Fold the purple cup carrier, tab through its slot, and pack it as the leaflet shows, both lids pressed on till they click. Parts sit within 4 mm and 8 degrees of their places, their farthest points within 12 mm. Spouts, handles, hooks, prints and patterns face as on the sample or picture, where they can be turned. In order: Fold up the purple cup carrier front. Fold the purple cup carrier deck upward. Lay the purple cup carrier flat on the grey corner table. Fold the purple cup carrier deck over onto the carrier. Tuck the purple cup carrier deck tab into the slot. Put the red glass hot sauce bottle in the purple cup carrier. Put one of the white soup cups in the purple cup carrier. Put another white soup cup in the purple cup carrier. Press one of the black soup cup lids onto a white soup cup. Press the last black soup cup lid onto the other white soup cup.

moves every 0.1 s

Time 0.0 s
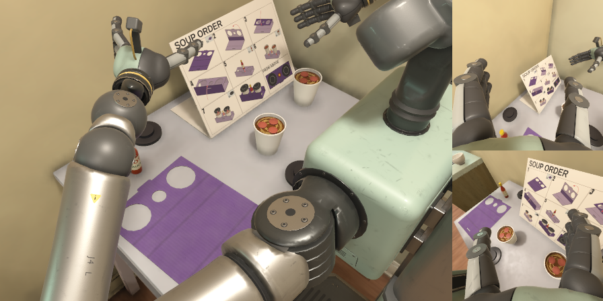C547 R551629475415553492497511599126t500425645i523574647m500574647r477574647e660558427 L467595408509507599599511490126t500576645i523426647m500426647r477426647e454620267

R501499499 L501499499
B497503501
B489511504
B479521508
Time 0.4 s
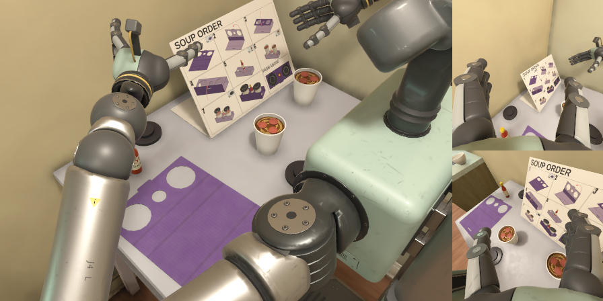C547 R550630472416553491496512599126t500425645i523574647m500574647r477574647e660558425 L467595405508507599599511491126t500576645i523426647m500426647r477426647e454620264

B470530511
B463536514
B458541516
B458541516
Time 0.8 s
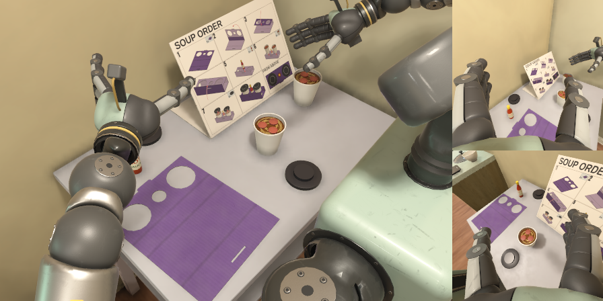C547 R546629449416553488492511599126t500425645i523574647m500574647r477574647e657558406 L465594378504506600599511495126t500576645i523426647m500426647r477426647e459619236

B461538514
B465534513
B473526510
B482518507
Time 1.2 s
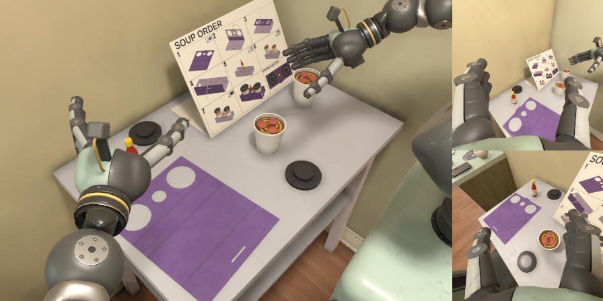C547 R542629424417553484488510599126t500425645i523574647m500574647r477574647e655558388 L464594350500506600599511499126t500576645i523426647m500426647r477426647e463620211

B493507503
hold
hold
hold
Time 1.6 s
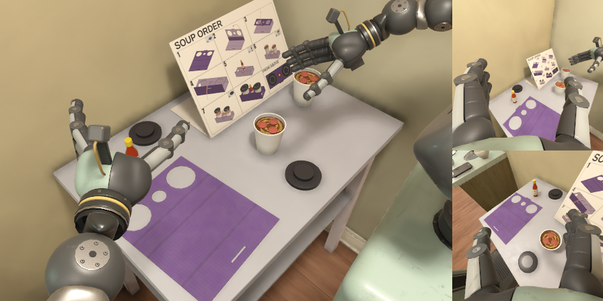C547 R542630425417553484488511599126t500425645i523574647m500574647r477574647e655558386 L464595351500507600599511499126t500576645i523426647m500426647r477426647e463620208

hold
hold
hold
hold
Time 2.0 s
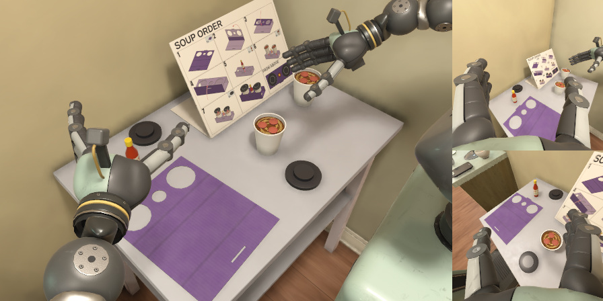C547 R542629424417553484488511599126t500425645i523574647m500574647r477574647e655558386 L464594349500506600599511499126t500576645i523426647m500426647r477426647e464620208

hold
Li500499500r500499500
Li500492496r500492496
Li500484492r500484492
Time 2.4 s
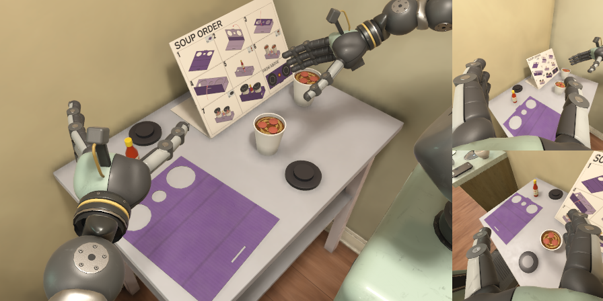C547 R542629424417553484488511599126t500425645i523574647m500574647r477574647e655558386 L464595350500507600599511499126t500576645i523422645m500426647r477422645e464620208

Li500481489r500481489
Li500485491r500485491
Li500487491r500487491
Li500490493r500490493
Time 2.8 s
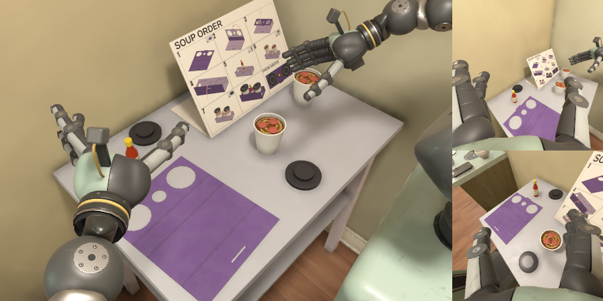C547 R542629424417553484488511599126t500425645i523574647m500574647r477574647e655558386 L464595350500507600599511499126t500576645i523402633m500426647r477402633e464620208

hold
hold
R505498499497500500500t500503500i500497500m500497500r500497500e505505502 L501501501499500497500t500497500i500498498m500503500r500498498
R510497499493499499500t500506500i500494500m500494500r500494500e512512504 L501504503498501493500t500493500i500498498m500507500r500498498
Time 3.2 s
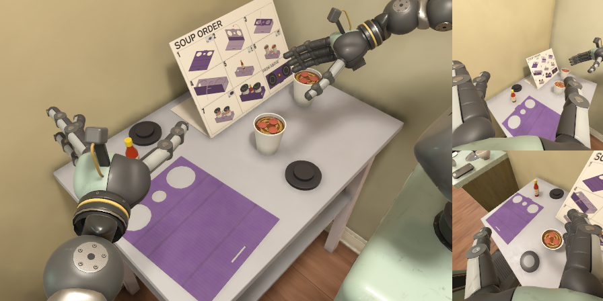C547 R543629424417553482488514598126t500426645i523572647m500572647r477572647e656559386 L464595350501507600600508499126t500574645i523399631m500428647r477399631e463620208

R516496499487498499500t500509500i500491500m500491500r500491500e520524509 L501508506496501488500t500491500m500509500
R521496499480497498500t500510500i500490500m500490500r500490500e525533514 L501513509494501483500t500489500m500510500
R525495499474495497500t500510500i500489500m500489500r500489500e520534519 L501516513492500477500t500490500m500510500
R526494498468494496500t500508499i500489499m500489499r500489499 L501519515490499472500t500492500m500511500
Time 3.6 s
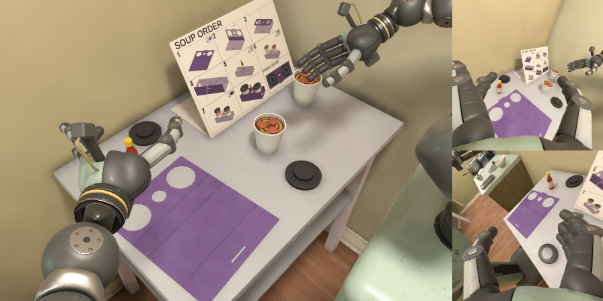C547 R552627423420546461484546587103t500438646i523559647m500559647r477559647e665571391 L464602355505517598598478499104t500562646i523400631m500441647r477400631e459622214

R521495497464494494500t500506499i500489499m500489499r500489499 L500520515488498470500t500494500m500511500
R515497495463493494500t500506500i500489500m500489500r500489500 L500521513487497471500t500494500m500511500
R506499493461493493500t500507500i500490500m500490500r500490500 L501520512486495471500t500494499m500511498
R496502491461492493500t500508499i500489500m500489500r500489500 L502519511486493472500t500493499m500511494
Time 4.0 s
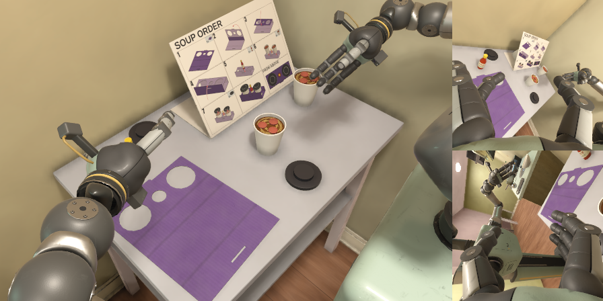C547 R557625420429522433484587546084t500444645i523546646m500546646r477546646e670591404 L464611361511532594578439512083t500555645i523400631m500454646r477400631e452623225

R486504489459491492500t500509500i500489500m500489500r500489500 L502519510485491472500t500492499m500511490
R478506488460491491500t500510500i500488500m500488500r500488500 L501519508485489473500t500492500m500511487
R469509485460490489500t500510500i500488500m500488500r500488500 L501520507484487472500t500491497m500510489
R463511483462490488500t500510500i500488500m500488500r500488500 L501519506484486473500t500491494m500510494
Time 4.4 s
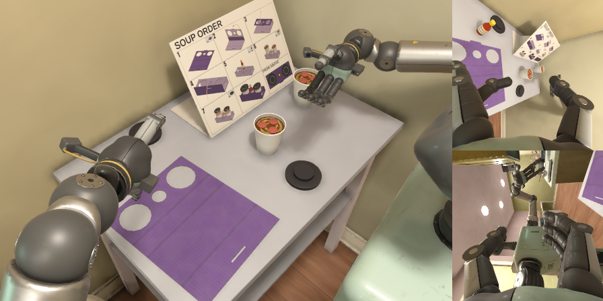C547 R546628415441487420496599487060t500455645i523532647m500532647r477532647e661617422 L465620365512548587542418540060t500546644i523400631m500469632r477400631e446623237

R458512482465489486500t500510500i500488500m500488500r500488500 L502519506484485474500t500491490m500503497
R455514480468488485500t500510500i500495500m500495500r500495500 L502520506484484475500t500491488m500503499
R453516479473487483500t500511500i500495500m500495500r500495500 L502520506484482475500t500490489m500503500e495492526
R453517478479487481500t500512500 L502521505485480476500t500490493m500503500e497488520
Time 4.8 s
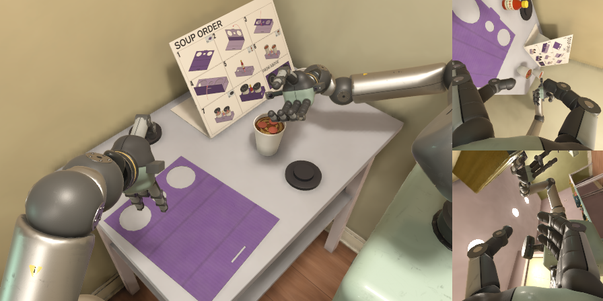C547 R529633408449466421520584450043t500464645i523525647m500525647r477525647e642636433 L465629368513561578503421561045t500535632i523400631m500473631r477400631e443621248

R456517478487487478500t500512500 L501522505486480477500t500492497e498488516
R459517477493487476500t500507498i500496499m500496499r500496499 L501523506486480478500t500500503i500499499m500507497r500499499e498486515
R465518479500488474500t500501500i500499500m500499500r500499500 L500523506487479480500t500506502i500498498m500501500r500498498e498492518
R470518479506488471500t500502500 L499524507489479481500t500502500e499495516
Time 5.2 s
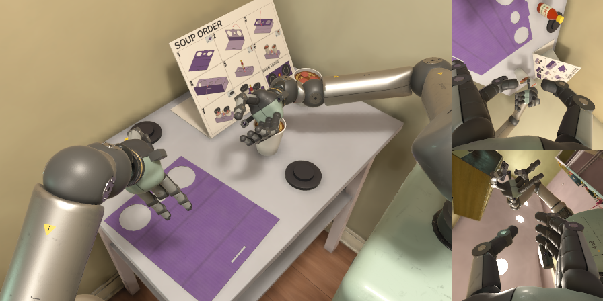C547 R509643397455476414562561450030t500473645i523521646m500521646r477521646e626642438 L465641371512573567454444569037t500532631i523400632m500477630r477400632e442616255

R476518480513490469500t500506499i500498500m500498500r500498500 L499526508490479482500t500499498i500497497r500497497e499496514
R481518480518491468500t500515495i500493498m500493498r500493498 L498526508490479482500e499501517
R488518480523492466500t500502500i500501500m500501500r500501500 L497527509490478483500m500499500e498506519
R493519480527494465500 L496528510491478484500t500496500e499508520
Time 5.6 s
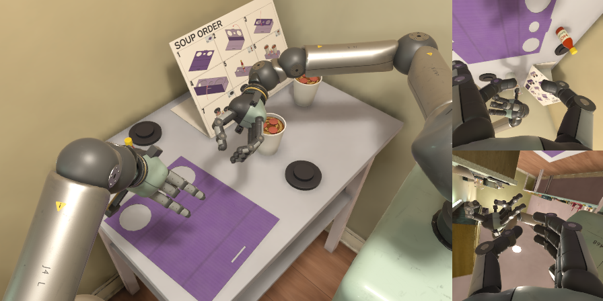C547 R502652388466521408591532474020t500481643i523519646m500519646r477519646e612627443 L464653376512579560422471555037t500530629i523401632m500475631r477401632e442616262

R498520481530498465500 L496527510492479485500i500496496r500496496e500503517
R502521482531501467500 L495528510491478486500t500497500e500500518
R506521484531504470500 L494527510491478488500
R509523485532506473500 L494527511490478488500
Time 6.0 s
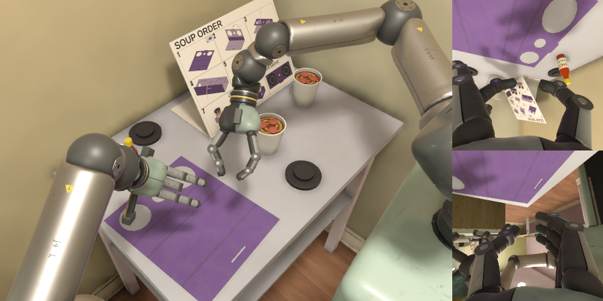C547 R503663382486571431597497477027t500477645i523522646m500522646r477522646e594606441 L461666380510585552404495528035t500527629i523401632m500475630r477401632e442617270

R512525485533510477500 L494528511489477488500e503499527
R512525486532513481500 L493526512489476490500e504493528
R514526488529515486500e462472479 L492524511487475491500e507488530
R514526489528516490500t500499500e462476477 L492524511486474491500e509485536
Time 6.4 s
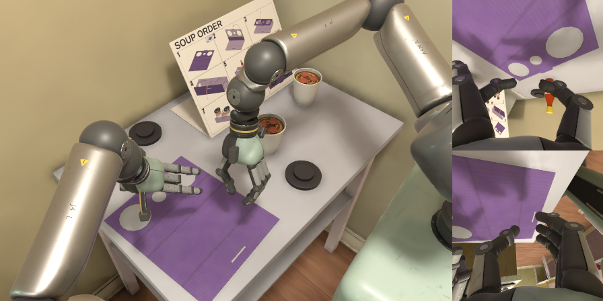C547 R509676378498596472588488454027t500477645i523522646m500522646r477522646e578592433 L457678385508592539401513490034t500527629i523401632m500475630r477401632e444615282

R513523491524515493500e464484478 L492524511485473493500e512481540
R510519492518513496500 L492524510484472494500e517479544
R507513495512509499500 L491522509483472496500e522484550
R506508497508506500500 L491521509482471497500e527488553
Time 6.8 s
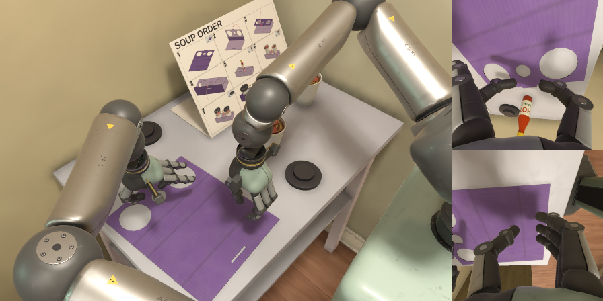C547 R513683376500600497579498438028t500476645i523522646m500522646r477522646e565587425 L452688389504598518416513447034t500527629i523401632m500475630r477401632e451607301

R504503499504503500500 L493518507485475499500e528491548
L494514506488479500500e528495542
L496509503492486500500e522499531
R500499498 L498505502494491501500e517501522
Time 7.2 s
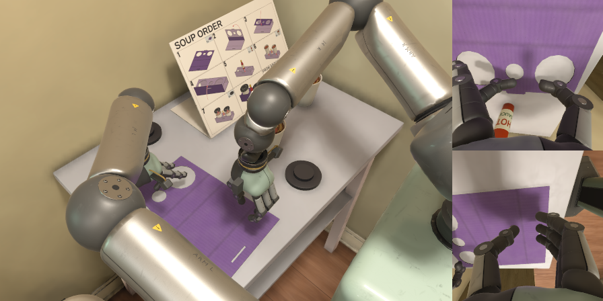C547 R513684376500600500577499437028t500476645i523522646m500522646r477522646e563587424 L450694392502600503435503424034t500527629i523401632m500475630r477401632e461604318

L499502500e509502512
L501501499499499500500
hold
hold
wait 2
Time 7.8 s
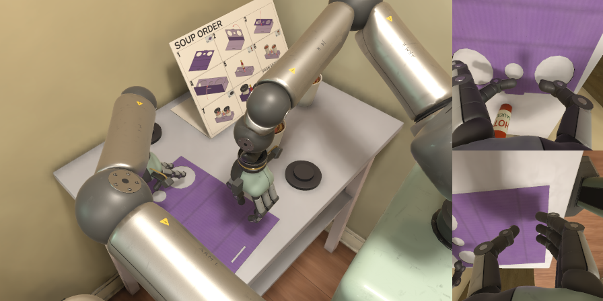C547 R513684376500600499578499437028t500476645i523522646m500522646r477522646e563587424 L449694392501600501437501423034t500527629i523401632m500475630r477401632e464604321

R501499499 L501499498
R501499498 L501498498
L501498498
hold
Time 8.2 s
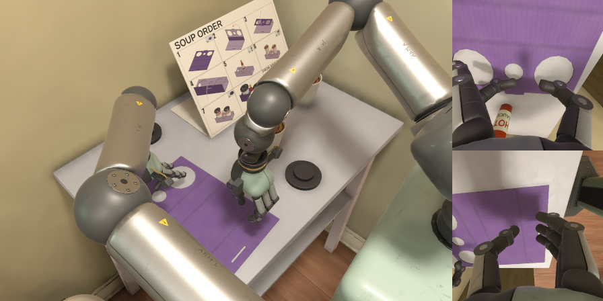C547 R513684375500600499577499437028t500476645i523522646m500522646r477522646e563587424 L450694392501600501437501423034t500527629i523401632m500475630r477401632e463604320

hold
hold
R503507498 L500505499
R506516496 L499511499
R508525494 L498514499
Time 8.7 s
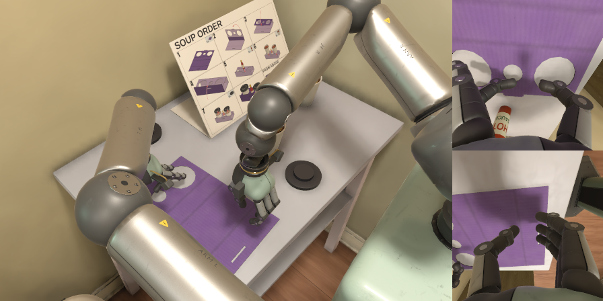C547 R514687375500600499578499437028t500476645i523522646m500522646r477522646e562589425 L449697392501600501437501423034t500527629i523401632m500475630r477401632e463606321

R508529493 L499513499500499500500
R506526495 L500511499
R503520498500499500500 L500509499
R501514499 L501508499
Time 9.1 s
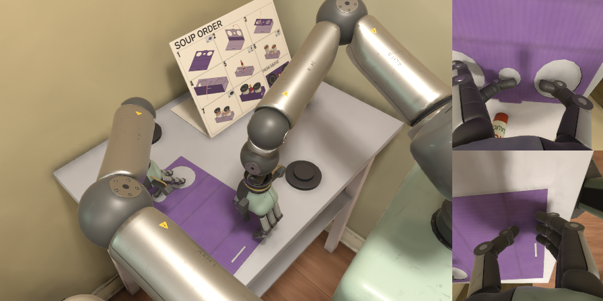C547 R516699373501600499578499437028t500476645i523522646m500522646r477522646e558596425 L449702392501600501437501422034t500527629i523401632m500475630r477401632e463609321

R501508499 L501506499
R501504499 L501503499
hold
hold
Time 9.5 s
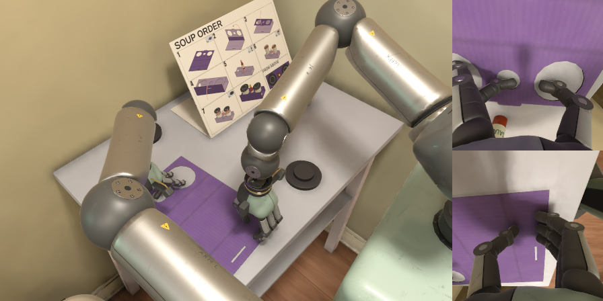C547 R517700373500600500578500437027t500477644i523522646m500522646r477522646e558597426 L449703392501600501437501422034t500527628i523401632m500475630r477401632e463610322

Rt500503500i500499500m500499500r500499500 Li500497497m500501500r500497497
Rt500506499i500498500m500497500r500497500 Lt500497501m500505501
Rt500507498i500497499r500496499
Lt500496501
Rt500504499i500497500r500498500 Lm500505500
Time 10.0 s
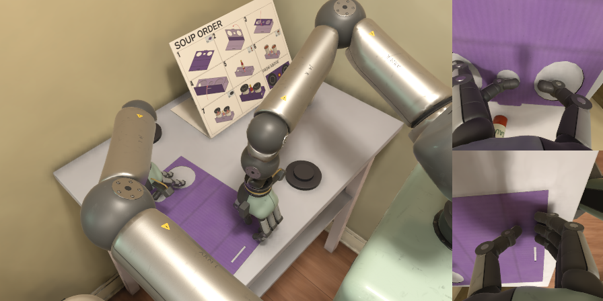C547 R517700373501600499578499438019t500482643i523520645m500519645r477519645e558597426 L449703392501600501437501422027t500524628i523401633m500479631r477401632e463610322

Rt500500501i500499501r500500501 Lt500497501m500505500
Rt500498501i500500501m500501501r500501501 Lt500497500m500505500
Rt500497502i500501501m500502501 Lt500497500m500501500
Rr500502501 Lt500496501
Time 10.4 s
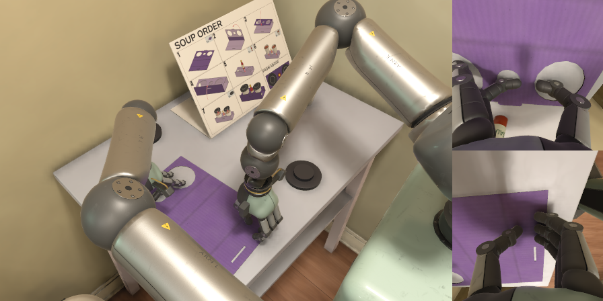C547 R517700373501600499578499438019t500483643i523520646m500519646r477519646e558597426 L449703392501600501437501422021t500521628i523402633m500482630r477401633e463610322

Rt500496502i500502501 Lt500496501m500499500
Lt500496501
Rm500502501 Lt500496500
Rt500495502r500502501
Lt500500501
Lt500496498i500497498m500510496r500498498
Rt500495501 Lt500490494i500501500m500520489r500501500
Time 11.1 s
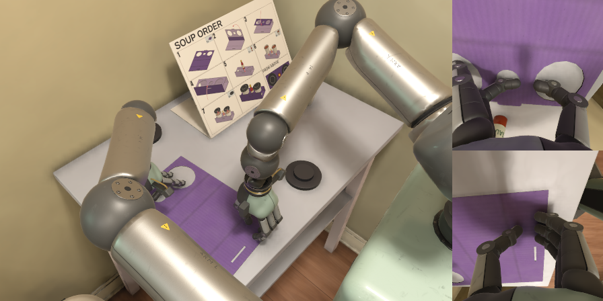C547 R517700373501600499578499438019t500482644i523520646m500519646r477519646e558597426 L448703392501600501437501422019t500518628i523401632m500482630r477401633e463610321

Lt500485491i500504503m500527483r500504503
Li500506505r500506504
Lt500483490i500506505m500527482r500506505
L501503499500500500500i500506505r500506505
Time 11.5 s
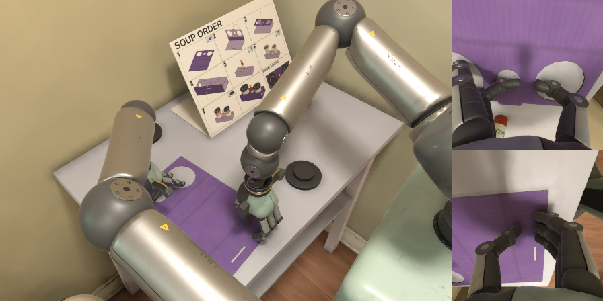C547 R517700373501600499578499438021t500481644i523520646m500519646r477519646e558597426 L449703392501600502437502422018t500519629i523404635m500483631r477404635e463610321

Li500507505r500506505
hold
L501502498
L500498498500500502500
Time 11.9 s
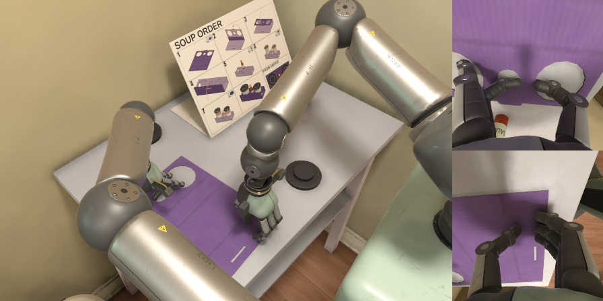C547 R517700373501600499578499438021t500481644i523520646m500519646r477519646e558597426 L449703392502600503437503422018t500519629i523407637m500483631r477406636e462610320

Rr500502500 L501494498500500503500
L501490498501500504500
L501488498503500505500
L502483497505500507500
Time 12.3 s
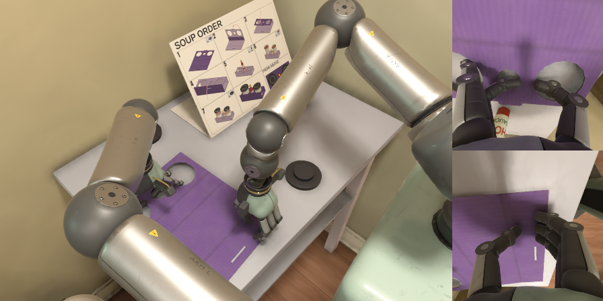C547 R517700373501600499578499438021t500481643i523520646m500520646r477521646e558597426 L449699392495600507437502422018t500519629i523410639m500483632r477409639e460607317

L503478496507500510500
L506472495509500512500e492478479
L508469494510500513500
L509470493509500512500
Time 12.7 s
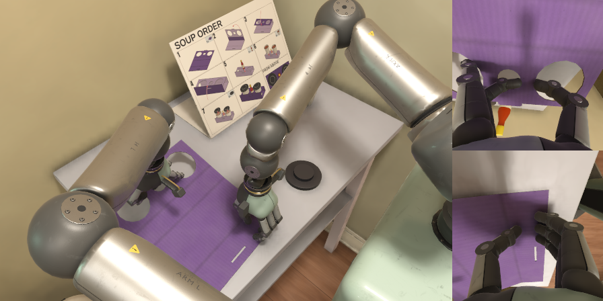C547 R517700373501600499578499438021t500481643i523520646m500520646r477521646e558597426 L451687390477595521437502423018t500519629i523411640m500483632r477409639e456598307

L509473493509500511500
L511473491509500512500
L514471489510500514500
L516471487511500515500e505479491
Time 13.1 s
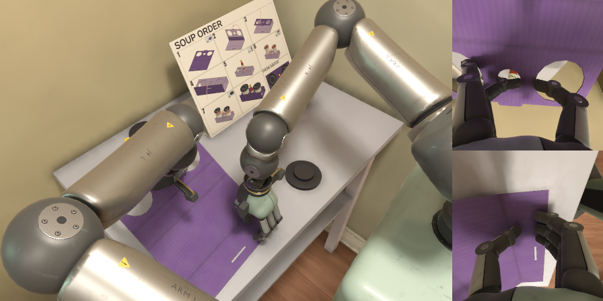C547 R517700373501600499578499438021t500481643i523520646m500520646r477521646e558597426 L455674386460584535436502423018t500519629i523411640m500483632r477409639e455591299

L518471486511500515500e512471496
L519474485511500514500e520466502
L520477485510499514500e525466509
L520480484509499513500e532467515
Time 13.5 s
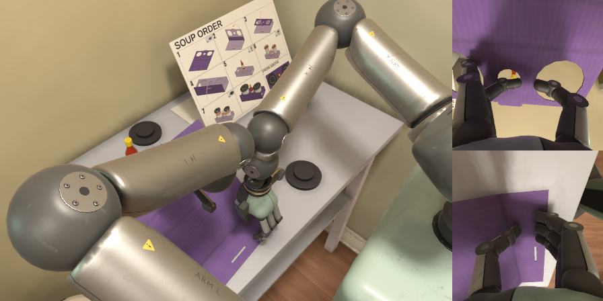C547 R517700373501600499578499438021t500481643i523520646m500520646r477521646e558597426 L462664381445569548436502423018t500519629i523411640m500483632r477409639e462577299

L518483485508499511500e536468518
L514489489506499508500e532476517
R500502500 L509493492504500506500e525485515
R500493501 L505497496e514493508
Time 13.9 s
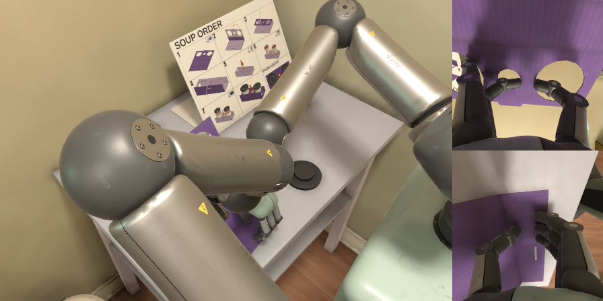C547 R517700373501600499578499438022t500480644i523520646m500520646r477521646e558597425 L468658376437555555435502424018t500519629i523411640m500483632r477409639e476566305

R499482502 L502499498e505499504
R496469509t500497501i500501500m500501500 L501500499499499500500e500502502
R493460517t500497501m500501500r500501501e519475501
R491457523e521472499
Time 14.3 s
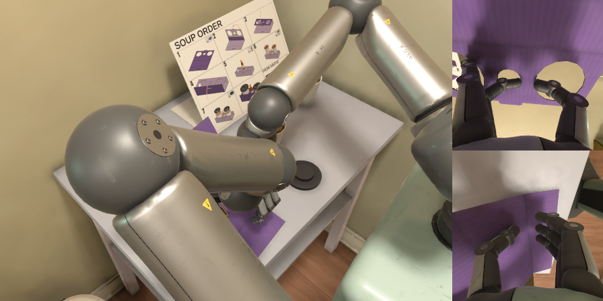C547 R514686379500600499578499437027t500477645i523522646m500521647r477522647e564590426 L468658376436555554436501423018t500519629i523411640m500483632r477410640e477565306

R490456525t500499500e522467494
R489457525e520469492 L501500499
R489455526e518469489
R490457526e515470486
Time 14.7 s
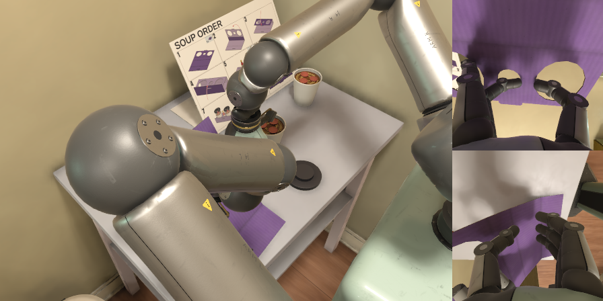C547 R509667391501600499578499437027t500476645i523522646m500522647r477522647e573576423 L468658376436555554436501423018t500519629i523411640m500483632r477410640e477565306

R489457526e511473485
R488457525e507473480
R485457525500500499500e500475477
R477461522499500497500e483483474
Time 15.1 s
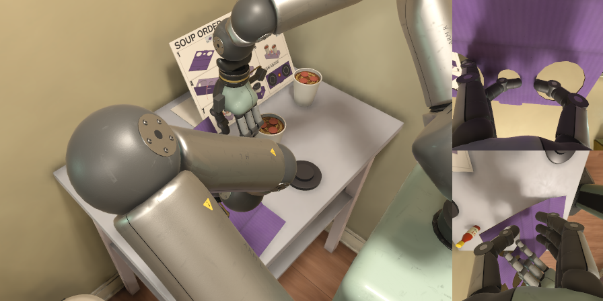C547 R503648402502600498578497437027t500476645i523522646m500522647r477522647e577564415 L468658376436555554436501423018t500519629i523411640m500483632r477410640e477565306

R468468519497500495500e465487465
R461479515495500494500e450493456
R459488512496500494500e442504454
R468496510498500497500e452511466
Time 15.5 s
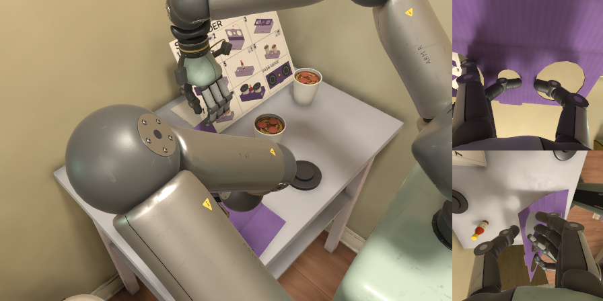C547 R488640408510599492577487438027t500476645i523522646m500522647r477522647e558561397 L468658376436555554436501423018t500519629i523411640m500483632r477410640e477565306

R482502508
R494503506500500501500
hold
hold
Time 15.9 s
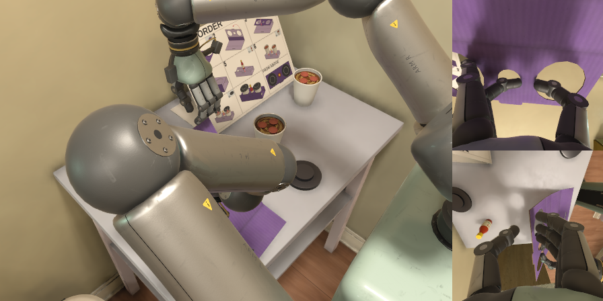C547 R483641411511599491577486438027t500476645i523522646m500522647r477522647e552564393 L468658376436555554436501423018t500519629i523411640m500483632r477411640e477565306

hold
R502504497500499499500t500501500i500499500m500498500r500497500
R504510496499499499500t500505500i500496500m500495500r500494500
R505513496499499499500
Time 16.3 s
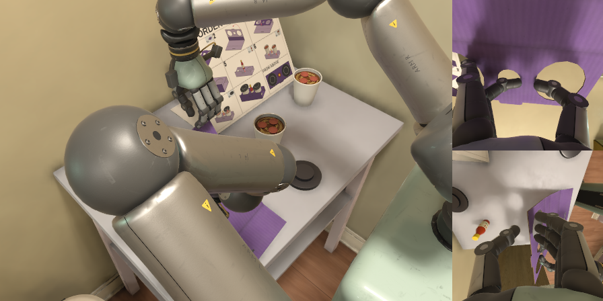C547 R484644409512599491578485439023t500478645i523520646m500519647r477519647e552564395 L468658376436555554436501423018t500519629i523411640m500483632r477411640e477565306

R506514496499499499500i500496500m500495500r500495500
R506513495499499499500t500504500i500496500m500495500r500494500
R505510496t500504500i500496500m500495500r500494500
R503505497t500504500i500496500m500495500r500494499
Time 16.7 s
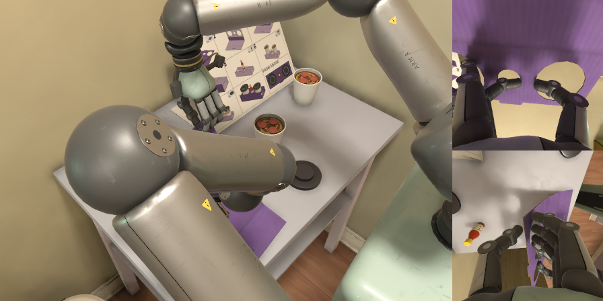C547 R486649408513599490578483440014t500482645i523516646m500514647r477513647e553566398 L468658376436555554436501423018t500519629i523411640m500483632r477411640e477565306

Rt500504500i500495500m500495500r500494499
Rt500504500m500495500r500494500
Rt500504500i500495500m500495500r500495500
Rt500504500i500495500m500494500r500498500
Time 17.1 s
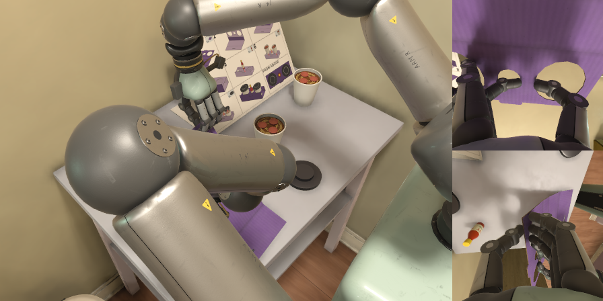C547 R486650408513599490578483440003t500487645i523510646m500508647r477507647e553566399 L468658376436555554436501423018t500519629i523411640m500483632r477411640e477565306

Rt500499500i500495500r500500499 Lt500487492i500498499m500521485r500498499
Rt500499500i500495500m500499499 Lt500495498i500500501m500508496r500500501e502499501
Rt500505498i500498499m500496498r500496499 L500500500t500501500m500500501e505496501
Rt500517493i500494497m500491496r500490497 L501499499m500499500e507495501
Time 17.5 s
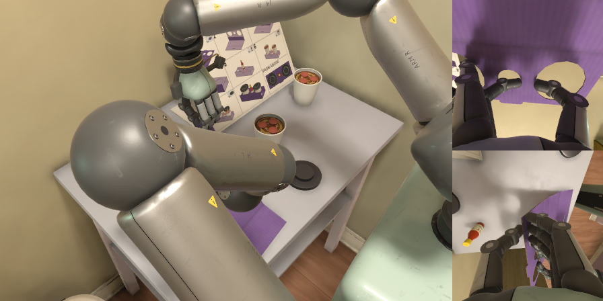C547 R486650408513599490578483440002t500487645i523506646m500506647r477506646e553566399 L468658376436555554436501423018t500519630i523410639m500483632r477411640e479564307

Rt500527486i500489494m500486494r500486494 L503497498t500501500m500498500e508494500
R501499499t500528484i500487494m500485493r500485493 L507494493t500502500
Rm500485493 L513491488499500499500t500504500i500498499m500496500r500498498e501495494
R501499499500500500500r500485493 L516498486495500495500t500506499i500493495m500494499r500493495e492499489
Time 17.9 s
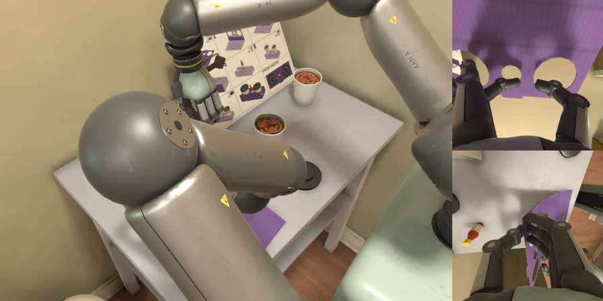C547 R486649408513599489578483440000t500489644i523505645m500505646r477505646e553566399 L472656373437557553436501423024t500522629i523410640m500480632r477412641e482560305

R500499500i500488494m500485493 L516509485491500490500t500509500i500494496m500491499r500494496
R495498504501500501500 L513516486490499487500t500507500i500494495m500493499r500489491
R489496508502500502500 L512519487489499486500t500504500i500494495r500494495
R486494510502500502500 L511519488489499486500i500493494r500494495
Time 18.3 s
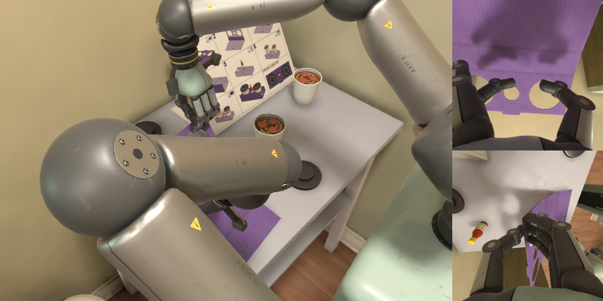C547 R484649410513599490578484440000t500489644i523505645m500505646r477505646e551567397 L477663368447573544437501422037t500528629i523404635m500473631r477404634e475563299

R486493511502500502500 L511520488488499486500i500494494r500494495
R488494509502500503500 L511519488489499486500i500496496
R490495508502500503500 L512520488489499485500e484514493
R495496504 L512520489488500486500
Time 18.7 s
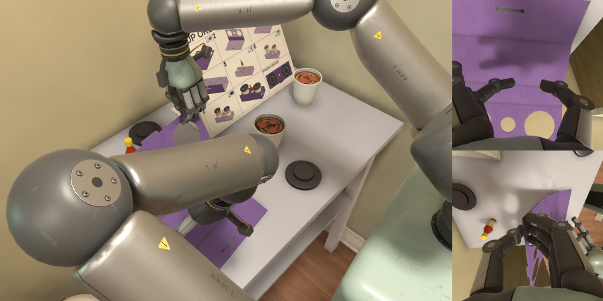C547 R477646414509599492579488440000t500489644i523505645m500505646r477505646e546569393 L482674362466590527439501421039t500529629i523398629m500473631r477398630e468568296

R499498501 L511519489489500486500
L509516491491499489500i500499500
R501499500501500500500 L506511493493499492500
L504506496
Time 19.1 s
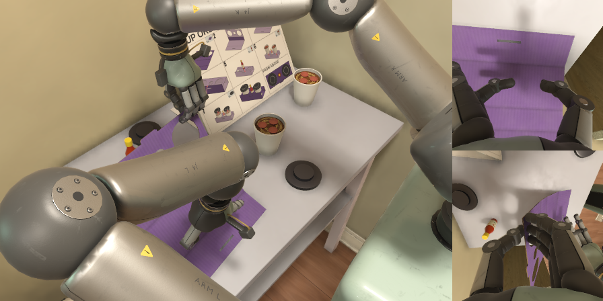C547 R477646415510599493579488440000t500489644i523505645m500505646r477505646e545569392 L485680358480597515439500420039t500529629i523397629m500473631r477398630e463574296

L502501498499500499500
hold
hold
R501500499
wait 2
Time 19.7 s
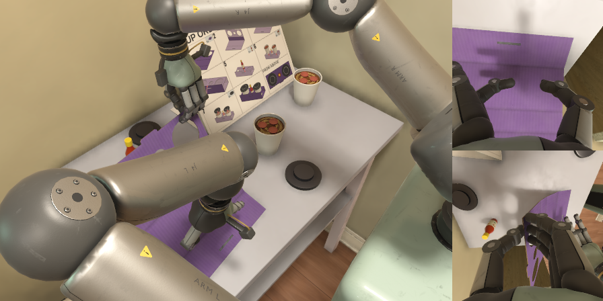C547 R477646415510599493579488440000t500489644i523505645m500505646r477505646e545569392 L486680358480597514439500421039t500529629i523397629m500473631r477398630e463574296

Ri500489495r500485492 L501500500
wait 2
L500499500
hold
Lt500502502i500502501m500499502r500501501
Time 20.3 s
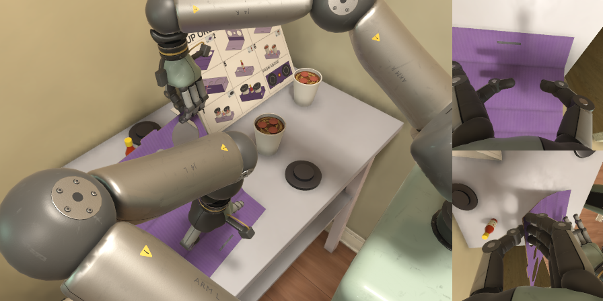C547 R477646415510599493579488440000t500489644i523505645m500505646r477504646e545569392 L485680358480597514439500421039t500529629i523397629m500473631r477398630e463574296

Lt500510510i500508506m500489510r500507506
Lt500527517i500517512m500472516r500518512
Lt500540514i500523514m500465513r500521513
Lt500537507i500521512m500470507r500520511
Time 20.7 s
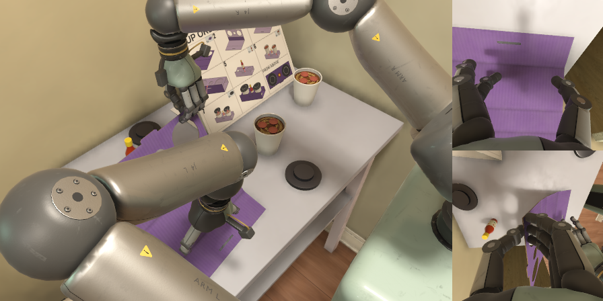C547 R477646415510599493579488440000t500489644i523505645m500505646r477504646e545569392 L485680358480597514439500421100t500559647i523416642m500441647r477416642e463574296

Lt500524500m500483501r500513506
Lm500490499
Lm500494499
Lm500496499
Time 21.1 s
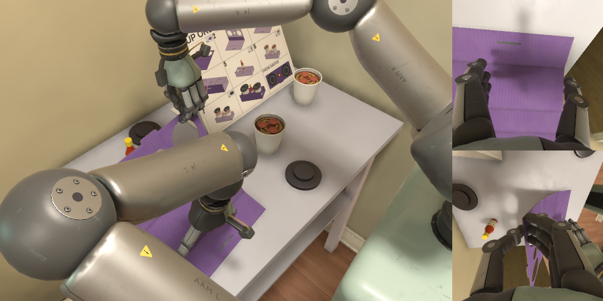C547 R477646415510599493579488440000t500489644i523505645m500505646r477504646e545569392 L485680358480597514439500421126t500575645i523425647m500426647r477425646e463574296

L498503501t500497500i500504500m500504500r500505501
L492508505t500494500i500508500m500509500r500508501
L489512508t500491500i500510500m500511500r500511501
L488512509t500490499i500510499m500509499r500510499
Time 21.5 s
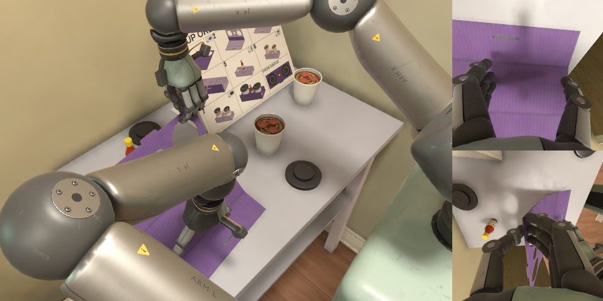C547 R477646415510599493579488440000t500489644i523505645m500505646r477504646e545569392 L482684360480597514439499420117t500569646i523433647m500435647r477433647e461577297

R500502500501500501500 L490510507t500492499i500504499m500503499r500503499
R498506500501501502500 L493509505500500499500t500499500i500504500m500502500r500503500
R497512501502501503500 L495509504498500497500t500501500r500502500e497507503
R497517503504501505500i500490495r500484491 L494512505497500496500t500499500r500502500e497509505
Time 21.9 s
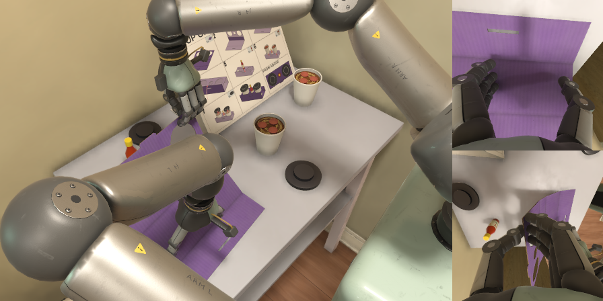C547 R476649415508600494579490440000t500489644i523505645m500505646r477505646e546570395 L478688363483598513439500421107t500564645i523440647m500440647r477439647e460581298

R498520503505500506500 L494513506497500495500t500499500m500502500
R499520502506500507500 L493513506496500495500t500492502i500505501m500505501r500505501
R500520500506501508500 L493512505496500495500t500486502i500508501m500508501r500508501
R501519499506501508500 L494512505496500494500t500486501m500507501
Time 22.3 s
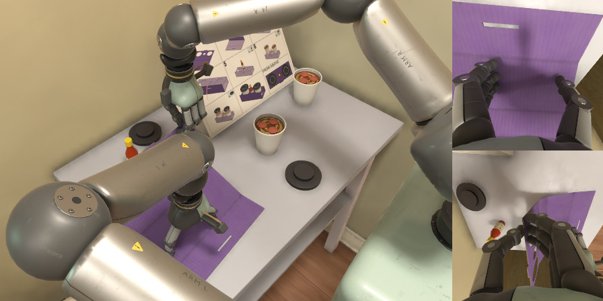C547 R475659416496600503579505439000t500490644i523505645m500505646r477504646e552572404 L475695366492599507439501421093t500556647i523445648m500445647r477441647e458585301

R502517498506500508500 L494511504496500495500t500503498i500496499m500496499r500499500
R503515497505500507500 L494510503496500496500i500494499m500494499r500498500
R504513496504501506500 L496509502496500496500
R504510497504501505500 L498509501496499497500t500506499r500498500
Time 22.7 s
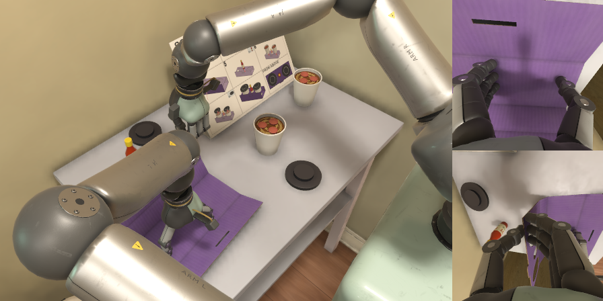C547 R475665416488599509578515440000t500490644i523505645m500505646r477505646e558573411 L473698367498600502438501421100t500559645i523441647m500441647r477441647e457590303

R509507493505500507500 L499506500497499498500t500504499
R518503486508500511500 Lt500504499
R524502482510500513500 L501502499501500501500
R523507482510501512500 L502502498503500503500
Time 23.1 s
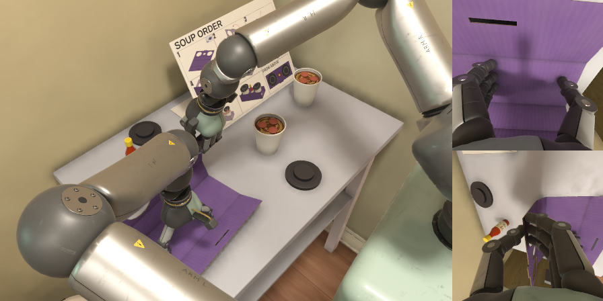C547 R483667410471593522574536444000t500490644i523505645m500504646r477504645e567571416 L473699368499600502439501421104t500562644i523441647m500441647r477439646e457591304

R520509484507501509500e511496503 L502501498506500506500t500502500
R518507486 L502501497508500508500i500499500r500501500
R517506486 L502501496510500509500t500501500e499495493
R517506486 L502501496512500511500
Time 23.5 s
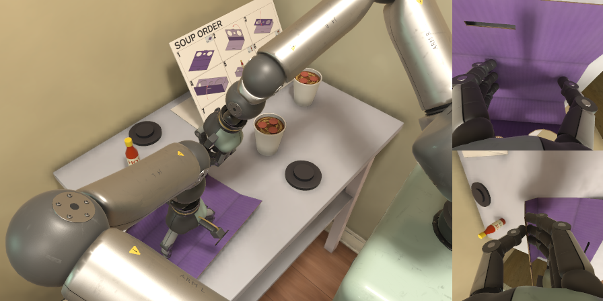C547 R490670404466590526572543445000t500491643i523505645m500505646r477505646e571569417 L473698367487598514439503421105t500563644i523441647m500441647r477440646e456589300

R517506487 L503501496512500511500t500500501
R515506488 L503502497511501510500t500499501i500499500
R512506490t500523487r500482491 L502502497510501509500
R510506492 L502502497509501508500
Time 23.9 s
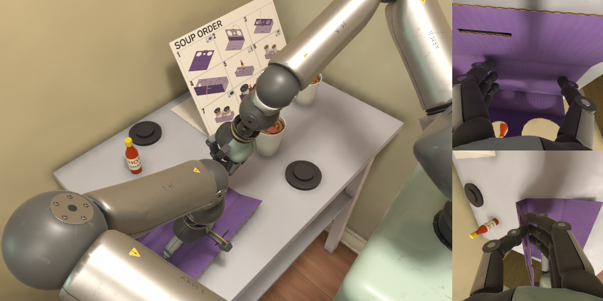C547 R496673400466590526572543445000t500492643i523505646m500505647r477505646e572569418 L474698366473592529437506423105t500563645i523440646m500441647r477440646e456587299

R507505495 L503498496505501504500t500498501
L506489493500501498500
R501501499 L508475488496501493500i500501500e500483479
Rt500522488i500489495m500484492r500481489 L510462484493503490500t500499500e501476469
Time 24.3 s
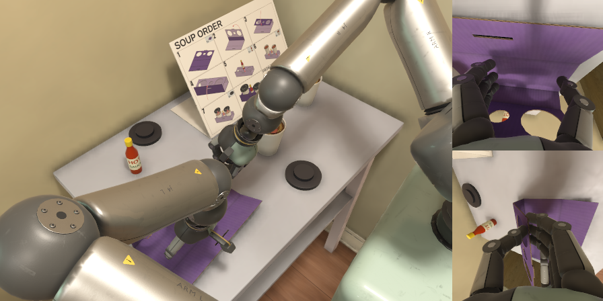C547 R497674399466590526572543445000t500492642i523506646m500505647r477505646e572569418 L477691363478594528436508423103t500562645i523440646m500441647r477440646e456584295

L510453482490507488500e501476464
L508450483489512488500e503479465
L504453487491520490500e505482470
L501464491494528494500
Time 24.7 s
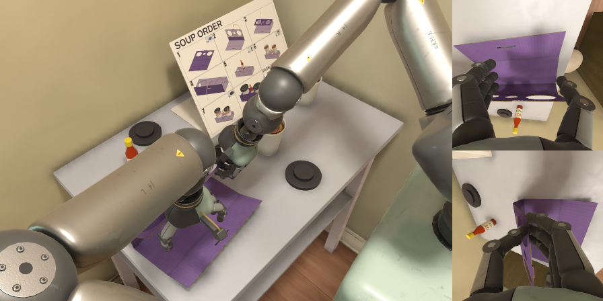C547 R497674399466590526572543445000t500492642i523506646m500505647r477505646e572569418 L480671356498599517421509440103t500561645i523440646m500441647r477440646e458574279

R501501499 L497474495498536498500
R502502498 L495483497502541501500
R502503498 L493486498505544502500e502495485
R502504498t500521489r500480489 L493489499506545503500e503495487
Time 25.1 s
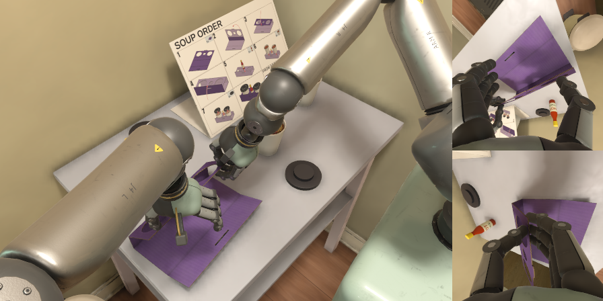C547 R498674398466590526572543445000t500492642i523506646m500505647r477505646e572570418 L477664355507598518400508497103t500561645i523440646m500441647r477440646e458571271

R502504498 L493492501507545504500e501498490
R502504498 L493494503508545504500e500500493
R502504498 L492495506509545503500e499501496
R503504497 L492497509510545503500e499502500
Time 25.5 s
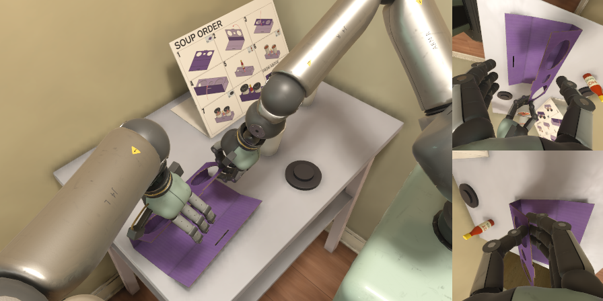C547 R499676398466590526572543445000t500492642i523506646m500505647r477505646e571570418 L474662356514597521416500554103t500561645i523440646m500441647r477440646e459570268

R503504497 L493499512511543503500e499502504
R503504498 L493501515512543503500e495508508
R502504498 L492503518512543502500e491514513
R502504498t500520490i500487494m500483491r500479488 L492505521513543501500e493512520
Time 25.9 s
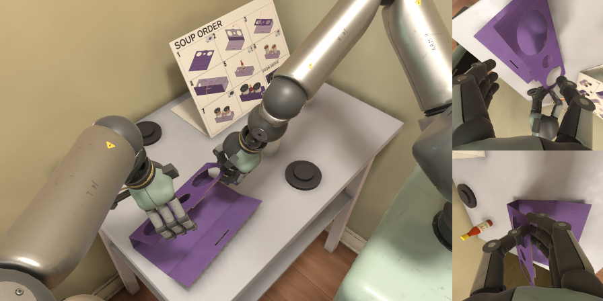C547 R500677397466590526572543445000t500492642i523506646m500505647r477506646e571571418 L471662363525594524468485593103t500561645i523440646m500441647r477440646e457574271

R502503498 L492505523514542501500e494512523
L493505522514541501500e496513527
L494505520512536501500
L495504516510529501500
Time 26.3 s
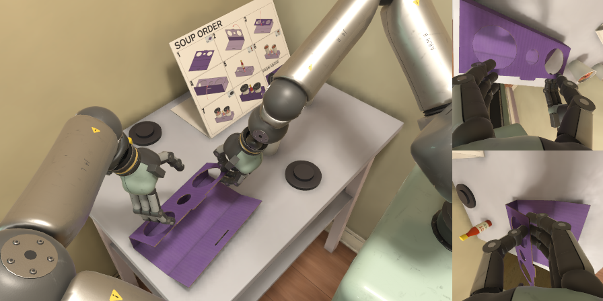C547 R500678397466590526572543445000t500492642i523506646m500505647r477506646e571571418 L467665374539590520531466589103t500561645i523440646m500441647r477440646e456578282

L497503512508522500500e501507521
R500501499 L498502508505515500500e499509515
L499501504503508500500
hold
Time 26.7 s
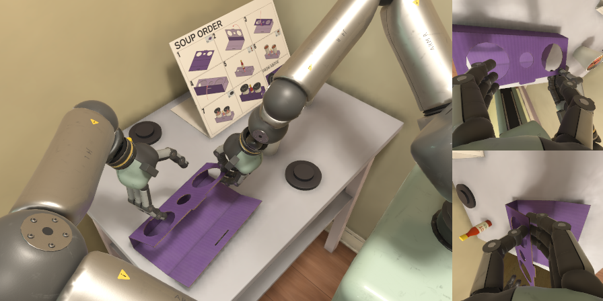C547 R500678397466590526572543445000t500492642i523506646m500505647r477506646e571571418 L466666377543588518547461579103t500561645i523440646m500441647r477440646e456580288

Rt500519490i500487493r500478487
hold
hold
L500508499499500500500
R501500499 L500518499499500499500
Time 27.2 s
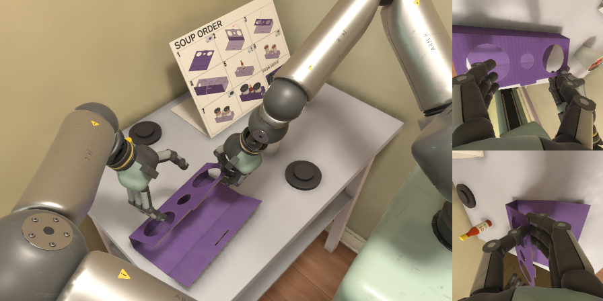C547 R500678397466590526572543445000t500492642i523506646m500505647r477506646e571571418 L466667377543589518547461579103t500561645i523440646m500441647r477440646e456580289

Rt500518491m500482490 L501523499499500498500
R501501499 L503524498
L505523497
R502500498t500514494i500490495m500486493r500483491 L507522496500500500500
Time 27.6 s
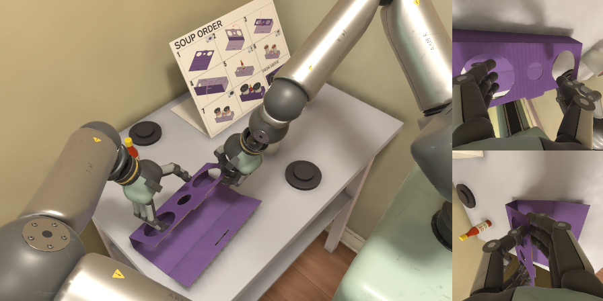C547 R500678397466590526572543445000t500492642i523506646m500505647r477506646e571571418 L468679376545588517547461579103t500561645i523440646m500441647r477440646e454586290

R502501497t500505498i500497498m500495498r500494497 L507519497
R503502496t500499500i500501500m500501500r500501500 L506516498
R504505495 L505511498502500503500e495510498
R505509495t500499500 L504507497504500505500e494509493
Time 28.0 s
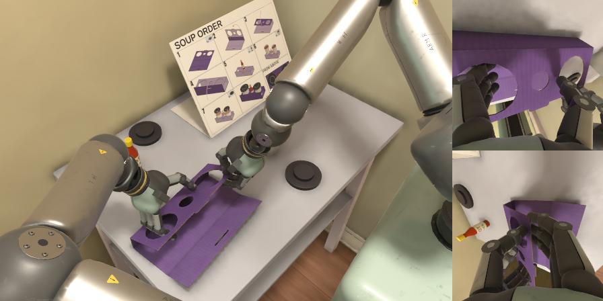C547 R502679395466590526572543445000t500491642i523508647m500508648r477508647e570571418 L470685375542589518548461579103t500561645i523440646m500441647r477440646e451590290

R505512494t500499500i500500499m500500499r500500499 L504506497506500507500
R505515495t500496500i500502499m500502499r500502499e490506500 L505508497507500508500
R505517496t500491502i500508499m500507499r500507499 L504509498507500509500
R505517497t500487503i500508499m500509498r500508499 L503509498506500509500
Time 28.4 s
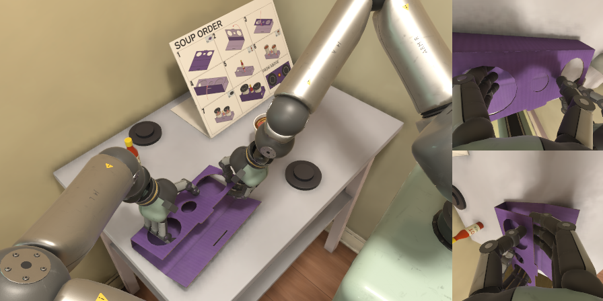C547 R504686393466590526572543445007t500488642i523513646m500512647r477512646e566573418 L471689375531591527553460575103t500561645i523440646m500441647r477440646e450591285

R503516498t500486504i500508500m500509499r500508499 L503509499506500508500
R502512499t500487503i500503501m500504500r500504500 L502507500505500506500
R501506500t500490502i500500501m500500501r500500501 L501507500
R501501499t500487501i500503500m500503500r500504500 L501507499
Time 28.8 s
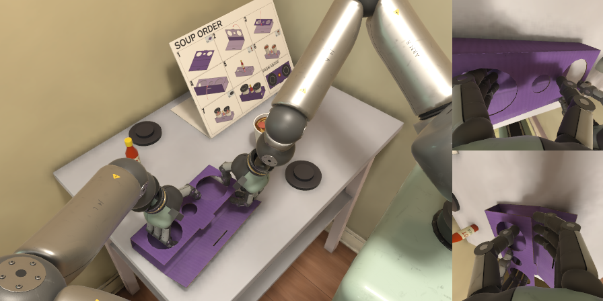C547 R504690393466591526572542445024t500475645i523518647m500518647r477518647e563576418 L471693375525591532556460573103t500561645i523440646m500441647r477440646e449592283

R503494497t500489501r500504500 L501506499
R506488491499500498500 L502506499500500500500
R507488479495500494500t500503499i500502500m500502500
R507492469493500491500t500507499 Li500499501m500499500
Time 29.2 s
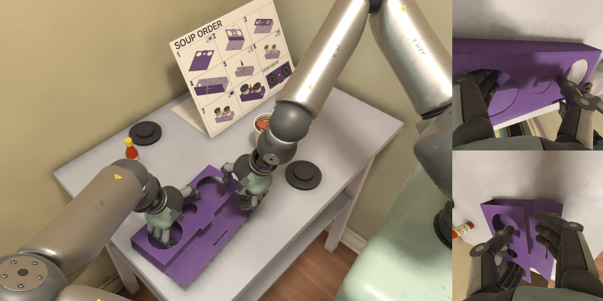C547 R507686386472593522574536443034t500469645i523521646m500521646r477522646e564574417 L471693375524592532556460573103t500562645i523441646m500441647r477440646e449592284

R506494465492500490500t500509499e490494487 L501506499
R505495465492500489500 Lt500499500
R504496473493500491500 Lm500498500
R503498483495499495500
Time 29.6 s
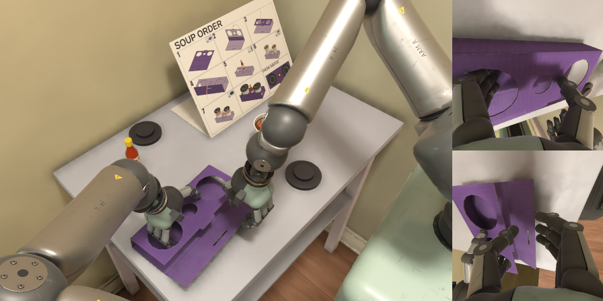C547 R509685374484598513578520440028t500475645i523521646m500521646r477522646e560572412 L471693375523592532556460573103t500562645i523441647m500441647r477441646e449592284

R502499492 L502506500t500499500
R501499498499500499500t500501500 Li500498500
Li500498500m500497500
Lt500498500
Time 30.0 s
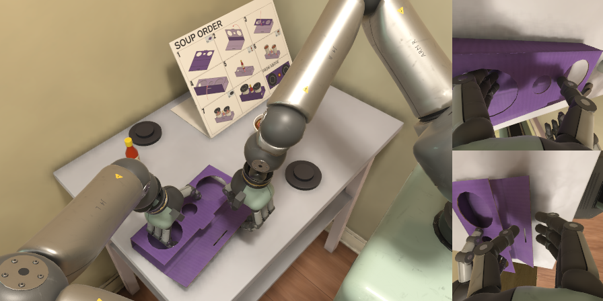C547 R509685372486599510578517440027t500476645i523521646m500521646r477522646e559572412 L471693375523592532556461573103t500562645i523441647m500441647r477440646e449592284

Li500498500
hold
R500500501 Li500498500
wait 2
Li500497500
hold
Lt500499501m500497500
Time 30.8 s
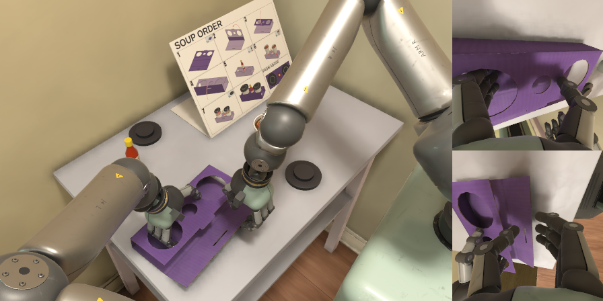C547 R509685372486599510578517440027t500477645i523521646m500521646r477522646e559572412 L471693375523592532556461573103t500561644i523440647m500441647r477440646e449592284

R500504500 L501506500499500498500
R500513500 L500506500497500496500
R500520500 L500506501496500495500m500497499
R500524500500501500500 L500506501495499495500
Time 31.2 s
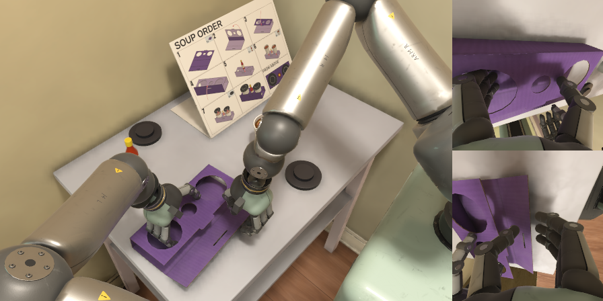C547 R509691372486599510578517440027t500477645i523521646m500521646r477522646e556576412 L471693375526593527555462575105t500561645i523441647m500439647r477440646e450592286

R497521501 L500506501495499495500
R493515505e491509499 L500506501495500494500m500501500
R492508507t500503500i500497500m500497500r500497500 L501506500496500495500i500496500m500502500
R492501507501500501500t500504500i500496500m500496500r500495500
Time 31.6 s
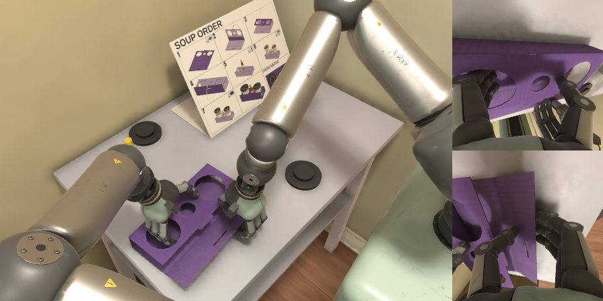C547 R506697374487599511578517440024t500478645i523520646m500520646r477521646e552580412 L470693376530593522553465577104t500561645i523442647m500439646r477440646e451592290

R495496505501500502500t500504500i500496500m500496500 L502506499499500498500i500495500
R496492503501500502500t500504500i500496500m500496500r500496500 L502506499
R496490503501500502500t500505498i500498499m500498499r500498499 Li500494500
R496489503502500502500t500513495i500494498m500494498r500494498
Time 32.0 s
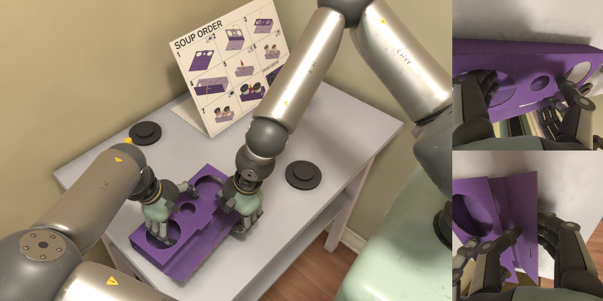C547 R504694375484598512577520440016t500483644i523517646m500517646r477517646e554578412 L470693376530593521553465577103t500561645i523441647m500440646r477440646e451592291

R495487505502500502500t500518491i500491496m500491496r500491496
R491485507t500514494i500493497m500492497r500493497 Lt500501500i500494500
R489485509t500509497i500493498m500493498r500493498
R488488510t500487507i500504503m500504503r500504503 Li500493500
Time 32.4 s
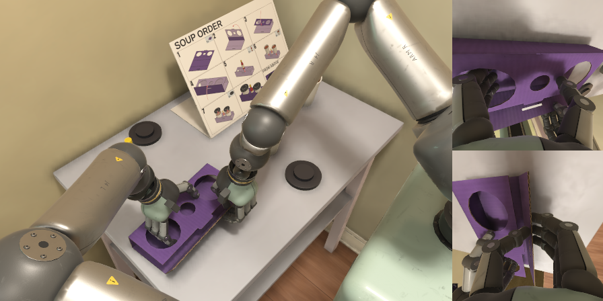C547 R500688379483598514577522440000t500496639i523512644m500512645r477512645e556576412 L470693376529593521553466577103t500561645i523442647m500440646r477440646e451592291

R491492507t500484508i500505503m500505503r500505503
Rt500484506i500505502m500505502r500505502
R499498501t500493502i500502501 Lt500502499
Rt500499500 Li500492499
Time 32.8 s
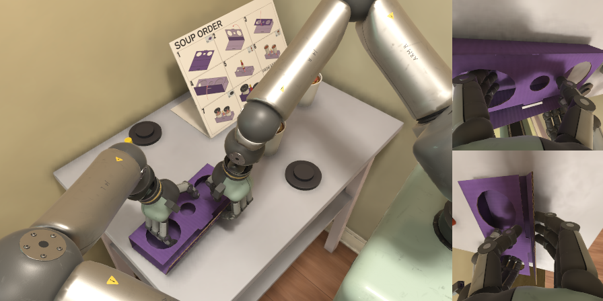C547 R498687380483598514577522440020t500481645i523519648m500519648r477519648e556575412 L470693376529593521554466577103t500561645i523441647m500440646r477440646e451592291

Ri500498500m500498500r500498500
Ri500497499
Ri500496499m500496499r500496499 Li500492498
Ri500496498
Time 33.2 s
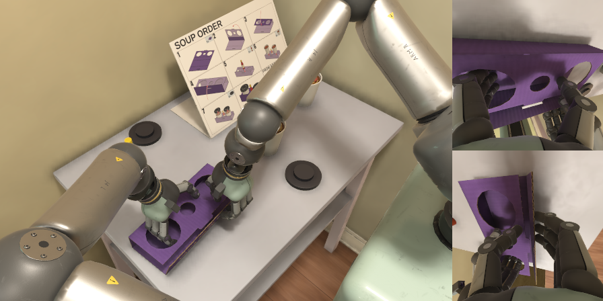C547 R498687380483597514577522440018t500482645i523518648m500518648r477518648e557575412 L470693376530593521554465577104t500561645i523441647m500440646r477440646e451592291

Ri500496498m500496498r500496498 Li500491498
Ri500496498m500496498r500496498 L501506498501500497500
Ri500496498m500496498r500496498 Lt500502500
hold
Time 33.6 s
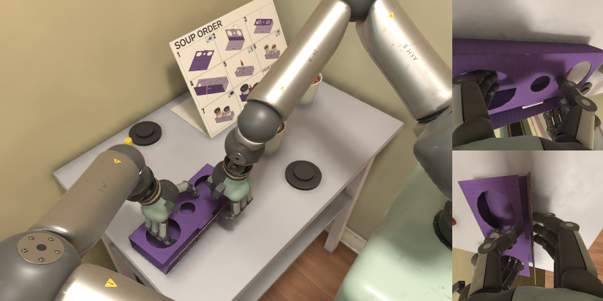C547 R498687380483597514577522440016t500482645i523516646m500516647r477516647e556575412 L470693376530593522553464577105t500562644i523441646m500440646r477440646e451592290

Rr500497499 L502506499500499497500
Ri500497499m500497499r500497499 Lt500501501
Li500491499
L502506498500500498500
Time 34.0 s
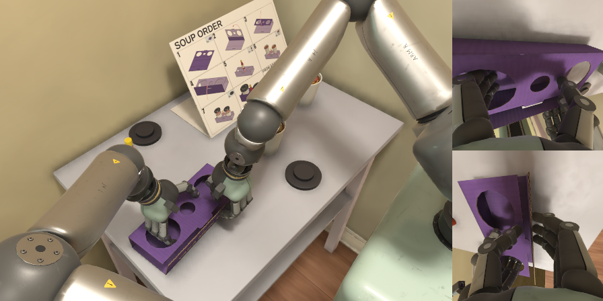C547 R498687380483598514577522440015t500482645i523515646m500515646r477515646e556575412 L470693376531593522553464577105t500562645i523441646m500440646r477440646e451593290

hold
Li500490499
R499498501501500501500i500498500r500498500 L502507499499500498500
R496497503501500502500
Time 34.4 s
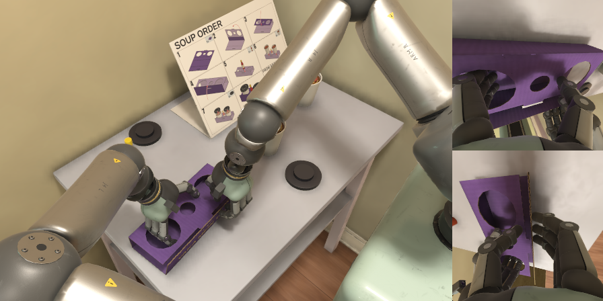C547 R498687380482597515577523441015t500482645i523515646m500515646r477515647e556575412 L470693376530593522553465577104t500562645i523440647m500440646r477440646e451592290

R494496505501500502500 Lt500501499
R494497505501500502500
R494497505501500501500m500498500 Lt500501499
R494498505
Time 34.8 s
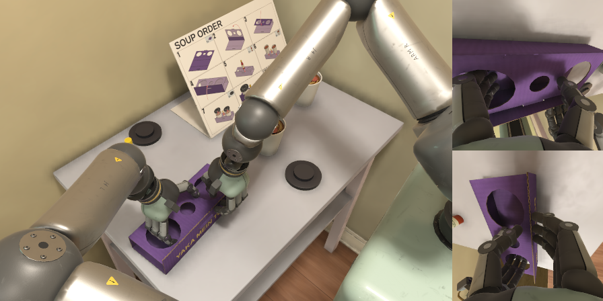C547 R495686383480597516576526441016t500482645i523516647m500516647r477516647e557575412 L470693376530593522553465577104t500562645i523440647m500440646r477440646e451592291

R495498504i500498499
hold
R500499499
R505499495r500496498e501496497
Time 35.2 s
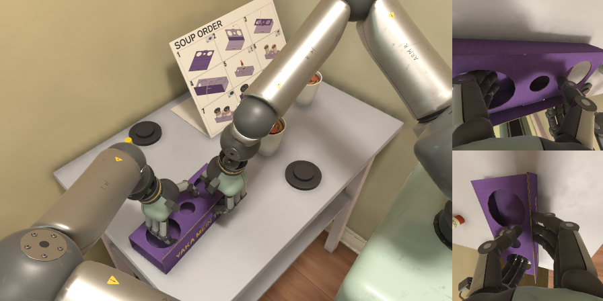C547 R495685383480597516576526441016t500482645i523516647m500516647r477516647e557575412 L470693376530593521553465577105t500562644i523440647m500440646r477440646e451592291

R507499494i500496499 Lt500500501
Ri500499500m500499499r500499499
Ri500501501m500501500r500501501
Rm500502500r500502501 Lt500499500
hold
Ri500501500
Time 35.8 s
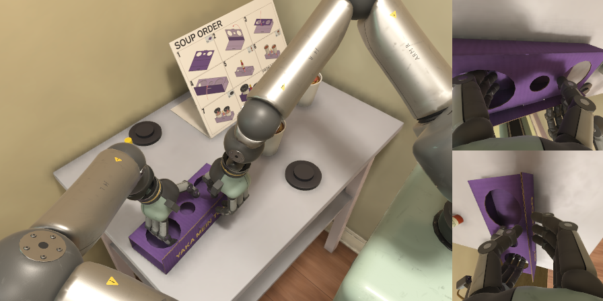C547 R496685382480597516576526441015t500482645i523515647m500515646r477515646e557574411 L470693376530593522553465577105t500562645i523440647m500440646r477440646e451592291

R501499499 L501505497i500491498
R501496499 L500496496
R501492499 L499486495
R501489499 L499473496i500498499
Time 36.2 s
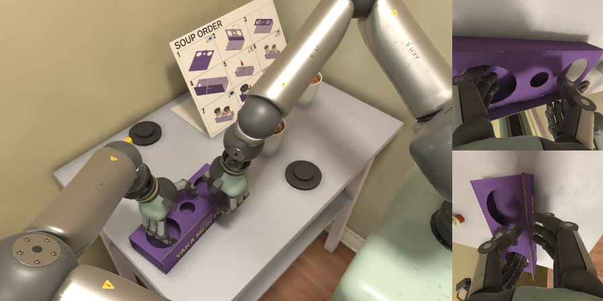C547 R496683382480597516576526441016t500482645i523515647m500515646r477515647e558573411 L470689375532592521552464577104t500562645i523432645m500440646r477440646e451591289

R502488499t500499500i500502500m500502500r500502500 L499466495501500500500t500498500i500504501m500503500r500502500
R501489499501499500500t500495500i500505500m500505500r500506500 L495466490500500503500t500495500i500509501m500507500r500506500
R499489501501498500500t500492500i500509500m500508500r500509500 L489470483500499506500t500492500i500512501m500510500r500509500
R497488502501497500500t500489500i500511500m500511500r500511500 L483473473501499511500t500490500i500513501m500511501r500511500
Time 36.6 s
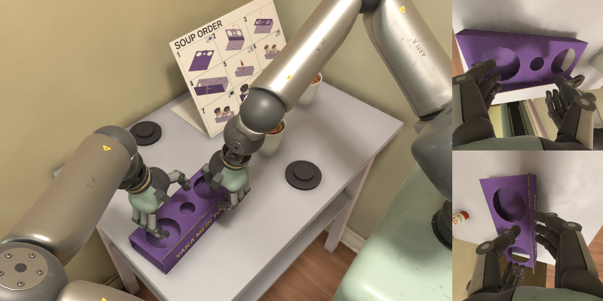C547 R496678382479596516578526443026t500477645i523521647m500521646r477521647e560570410 L466675369525594523554467577091t500556645i523443646m500447646r477447646e453583281

R497488502501496500500 L478476463501499517500i500512500m500507500r500511500e505481463
R496490502502495501500 L476478458501499519500t500494500i500512500m500506500r500506500e506484461
R494491504503493501500 L475479458501498519500t500495500i500506500m500505500r500505500e504491460
R491494506504491500500 L475480458500498519500t500494500i500505500m500504500e503496461
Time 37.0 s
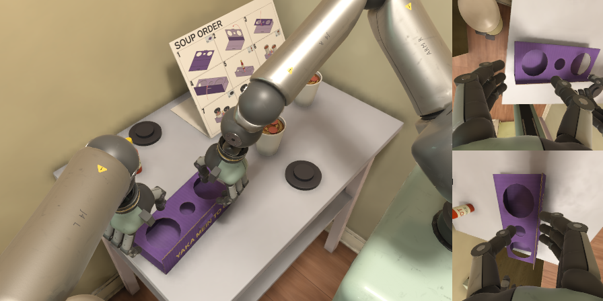C547 R493674383477596518582528451039t500471645i523528647m500528646r477528647e562568410 L454666351498597525559481578077t500550645i523454646m500455646r477455646e455576263

R489497508505489500500 L475480458500499519500t500500501m500503500r500504500
R488498509505488500500 L476480460500499519500t500490500i500509500m500509500r500508500
R488497509505488501500 L479482465501498517500t500500499i500502500m500501500r500501500
R487497509505487501500 L484486473500499514500t500497499r500498500
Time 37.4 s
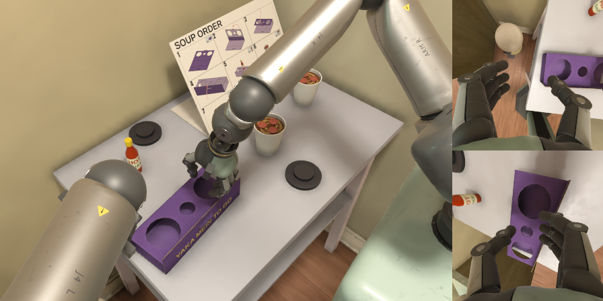C547 R487673387474594520590532469040t500470645i523528647m500528646r477528647e560568408 L443657334472592526561496579068t500545645i523459646m500460646r477460646e458575246

R487497509505486500500 L490491481500499509500
R487498510505487500500 L496495492t500499500r500498500
R486498510505487501500e498499497 L500498498499500501500
R486497510505486501500
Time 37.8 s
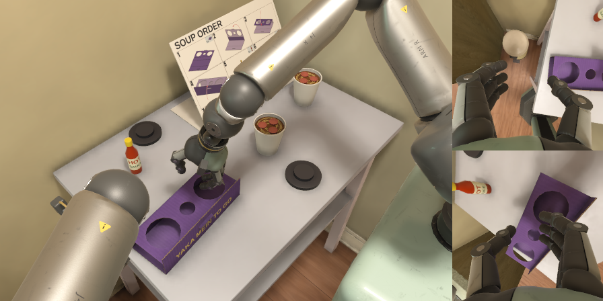C547 R480673391469593521594533491040t500470645i523528647m500528646r477528647e559568407 L441656331467591526561500580070t500545645i523458646m500457646r477457646e459576241

R487496511506486501500
R487496510506487501500
R487497509506487500500
R486497510506487500500
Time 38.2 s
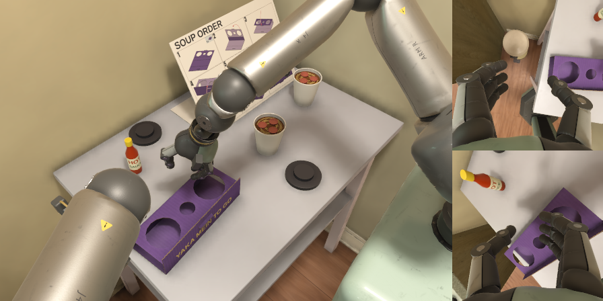C547 R474671396465591523594533513040t500470645i523528647m500528646r477528647e559567406 L441656331467591525561500580070t500545645i523458646m500457646r477457646e459576241

R486497510506487500500
R487497510507487500500
R487497510507487501500
R487497509506487501500
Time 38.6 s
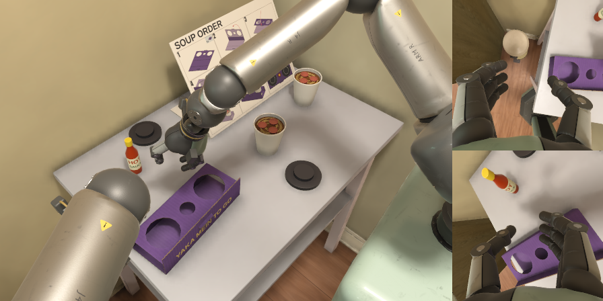C547 R467670400460588524589530535040t500470645i523528647m500528646r477528647e557568405 L441656331467591525561500580070t500545645i523458646m500457646r477457646e459575241

R487497510507487500500
R487497510507488500500e494508503
R487497510507488500500e495510506
R487497510507488500500e495511506
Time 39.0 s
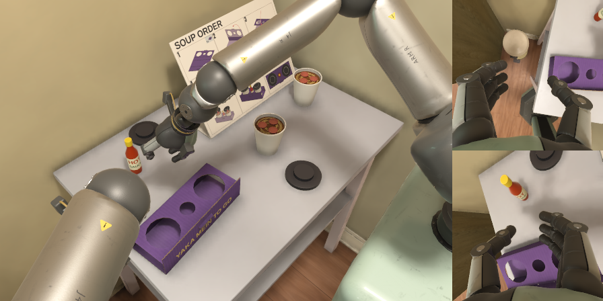C547 R460669405456586525580525554040t500470645i523528647m500528646r477528647e556570406 L441656331467591525561500580070t500545645i523458646m500457646r477457646e459575241

R486497509508487500500e495511506
R486497510508487500500e495508503
R487496510508488500500e495505500
R488497509507488500500e495508502
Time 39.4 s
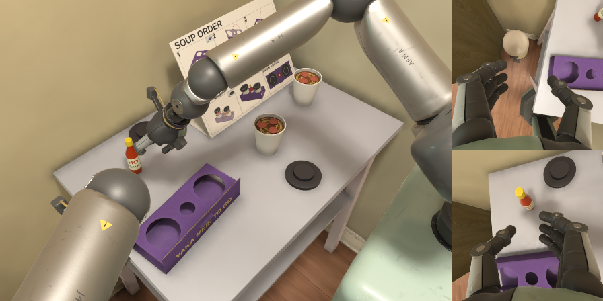C547 R454668409452584526568517571040t500470645i523528647m500528646r477528647e554573407 L441656331467591525561500580070t500545645i523458646m500457646r477457646e459575241

R487497509507488500500e496512507
R488497509507489500500e496513508
R490498509507490500500e496513508
R491497508506491500500e497510505
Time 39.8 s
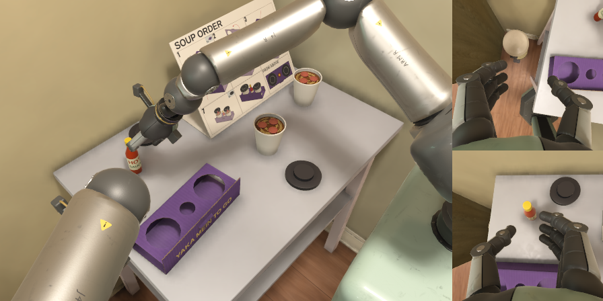C547 R448667412448581526557510582040t500470645i523528647m500528646r477528647e553578410 L441656331467591525561500580070t500545645i523458646m500457646r477457646e459575241

R492498507505492500500e497509504
R492497506505493500500e497509504
R493497505504494500500e497509504
R495498504503495500500
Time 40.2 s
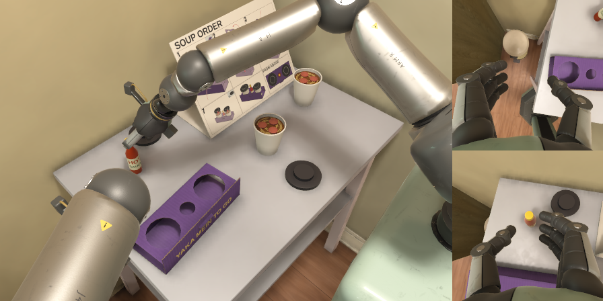C547 R444667415446580526547503588040t500470645i523528647m500528646r477528647e552581412 L441656331467591525561500580070t500545645i523458646m500457646r477457646e459575241

R497499503503496500500
R498499502502497500500
R498499502502497501500
R500499502
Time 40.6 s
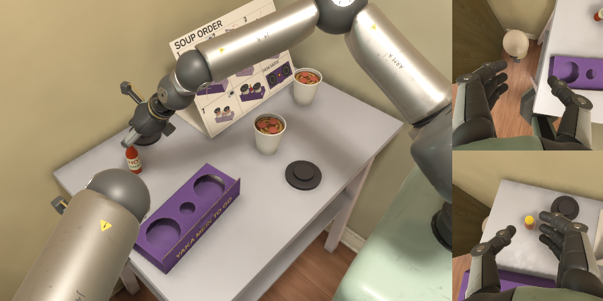C547 R442667416444579526542500591040t500470645i523528647m500528646r477528647e551581412 L441656331467591525561500580070t500545645i523458646m500457646r477457646e459576241

R501499501
hold
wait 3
R502499500
R503499499 L502499501
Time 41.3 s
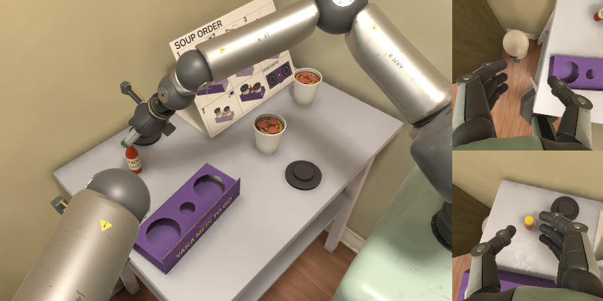C547 R442666416444579526542500591040t500470645i523528647m500528646r477528647e551581412 L441656331467591525561500580070t500545645i523458646m500457646r477457646e459576241

hold
hold
hold
R498506503t500504500i500496500m500497500r500497500
R494513505t500506500i500494500m500495500r500495500
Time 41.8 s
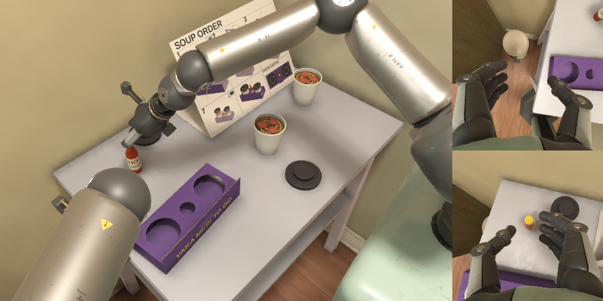C547 R442667416444579526542500591039t500471645i523527647m500528646r477527647e551582412 L442656331467591525561500580070t500545645i523458646m500457646r477457646e459575242

R493515505r500495500e490517502 L501499500
R493513505500500500500t500505500i500495500m500495500r500495500e491521505
R494511504t500506500i500494500m500495500r500495500
R495509503t500506500i500494500r500495500
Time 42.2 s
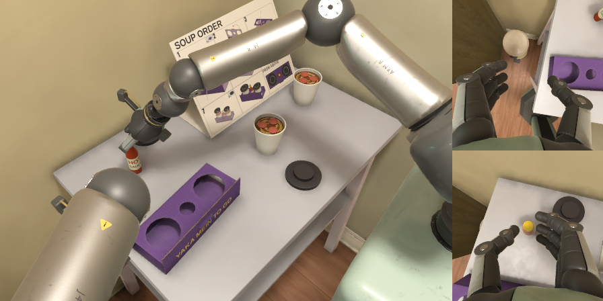C547 R438674418444579526542500591027t500477645i523521647m500522646r477521647e548589413 L441656331467591525561500580070t500545645i523458646m500457646r477457646e459575242

R497504501t500506500i500494500m500495500r500495500
Rt500506500i500494500m500495500r500495500
Rt500506500i500494500r500495500
R502499500t500506500i500494500m500495500r500495500
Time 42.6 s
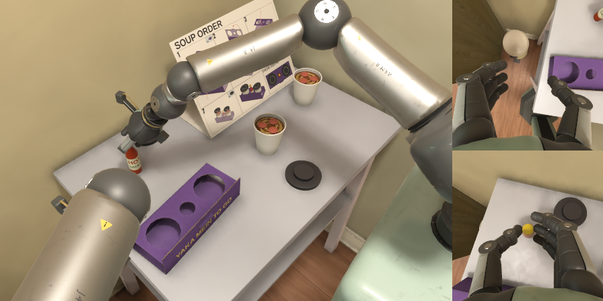C547 R437675418444579526542500591016t500483645i523514647m500517647r477516647e547590413 L441656331467591525561500580070t500545645i523458646m500457646r477457646e459575241

Rt500500499i500494500m500500499r500495500
Rt500499499i500494499m500500499r500495500
Ri500494499r500495500
Rr500495500
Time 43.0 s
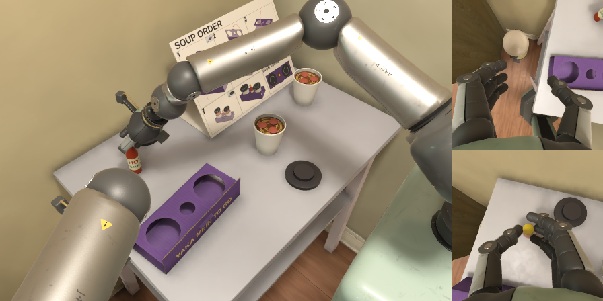C547 R437675419444579526542500591017t500483645i523507647m500518646r477510647e547590413 L441656331467591525561500580070t500545645i523458646m500457646r477457646e459575241

Ri500497500r500495500
Rt500502499i500500499r500499499
Rt500507498i500498499m500497500r500498499
Rt500512496i500496498m500494499r500496498
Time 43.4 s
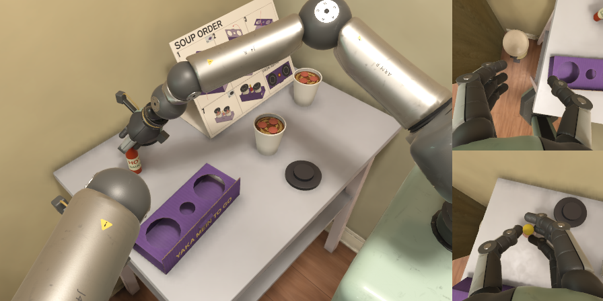C547 R437675419444579526542500591017t500484644i523504646m500518646r477506646e547590413 L441656331467591525561500580070t500545645i523458646m500457646r477457646e459575241

Rt500512495m500493498r500496498
Ri500496499m500491497r500495498
Rt500508497i500497499m500489496
Rm500488496
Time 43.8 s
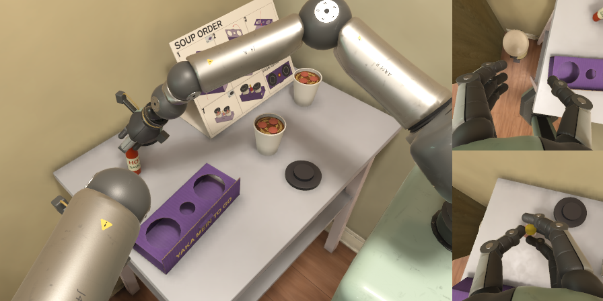C547 R437675419444579526542500591014t500488643i523500644m500520647r477502644e547590413 L441656331467591525561500580070t500545645i523458646m500457646r477457646e459575242

R501498500
R501491500
R503482499i500499500
R508475492500499500500
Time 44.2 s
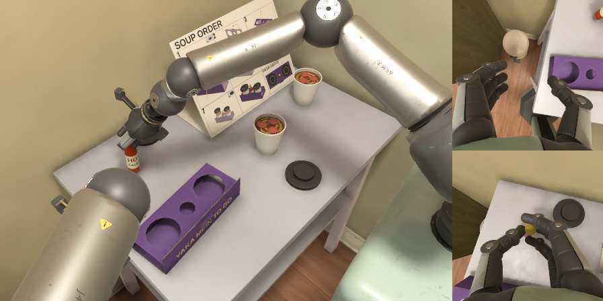C547 R437673419444579526542500591014t500488643i523499644m500520647r477501644e548588413 L441656331467591525561500580070t500545645i523458646m500457646r477457646e459575241

R514473484500497500500
R522473476500494500500
R528477471500492499500
R531479468500490499500
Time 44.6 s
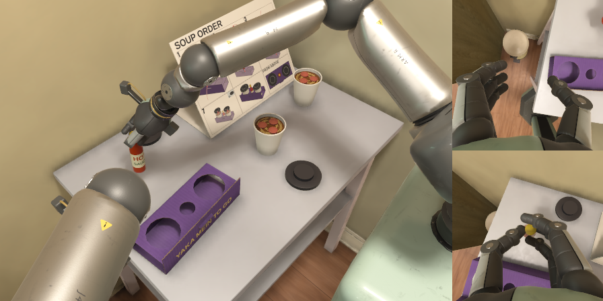C547 R446661409443579522535499594014t500488643i523498644m500520647r477501644e555579414 L441656331467591525561500580070t500545645i523458646m500457646r477457646e459575241

R531480467499489500500m500487496
R532482466499491500500
R533485465500494500500
R533494466500496500500e514487498
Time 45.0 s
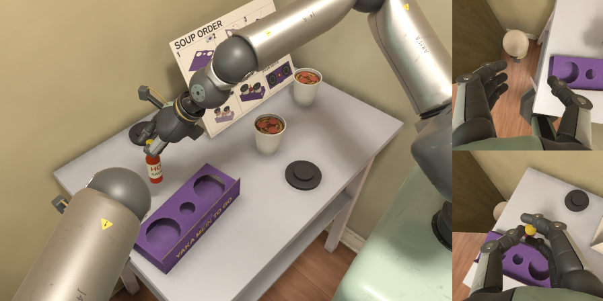C547 R459653394440579514522500597014t500488643i523498644m500520647r477501644e566573417 L442656331467591525561500580070t500545645i523458646m500457646r477457646e459575241

R534502467499497500500
R533509471499496500500
R531513477500494500500
R524513484500494500500
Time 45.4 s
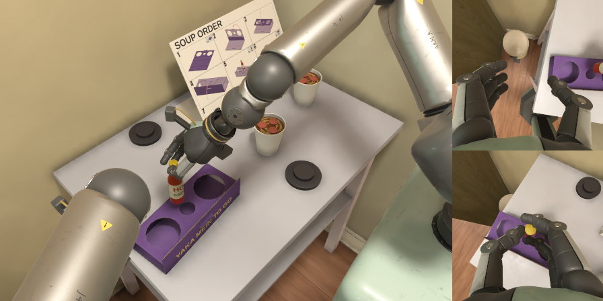C547 R473657381439579510516500599013t500488643i523498644m500520647r477501644e571570417 L441656331467591525561500580070t500545645i523458646m500457646r477457646e459575242

R516509489500496500500
R508504495
hold
Rt500506498m500486495
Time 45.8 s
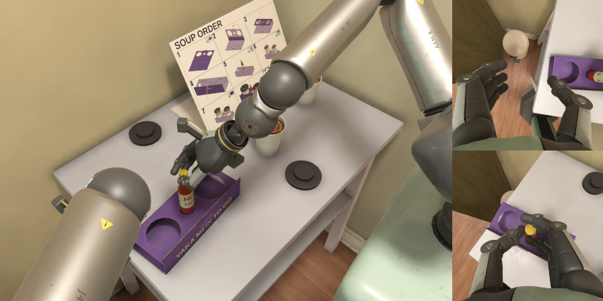C547 R477660378439579508512500599014t500488643i523498644m500520647r477501644e571571419 L441656331467591525561500580070t500545645i523458646m500457646r477457646e459575242

R501499500
hold
R500502498504500499500
R499506497507500498500
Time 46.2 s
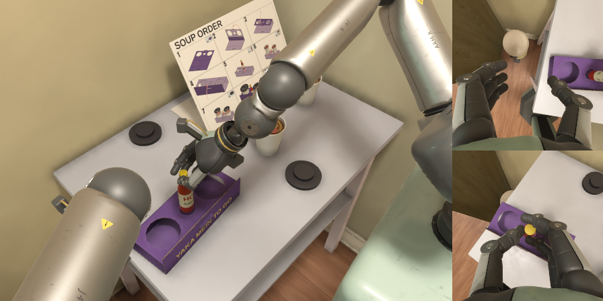C547 R477660378439579509512498599014t500488644i523498644m500519647r477501644e570570417 L442656331467591525561500580070t500545645i523458646m500457646r477457646e459575242

R498512497506500498500
R500517499504500499500
R502520500e487507497
R502520500
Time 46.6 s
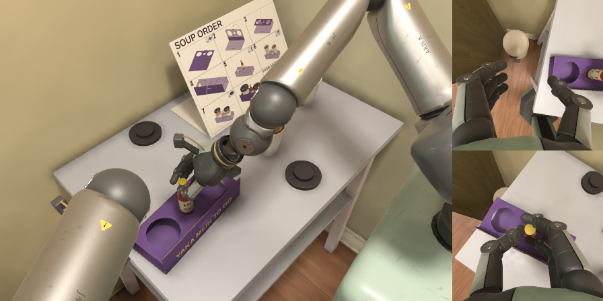C547 R476667377441579515512491599014t500488644i523498644m500519647r477501644e563571414 L441656331467591525561500580070t500545645i523458646m500457646r477457646e459575242

R502518500
R501515499
R501511499
R502508500t500506498m500490496
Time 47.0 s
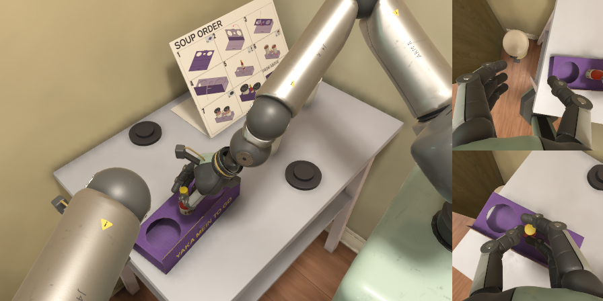C547 R476674377441579515512491599014t500488644i523498644m500519647r477501644e559575414 L441656331467591525561500580070t500545645i523458646m500457646r477457646e459575242

Rt500502499m500496499
R502500500t500499500m500501500
Ri500501500r500501500
Rt500498500i500502500r500502500
R501499500m500501500
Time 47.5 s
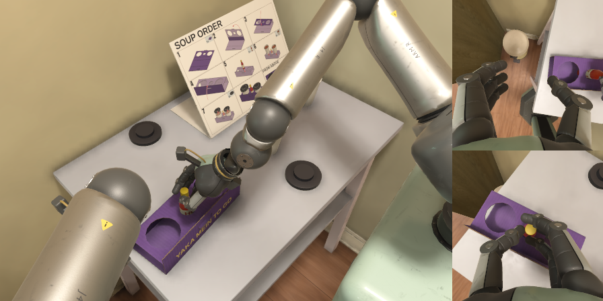C547 R477675377441579515512491599017t500486644i523499644m500521647r477502644e559576415 L441656331467591525561500580070t500545645i523458646m500457646r477457646e459575242

Rt500496500i500504500m500503500r500504500
Rt500492500i500510501m500506499r500510501
Rt500489500i500518502m500508499r500518502
Rt500488501i500518502m500509500r500520502
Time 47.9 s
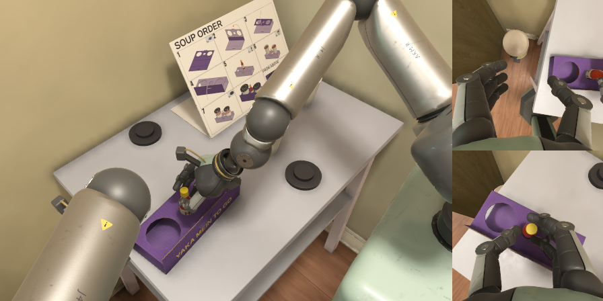C547 R477675377441579514512491599028t500480644i523508645m500526646r477511645e559576415 L441656331467591525561500580070t500545645i523458646m500457646r477457646e459575242

Ri500517502m500506500r500515502
Rt500496501i500511501m500502500
Rm500499500
R504495500m500498500 L505499504500501500500t500503500i500496500m500497500r500497500
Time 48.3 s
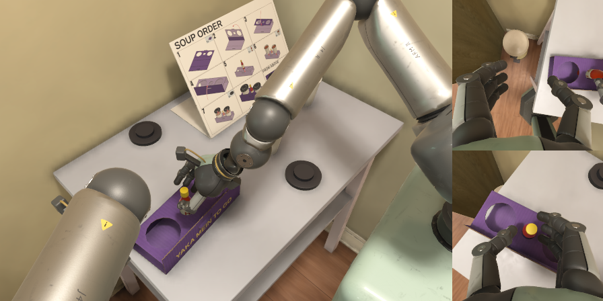C547 R477675377441579514512491599040t500473645i523525646m500531647r477525647e559576415 L442656331467591525561500580070t500545645i523458646m500457646r477457646e459575242

R510488499i500502500m500497500r500501500 L511500511500503500500t500507500i500493500m500493500r500493500e500494511
R519483506499502500500t500496500i500505500m500502500r500504500 L520501520500507500500t500510500i500490500m500490500r500490500e501490519
R527483520499506499500t500493500i500508500m500506500r500508500 L528501530501510500500t500512500i500489500m500489500r500489500
R531483533498510498500t500489500i500510500m500510500r500510500 L533500536501511500500t500512500i500489500m500489500r500489500
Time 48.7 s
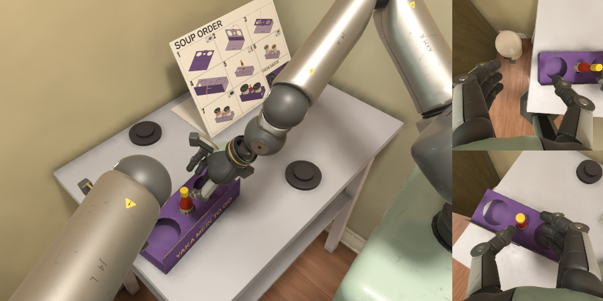C547 R485668383442580517518492598046t500469645i523530647m500533647r477530647e567572417 L451656342470591529569500572091t500555645i523447646m500446646r477446647e460572249

R533485539497511498500t500488500i500511500m500511500r500512500e543493516 L534500539501512499500
R533486541497512498500t500487500i500512500m500512500r500512500 L534500539502513499500t500505500
R532487540498512498500t500487500i500512500m500512500r500512500 L534500538502512500500e504493535
R532488540498511498500t500487500i500512500m500512500r500512500 L534500538502512500500e506493537
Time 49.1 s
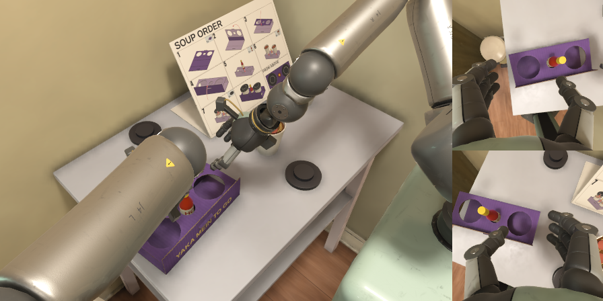C547 R499662401448582523535495594074t500455645i523544647m500547647r477544647e587570424 L465657359476590536581498558102t500560645i523441646m500441646r477441647e461568265

R533490540498511498500t500487500i500512500m500512500r500512500 L534500538502513500500e505496536
R533492540498512498500t500488500i500512500m500512500r500512500 L533500538502513499500e506498536
R533494541499513498500t500489500i500510500m500509500r500510500 L534500538502512499500
R533496542499512499500m500505500e538523513 L534500538502512500500
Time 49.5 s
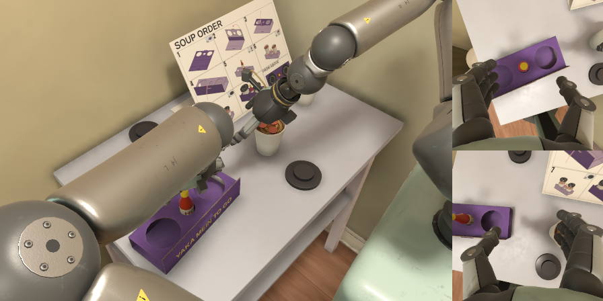C547 R514659420455584530551497586100t500442646i523557647m500560647r477558647e607574429 L480657377484590541591497541102t500561645i523441646m500441646r477441647e464566281

R533498541499512499500m500501500e537528513 L533500538502513500500
R533500541500512499500e534524508 L533500538502513500500
R532499540500512500500e532520503 L533501537502512499500
R532499540500512500500e531520502 L533502537502512500500
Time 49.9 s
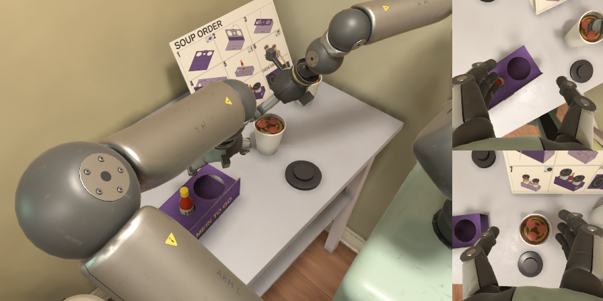C547 R528659438461585536566498575103t500439646i523559647m500560647r477559647e624586433 L495658394493589545597496523103t500561645i523441646m500441646r477441647e469567297

R533500540500513499500e528522502 L533504537503512500500
R533502540500513499500e525521500 L532507536504512500500
R532504541500512500500e525523499 L532509536504512501500
R532506540501512501500e522523498 L532510536504512501500
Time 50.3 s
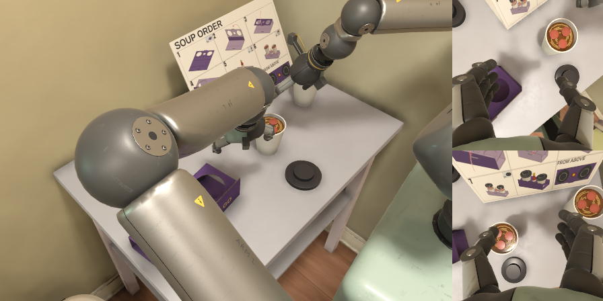C547 R543661457468585542578499562103t500439646i523559647m500560647r477559647e637596433 L510662411500587549600497505103t500561645i523441646m500441646r477441647e476571312

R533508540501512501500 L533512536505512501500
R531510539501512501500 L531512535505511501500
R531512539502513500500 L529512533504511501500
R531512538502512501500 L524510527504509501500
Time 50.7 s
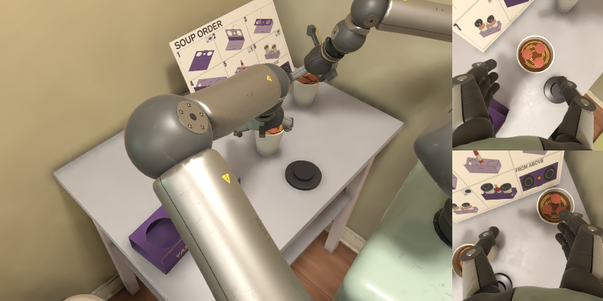C547 R557666475475584548588499547103t500439646i523559647m500560647r477559647e645607431 L523667427508584553599499487103t500561645i523441646m500441646r477441647e483578325

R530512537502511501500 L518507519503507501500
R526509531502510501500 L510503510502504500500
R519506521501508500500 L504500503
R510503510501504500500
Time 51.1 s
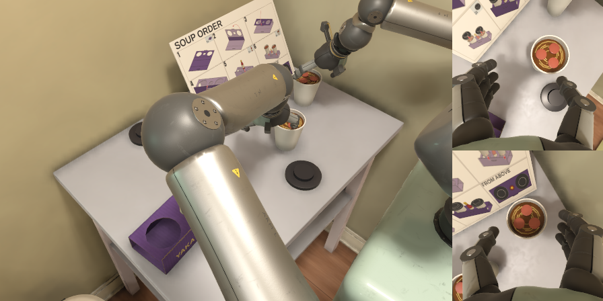C547 R567670488481583552594500535103t500439646i523559647m500560647r477559647e650615430 L527669432510583555598500483103t500561645i523441646m500441646r477441647e487581330

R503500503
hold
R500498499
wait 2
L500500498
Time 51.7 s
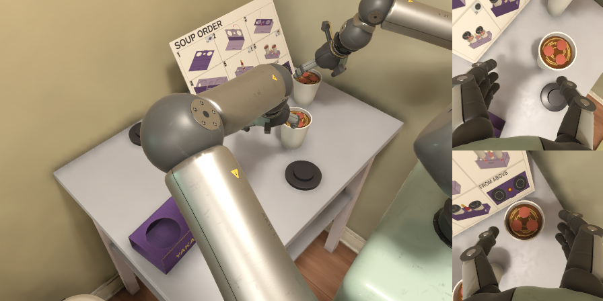C547 R567670488481583552594500535103t500439646i523559647m500560647r477559647e650615430 L527669432510583555598500483103t500561645i523441646m500441646r477441647e487581330

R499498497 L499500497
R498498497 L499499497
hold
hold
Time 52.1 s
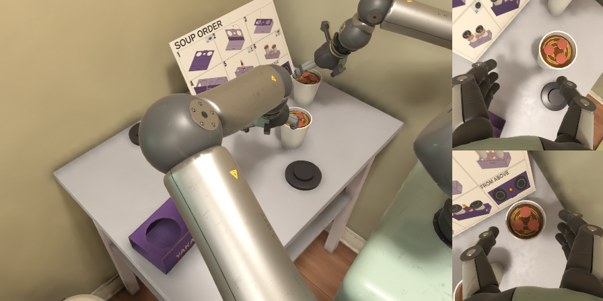C547 R567670488481583553594500535103t500439646i523559647m500560647r477559647e650615430 L527669431510583555598500483103t500561645i523441646m500441646r477441647e486581329

hold
R502499498500496500500 L507499502500502500500
R503499497500491500500t500502500i500499500r500499500 L516499505500505500500
R505498496500488500500t500503500i500498500m500496500r500497500 L526500508501508500500
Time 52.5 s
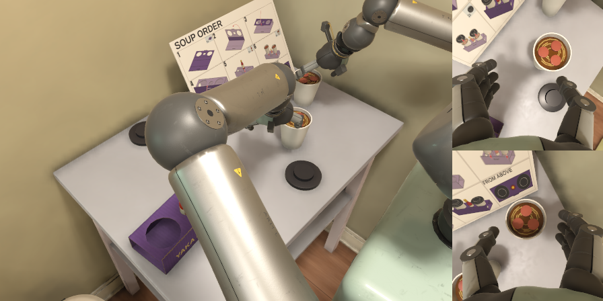C547 R567670487476583550590500543102t500440646i523559647m500560647r477559647e652617429 L531669433513583554597500478103t500561645i523441646m500441646r477441647e488581331

R506498496500485500500t500504500i500499500m500499500r500499500 L531502511501509500500t500497500i500502500m500502500r500502500
R506501497500484500500t500500499 L528506512500508500500t500496500r500501500
R504502498501485501500t500501500i500499500m500498500r500499500e513514491 L522508511500506500500t500492501i500504501m500504501r500504501
R502502498501491501500t500503500i500498500m500498500r500498500 L512505507t500500501i500501500m500501500r500501500e508512510
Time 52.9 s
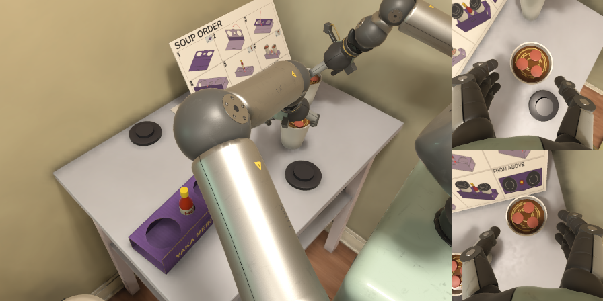C547 R569671487465583544579500561098t500441645i523558647m500558647r477557647e658625425 L543672439518583552595500467095t500556645i523444647m500443647r477443647e495585337

R501500498500497500500t500499500i500499500m500500499r500500499 L503501501501501500500t500496500i500503500m500503500r500503500e497514505
R499498499500499500500t500501500m500501500 L499500499t500502500i500501500m500501500r500500499e492516503
R496506502500499500500t500499500m500500499r500499500 L502505503500501500500e497519507
R495515506500498500500t500501500m500499500 L507511507500501500500t500498500i500503500m500503500r500502500e506519511
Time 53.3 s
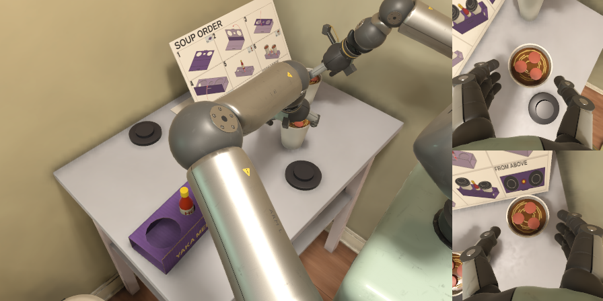C547 R568673487464583543577500563098t500442645i523557647m500557646r477557646e658626424 L543674440519583552594500466095t500557646i523445647m500445647r477444646e493591339

R495517508t500506500i500497500m500496500r500496500 L508514509t500500499i500501500m500501500r500501500
R495515507t500502500i500498500m500498500r500498500 L505513508t500498500i500501500m500501500r500502501
R494511505t500503500m500497500r500498500 L502510506t500500499i500499500m500499500
R495510504t500498500 L502509505i500501500m500501500r500502500
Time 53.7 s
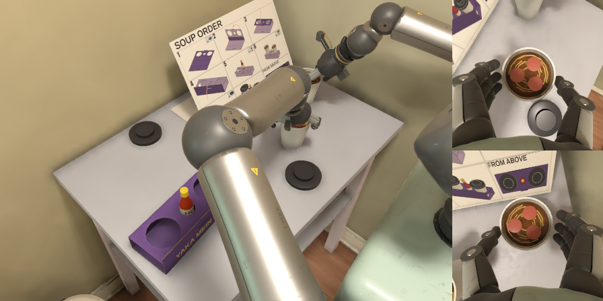C547 R566680491464583543577500564092t500445645i523555647m500555646r477554646e657625426 L546680444519583552594500466092t500556645i523446647m500446647r477446647e496597342

R495509504t500501500i500496500m500496500r500495500 L502508505t500496500i500505500m500505500r500504500
R497508504t500503500m500494500r500495500 L503508504e505513506
R498505502i500495500r500495500 L502505502t500496500i500505500m500505500r500505500e502511504
Rt500503500i500495500m500494500r500495500 Lt500497500i500505500m500505500r500504500
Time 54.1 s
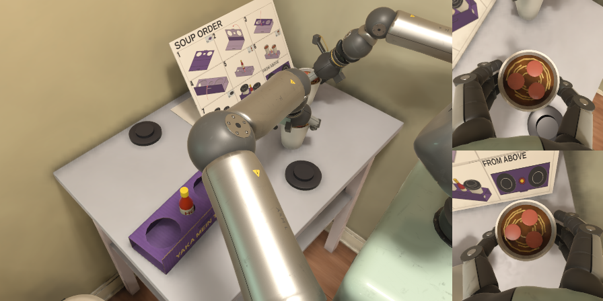C547 R564684493464583543577500564085t500447645i523551647m500549646r477549646e655623427 L546683446519583552594500466084t500552645i523451647m500451647r477450647e498601344

R500498498t500503500i500495500m500494500r500495500 Li500505500m500505500r500504500
Rt500503500i500495500m500495500r500495500 Lt500502500i500505500m500505500r500505500
Rt500499500i500495500m500499500r500495500 Li500505500m500501500
Ri500495500r500495500 Li500505500r500505500
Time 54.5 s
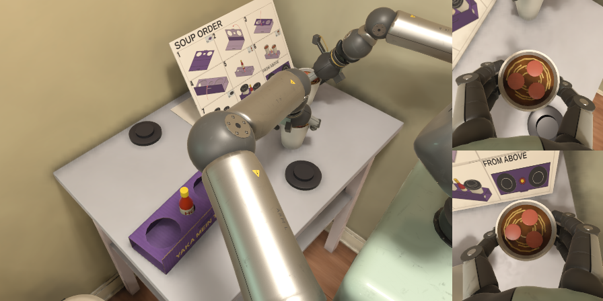C547 R564684493464583543577500564082t500447645i523545647m500546646r477543646e655623427 L546683446519583553594500466083t500554645i523456647m500453647r477455647e498601344

Ri500495500r500495500 Li500501500r500505500
Ri500495500r500495500 Lr500505500
Ri500501500r500495500 Lr500505500
Ri500501500r500495500 Lt500495500r500500499
Rt500508500i500498500m500498500r500499500 Lt500490500i500503500m500503500r500502500
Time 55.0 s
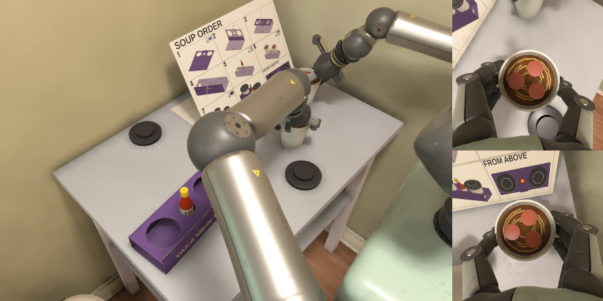C547 R564684493464583543577500564084t500445645i523543647m500546646r477539647e655623427 L546683446519583553594500466084t500555645i523456647m500453647r477459647e498601344

Rt500514500i500495500m500495500r500497500 Lt500485500i500506500m500506500r500505500
Rt500518499i500492499m500493500r500495499 Lt500483500i500509500m500508500r500508500
Rt500517499i500492499m500492500r500492499 Lt500486500m500509500
Ri500491499r500491499 Lt500486500i500510499m500510500r500509499
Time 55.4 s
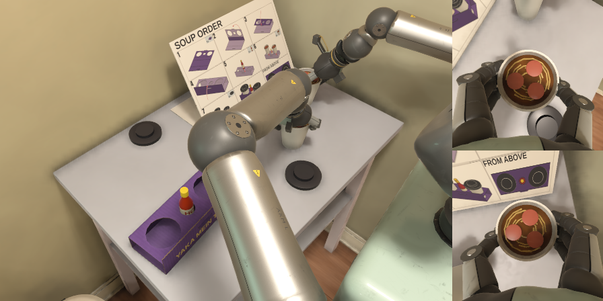C547 R564684493464583543577500564079t500450645i523543647m500546646r477540647e655623427 L547683446519583552594500466078t500550645i523456647m500454647r477459647e498601344

Rt500514500m500491500
R500497499 L499498499
R500490498 L499490498
R499480497 L498481497
R492472488500498500500 L493474489500499500500
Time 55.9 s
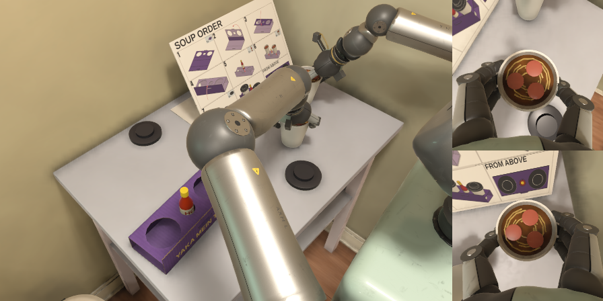C547 R564681493464583543577500564079t500450645i523543647m500546646r477540647e655623427 L546680446519583552594500466078t500550645i523457647m500454647r477459647e498599343

R485468477500496500500 L485472477499498500500
R479471470500495500500 L478476468499497500500
R475475466500494499500 L474481465499496500500
R474478464500494499500 L473484464498496500500
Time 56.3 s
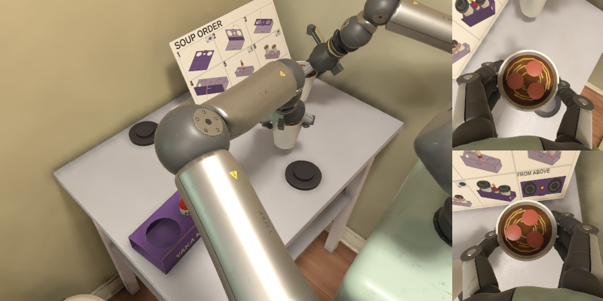C547 R556670481462583540572500569079t500450645i523543647m500546646r477540647e652618429 L537671434516584552596500471078t500550645i523457647m500454647r477459647e487590335

R474479464499494500500 L472483464498496500500
R474481464499494500500 L473483465498497500500
R473482462500493500500 L472482465498497500500
R473485461500493500500 L471482465498497501500
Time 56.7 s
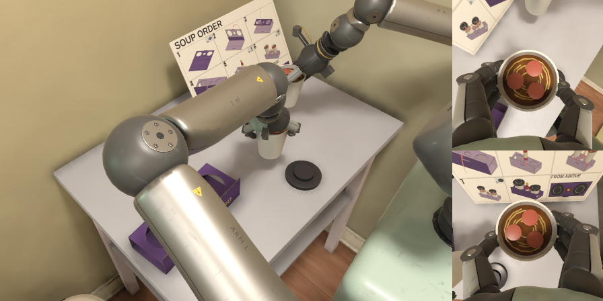C547 R544662466459584536565500576079t500450645i523543647m500546646r477540647e645611432 L525664420513585551597499476078t500550645i523457647m500454647r477459647e475584322

R473488462499493500500 L472482466499497501500
R472492461499493500500 L472481466499496501500
R471494461500494500500 L472481466499495500500
R472496460500494500500e472478505 L473481464499494500500
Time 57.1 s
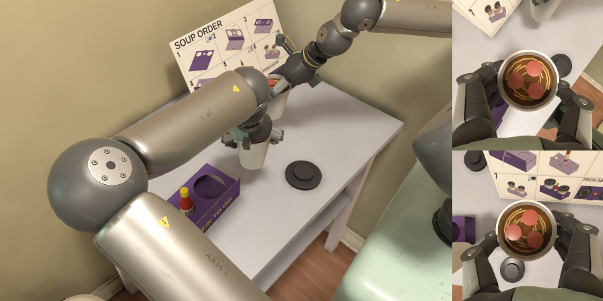C547 R531659450456584531557500582079t500450645i523543647m500546646r477540647e635603435 L512657405510586550598500482078t500550645i523457647m500454647r477459647e466579307

R472497460500493500500e472479504 L474482463499493500500
R472497460500493501500e469479502 L475482462499490501500
R472499461500494501500 L476483463500489501500
R473499462500494500500 L476485463500487501500
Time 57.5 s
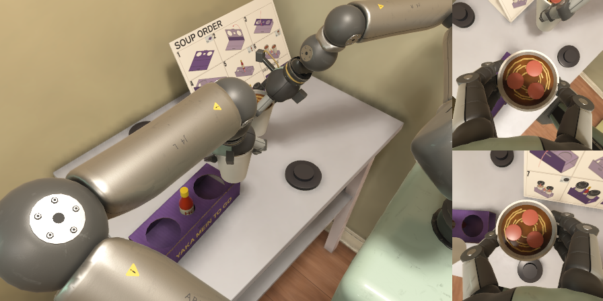C547 R519659433453584527549500587079t500450645i523543647m500546646r477540647e622593436 L501651390502586551600500496078t500550645i523457647m500454647r477459647e460575291

R472501461500494500500 L475488461500486500500
R472502461500494501500 L474491461500485500500
R472503461500493501500e460487496 L473494462500483501500e497496468
R473504462500493501500e459488494 L472500466500482501500e498498473
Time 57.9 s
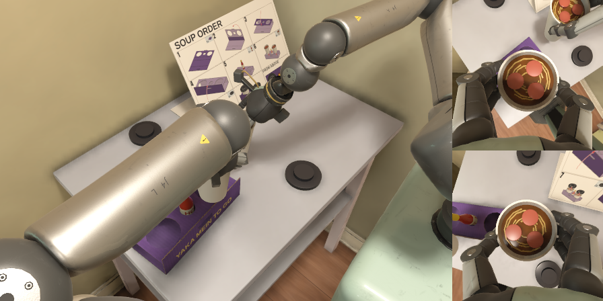C547 R507661418451584523542500591079t500450645i523543647m500546646r477540647e604587436 L491647375492586551599500516078t500550645i523457647m500454647r477459647e457573275

R474505462500494501500e458491493 L470506469501482501500e496503476
R473506462500494501500e457494492 L467514475501483501500e493509482
R474506464500494501500e459496490 L466520483501485501500e491513490
R480504472500495501500e469498491 L468525491502487501500e490516497
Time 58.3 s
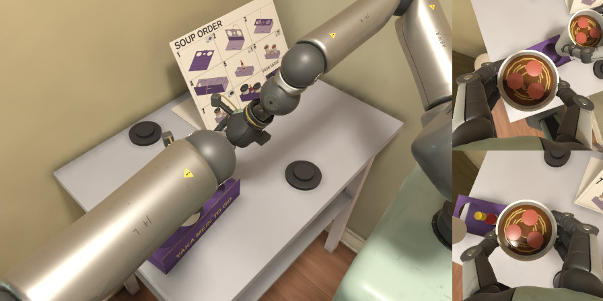C547 R494665400448583518532500595079t500450645i523543647m500546646r477540647e586583432 L474654363477585548590500543078t500550645i523457647m500454647r477459647e455576267

R487502480500496501500e478499493 L470527496502489501500e490519500
R495500490 L478521499501493501500e492516502
L486514500501495501500e494511503
L494505500e497506502
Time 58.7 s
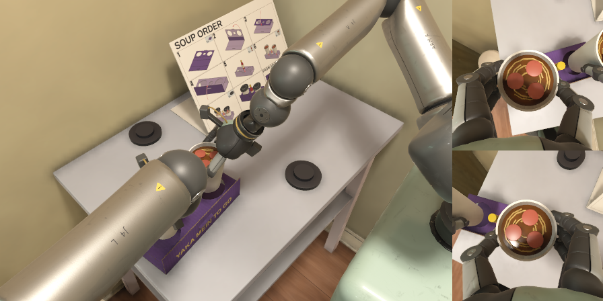C547 R489666395447583516529500596079t500450645i523543647m500546647r477540647e580583430 L463664362471584547585500553078t500550645i523457647m500454647r477459647e451583267

Le499502501
R502498499 L502498499
hold
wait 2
R502498500
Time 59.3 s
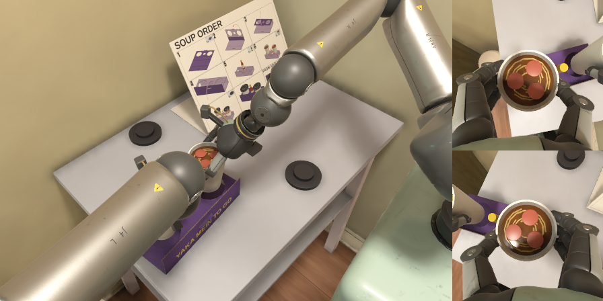C547 R490666395447583516529500596079t500450645i523543647m500546647r477540647e580583430 L462665362470583547584500554078t500550645i523457647m500454647r477459647e451584267

R503498500 L503497500
R503498500
hold
hold
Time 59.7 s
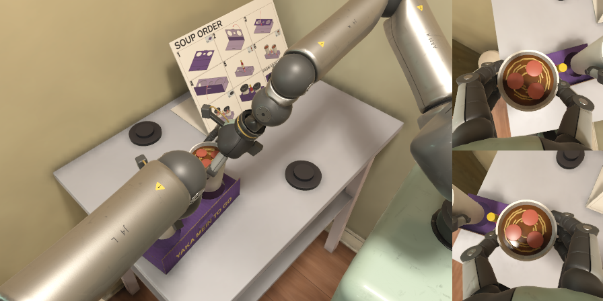C547 R490666395447583516529500596079t500450645i523543647m500546647r477540647e581583430 L463665363470583547584500554078t500550645i523457647m500454647r477459647e451583268

hold
R500503499501500500500 L500503499
R499508499 L500508499501500501500
R498512499501500500500 L499512499
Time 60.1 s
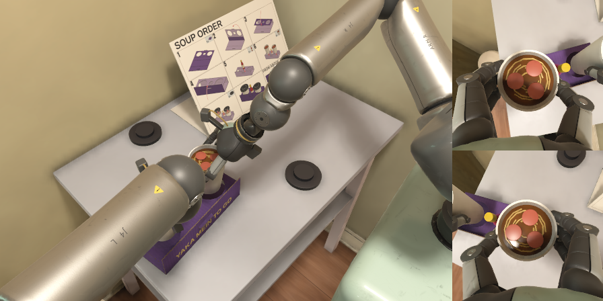C547 R489669395447583517529499596079t500450645i523543647m500546647r477540647e579584430 L462668363469583547584500554078t500550645i523457647m500454647r477459647e450585268

R499515499501500500500 L500515499
R501519499 L501518499
R502520499 L502520498e496511506
R502519499500500500500 L502520499e496511506
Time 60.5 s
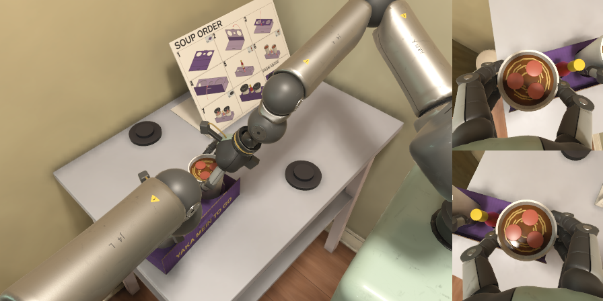C547 R489677395447583517529499596079t500450645i523543647m500546647r477540647e575589431 L462676363469583547584500554078t500550645i523457647m500454647r477459647e448590270

R502516499 L502517499e496511505
R502512499 L502512499e497509504
R501508499t500511500i500493500m500493500r500493499 L502509499t500489500i500507500m500507500r500507500e498506503
Rt500504500i500498500m500498500r500498500 Lt500496500i500502500m500502500r500502500
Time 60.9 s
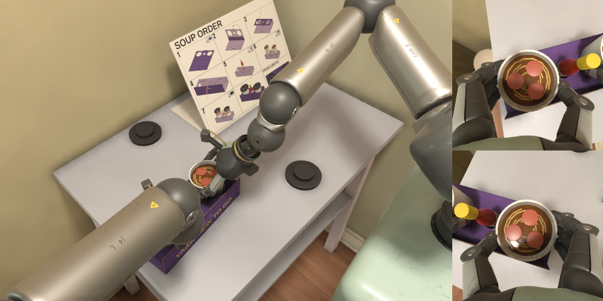C547 R489684395447583517529499596079t500449645i523544647m500546647r477540647e573593432 L462682363469582548584500554078t500550645i523456647m500454647r477459647e447593272

R501500499t500499500i500501500m500501500r500501500 L501501498t500501500i500499500m500499500r500499500
hold
Rt500499500i500501500m500501500r500501500 Lt500501500i500499500m500499500r500499500
Rt500499500i500501500m500501500r500501500 Lt500501500i500499500m500499500r500499500
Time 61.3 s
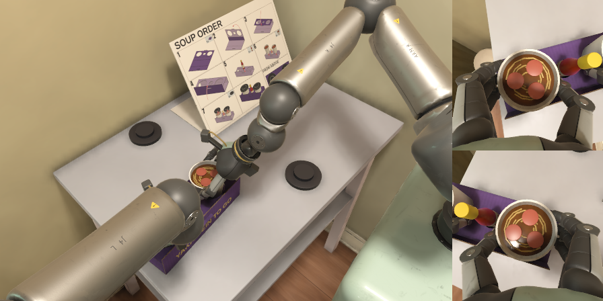C547 R489684395447583517529499596082t500448644i523545647m500548646r477541647e573593432 L462683363469582547584500554082t500552645i523455647m500452647r477457647e447593272

Rt500497500i500503500m500503500r500503500 Lt500503500i500497500m500497500r500497500
Rt500494500i500508500m500506500r500508500 Lt500506500i500492500m500493500r500491500
Rt500492500i500510500m500508500r500513500 Lt500509500i500490500m500492500r500488500
Rt500496500m500505500 Lt500506500m500495500
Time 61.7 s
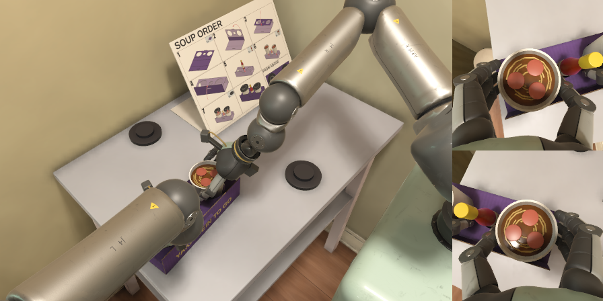C547 R489684395447583517529499596094t500442645i523553647m500554647r477551647e573593432 L462683362469583547584500554095t500558645i523447647m500446647r477448647e447593272

Rt500499500m500503500r500507500 Lt500502500
Rt500501500 Lt500498500
L500499499
hold
hold
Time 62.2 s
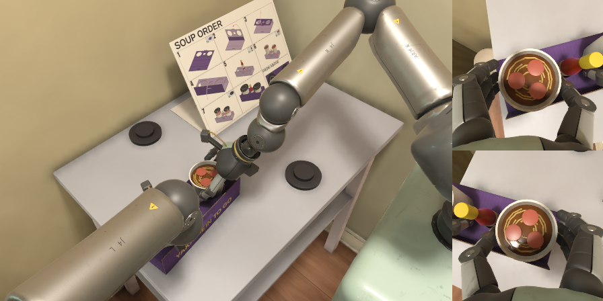C547 R489684395447583517529499596095t500443645i523555647m500555647r477555647e573593432 L462683362469582547584500554094t500557645i523445647m500445647r477445647e447593272

R505492498 L504492496
R511484496 L507484492
R515479495 L508478488
R519479497499502499500t500503500i500499500m500498500r500499500e514484498 L506477485t500498500i500501500m500501500r500501500
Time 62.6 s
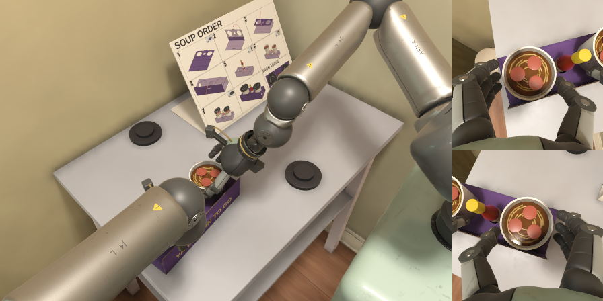C547 R492680394447583517529499596095t500443645i523555647m500555647r477555647e576589432 L463679360469582547584500554094t500557645i523445647m500445647r477445647e448590269

R527482503496505496500t500506500i500495500m500495500r500495500 L495476480499500499500t500494500i500505500m500504500r500505500
R536486511493509493500t500510500i500492500m500491500r500492500 L483476473497500498500t500491500i500508500m500507500r500508500
R542491515490511491500t500511500i500489500m500489500r500490500 L474480468496500498500t500489500i500510500m500510500r500510500
R545493517490512490500t500501501i500499500m500499500r500500499 L471483466496500498500t500500501i500499500m500499500r500499500
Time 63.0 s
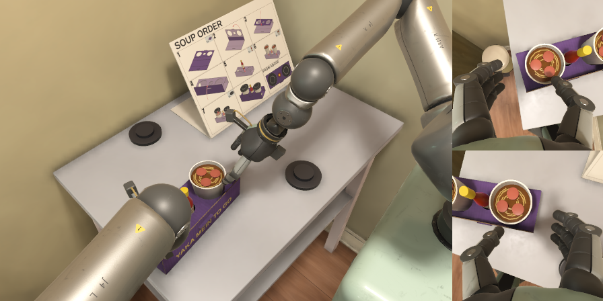C547 R508673398457589515540505591079t500451645i523548647m500547647r477548647e591586434 L457668348471585545584500554081t500550645i523452647m500451647r477452647e449589251

R545496517491513489500t500504501i500499500m500499500r500499500 L470485465497500498500t500496501i500501500m500501500r500501500e509511453
R546498517491513489500t500496500i500498500m500498500r500498500e537503503 L468485464497500498500t500503500i500502500m500502500r500502500e511512455
R545503517492513489500t500501500i500495500m500496500r500495500e534506503 L469486465496500498500t500499500i500504500r500504500e510513463
R544508518492514489500t500503499e529510503 L470486465496500498500t500497500i500505500m500504500r500504500e510514469
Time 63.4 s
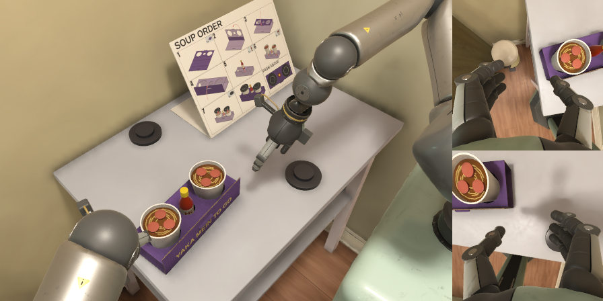C547 R528672405473596509559508581077t500450645i523546647m500545647r477546647e608588436 L444662332474588540584500554079t500550645i523454647m500453647r477454647e454595231

R542516517493515488500t500505500m500498500e522508501 L472486468496500498500t500495500m500504500r500503500e508510476
R539521516494515488500i500498500m500498500r500498500e516505500 L474486471497500498500e508507482
R535525514495513489500t500499500i500499500m500499500r500499500e511509502 L481489477497500499500
R530525511495511490500t500499500e506511503 L488493485t500497500i500503500m500502500r500503500
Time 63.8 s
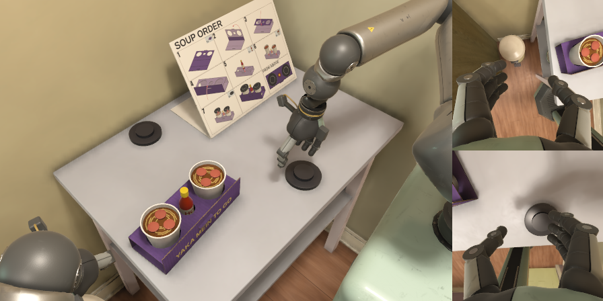C547 R545681412491600503576504565071t500454645i523543647m500543647r477543646e617592437 L433656320477590537584499554071t500546645i523457647m500457647r477456647e457599221

R523521509497509492500t500504500i500497500m500497500r500497500e504510504 L494496493t500502500i500501500m500500499r500501500
R514513506498506495500t500501500i500500499m500499500r500500501 Lt500501500m500501500
R508506502t500502500i500499500m500499500r500499500 Lt500500499i500499500m500499500r500499500
R503501500i500501500m500501500r500501500
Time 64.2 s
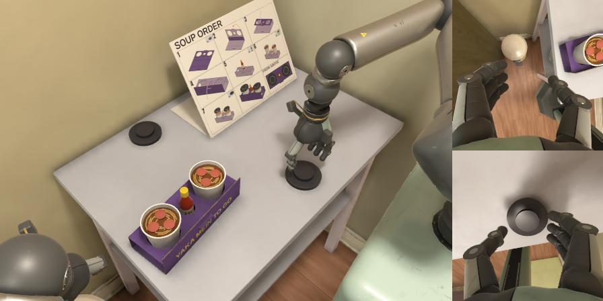C547 R552688415500600499582501558069t500455645i523542646m500542647r477542647e619596438 L431656318477591536584500554071t500546645i523458647m500457647r477458647e458599221

hold
Ri500501500
R500500499t500501500i500498500m500498500r500498500
R501506497t500500499i500499500m500499500r500499500
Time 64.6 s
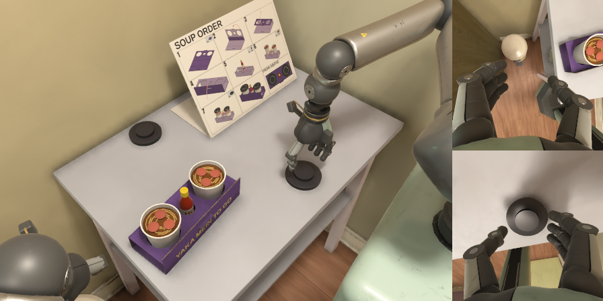C547 R552688415500600500582500558069t500455645i523542646m500542647r477542647e619596438 L431656318477591536584500554070t500545645i523457647m500457647r477457647e458599221

R502513495t500504500i500498500m500498500r500498500
R501517496t500501500
R501516498t500504500i500496500m500496500r500496500
R501514499t500505500i500495500m500495500r500495500
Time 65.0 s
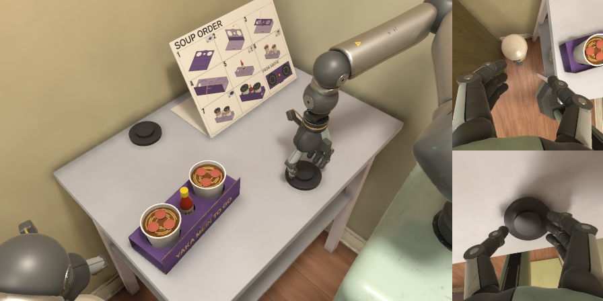C547 R552694414500600500582500558065t500457645i523540647m500540647r477540647e617598439 L431656318477591536584500554070t500545645i523457647m500457647r477457647e458599221

R501511499i500495500m500495500r500495500
Rt500505500i500495500m500495500r500495500
R501501499t500505500i500495500m500495500r500495500
Rt500505500i500496500r500495500
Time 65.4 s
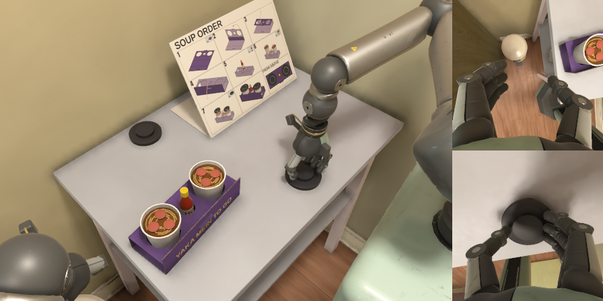C547 R552697413500600500582500558054t500463645i523534647m500534647r477535647e616600439 L431656318477591536584500554070t500545645i523457647m500457647r477457647e458599221

Rt500501500i500499500m500499500r500499500
Rt500505499i500498499m500497499r500498499
Rt500510498i500496499m500495499r500496499
Rt500513497i500494499m500493499r500494499
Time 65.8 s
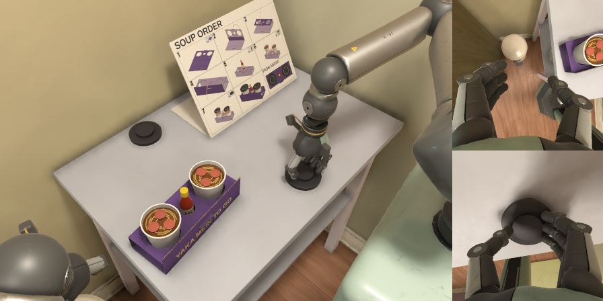C547 R552697413500600500582500558049t500467644i523530646m500534646r477530646e616600440 L431656318477591536584500554070t500545645i523457647m500457647r477457647e458599221

Rt500511498m500492499
Ri500495500m500489499r500495500
Rt500506499i500498500m500491499r500498500
R501498500t500503500i500500501m500492499r500500501
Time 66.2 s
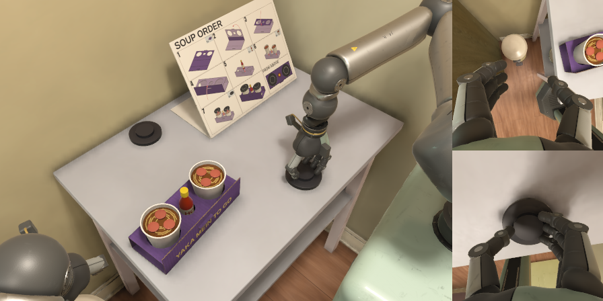C547 R552697413500600500582500558049t500468644i523526646m500534647r477527646e616600439 L431656318477591536584500554070t500545645i523457647m500457647r477457647e458599221

R501491500t500502500i500502500m500493499r500501500
R499482499t500502500m500494499r500502500
R494473496500498500500t500501500i500502500e495483495
R486467494500495500500m500495499r500502500
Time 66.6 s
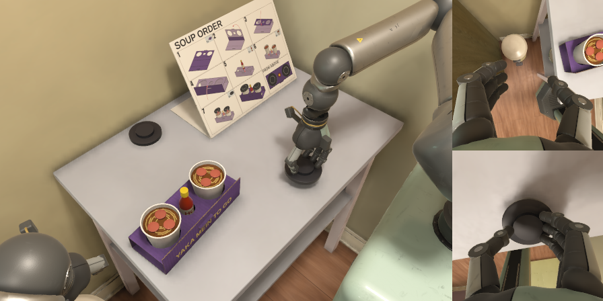C547 R550688413500600500580500560050t500467645i523528646m500534647r477529646e616596438 L431656318477591536584500554070t500545645i523457647m500457647r477457647e458599221

R478463491500492500500t500501500i500502501
R473461488500489500500m500496500e474471490
R470461487500488500500i500501500e472462484
R468461487500488500500m500495500e472463482
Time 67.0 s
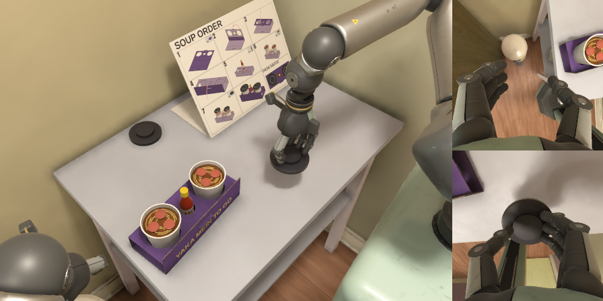C547 R538672408500600500570500572050t500466645i523530647m500534647r477529646e607582434 L431656318477591536584500554070t500545645i523457647m500457647r477457647e458599221

R467466486500488500500e469472484
R463471485500488500500e465478484
R459478484500488500500e461483484
R457485483500488501500t500503499i500499500e459487483
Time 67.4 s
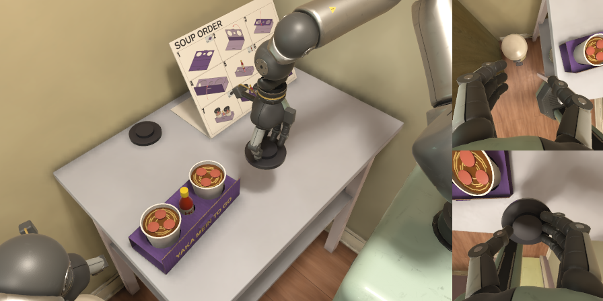C547 R520660401500600500555500583050t500466645i523530646m500533647r477530646e592572426 L431656318477591536584500554070t500545645i523457647m500457647r477457647e458599221

R455491482500488501500
R454497481500488500500
R454500481500488500500m500495499
R454502482500488501500t500504500r500499500
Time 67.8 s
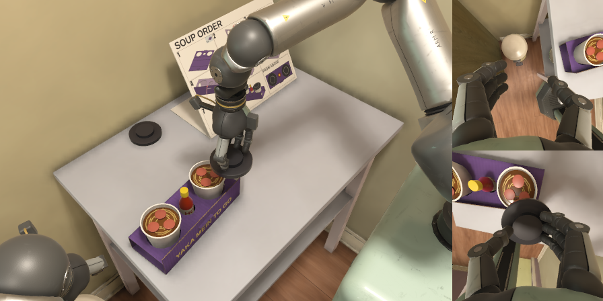C547 R500659393501600500539499592049t500466645i523529646m500533647r477529646e572569417 L431656318477591536584500554070t500545645i523457647m500457647r477457647e458599221

R454503482500488501500
R455504482500489501500
R457505483500490501500
R462505485500490501500t500503499m500496499
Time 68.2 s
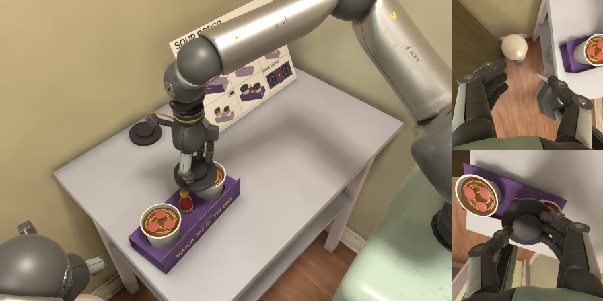C547 R480662385501600500524500597049t500466645i523529646m500533647r477529646e553571405 L431656318477591536584500554070t500545645i523457647m500457647r477457647e458599221

R471504488500492501500t500502499i500501500r500501500
R483502493500495501500
R493500497t500502500
Rt500504499i500499500m500495499
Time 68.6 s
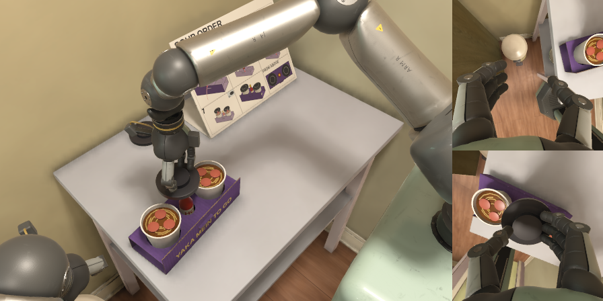C547 R472663382500600500517500599050t500465645i523530646m500533647r477529646e546573398 L431656318477590536584500554070t500545645i523457647m500457647r477457647e458599221

Rt500506499r500499500
Rt500507499i500498500m500494499r500498500
R501500499t500506499
R497501492t500505500m500495500r500499500
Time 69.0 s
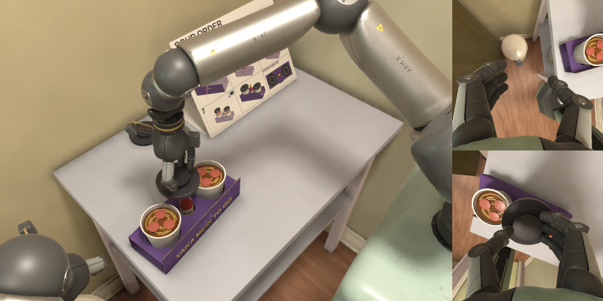C547 R472663382500600500517500599049t500466645i523528646m500533647r477528646e546573398 L431656318477590536584500554070t500545645i523457647m500457647r477457647e458599221

R494503484t500503500i500501500r500501500
R491505476t500502500m500496500
R488506473499500501500
R488506472i500501500r500501500
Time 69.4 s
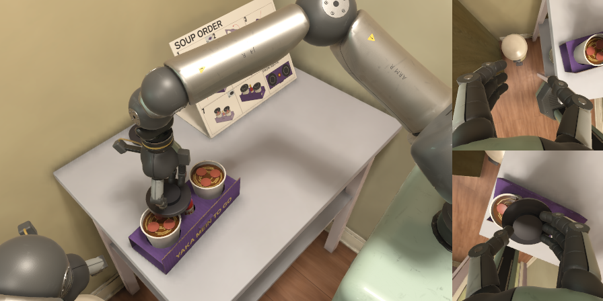C547 R467666371500600499517501599050t500466645i523529646m500534647r477529646e540575393 L431656318477590536584500554070t500545645i523457647m500457647r477457647e458599221

R489507473t500501499
R492510479i500501500
R495512488t500501500m500496499r500501500
R499512495t500503500m500495499
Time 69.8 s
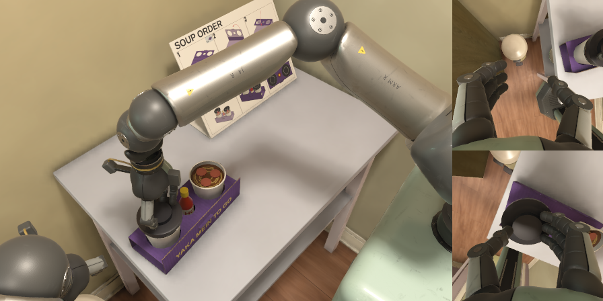C547 R463670363500600499517501599050t500465645i523530646m500533647r477530646e535579387 L431656318477590536584500554070t500545645i523457647m500457647r477457647e458599221

R501511499t500505500i500499500m500494499r500499500
R502509500499500500500t500507499i500498500r500498500
R502508500t500506499
R501508500t500504499i500499500m500495499
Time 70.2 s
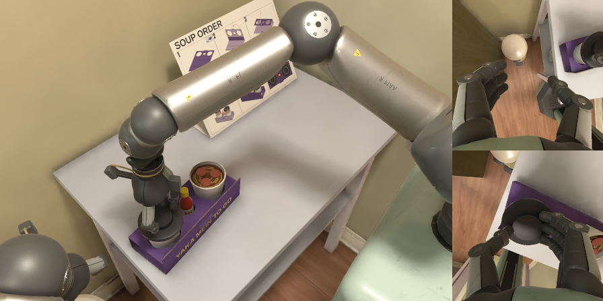C547 R463674363500600498517502598049t500466645i523528646m500533647r477528646e534581388 L431656318477590536584500554070t500545645i523457647m500457647r477457647e458599221

R501509500t500503499i500501500m500496499r500501500
R502512500t500502500m500496500
R501514500
R501514500t500505500i500501501m500495501r500501501
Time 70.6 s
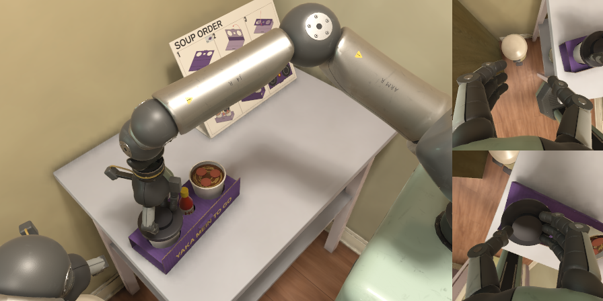C547 R463674363499600500518501598050t500466645i523528646m500533645r477528645e533582387 L432656318477590536584500554070t500545645i523457647m500457647r477457647e458599221

Rt500507499i500500501r500500501
Rt500508499m500494501r500499501
Ri500499500
R502513500t500507499
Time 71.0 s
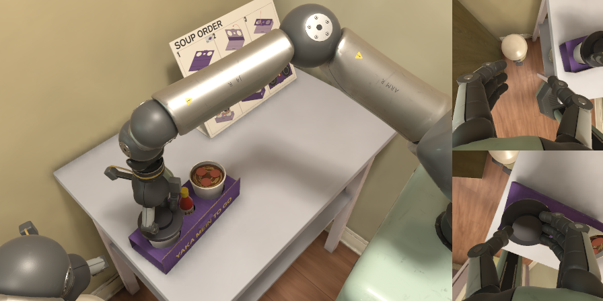C547 R463674363499600500518500598049t500466645i523528646m500533646r477528645e533582387 L431656318477590536584500554070t500545645i523457647m500457647r477457647e458599221

R502508501
R502503500t500505499m500496500
R502501500t500502500i500501500m500499500r500499500
Rt500499500i500501500m500500499r500500499
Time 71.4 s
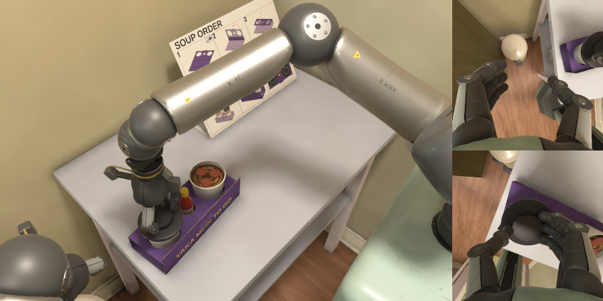C547 R463674363500600499517501598050t500466645i523528646m500533646r477528646e534581387 L431656318477591536584500554070t500545645i523457647m500457647r477457647e458599221

R502501501m500501500r500501500
Rt500499500i500502500r500502500
Rt500499500m500502500
Rt500496500i500504500m500504500r500505500
Rt500492500i500510500m500509500r500512500
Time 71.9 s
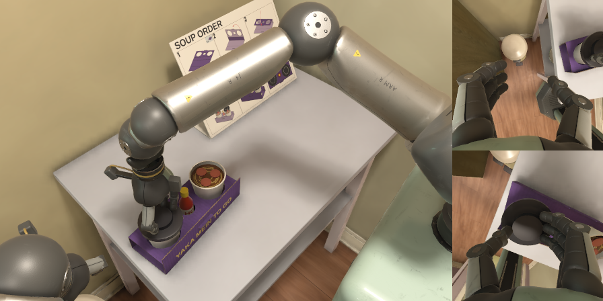C547 R463674363500600498517502598053t500464644i523529646m500534645r477529645e534581388 L431656318477590536584500554070t500545645i523457647m500457647r477457647e458599221

Rt500489500i500517501m500514501r500518501
Rt500489500i500521500m500517500r500522500
Rt500493500i500519500m500515500r500519500
Rt500497500i500514499m500509500r500514499
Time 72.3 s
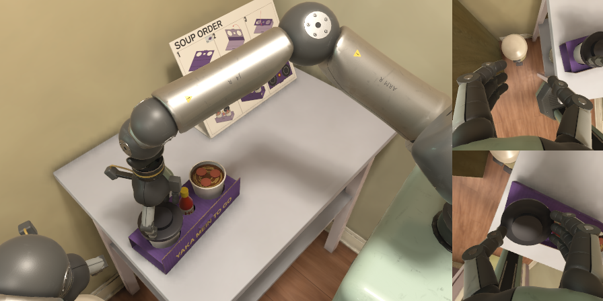C547 R464675363500600499517501598080t500453645i523549646m500551646r477550646e534582388 L431656318477590536584500554070t500545645i523457647m500457647r477457647e458599221

Ri500501500m500498500r500499500
R501497499i500494501m500493501r500494501 L503499499500499500500
R502491499r500492501 L508498497500497500500
R502483501t500500501i500498500m500498500r500497500 L513498495500494500500
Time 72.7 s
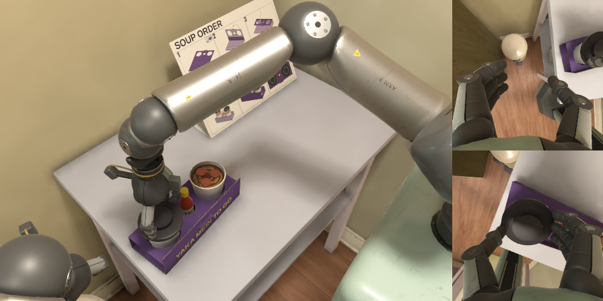C547 R463673363500600498517502598077t500453645i523549647m500548647r477549646e534581388 L432656317476591535583500556070t500545645i523457647m500457647r477457647e458599220

R503479507500499500500t500501500i500497500m500497500r500496500 L519499492499492500500
R504480516500497500500t500501500i500495500m500496500r500496500 L523499491499490500500e504493497
R506488530501495500500t500502500m500496500 L520499493500491500500e504492498
R508496542501494500500t500498500i500499500m500499500r500499500 L514499495500494500500
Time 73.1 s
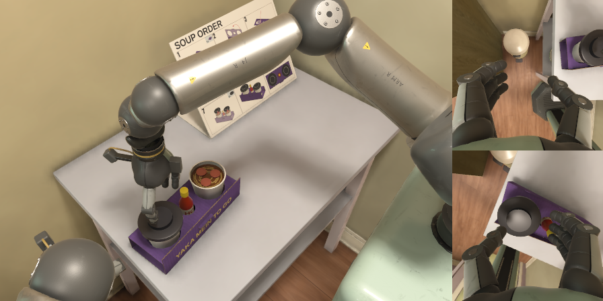C547 R465666370500600499513501599073t500453645i523544647m500545647r477544646e538576389 L440656314472591532575500566070t500545645i523457647m500457647r477457647e459597219

R508501547500493500500t500502500i500499500m500498500r500497500 L507500497
R508502546500492500500t500499500i500499500m500499500r500499500 L503500499
R508501546501492500500i500499500
R508500546501493501500t500506500i500496500m500496500r500497500
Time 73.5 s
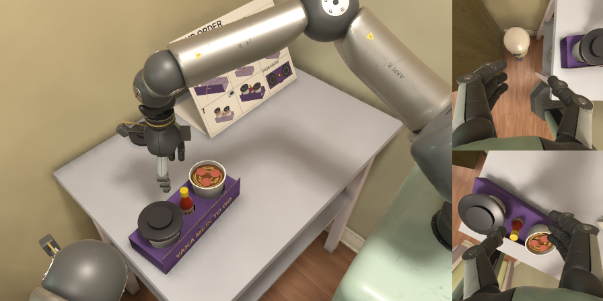C547 R467667391500600499501501600073t500453645i523544647m500544647r477543646e543575397 L442656313471591531573500568070t500545645i523457647m500457647r477457647e460597219

R508500543500493501500t500501500i500499500m500499500r500500501
R508501538500494500500t500503500i500498500m500498500r500499500
R506501530501495500500t500499500i500501500m500501500r500501500
R504500518501497500500
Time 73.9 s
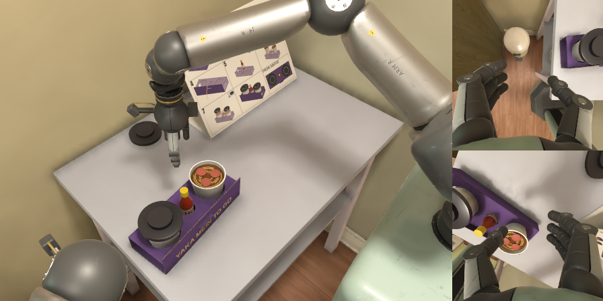C547 R470667407500600499492501600068t500456645i523542647m500542647r477542647e546576402 L442656313471591531574500568070t500545645i523457647m500457647r477457647e460597219

R503499509
hold
hold
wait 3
L502499501
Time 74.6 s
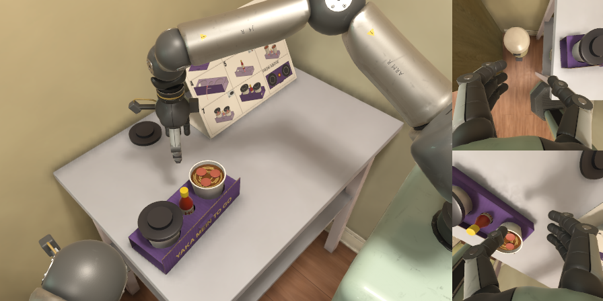C547 R470667409500600500491500600069t500455645i523543647m500542647r477543647e546576402 L442656313471591531574500568070t500545645i523457647m500457647r477457647e460597219

L503499502
hold
hold
hold
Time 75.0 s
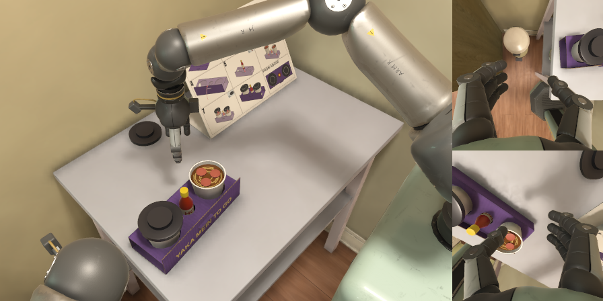C547 R470667409500600500491500600069t500455645i523543647m500542647r477543647e546576402 L442656313471591531574500568070t500545645i523457647m500457647r477457647e459597219

B503498502
B510492506
L501499501 B520483512
B530474518
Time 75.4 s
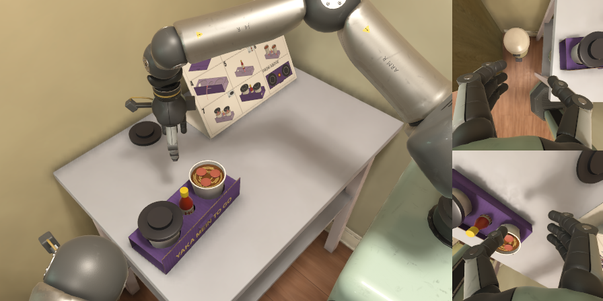C547 R468667411500600500490500599069t500455645i523543647m500542647r477543647e543576407 L441656314471590531573500569070t500545645i523457647m500457647r477457647e460596223

B539467522
B545463526
B547462527
B546463527
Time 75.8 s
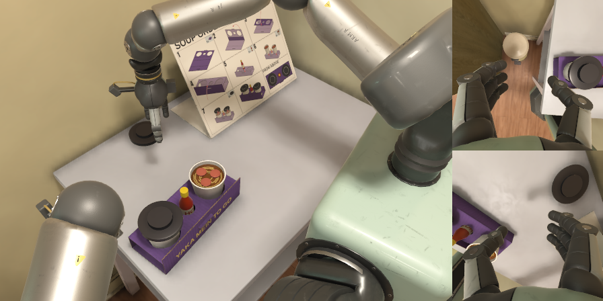C547 R454668429500600499482501598069t500455645i523543647m500542647r477543647e530576428 L435656330469591528567500574070t500545645i523457647m500457647r477457647e461596238

B543465525
B537470521
B529476517
B519484512
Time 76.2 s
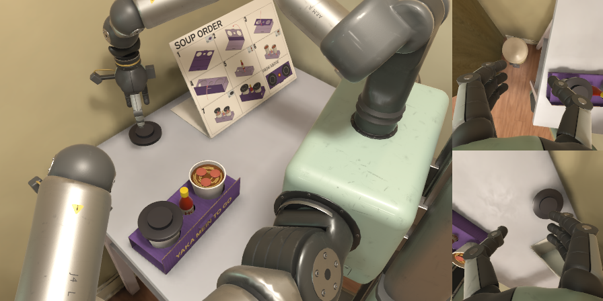C547 R442667440500600500476500597069t500455645i523543647m500542647r477543647e518576445 L429656340467591526562500578070t500545645i523457647m500457647r477457647e461597250

B509492506
hold
hold
hold
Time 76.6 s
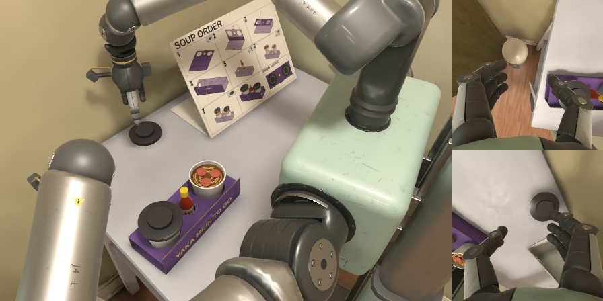C547 R440667441500600500474500597069t500455645i523543647m500542647r477543647e516575447 L429655342466591526561500579070t500545645i523457647m500457647r477457647e462597252

hold
hold
hold
hold
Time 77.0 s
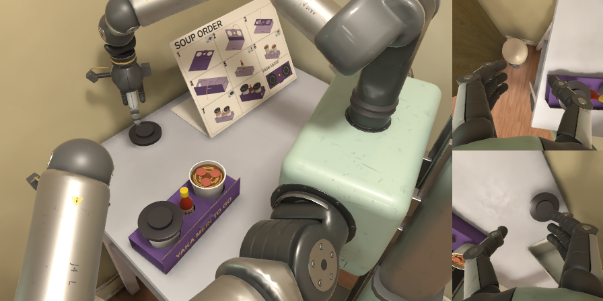C547 R439667442500600500474500597069t500455645i523543647m500542647r477543647e516576447 L428656342467591526561500579070t500545645i523457647m500457647r477457647e461597252

hold
R502506505500499500500
R501514512500498500500
R501523520500497500500
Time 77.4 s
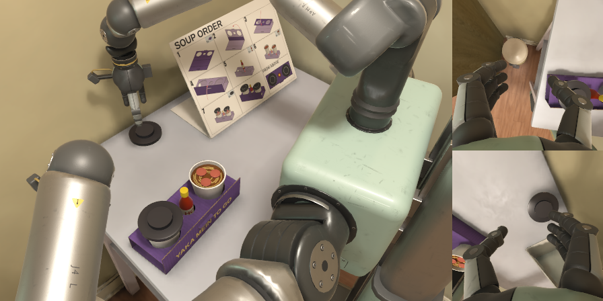C547 R440669443500600500473500596069t500455645i523543647m500542647r477543647e515577448 L428656342467591526561500579070t500545645i523457647m500457647r477457647e461597252

R501529525500496500500
R501531526500496501500
R502530524500497501500
R502522518501498501500
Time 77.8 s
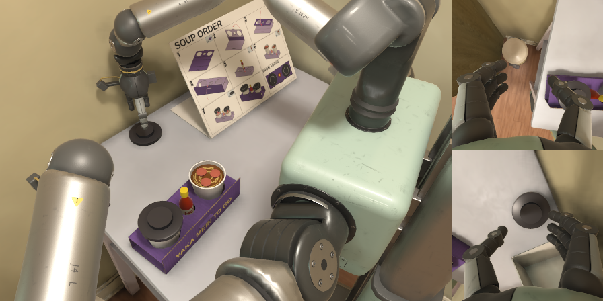C547 R439684455500600499468501595069t500455645i523543647m500542647r477543647e514585453 L428656342467591526561500579070t500545645i523457647m500457647r477457647e461597252

R502514512501498500500
R501506506
hold
Ri500503500
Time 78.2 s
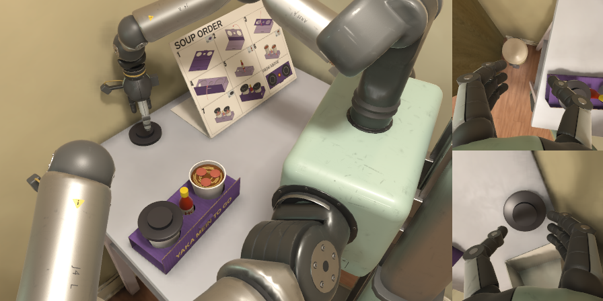C547 R440687457500600501466499594069t500455645i523540647m500542647r477543647e513587454 L428656342466591526561500579070t500545645i523457647m500457647r477457647e462597252

hold
R500501502t500502500i500499499m500498500r500498500
R498506498t500501500i500500499m500499500r500499500
R496512495t500505500i500498500m500498500r500498500
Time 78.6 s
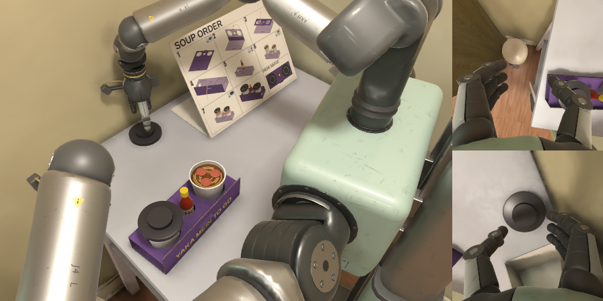C547 R439688457499600501466498594068t500456645i523539647m500542647r477542647e513587454 L428656342466591526561500579070t500545645i523457647m500457647r477457647e461597252

R497517495t500510499i500496500m500495500r500495500
R499518498
R501516500t500512498i500493499m500492499r500492499
R502512500t500512498i500492499m500491499r500491499
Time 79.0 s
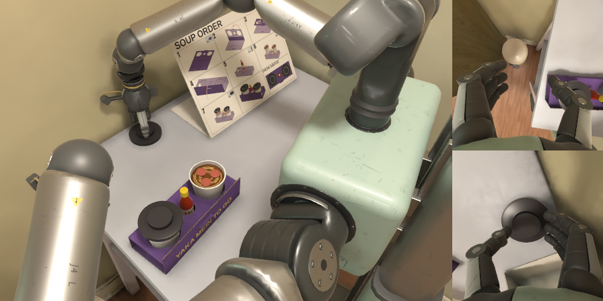C547 R438695456500600501466499594056t500464644i523535647m500538647r477538647e510592454 L428656342467591526561500579070t500545645i523457647m500457647r477457647e461597252

R502506500t500512498i500492499m500491499r500491499
Ri500493500m500493500r500493500
R502502500t500501501i500498500m500495500r500498500
Rt500499501m500496500
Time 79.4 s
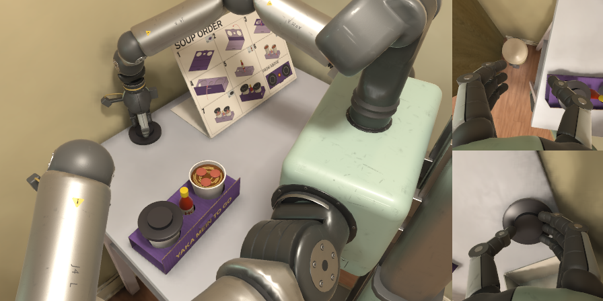C547 R438697456500600500466500594045t500470643i523526646m500534646r477528646e510593454 L428656342467591526561500579070t500545645i523457647m500457647r477457647e461597252

Rr500502501
Rt500499501i500502501
Rt500498501m500497500r500502501
Ri500502500
Rt500498501m500498500r500501500
Rt500497501i500501500r500501500
Ri500501500
Rr500501500
Ri500501500m500499500
hold
R502501499t500497501
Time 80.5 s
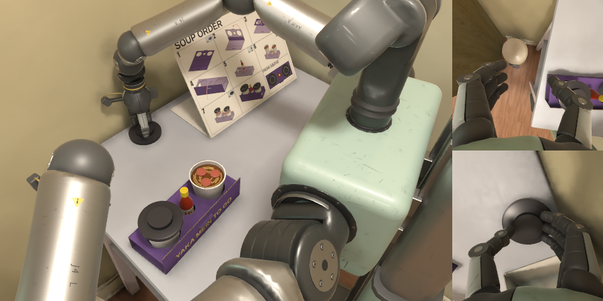C547 R438697456500600500466500594047t500469644i523530646m500533646r477532647e510593454 L428656342467591526561500579070t500545645i523457647m500457647r477457647e461597252

R503493499
R505483498
R514476491500502500500t500501500m500497500r500499500
R525473483500504501500t500501500i500501500m500498500
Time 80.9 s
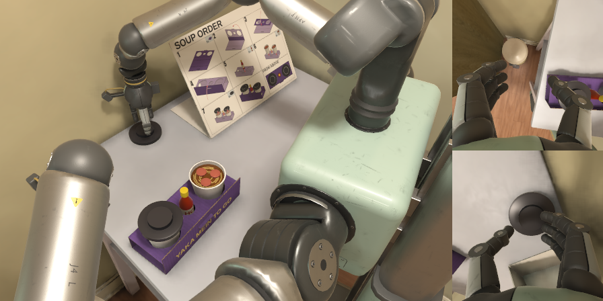C547 R442690453500600500468500595047t500467645i523530646m500532647r477532647e513588455 L428656342467591526561500579070t500545645i523457647m500457647r477457647e461597252

R535474476500505500500m500499500
R540477473499505500500
R542479472499505500500
R542479472500506499500
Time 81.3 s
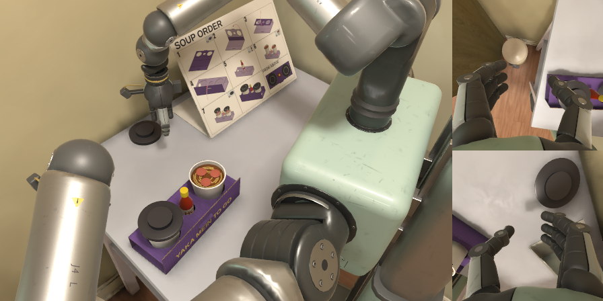C547 R457681443499600500474500597046t500467645i523531646m500531647r477531647e525577462 L428656342467591526561500579070t500545645i523457647m500457647r477457647e461597252

R541479472500506499500
R541479471499505499500
R542480471499505499500
R542480472499506499500
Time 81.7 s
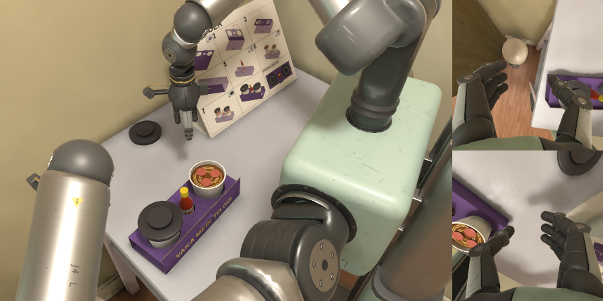C547 R475672430499600500483500598046t500467645i523531646m500531647r477531647e536570466 L428656342467591526561500579070t500545645i523457647m500457647r477457647e461597252

R540480473500506499500
R537481474500505499500
R529485480499504499500e513490499
R520490487
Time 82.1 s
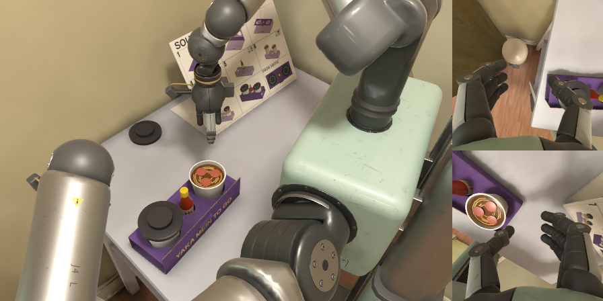C547 R491664419500600500491500600046t500467645i523531646m500531647r477531647e544565467 L428656342467591526561500579070t500545645i523457647m500457647r477457647e461597252

R510496495499501500500
R503499499
hold
hold
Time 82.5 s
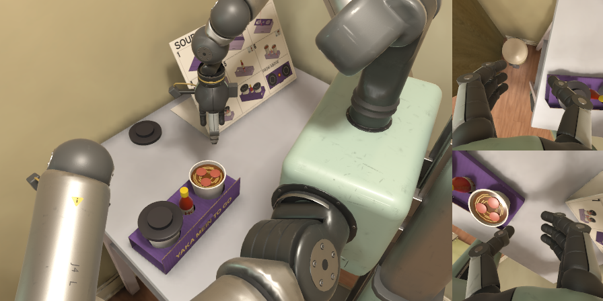C547 R492663418500600500491500600046t500467645i523531646m500531647r477531647e545564467 L428656342467591526561500579070t500545645i523457647m500457647r477457647e461597252

R495502505500499500500t500498500i500502500m500502500r500502500
R487506511500498500500t500495500i500506500m500505500r500505500
R477511517500497500500t500491500i500509500m500508500r500509500
R470514522500496500500t500489500i500511500m500511500r500511500
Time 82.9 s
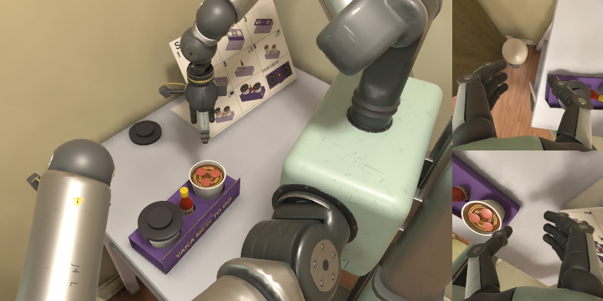C547 R486666422500600500489500599054t500464645i523535646m500535647r477535647e542567467 L428656342466591526561500579070t500545645i523457647m500457647r477457647e461597252

R466516525501495500500t500489500i500510500m500510500r500510500
R465516526501495501500
R464516527500495501500t500496500e480511493
R464516527500495501500
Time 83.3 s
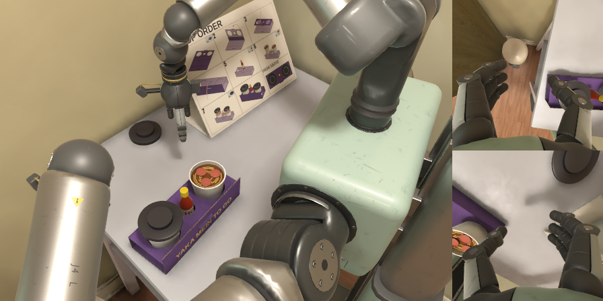C547 R470673433501600500481500598073t500454645i523545646m500544647r477544647e533572465 L428656342467591526561500579070t500545645i523457647m500457647r477457647e461597252

R465516527500494501500
R465516526500494501500
R464516527501495501500
R465516526501495501500
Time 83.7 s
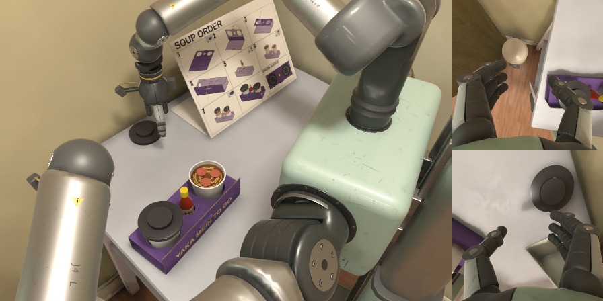C547 R451682446501600500472500596073t500454645i523545646m500545647r477545647e523578460 L428656342467591526561500579070t500545645i523457647m500457647r477457647e461597252

R467515524500495501500
R471513522500496501500
R478509517501497501500
R487506510501498501500
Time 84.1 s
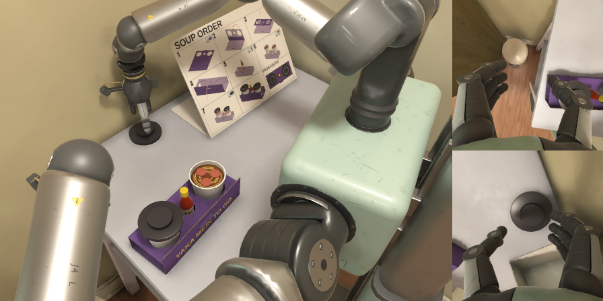C547 R439687455500600500466500594073t500454645i523545646m500545647r477545647e513587455 L428656342467591526561500579070t500545645i523457647m500457647r477457647e461597252

R494502505
hold
hold
hold
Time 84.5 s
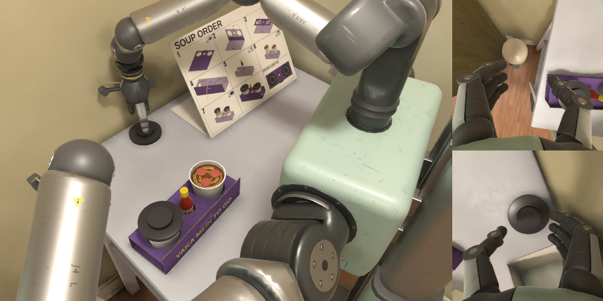C547 R438688455500600500466500594073t500454645i523544647m500545647r477545647e512588454 L428656342466591526561500579070t500545645i523457647m500457647r477457647e461597252

R501507502t500502500i500498500m500498500r500498500
R501514502i500499500m500499500r500499500
R501518502t500507500i500497500m500497500r500497500
R500516502t500510500i500496500m500495500r500495500
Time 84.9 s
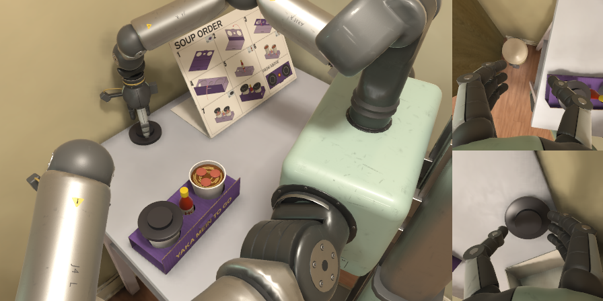C547 R438694456499600501466499594068t500457645i523540647m500543647r477543647e511591454 L428656342467591526561500579070t500545645i523457647m500457647r477457647e461597252

R501514502t500513499i500494500m500493500r500493500
R501511501t500513498i500493499m500491499r500491499
R501507501t500513498i500492499m500491499r500491499
Rt500510498i500492499m500491499r500491499
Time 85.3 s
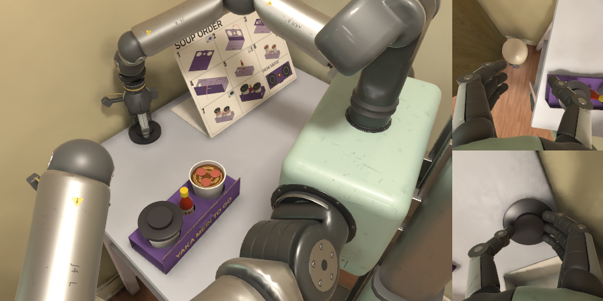C547 R438698456499600500466499594048t500470644i523532646m500536646r477533646e510594455 L428656342467591526561500579070t500545645i523457647m500457647r477457647e461597252

R502500500t500508499i500494500m500491500r500493500
Ri500495500m500490499r500495500
hold
Rt500504500i500498500m500491499r500499500
Rt500502500i500501500m500493500
Rt500501500r500501500
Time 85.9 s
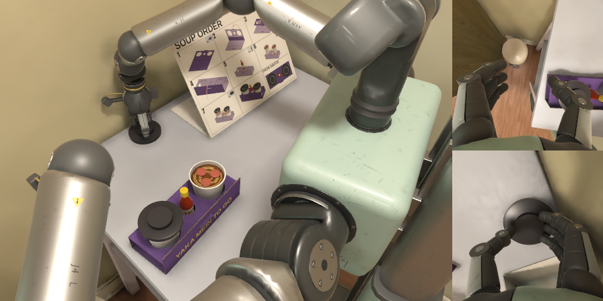C547 R438697456500600500466500594048t500470644i523528646m500536647r477529646e510594455 L428656342467591526561500579070t500545645i523457647m500457647r477457647e461597252

Rt500500501m500494500
Rt500499500i500501500r500502500
Ri500501500
Rm500496499
Rm500497499
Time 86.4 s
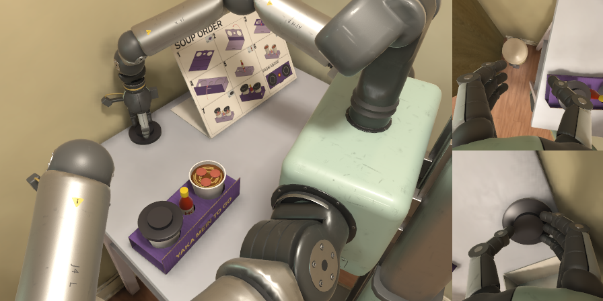C547 R438697456500600500466500594049t500468644i523529646m500535647r477530646e510594455 L428656342467591526561500579070t500545645i523457647m500457647r477457647e461597252

R502502500m500499500
Rt500501500m500501500
R502502500t500499500
Rt500500501m500499500
Rt500499501i500502501m500495500r500501501
Rm500494500
Rm500493500
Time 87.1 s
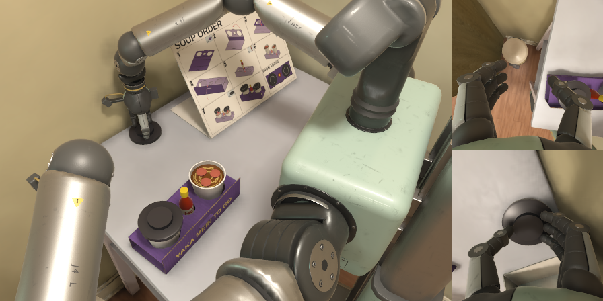C547 R438698456500600500466500594051t500467645i523530647m500535647r477531646e510594455 L428656342467591526561500579070t500545645i523457647m500457647r477457647e461597252

R502500500i500501500m500493500r500501500
R502493500
R503485499m500493499
R509478494500501500500
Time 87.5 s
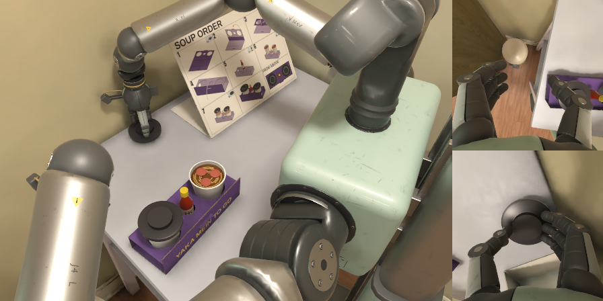C547 R438694456500600500466500594050t500465645i523531647m500532647r477531647e511592455 L428656342467591526561500579070t500545645i523457647m500457647r477457647e461597252

R517476489500502500500t500503500m500494499
R526477482500503500500m500494499
R534480477499505500500
R538480474499505500500t500504499m500494499
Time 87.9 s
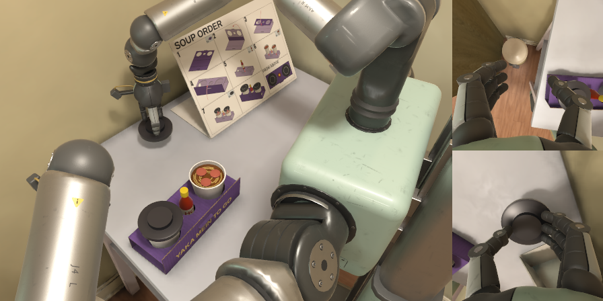C547 R450684447499600500472500596049t500465646i523531647m500532647r477531647e519582459 L428656342467591526561500579070t500545645i523457647m500457647r477457647e462597252

R538480474500505499500t500505499
R538480474500505499500
R538481474499505499500t500506499
R538481474499506499500
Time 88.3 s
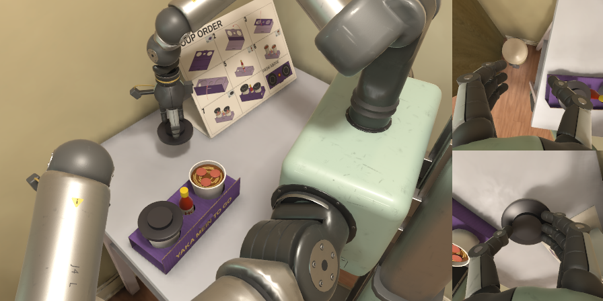C547 R467676435500600500479500598049t500465645i523531647m500532647r477531647e530575465 L428656342467591526561500579070t500545645i523457647m500457647r477457647e461597252

R538481474500506500500
R538481474500505500500t500506499e519485503
R537481474499504499500e518486501
R536481475499505499500t500507498m500493498
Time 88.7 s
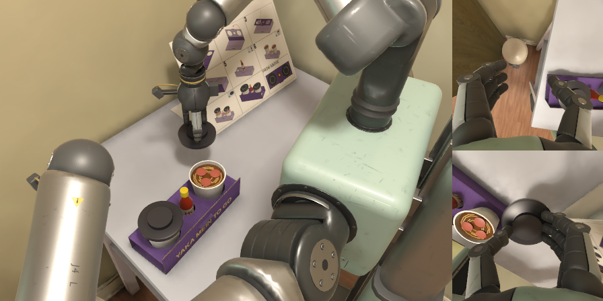C547 R481669426499600500486499599049t500466645i523531647m500532647r477531647e539568466 L428656342467591526561500579070t500545645i523457647m500457647r477457647e461597252

R533483477499505499500
R524488484
R516492490500502499500
R508496495t500506499
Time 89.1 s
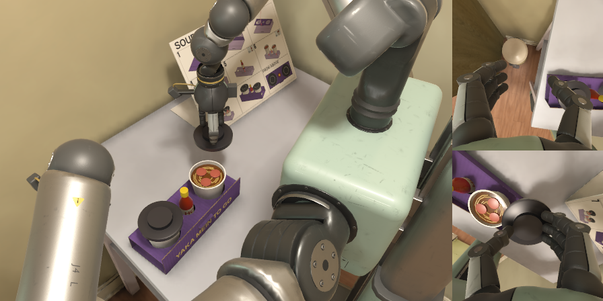C547 R492663418500600500492500600048t500467645i523531647m500533646r477531647e544565467 L428656342467591526561500579070t500545645i523457647m500457647r477457647e461597252

R504498498m500491499
Rt500507499
hold
Rm500490498
R501500499
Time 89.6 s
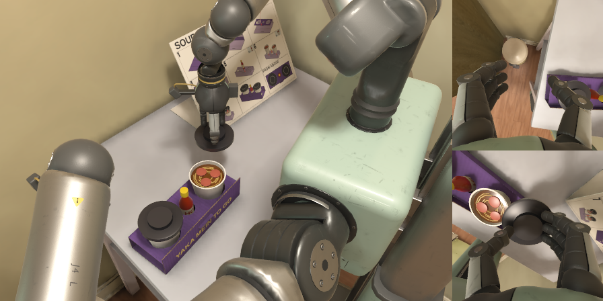C547 R492663418500600500492500600048t500467645i523531647m500533647r477531647e544565467 L428656342467591526561500579070t500545645i523457647m500457647r477457647e461597252

R499501491m500489498
R497503482500500501500
R496505474m500489498
R496505469499500501500e480499483
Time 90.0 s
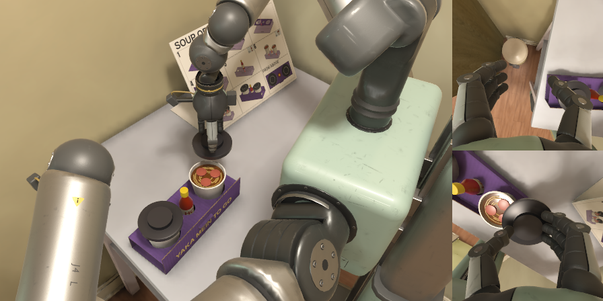C547 R491664410500600500492500600048t500467645i523531647m500533647r477531647e539565463 L428656342467591526561500579070t500545645i523457647m500457647r477457647e461597252

R496506467m500488498
R496506469
R497509476
R498512484499500501500m500488498
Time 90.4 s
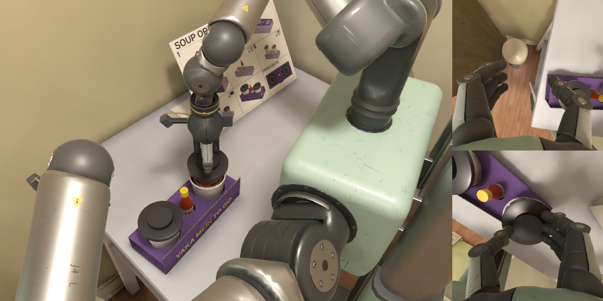C547 R488668397499600500492500600048t500467645i523531647m500532647r477531647e530565455 L428656342467591526561500579070t500545645i523457647m500457647r477457647e461597252

R500512493t500507500
R502511499
R502510501m500488498
R501508500t500508499
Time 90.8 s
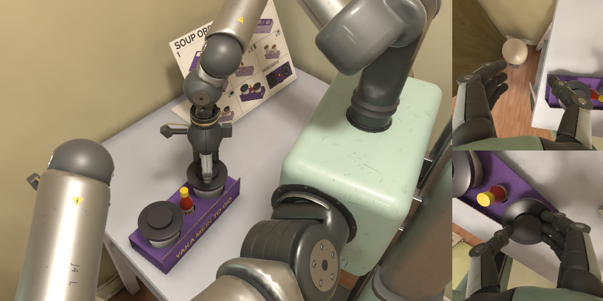C547 R488673395498600499492501600048t500466646i523531647m500532647r477531647e526568454 L428656342467591526561500579070t500545645i523457647m500457647r477457647e461596252

R501508500
R501509500t500508498
R501511500m500487497
R501514500r500499501
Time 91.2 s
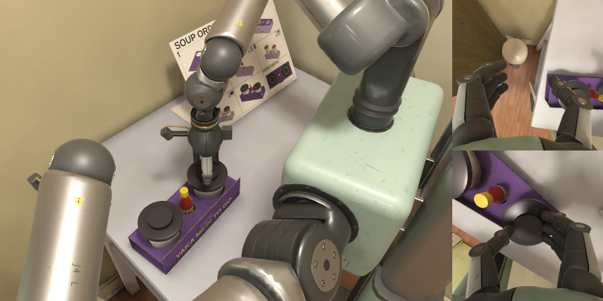C547 R488674395498600499492500600048t500467645i523531647m500533646r477532646e525569454 L429655342466591526561500579070t500545645i523457647m500457647r477457647e461596252

Rm500486498
hold
Rt500505500i500499500m500495500r500500501
Rt500506499i500497500m500496500r500498501
Rt500509498i500495499m500495500r500496500
R501507501t500510498
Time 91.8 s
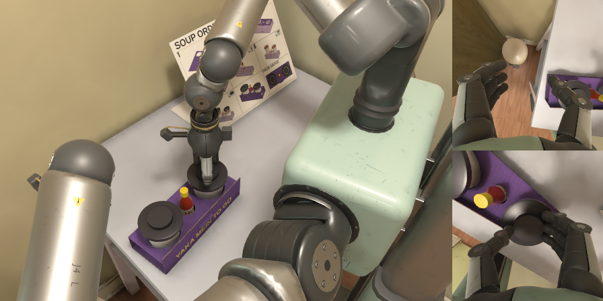C547 R488674395498600500492499600048t500467644i523532646m500534646r477533646e525569453 L429656342466591526561500579070t500545645i523457647m500457647r477457647e461597252

R502502501t500508499i500496500m500496500r500497500
R502500501t500502500i500501500m500498500r500499500
Rt500499500i500504501m500499500r500501500
R501500501t500498500i500505500m500499500r500503500
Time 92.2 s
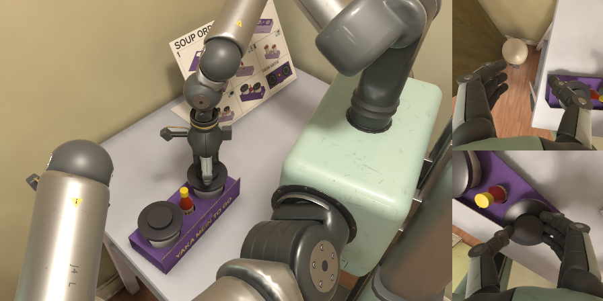C547 R488674395499600499492500600050t500467644i523529646m500535646r477531646e525569454 L428656342467591526561500579070t500545645i523457647m500457647r477457647e461597252

R501498501t500498500m500501500r500503500
R501492501t500498500i500503500r500503500
R501484501i500502500e509490498
R502477500t500494500i500506500m500504500r500505500
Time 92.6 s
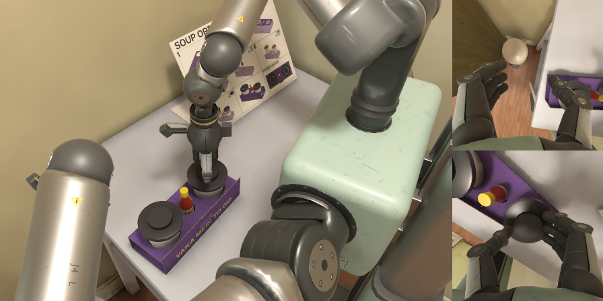C547 R488671395498600499492501600052t500465644i523533646m500536646r477534645e527567454 L428656342467591526561500579070t500545645i523457647m500457647r477457647e461597252

R502472500t500491501i500509501m500508501r500509501
R502468501t500488501i500511501m500511501r500511501
R502467500t500487500i500512500m500512500r500512500
R501473500t500487500i500512500m500512500r500512500
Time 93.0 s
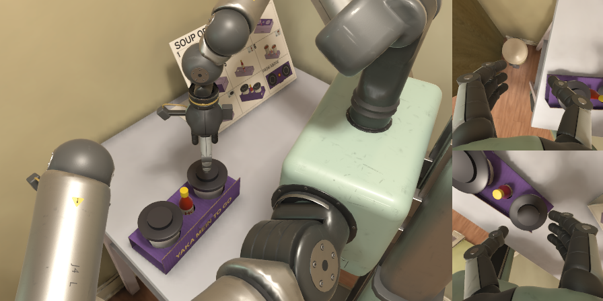C547 R488658395498600499492501600073t500455645i523544647m500546647r477545646e534561454 L428656342467591526561500579070t500545645i523457647m500457647r477457647e461597252

R501482500t500487500i500512500m500512500r500512500
R501492500t500487500i500512500m500512500r500512500
Rt500487500i500511500m500511500r500512500
Rm500507500r500507500
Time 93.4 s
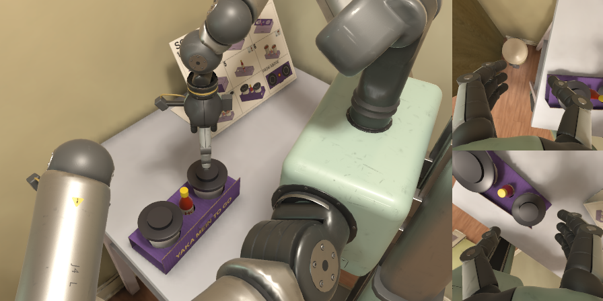C547 R488653395498600499492501600102t500440645i523559647m500560647r477560647e536559453 L428656342467591526561500579070t500545645i523457647m500457647r477457647e461597252

Rm500503500
R502499501t500498500
hold
hold
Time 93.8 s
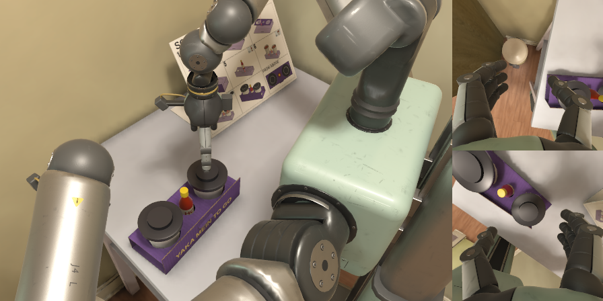C547 R488653395498600499492501600110t500436645i523562647m500563647r477563647e537559453 L428656342467591526561500579070t500545645i523457647m500457647r477457647e461597252

hold
R501500500
hold
hold
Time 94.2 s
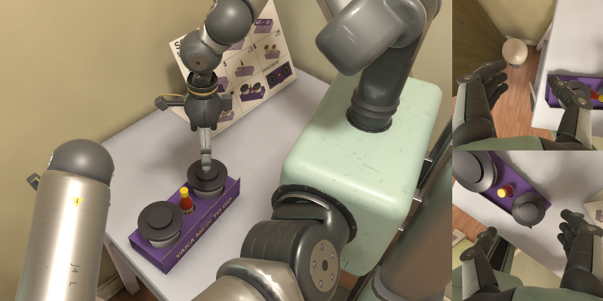C547 R488653395498600499492501600110t500435645i523562647m500563647r477563647e536559453 L428656342467591526561500579070t500545645i523457647m500457647r477457647e461597252

hold
hold
hold
hold
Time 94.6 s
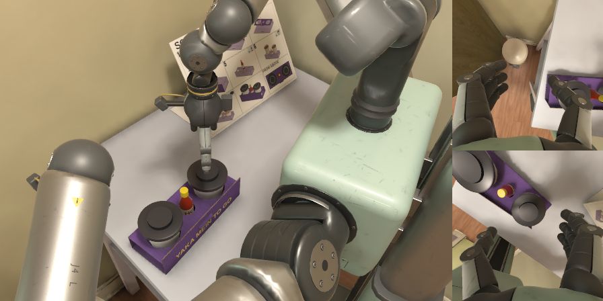C547 R488653395498600499492501600110t500435645i523562647m500563647r477563647e536559453 L428656342467591526561500579070t500545645i523457647m500457647r477457647e461597252

done
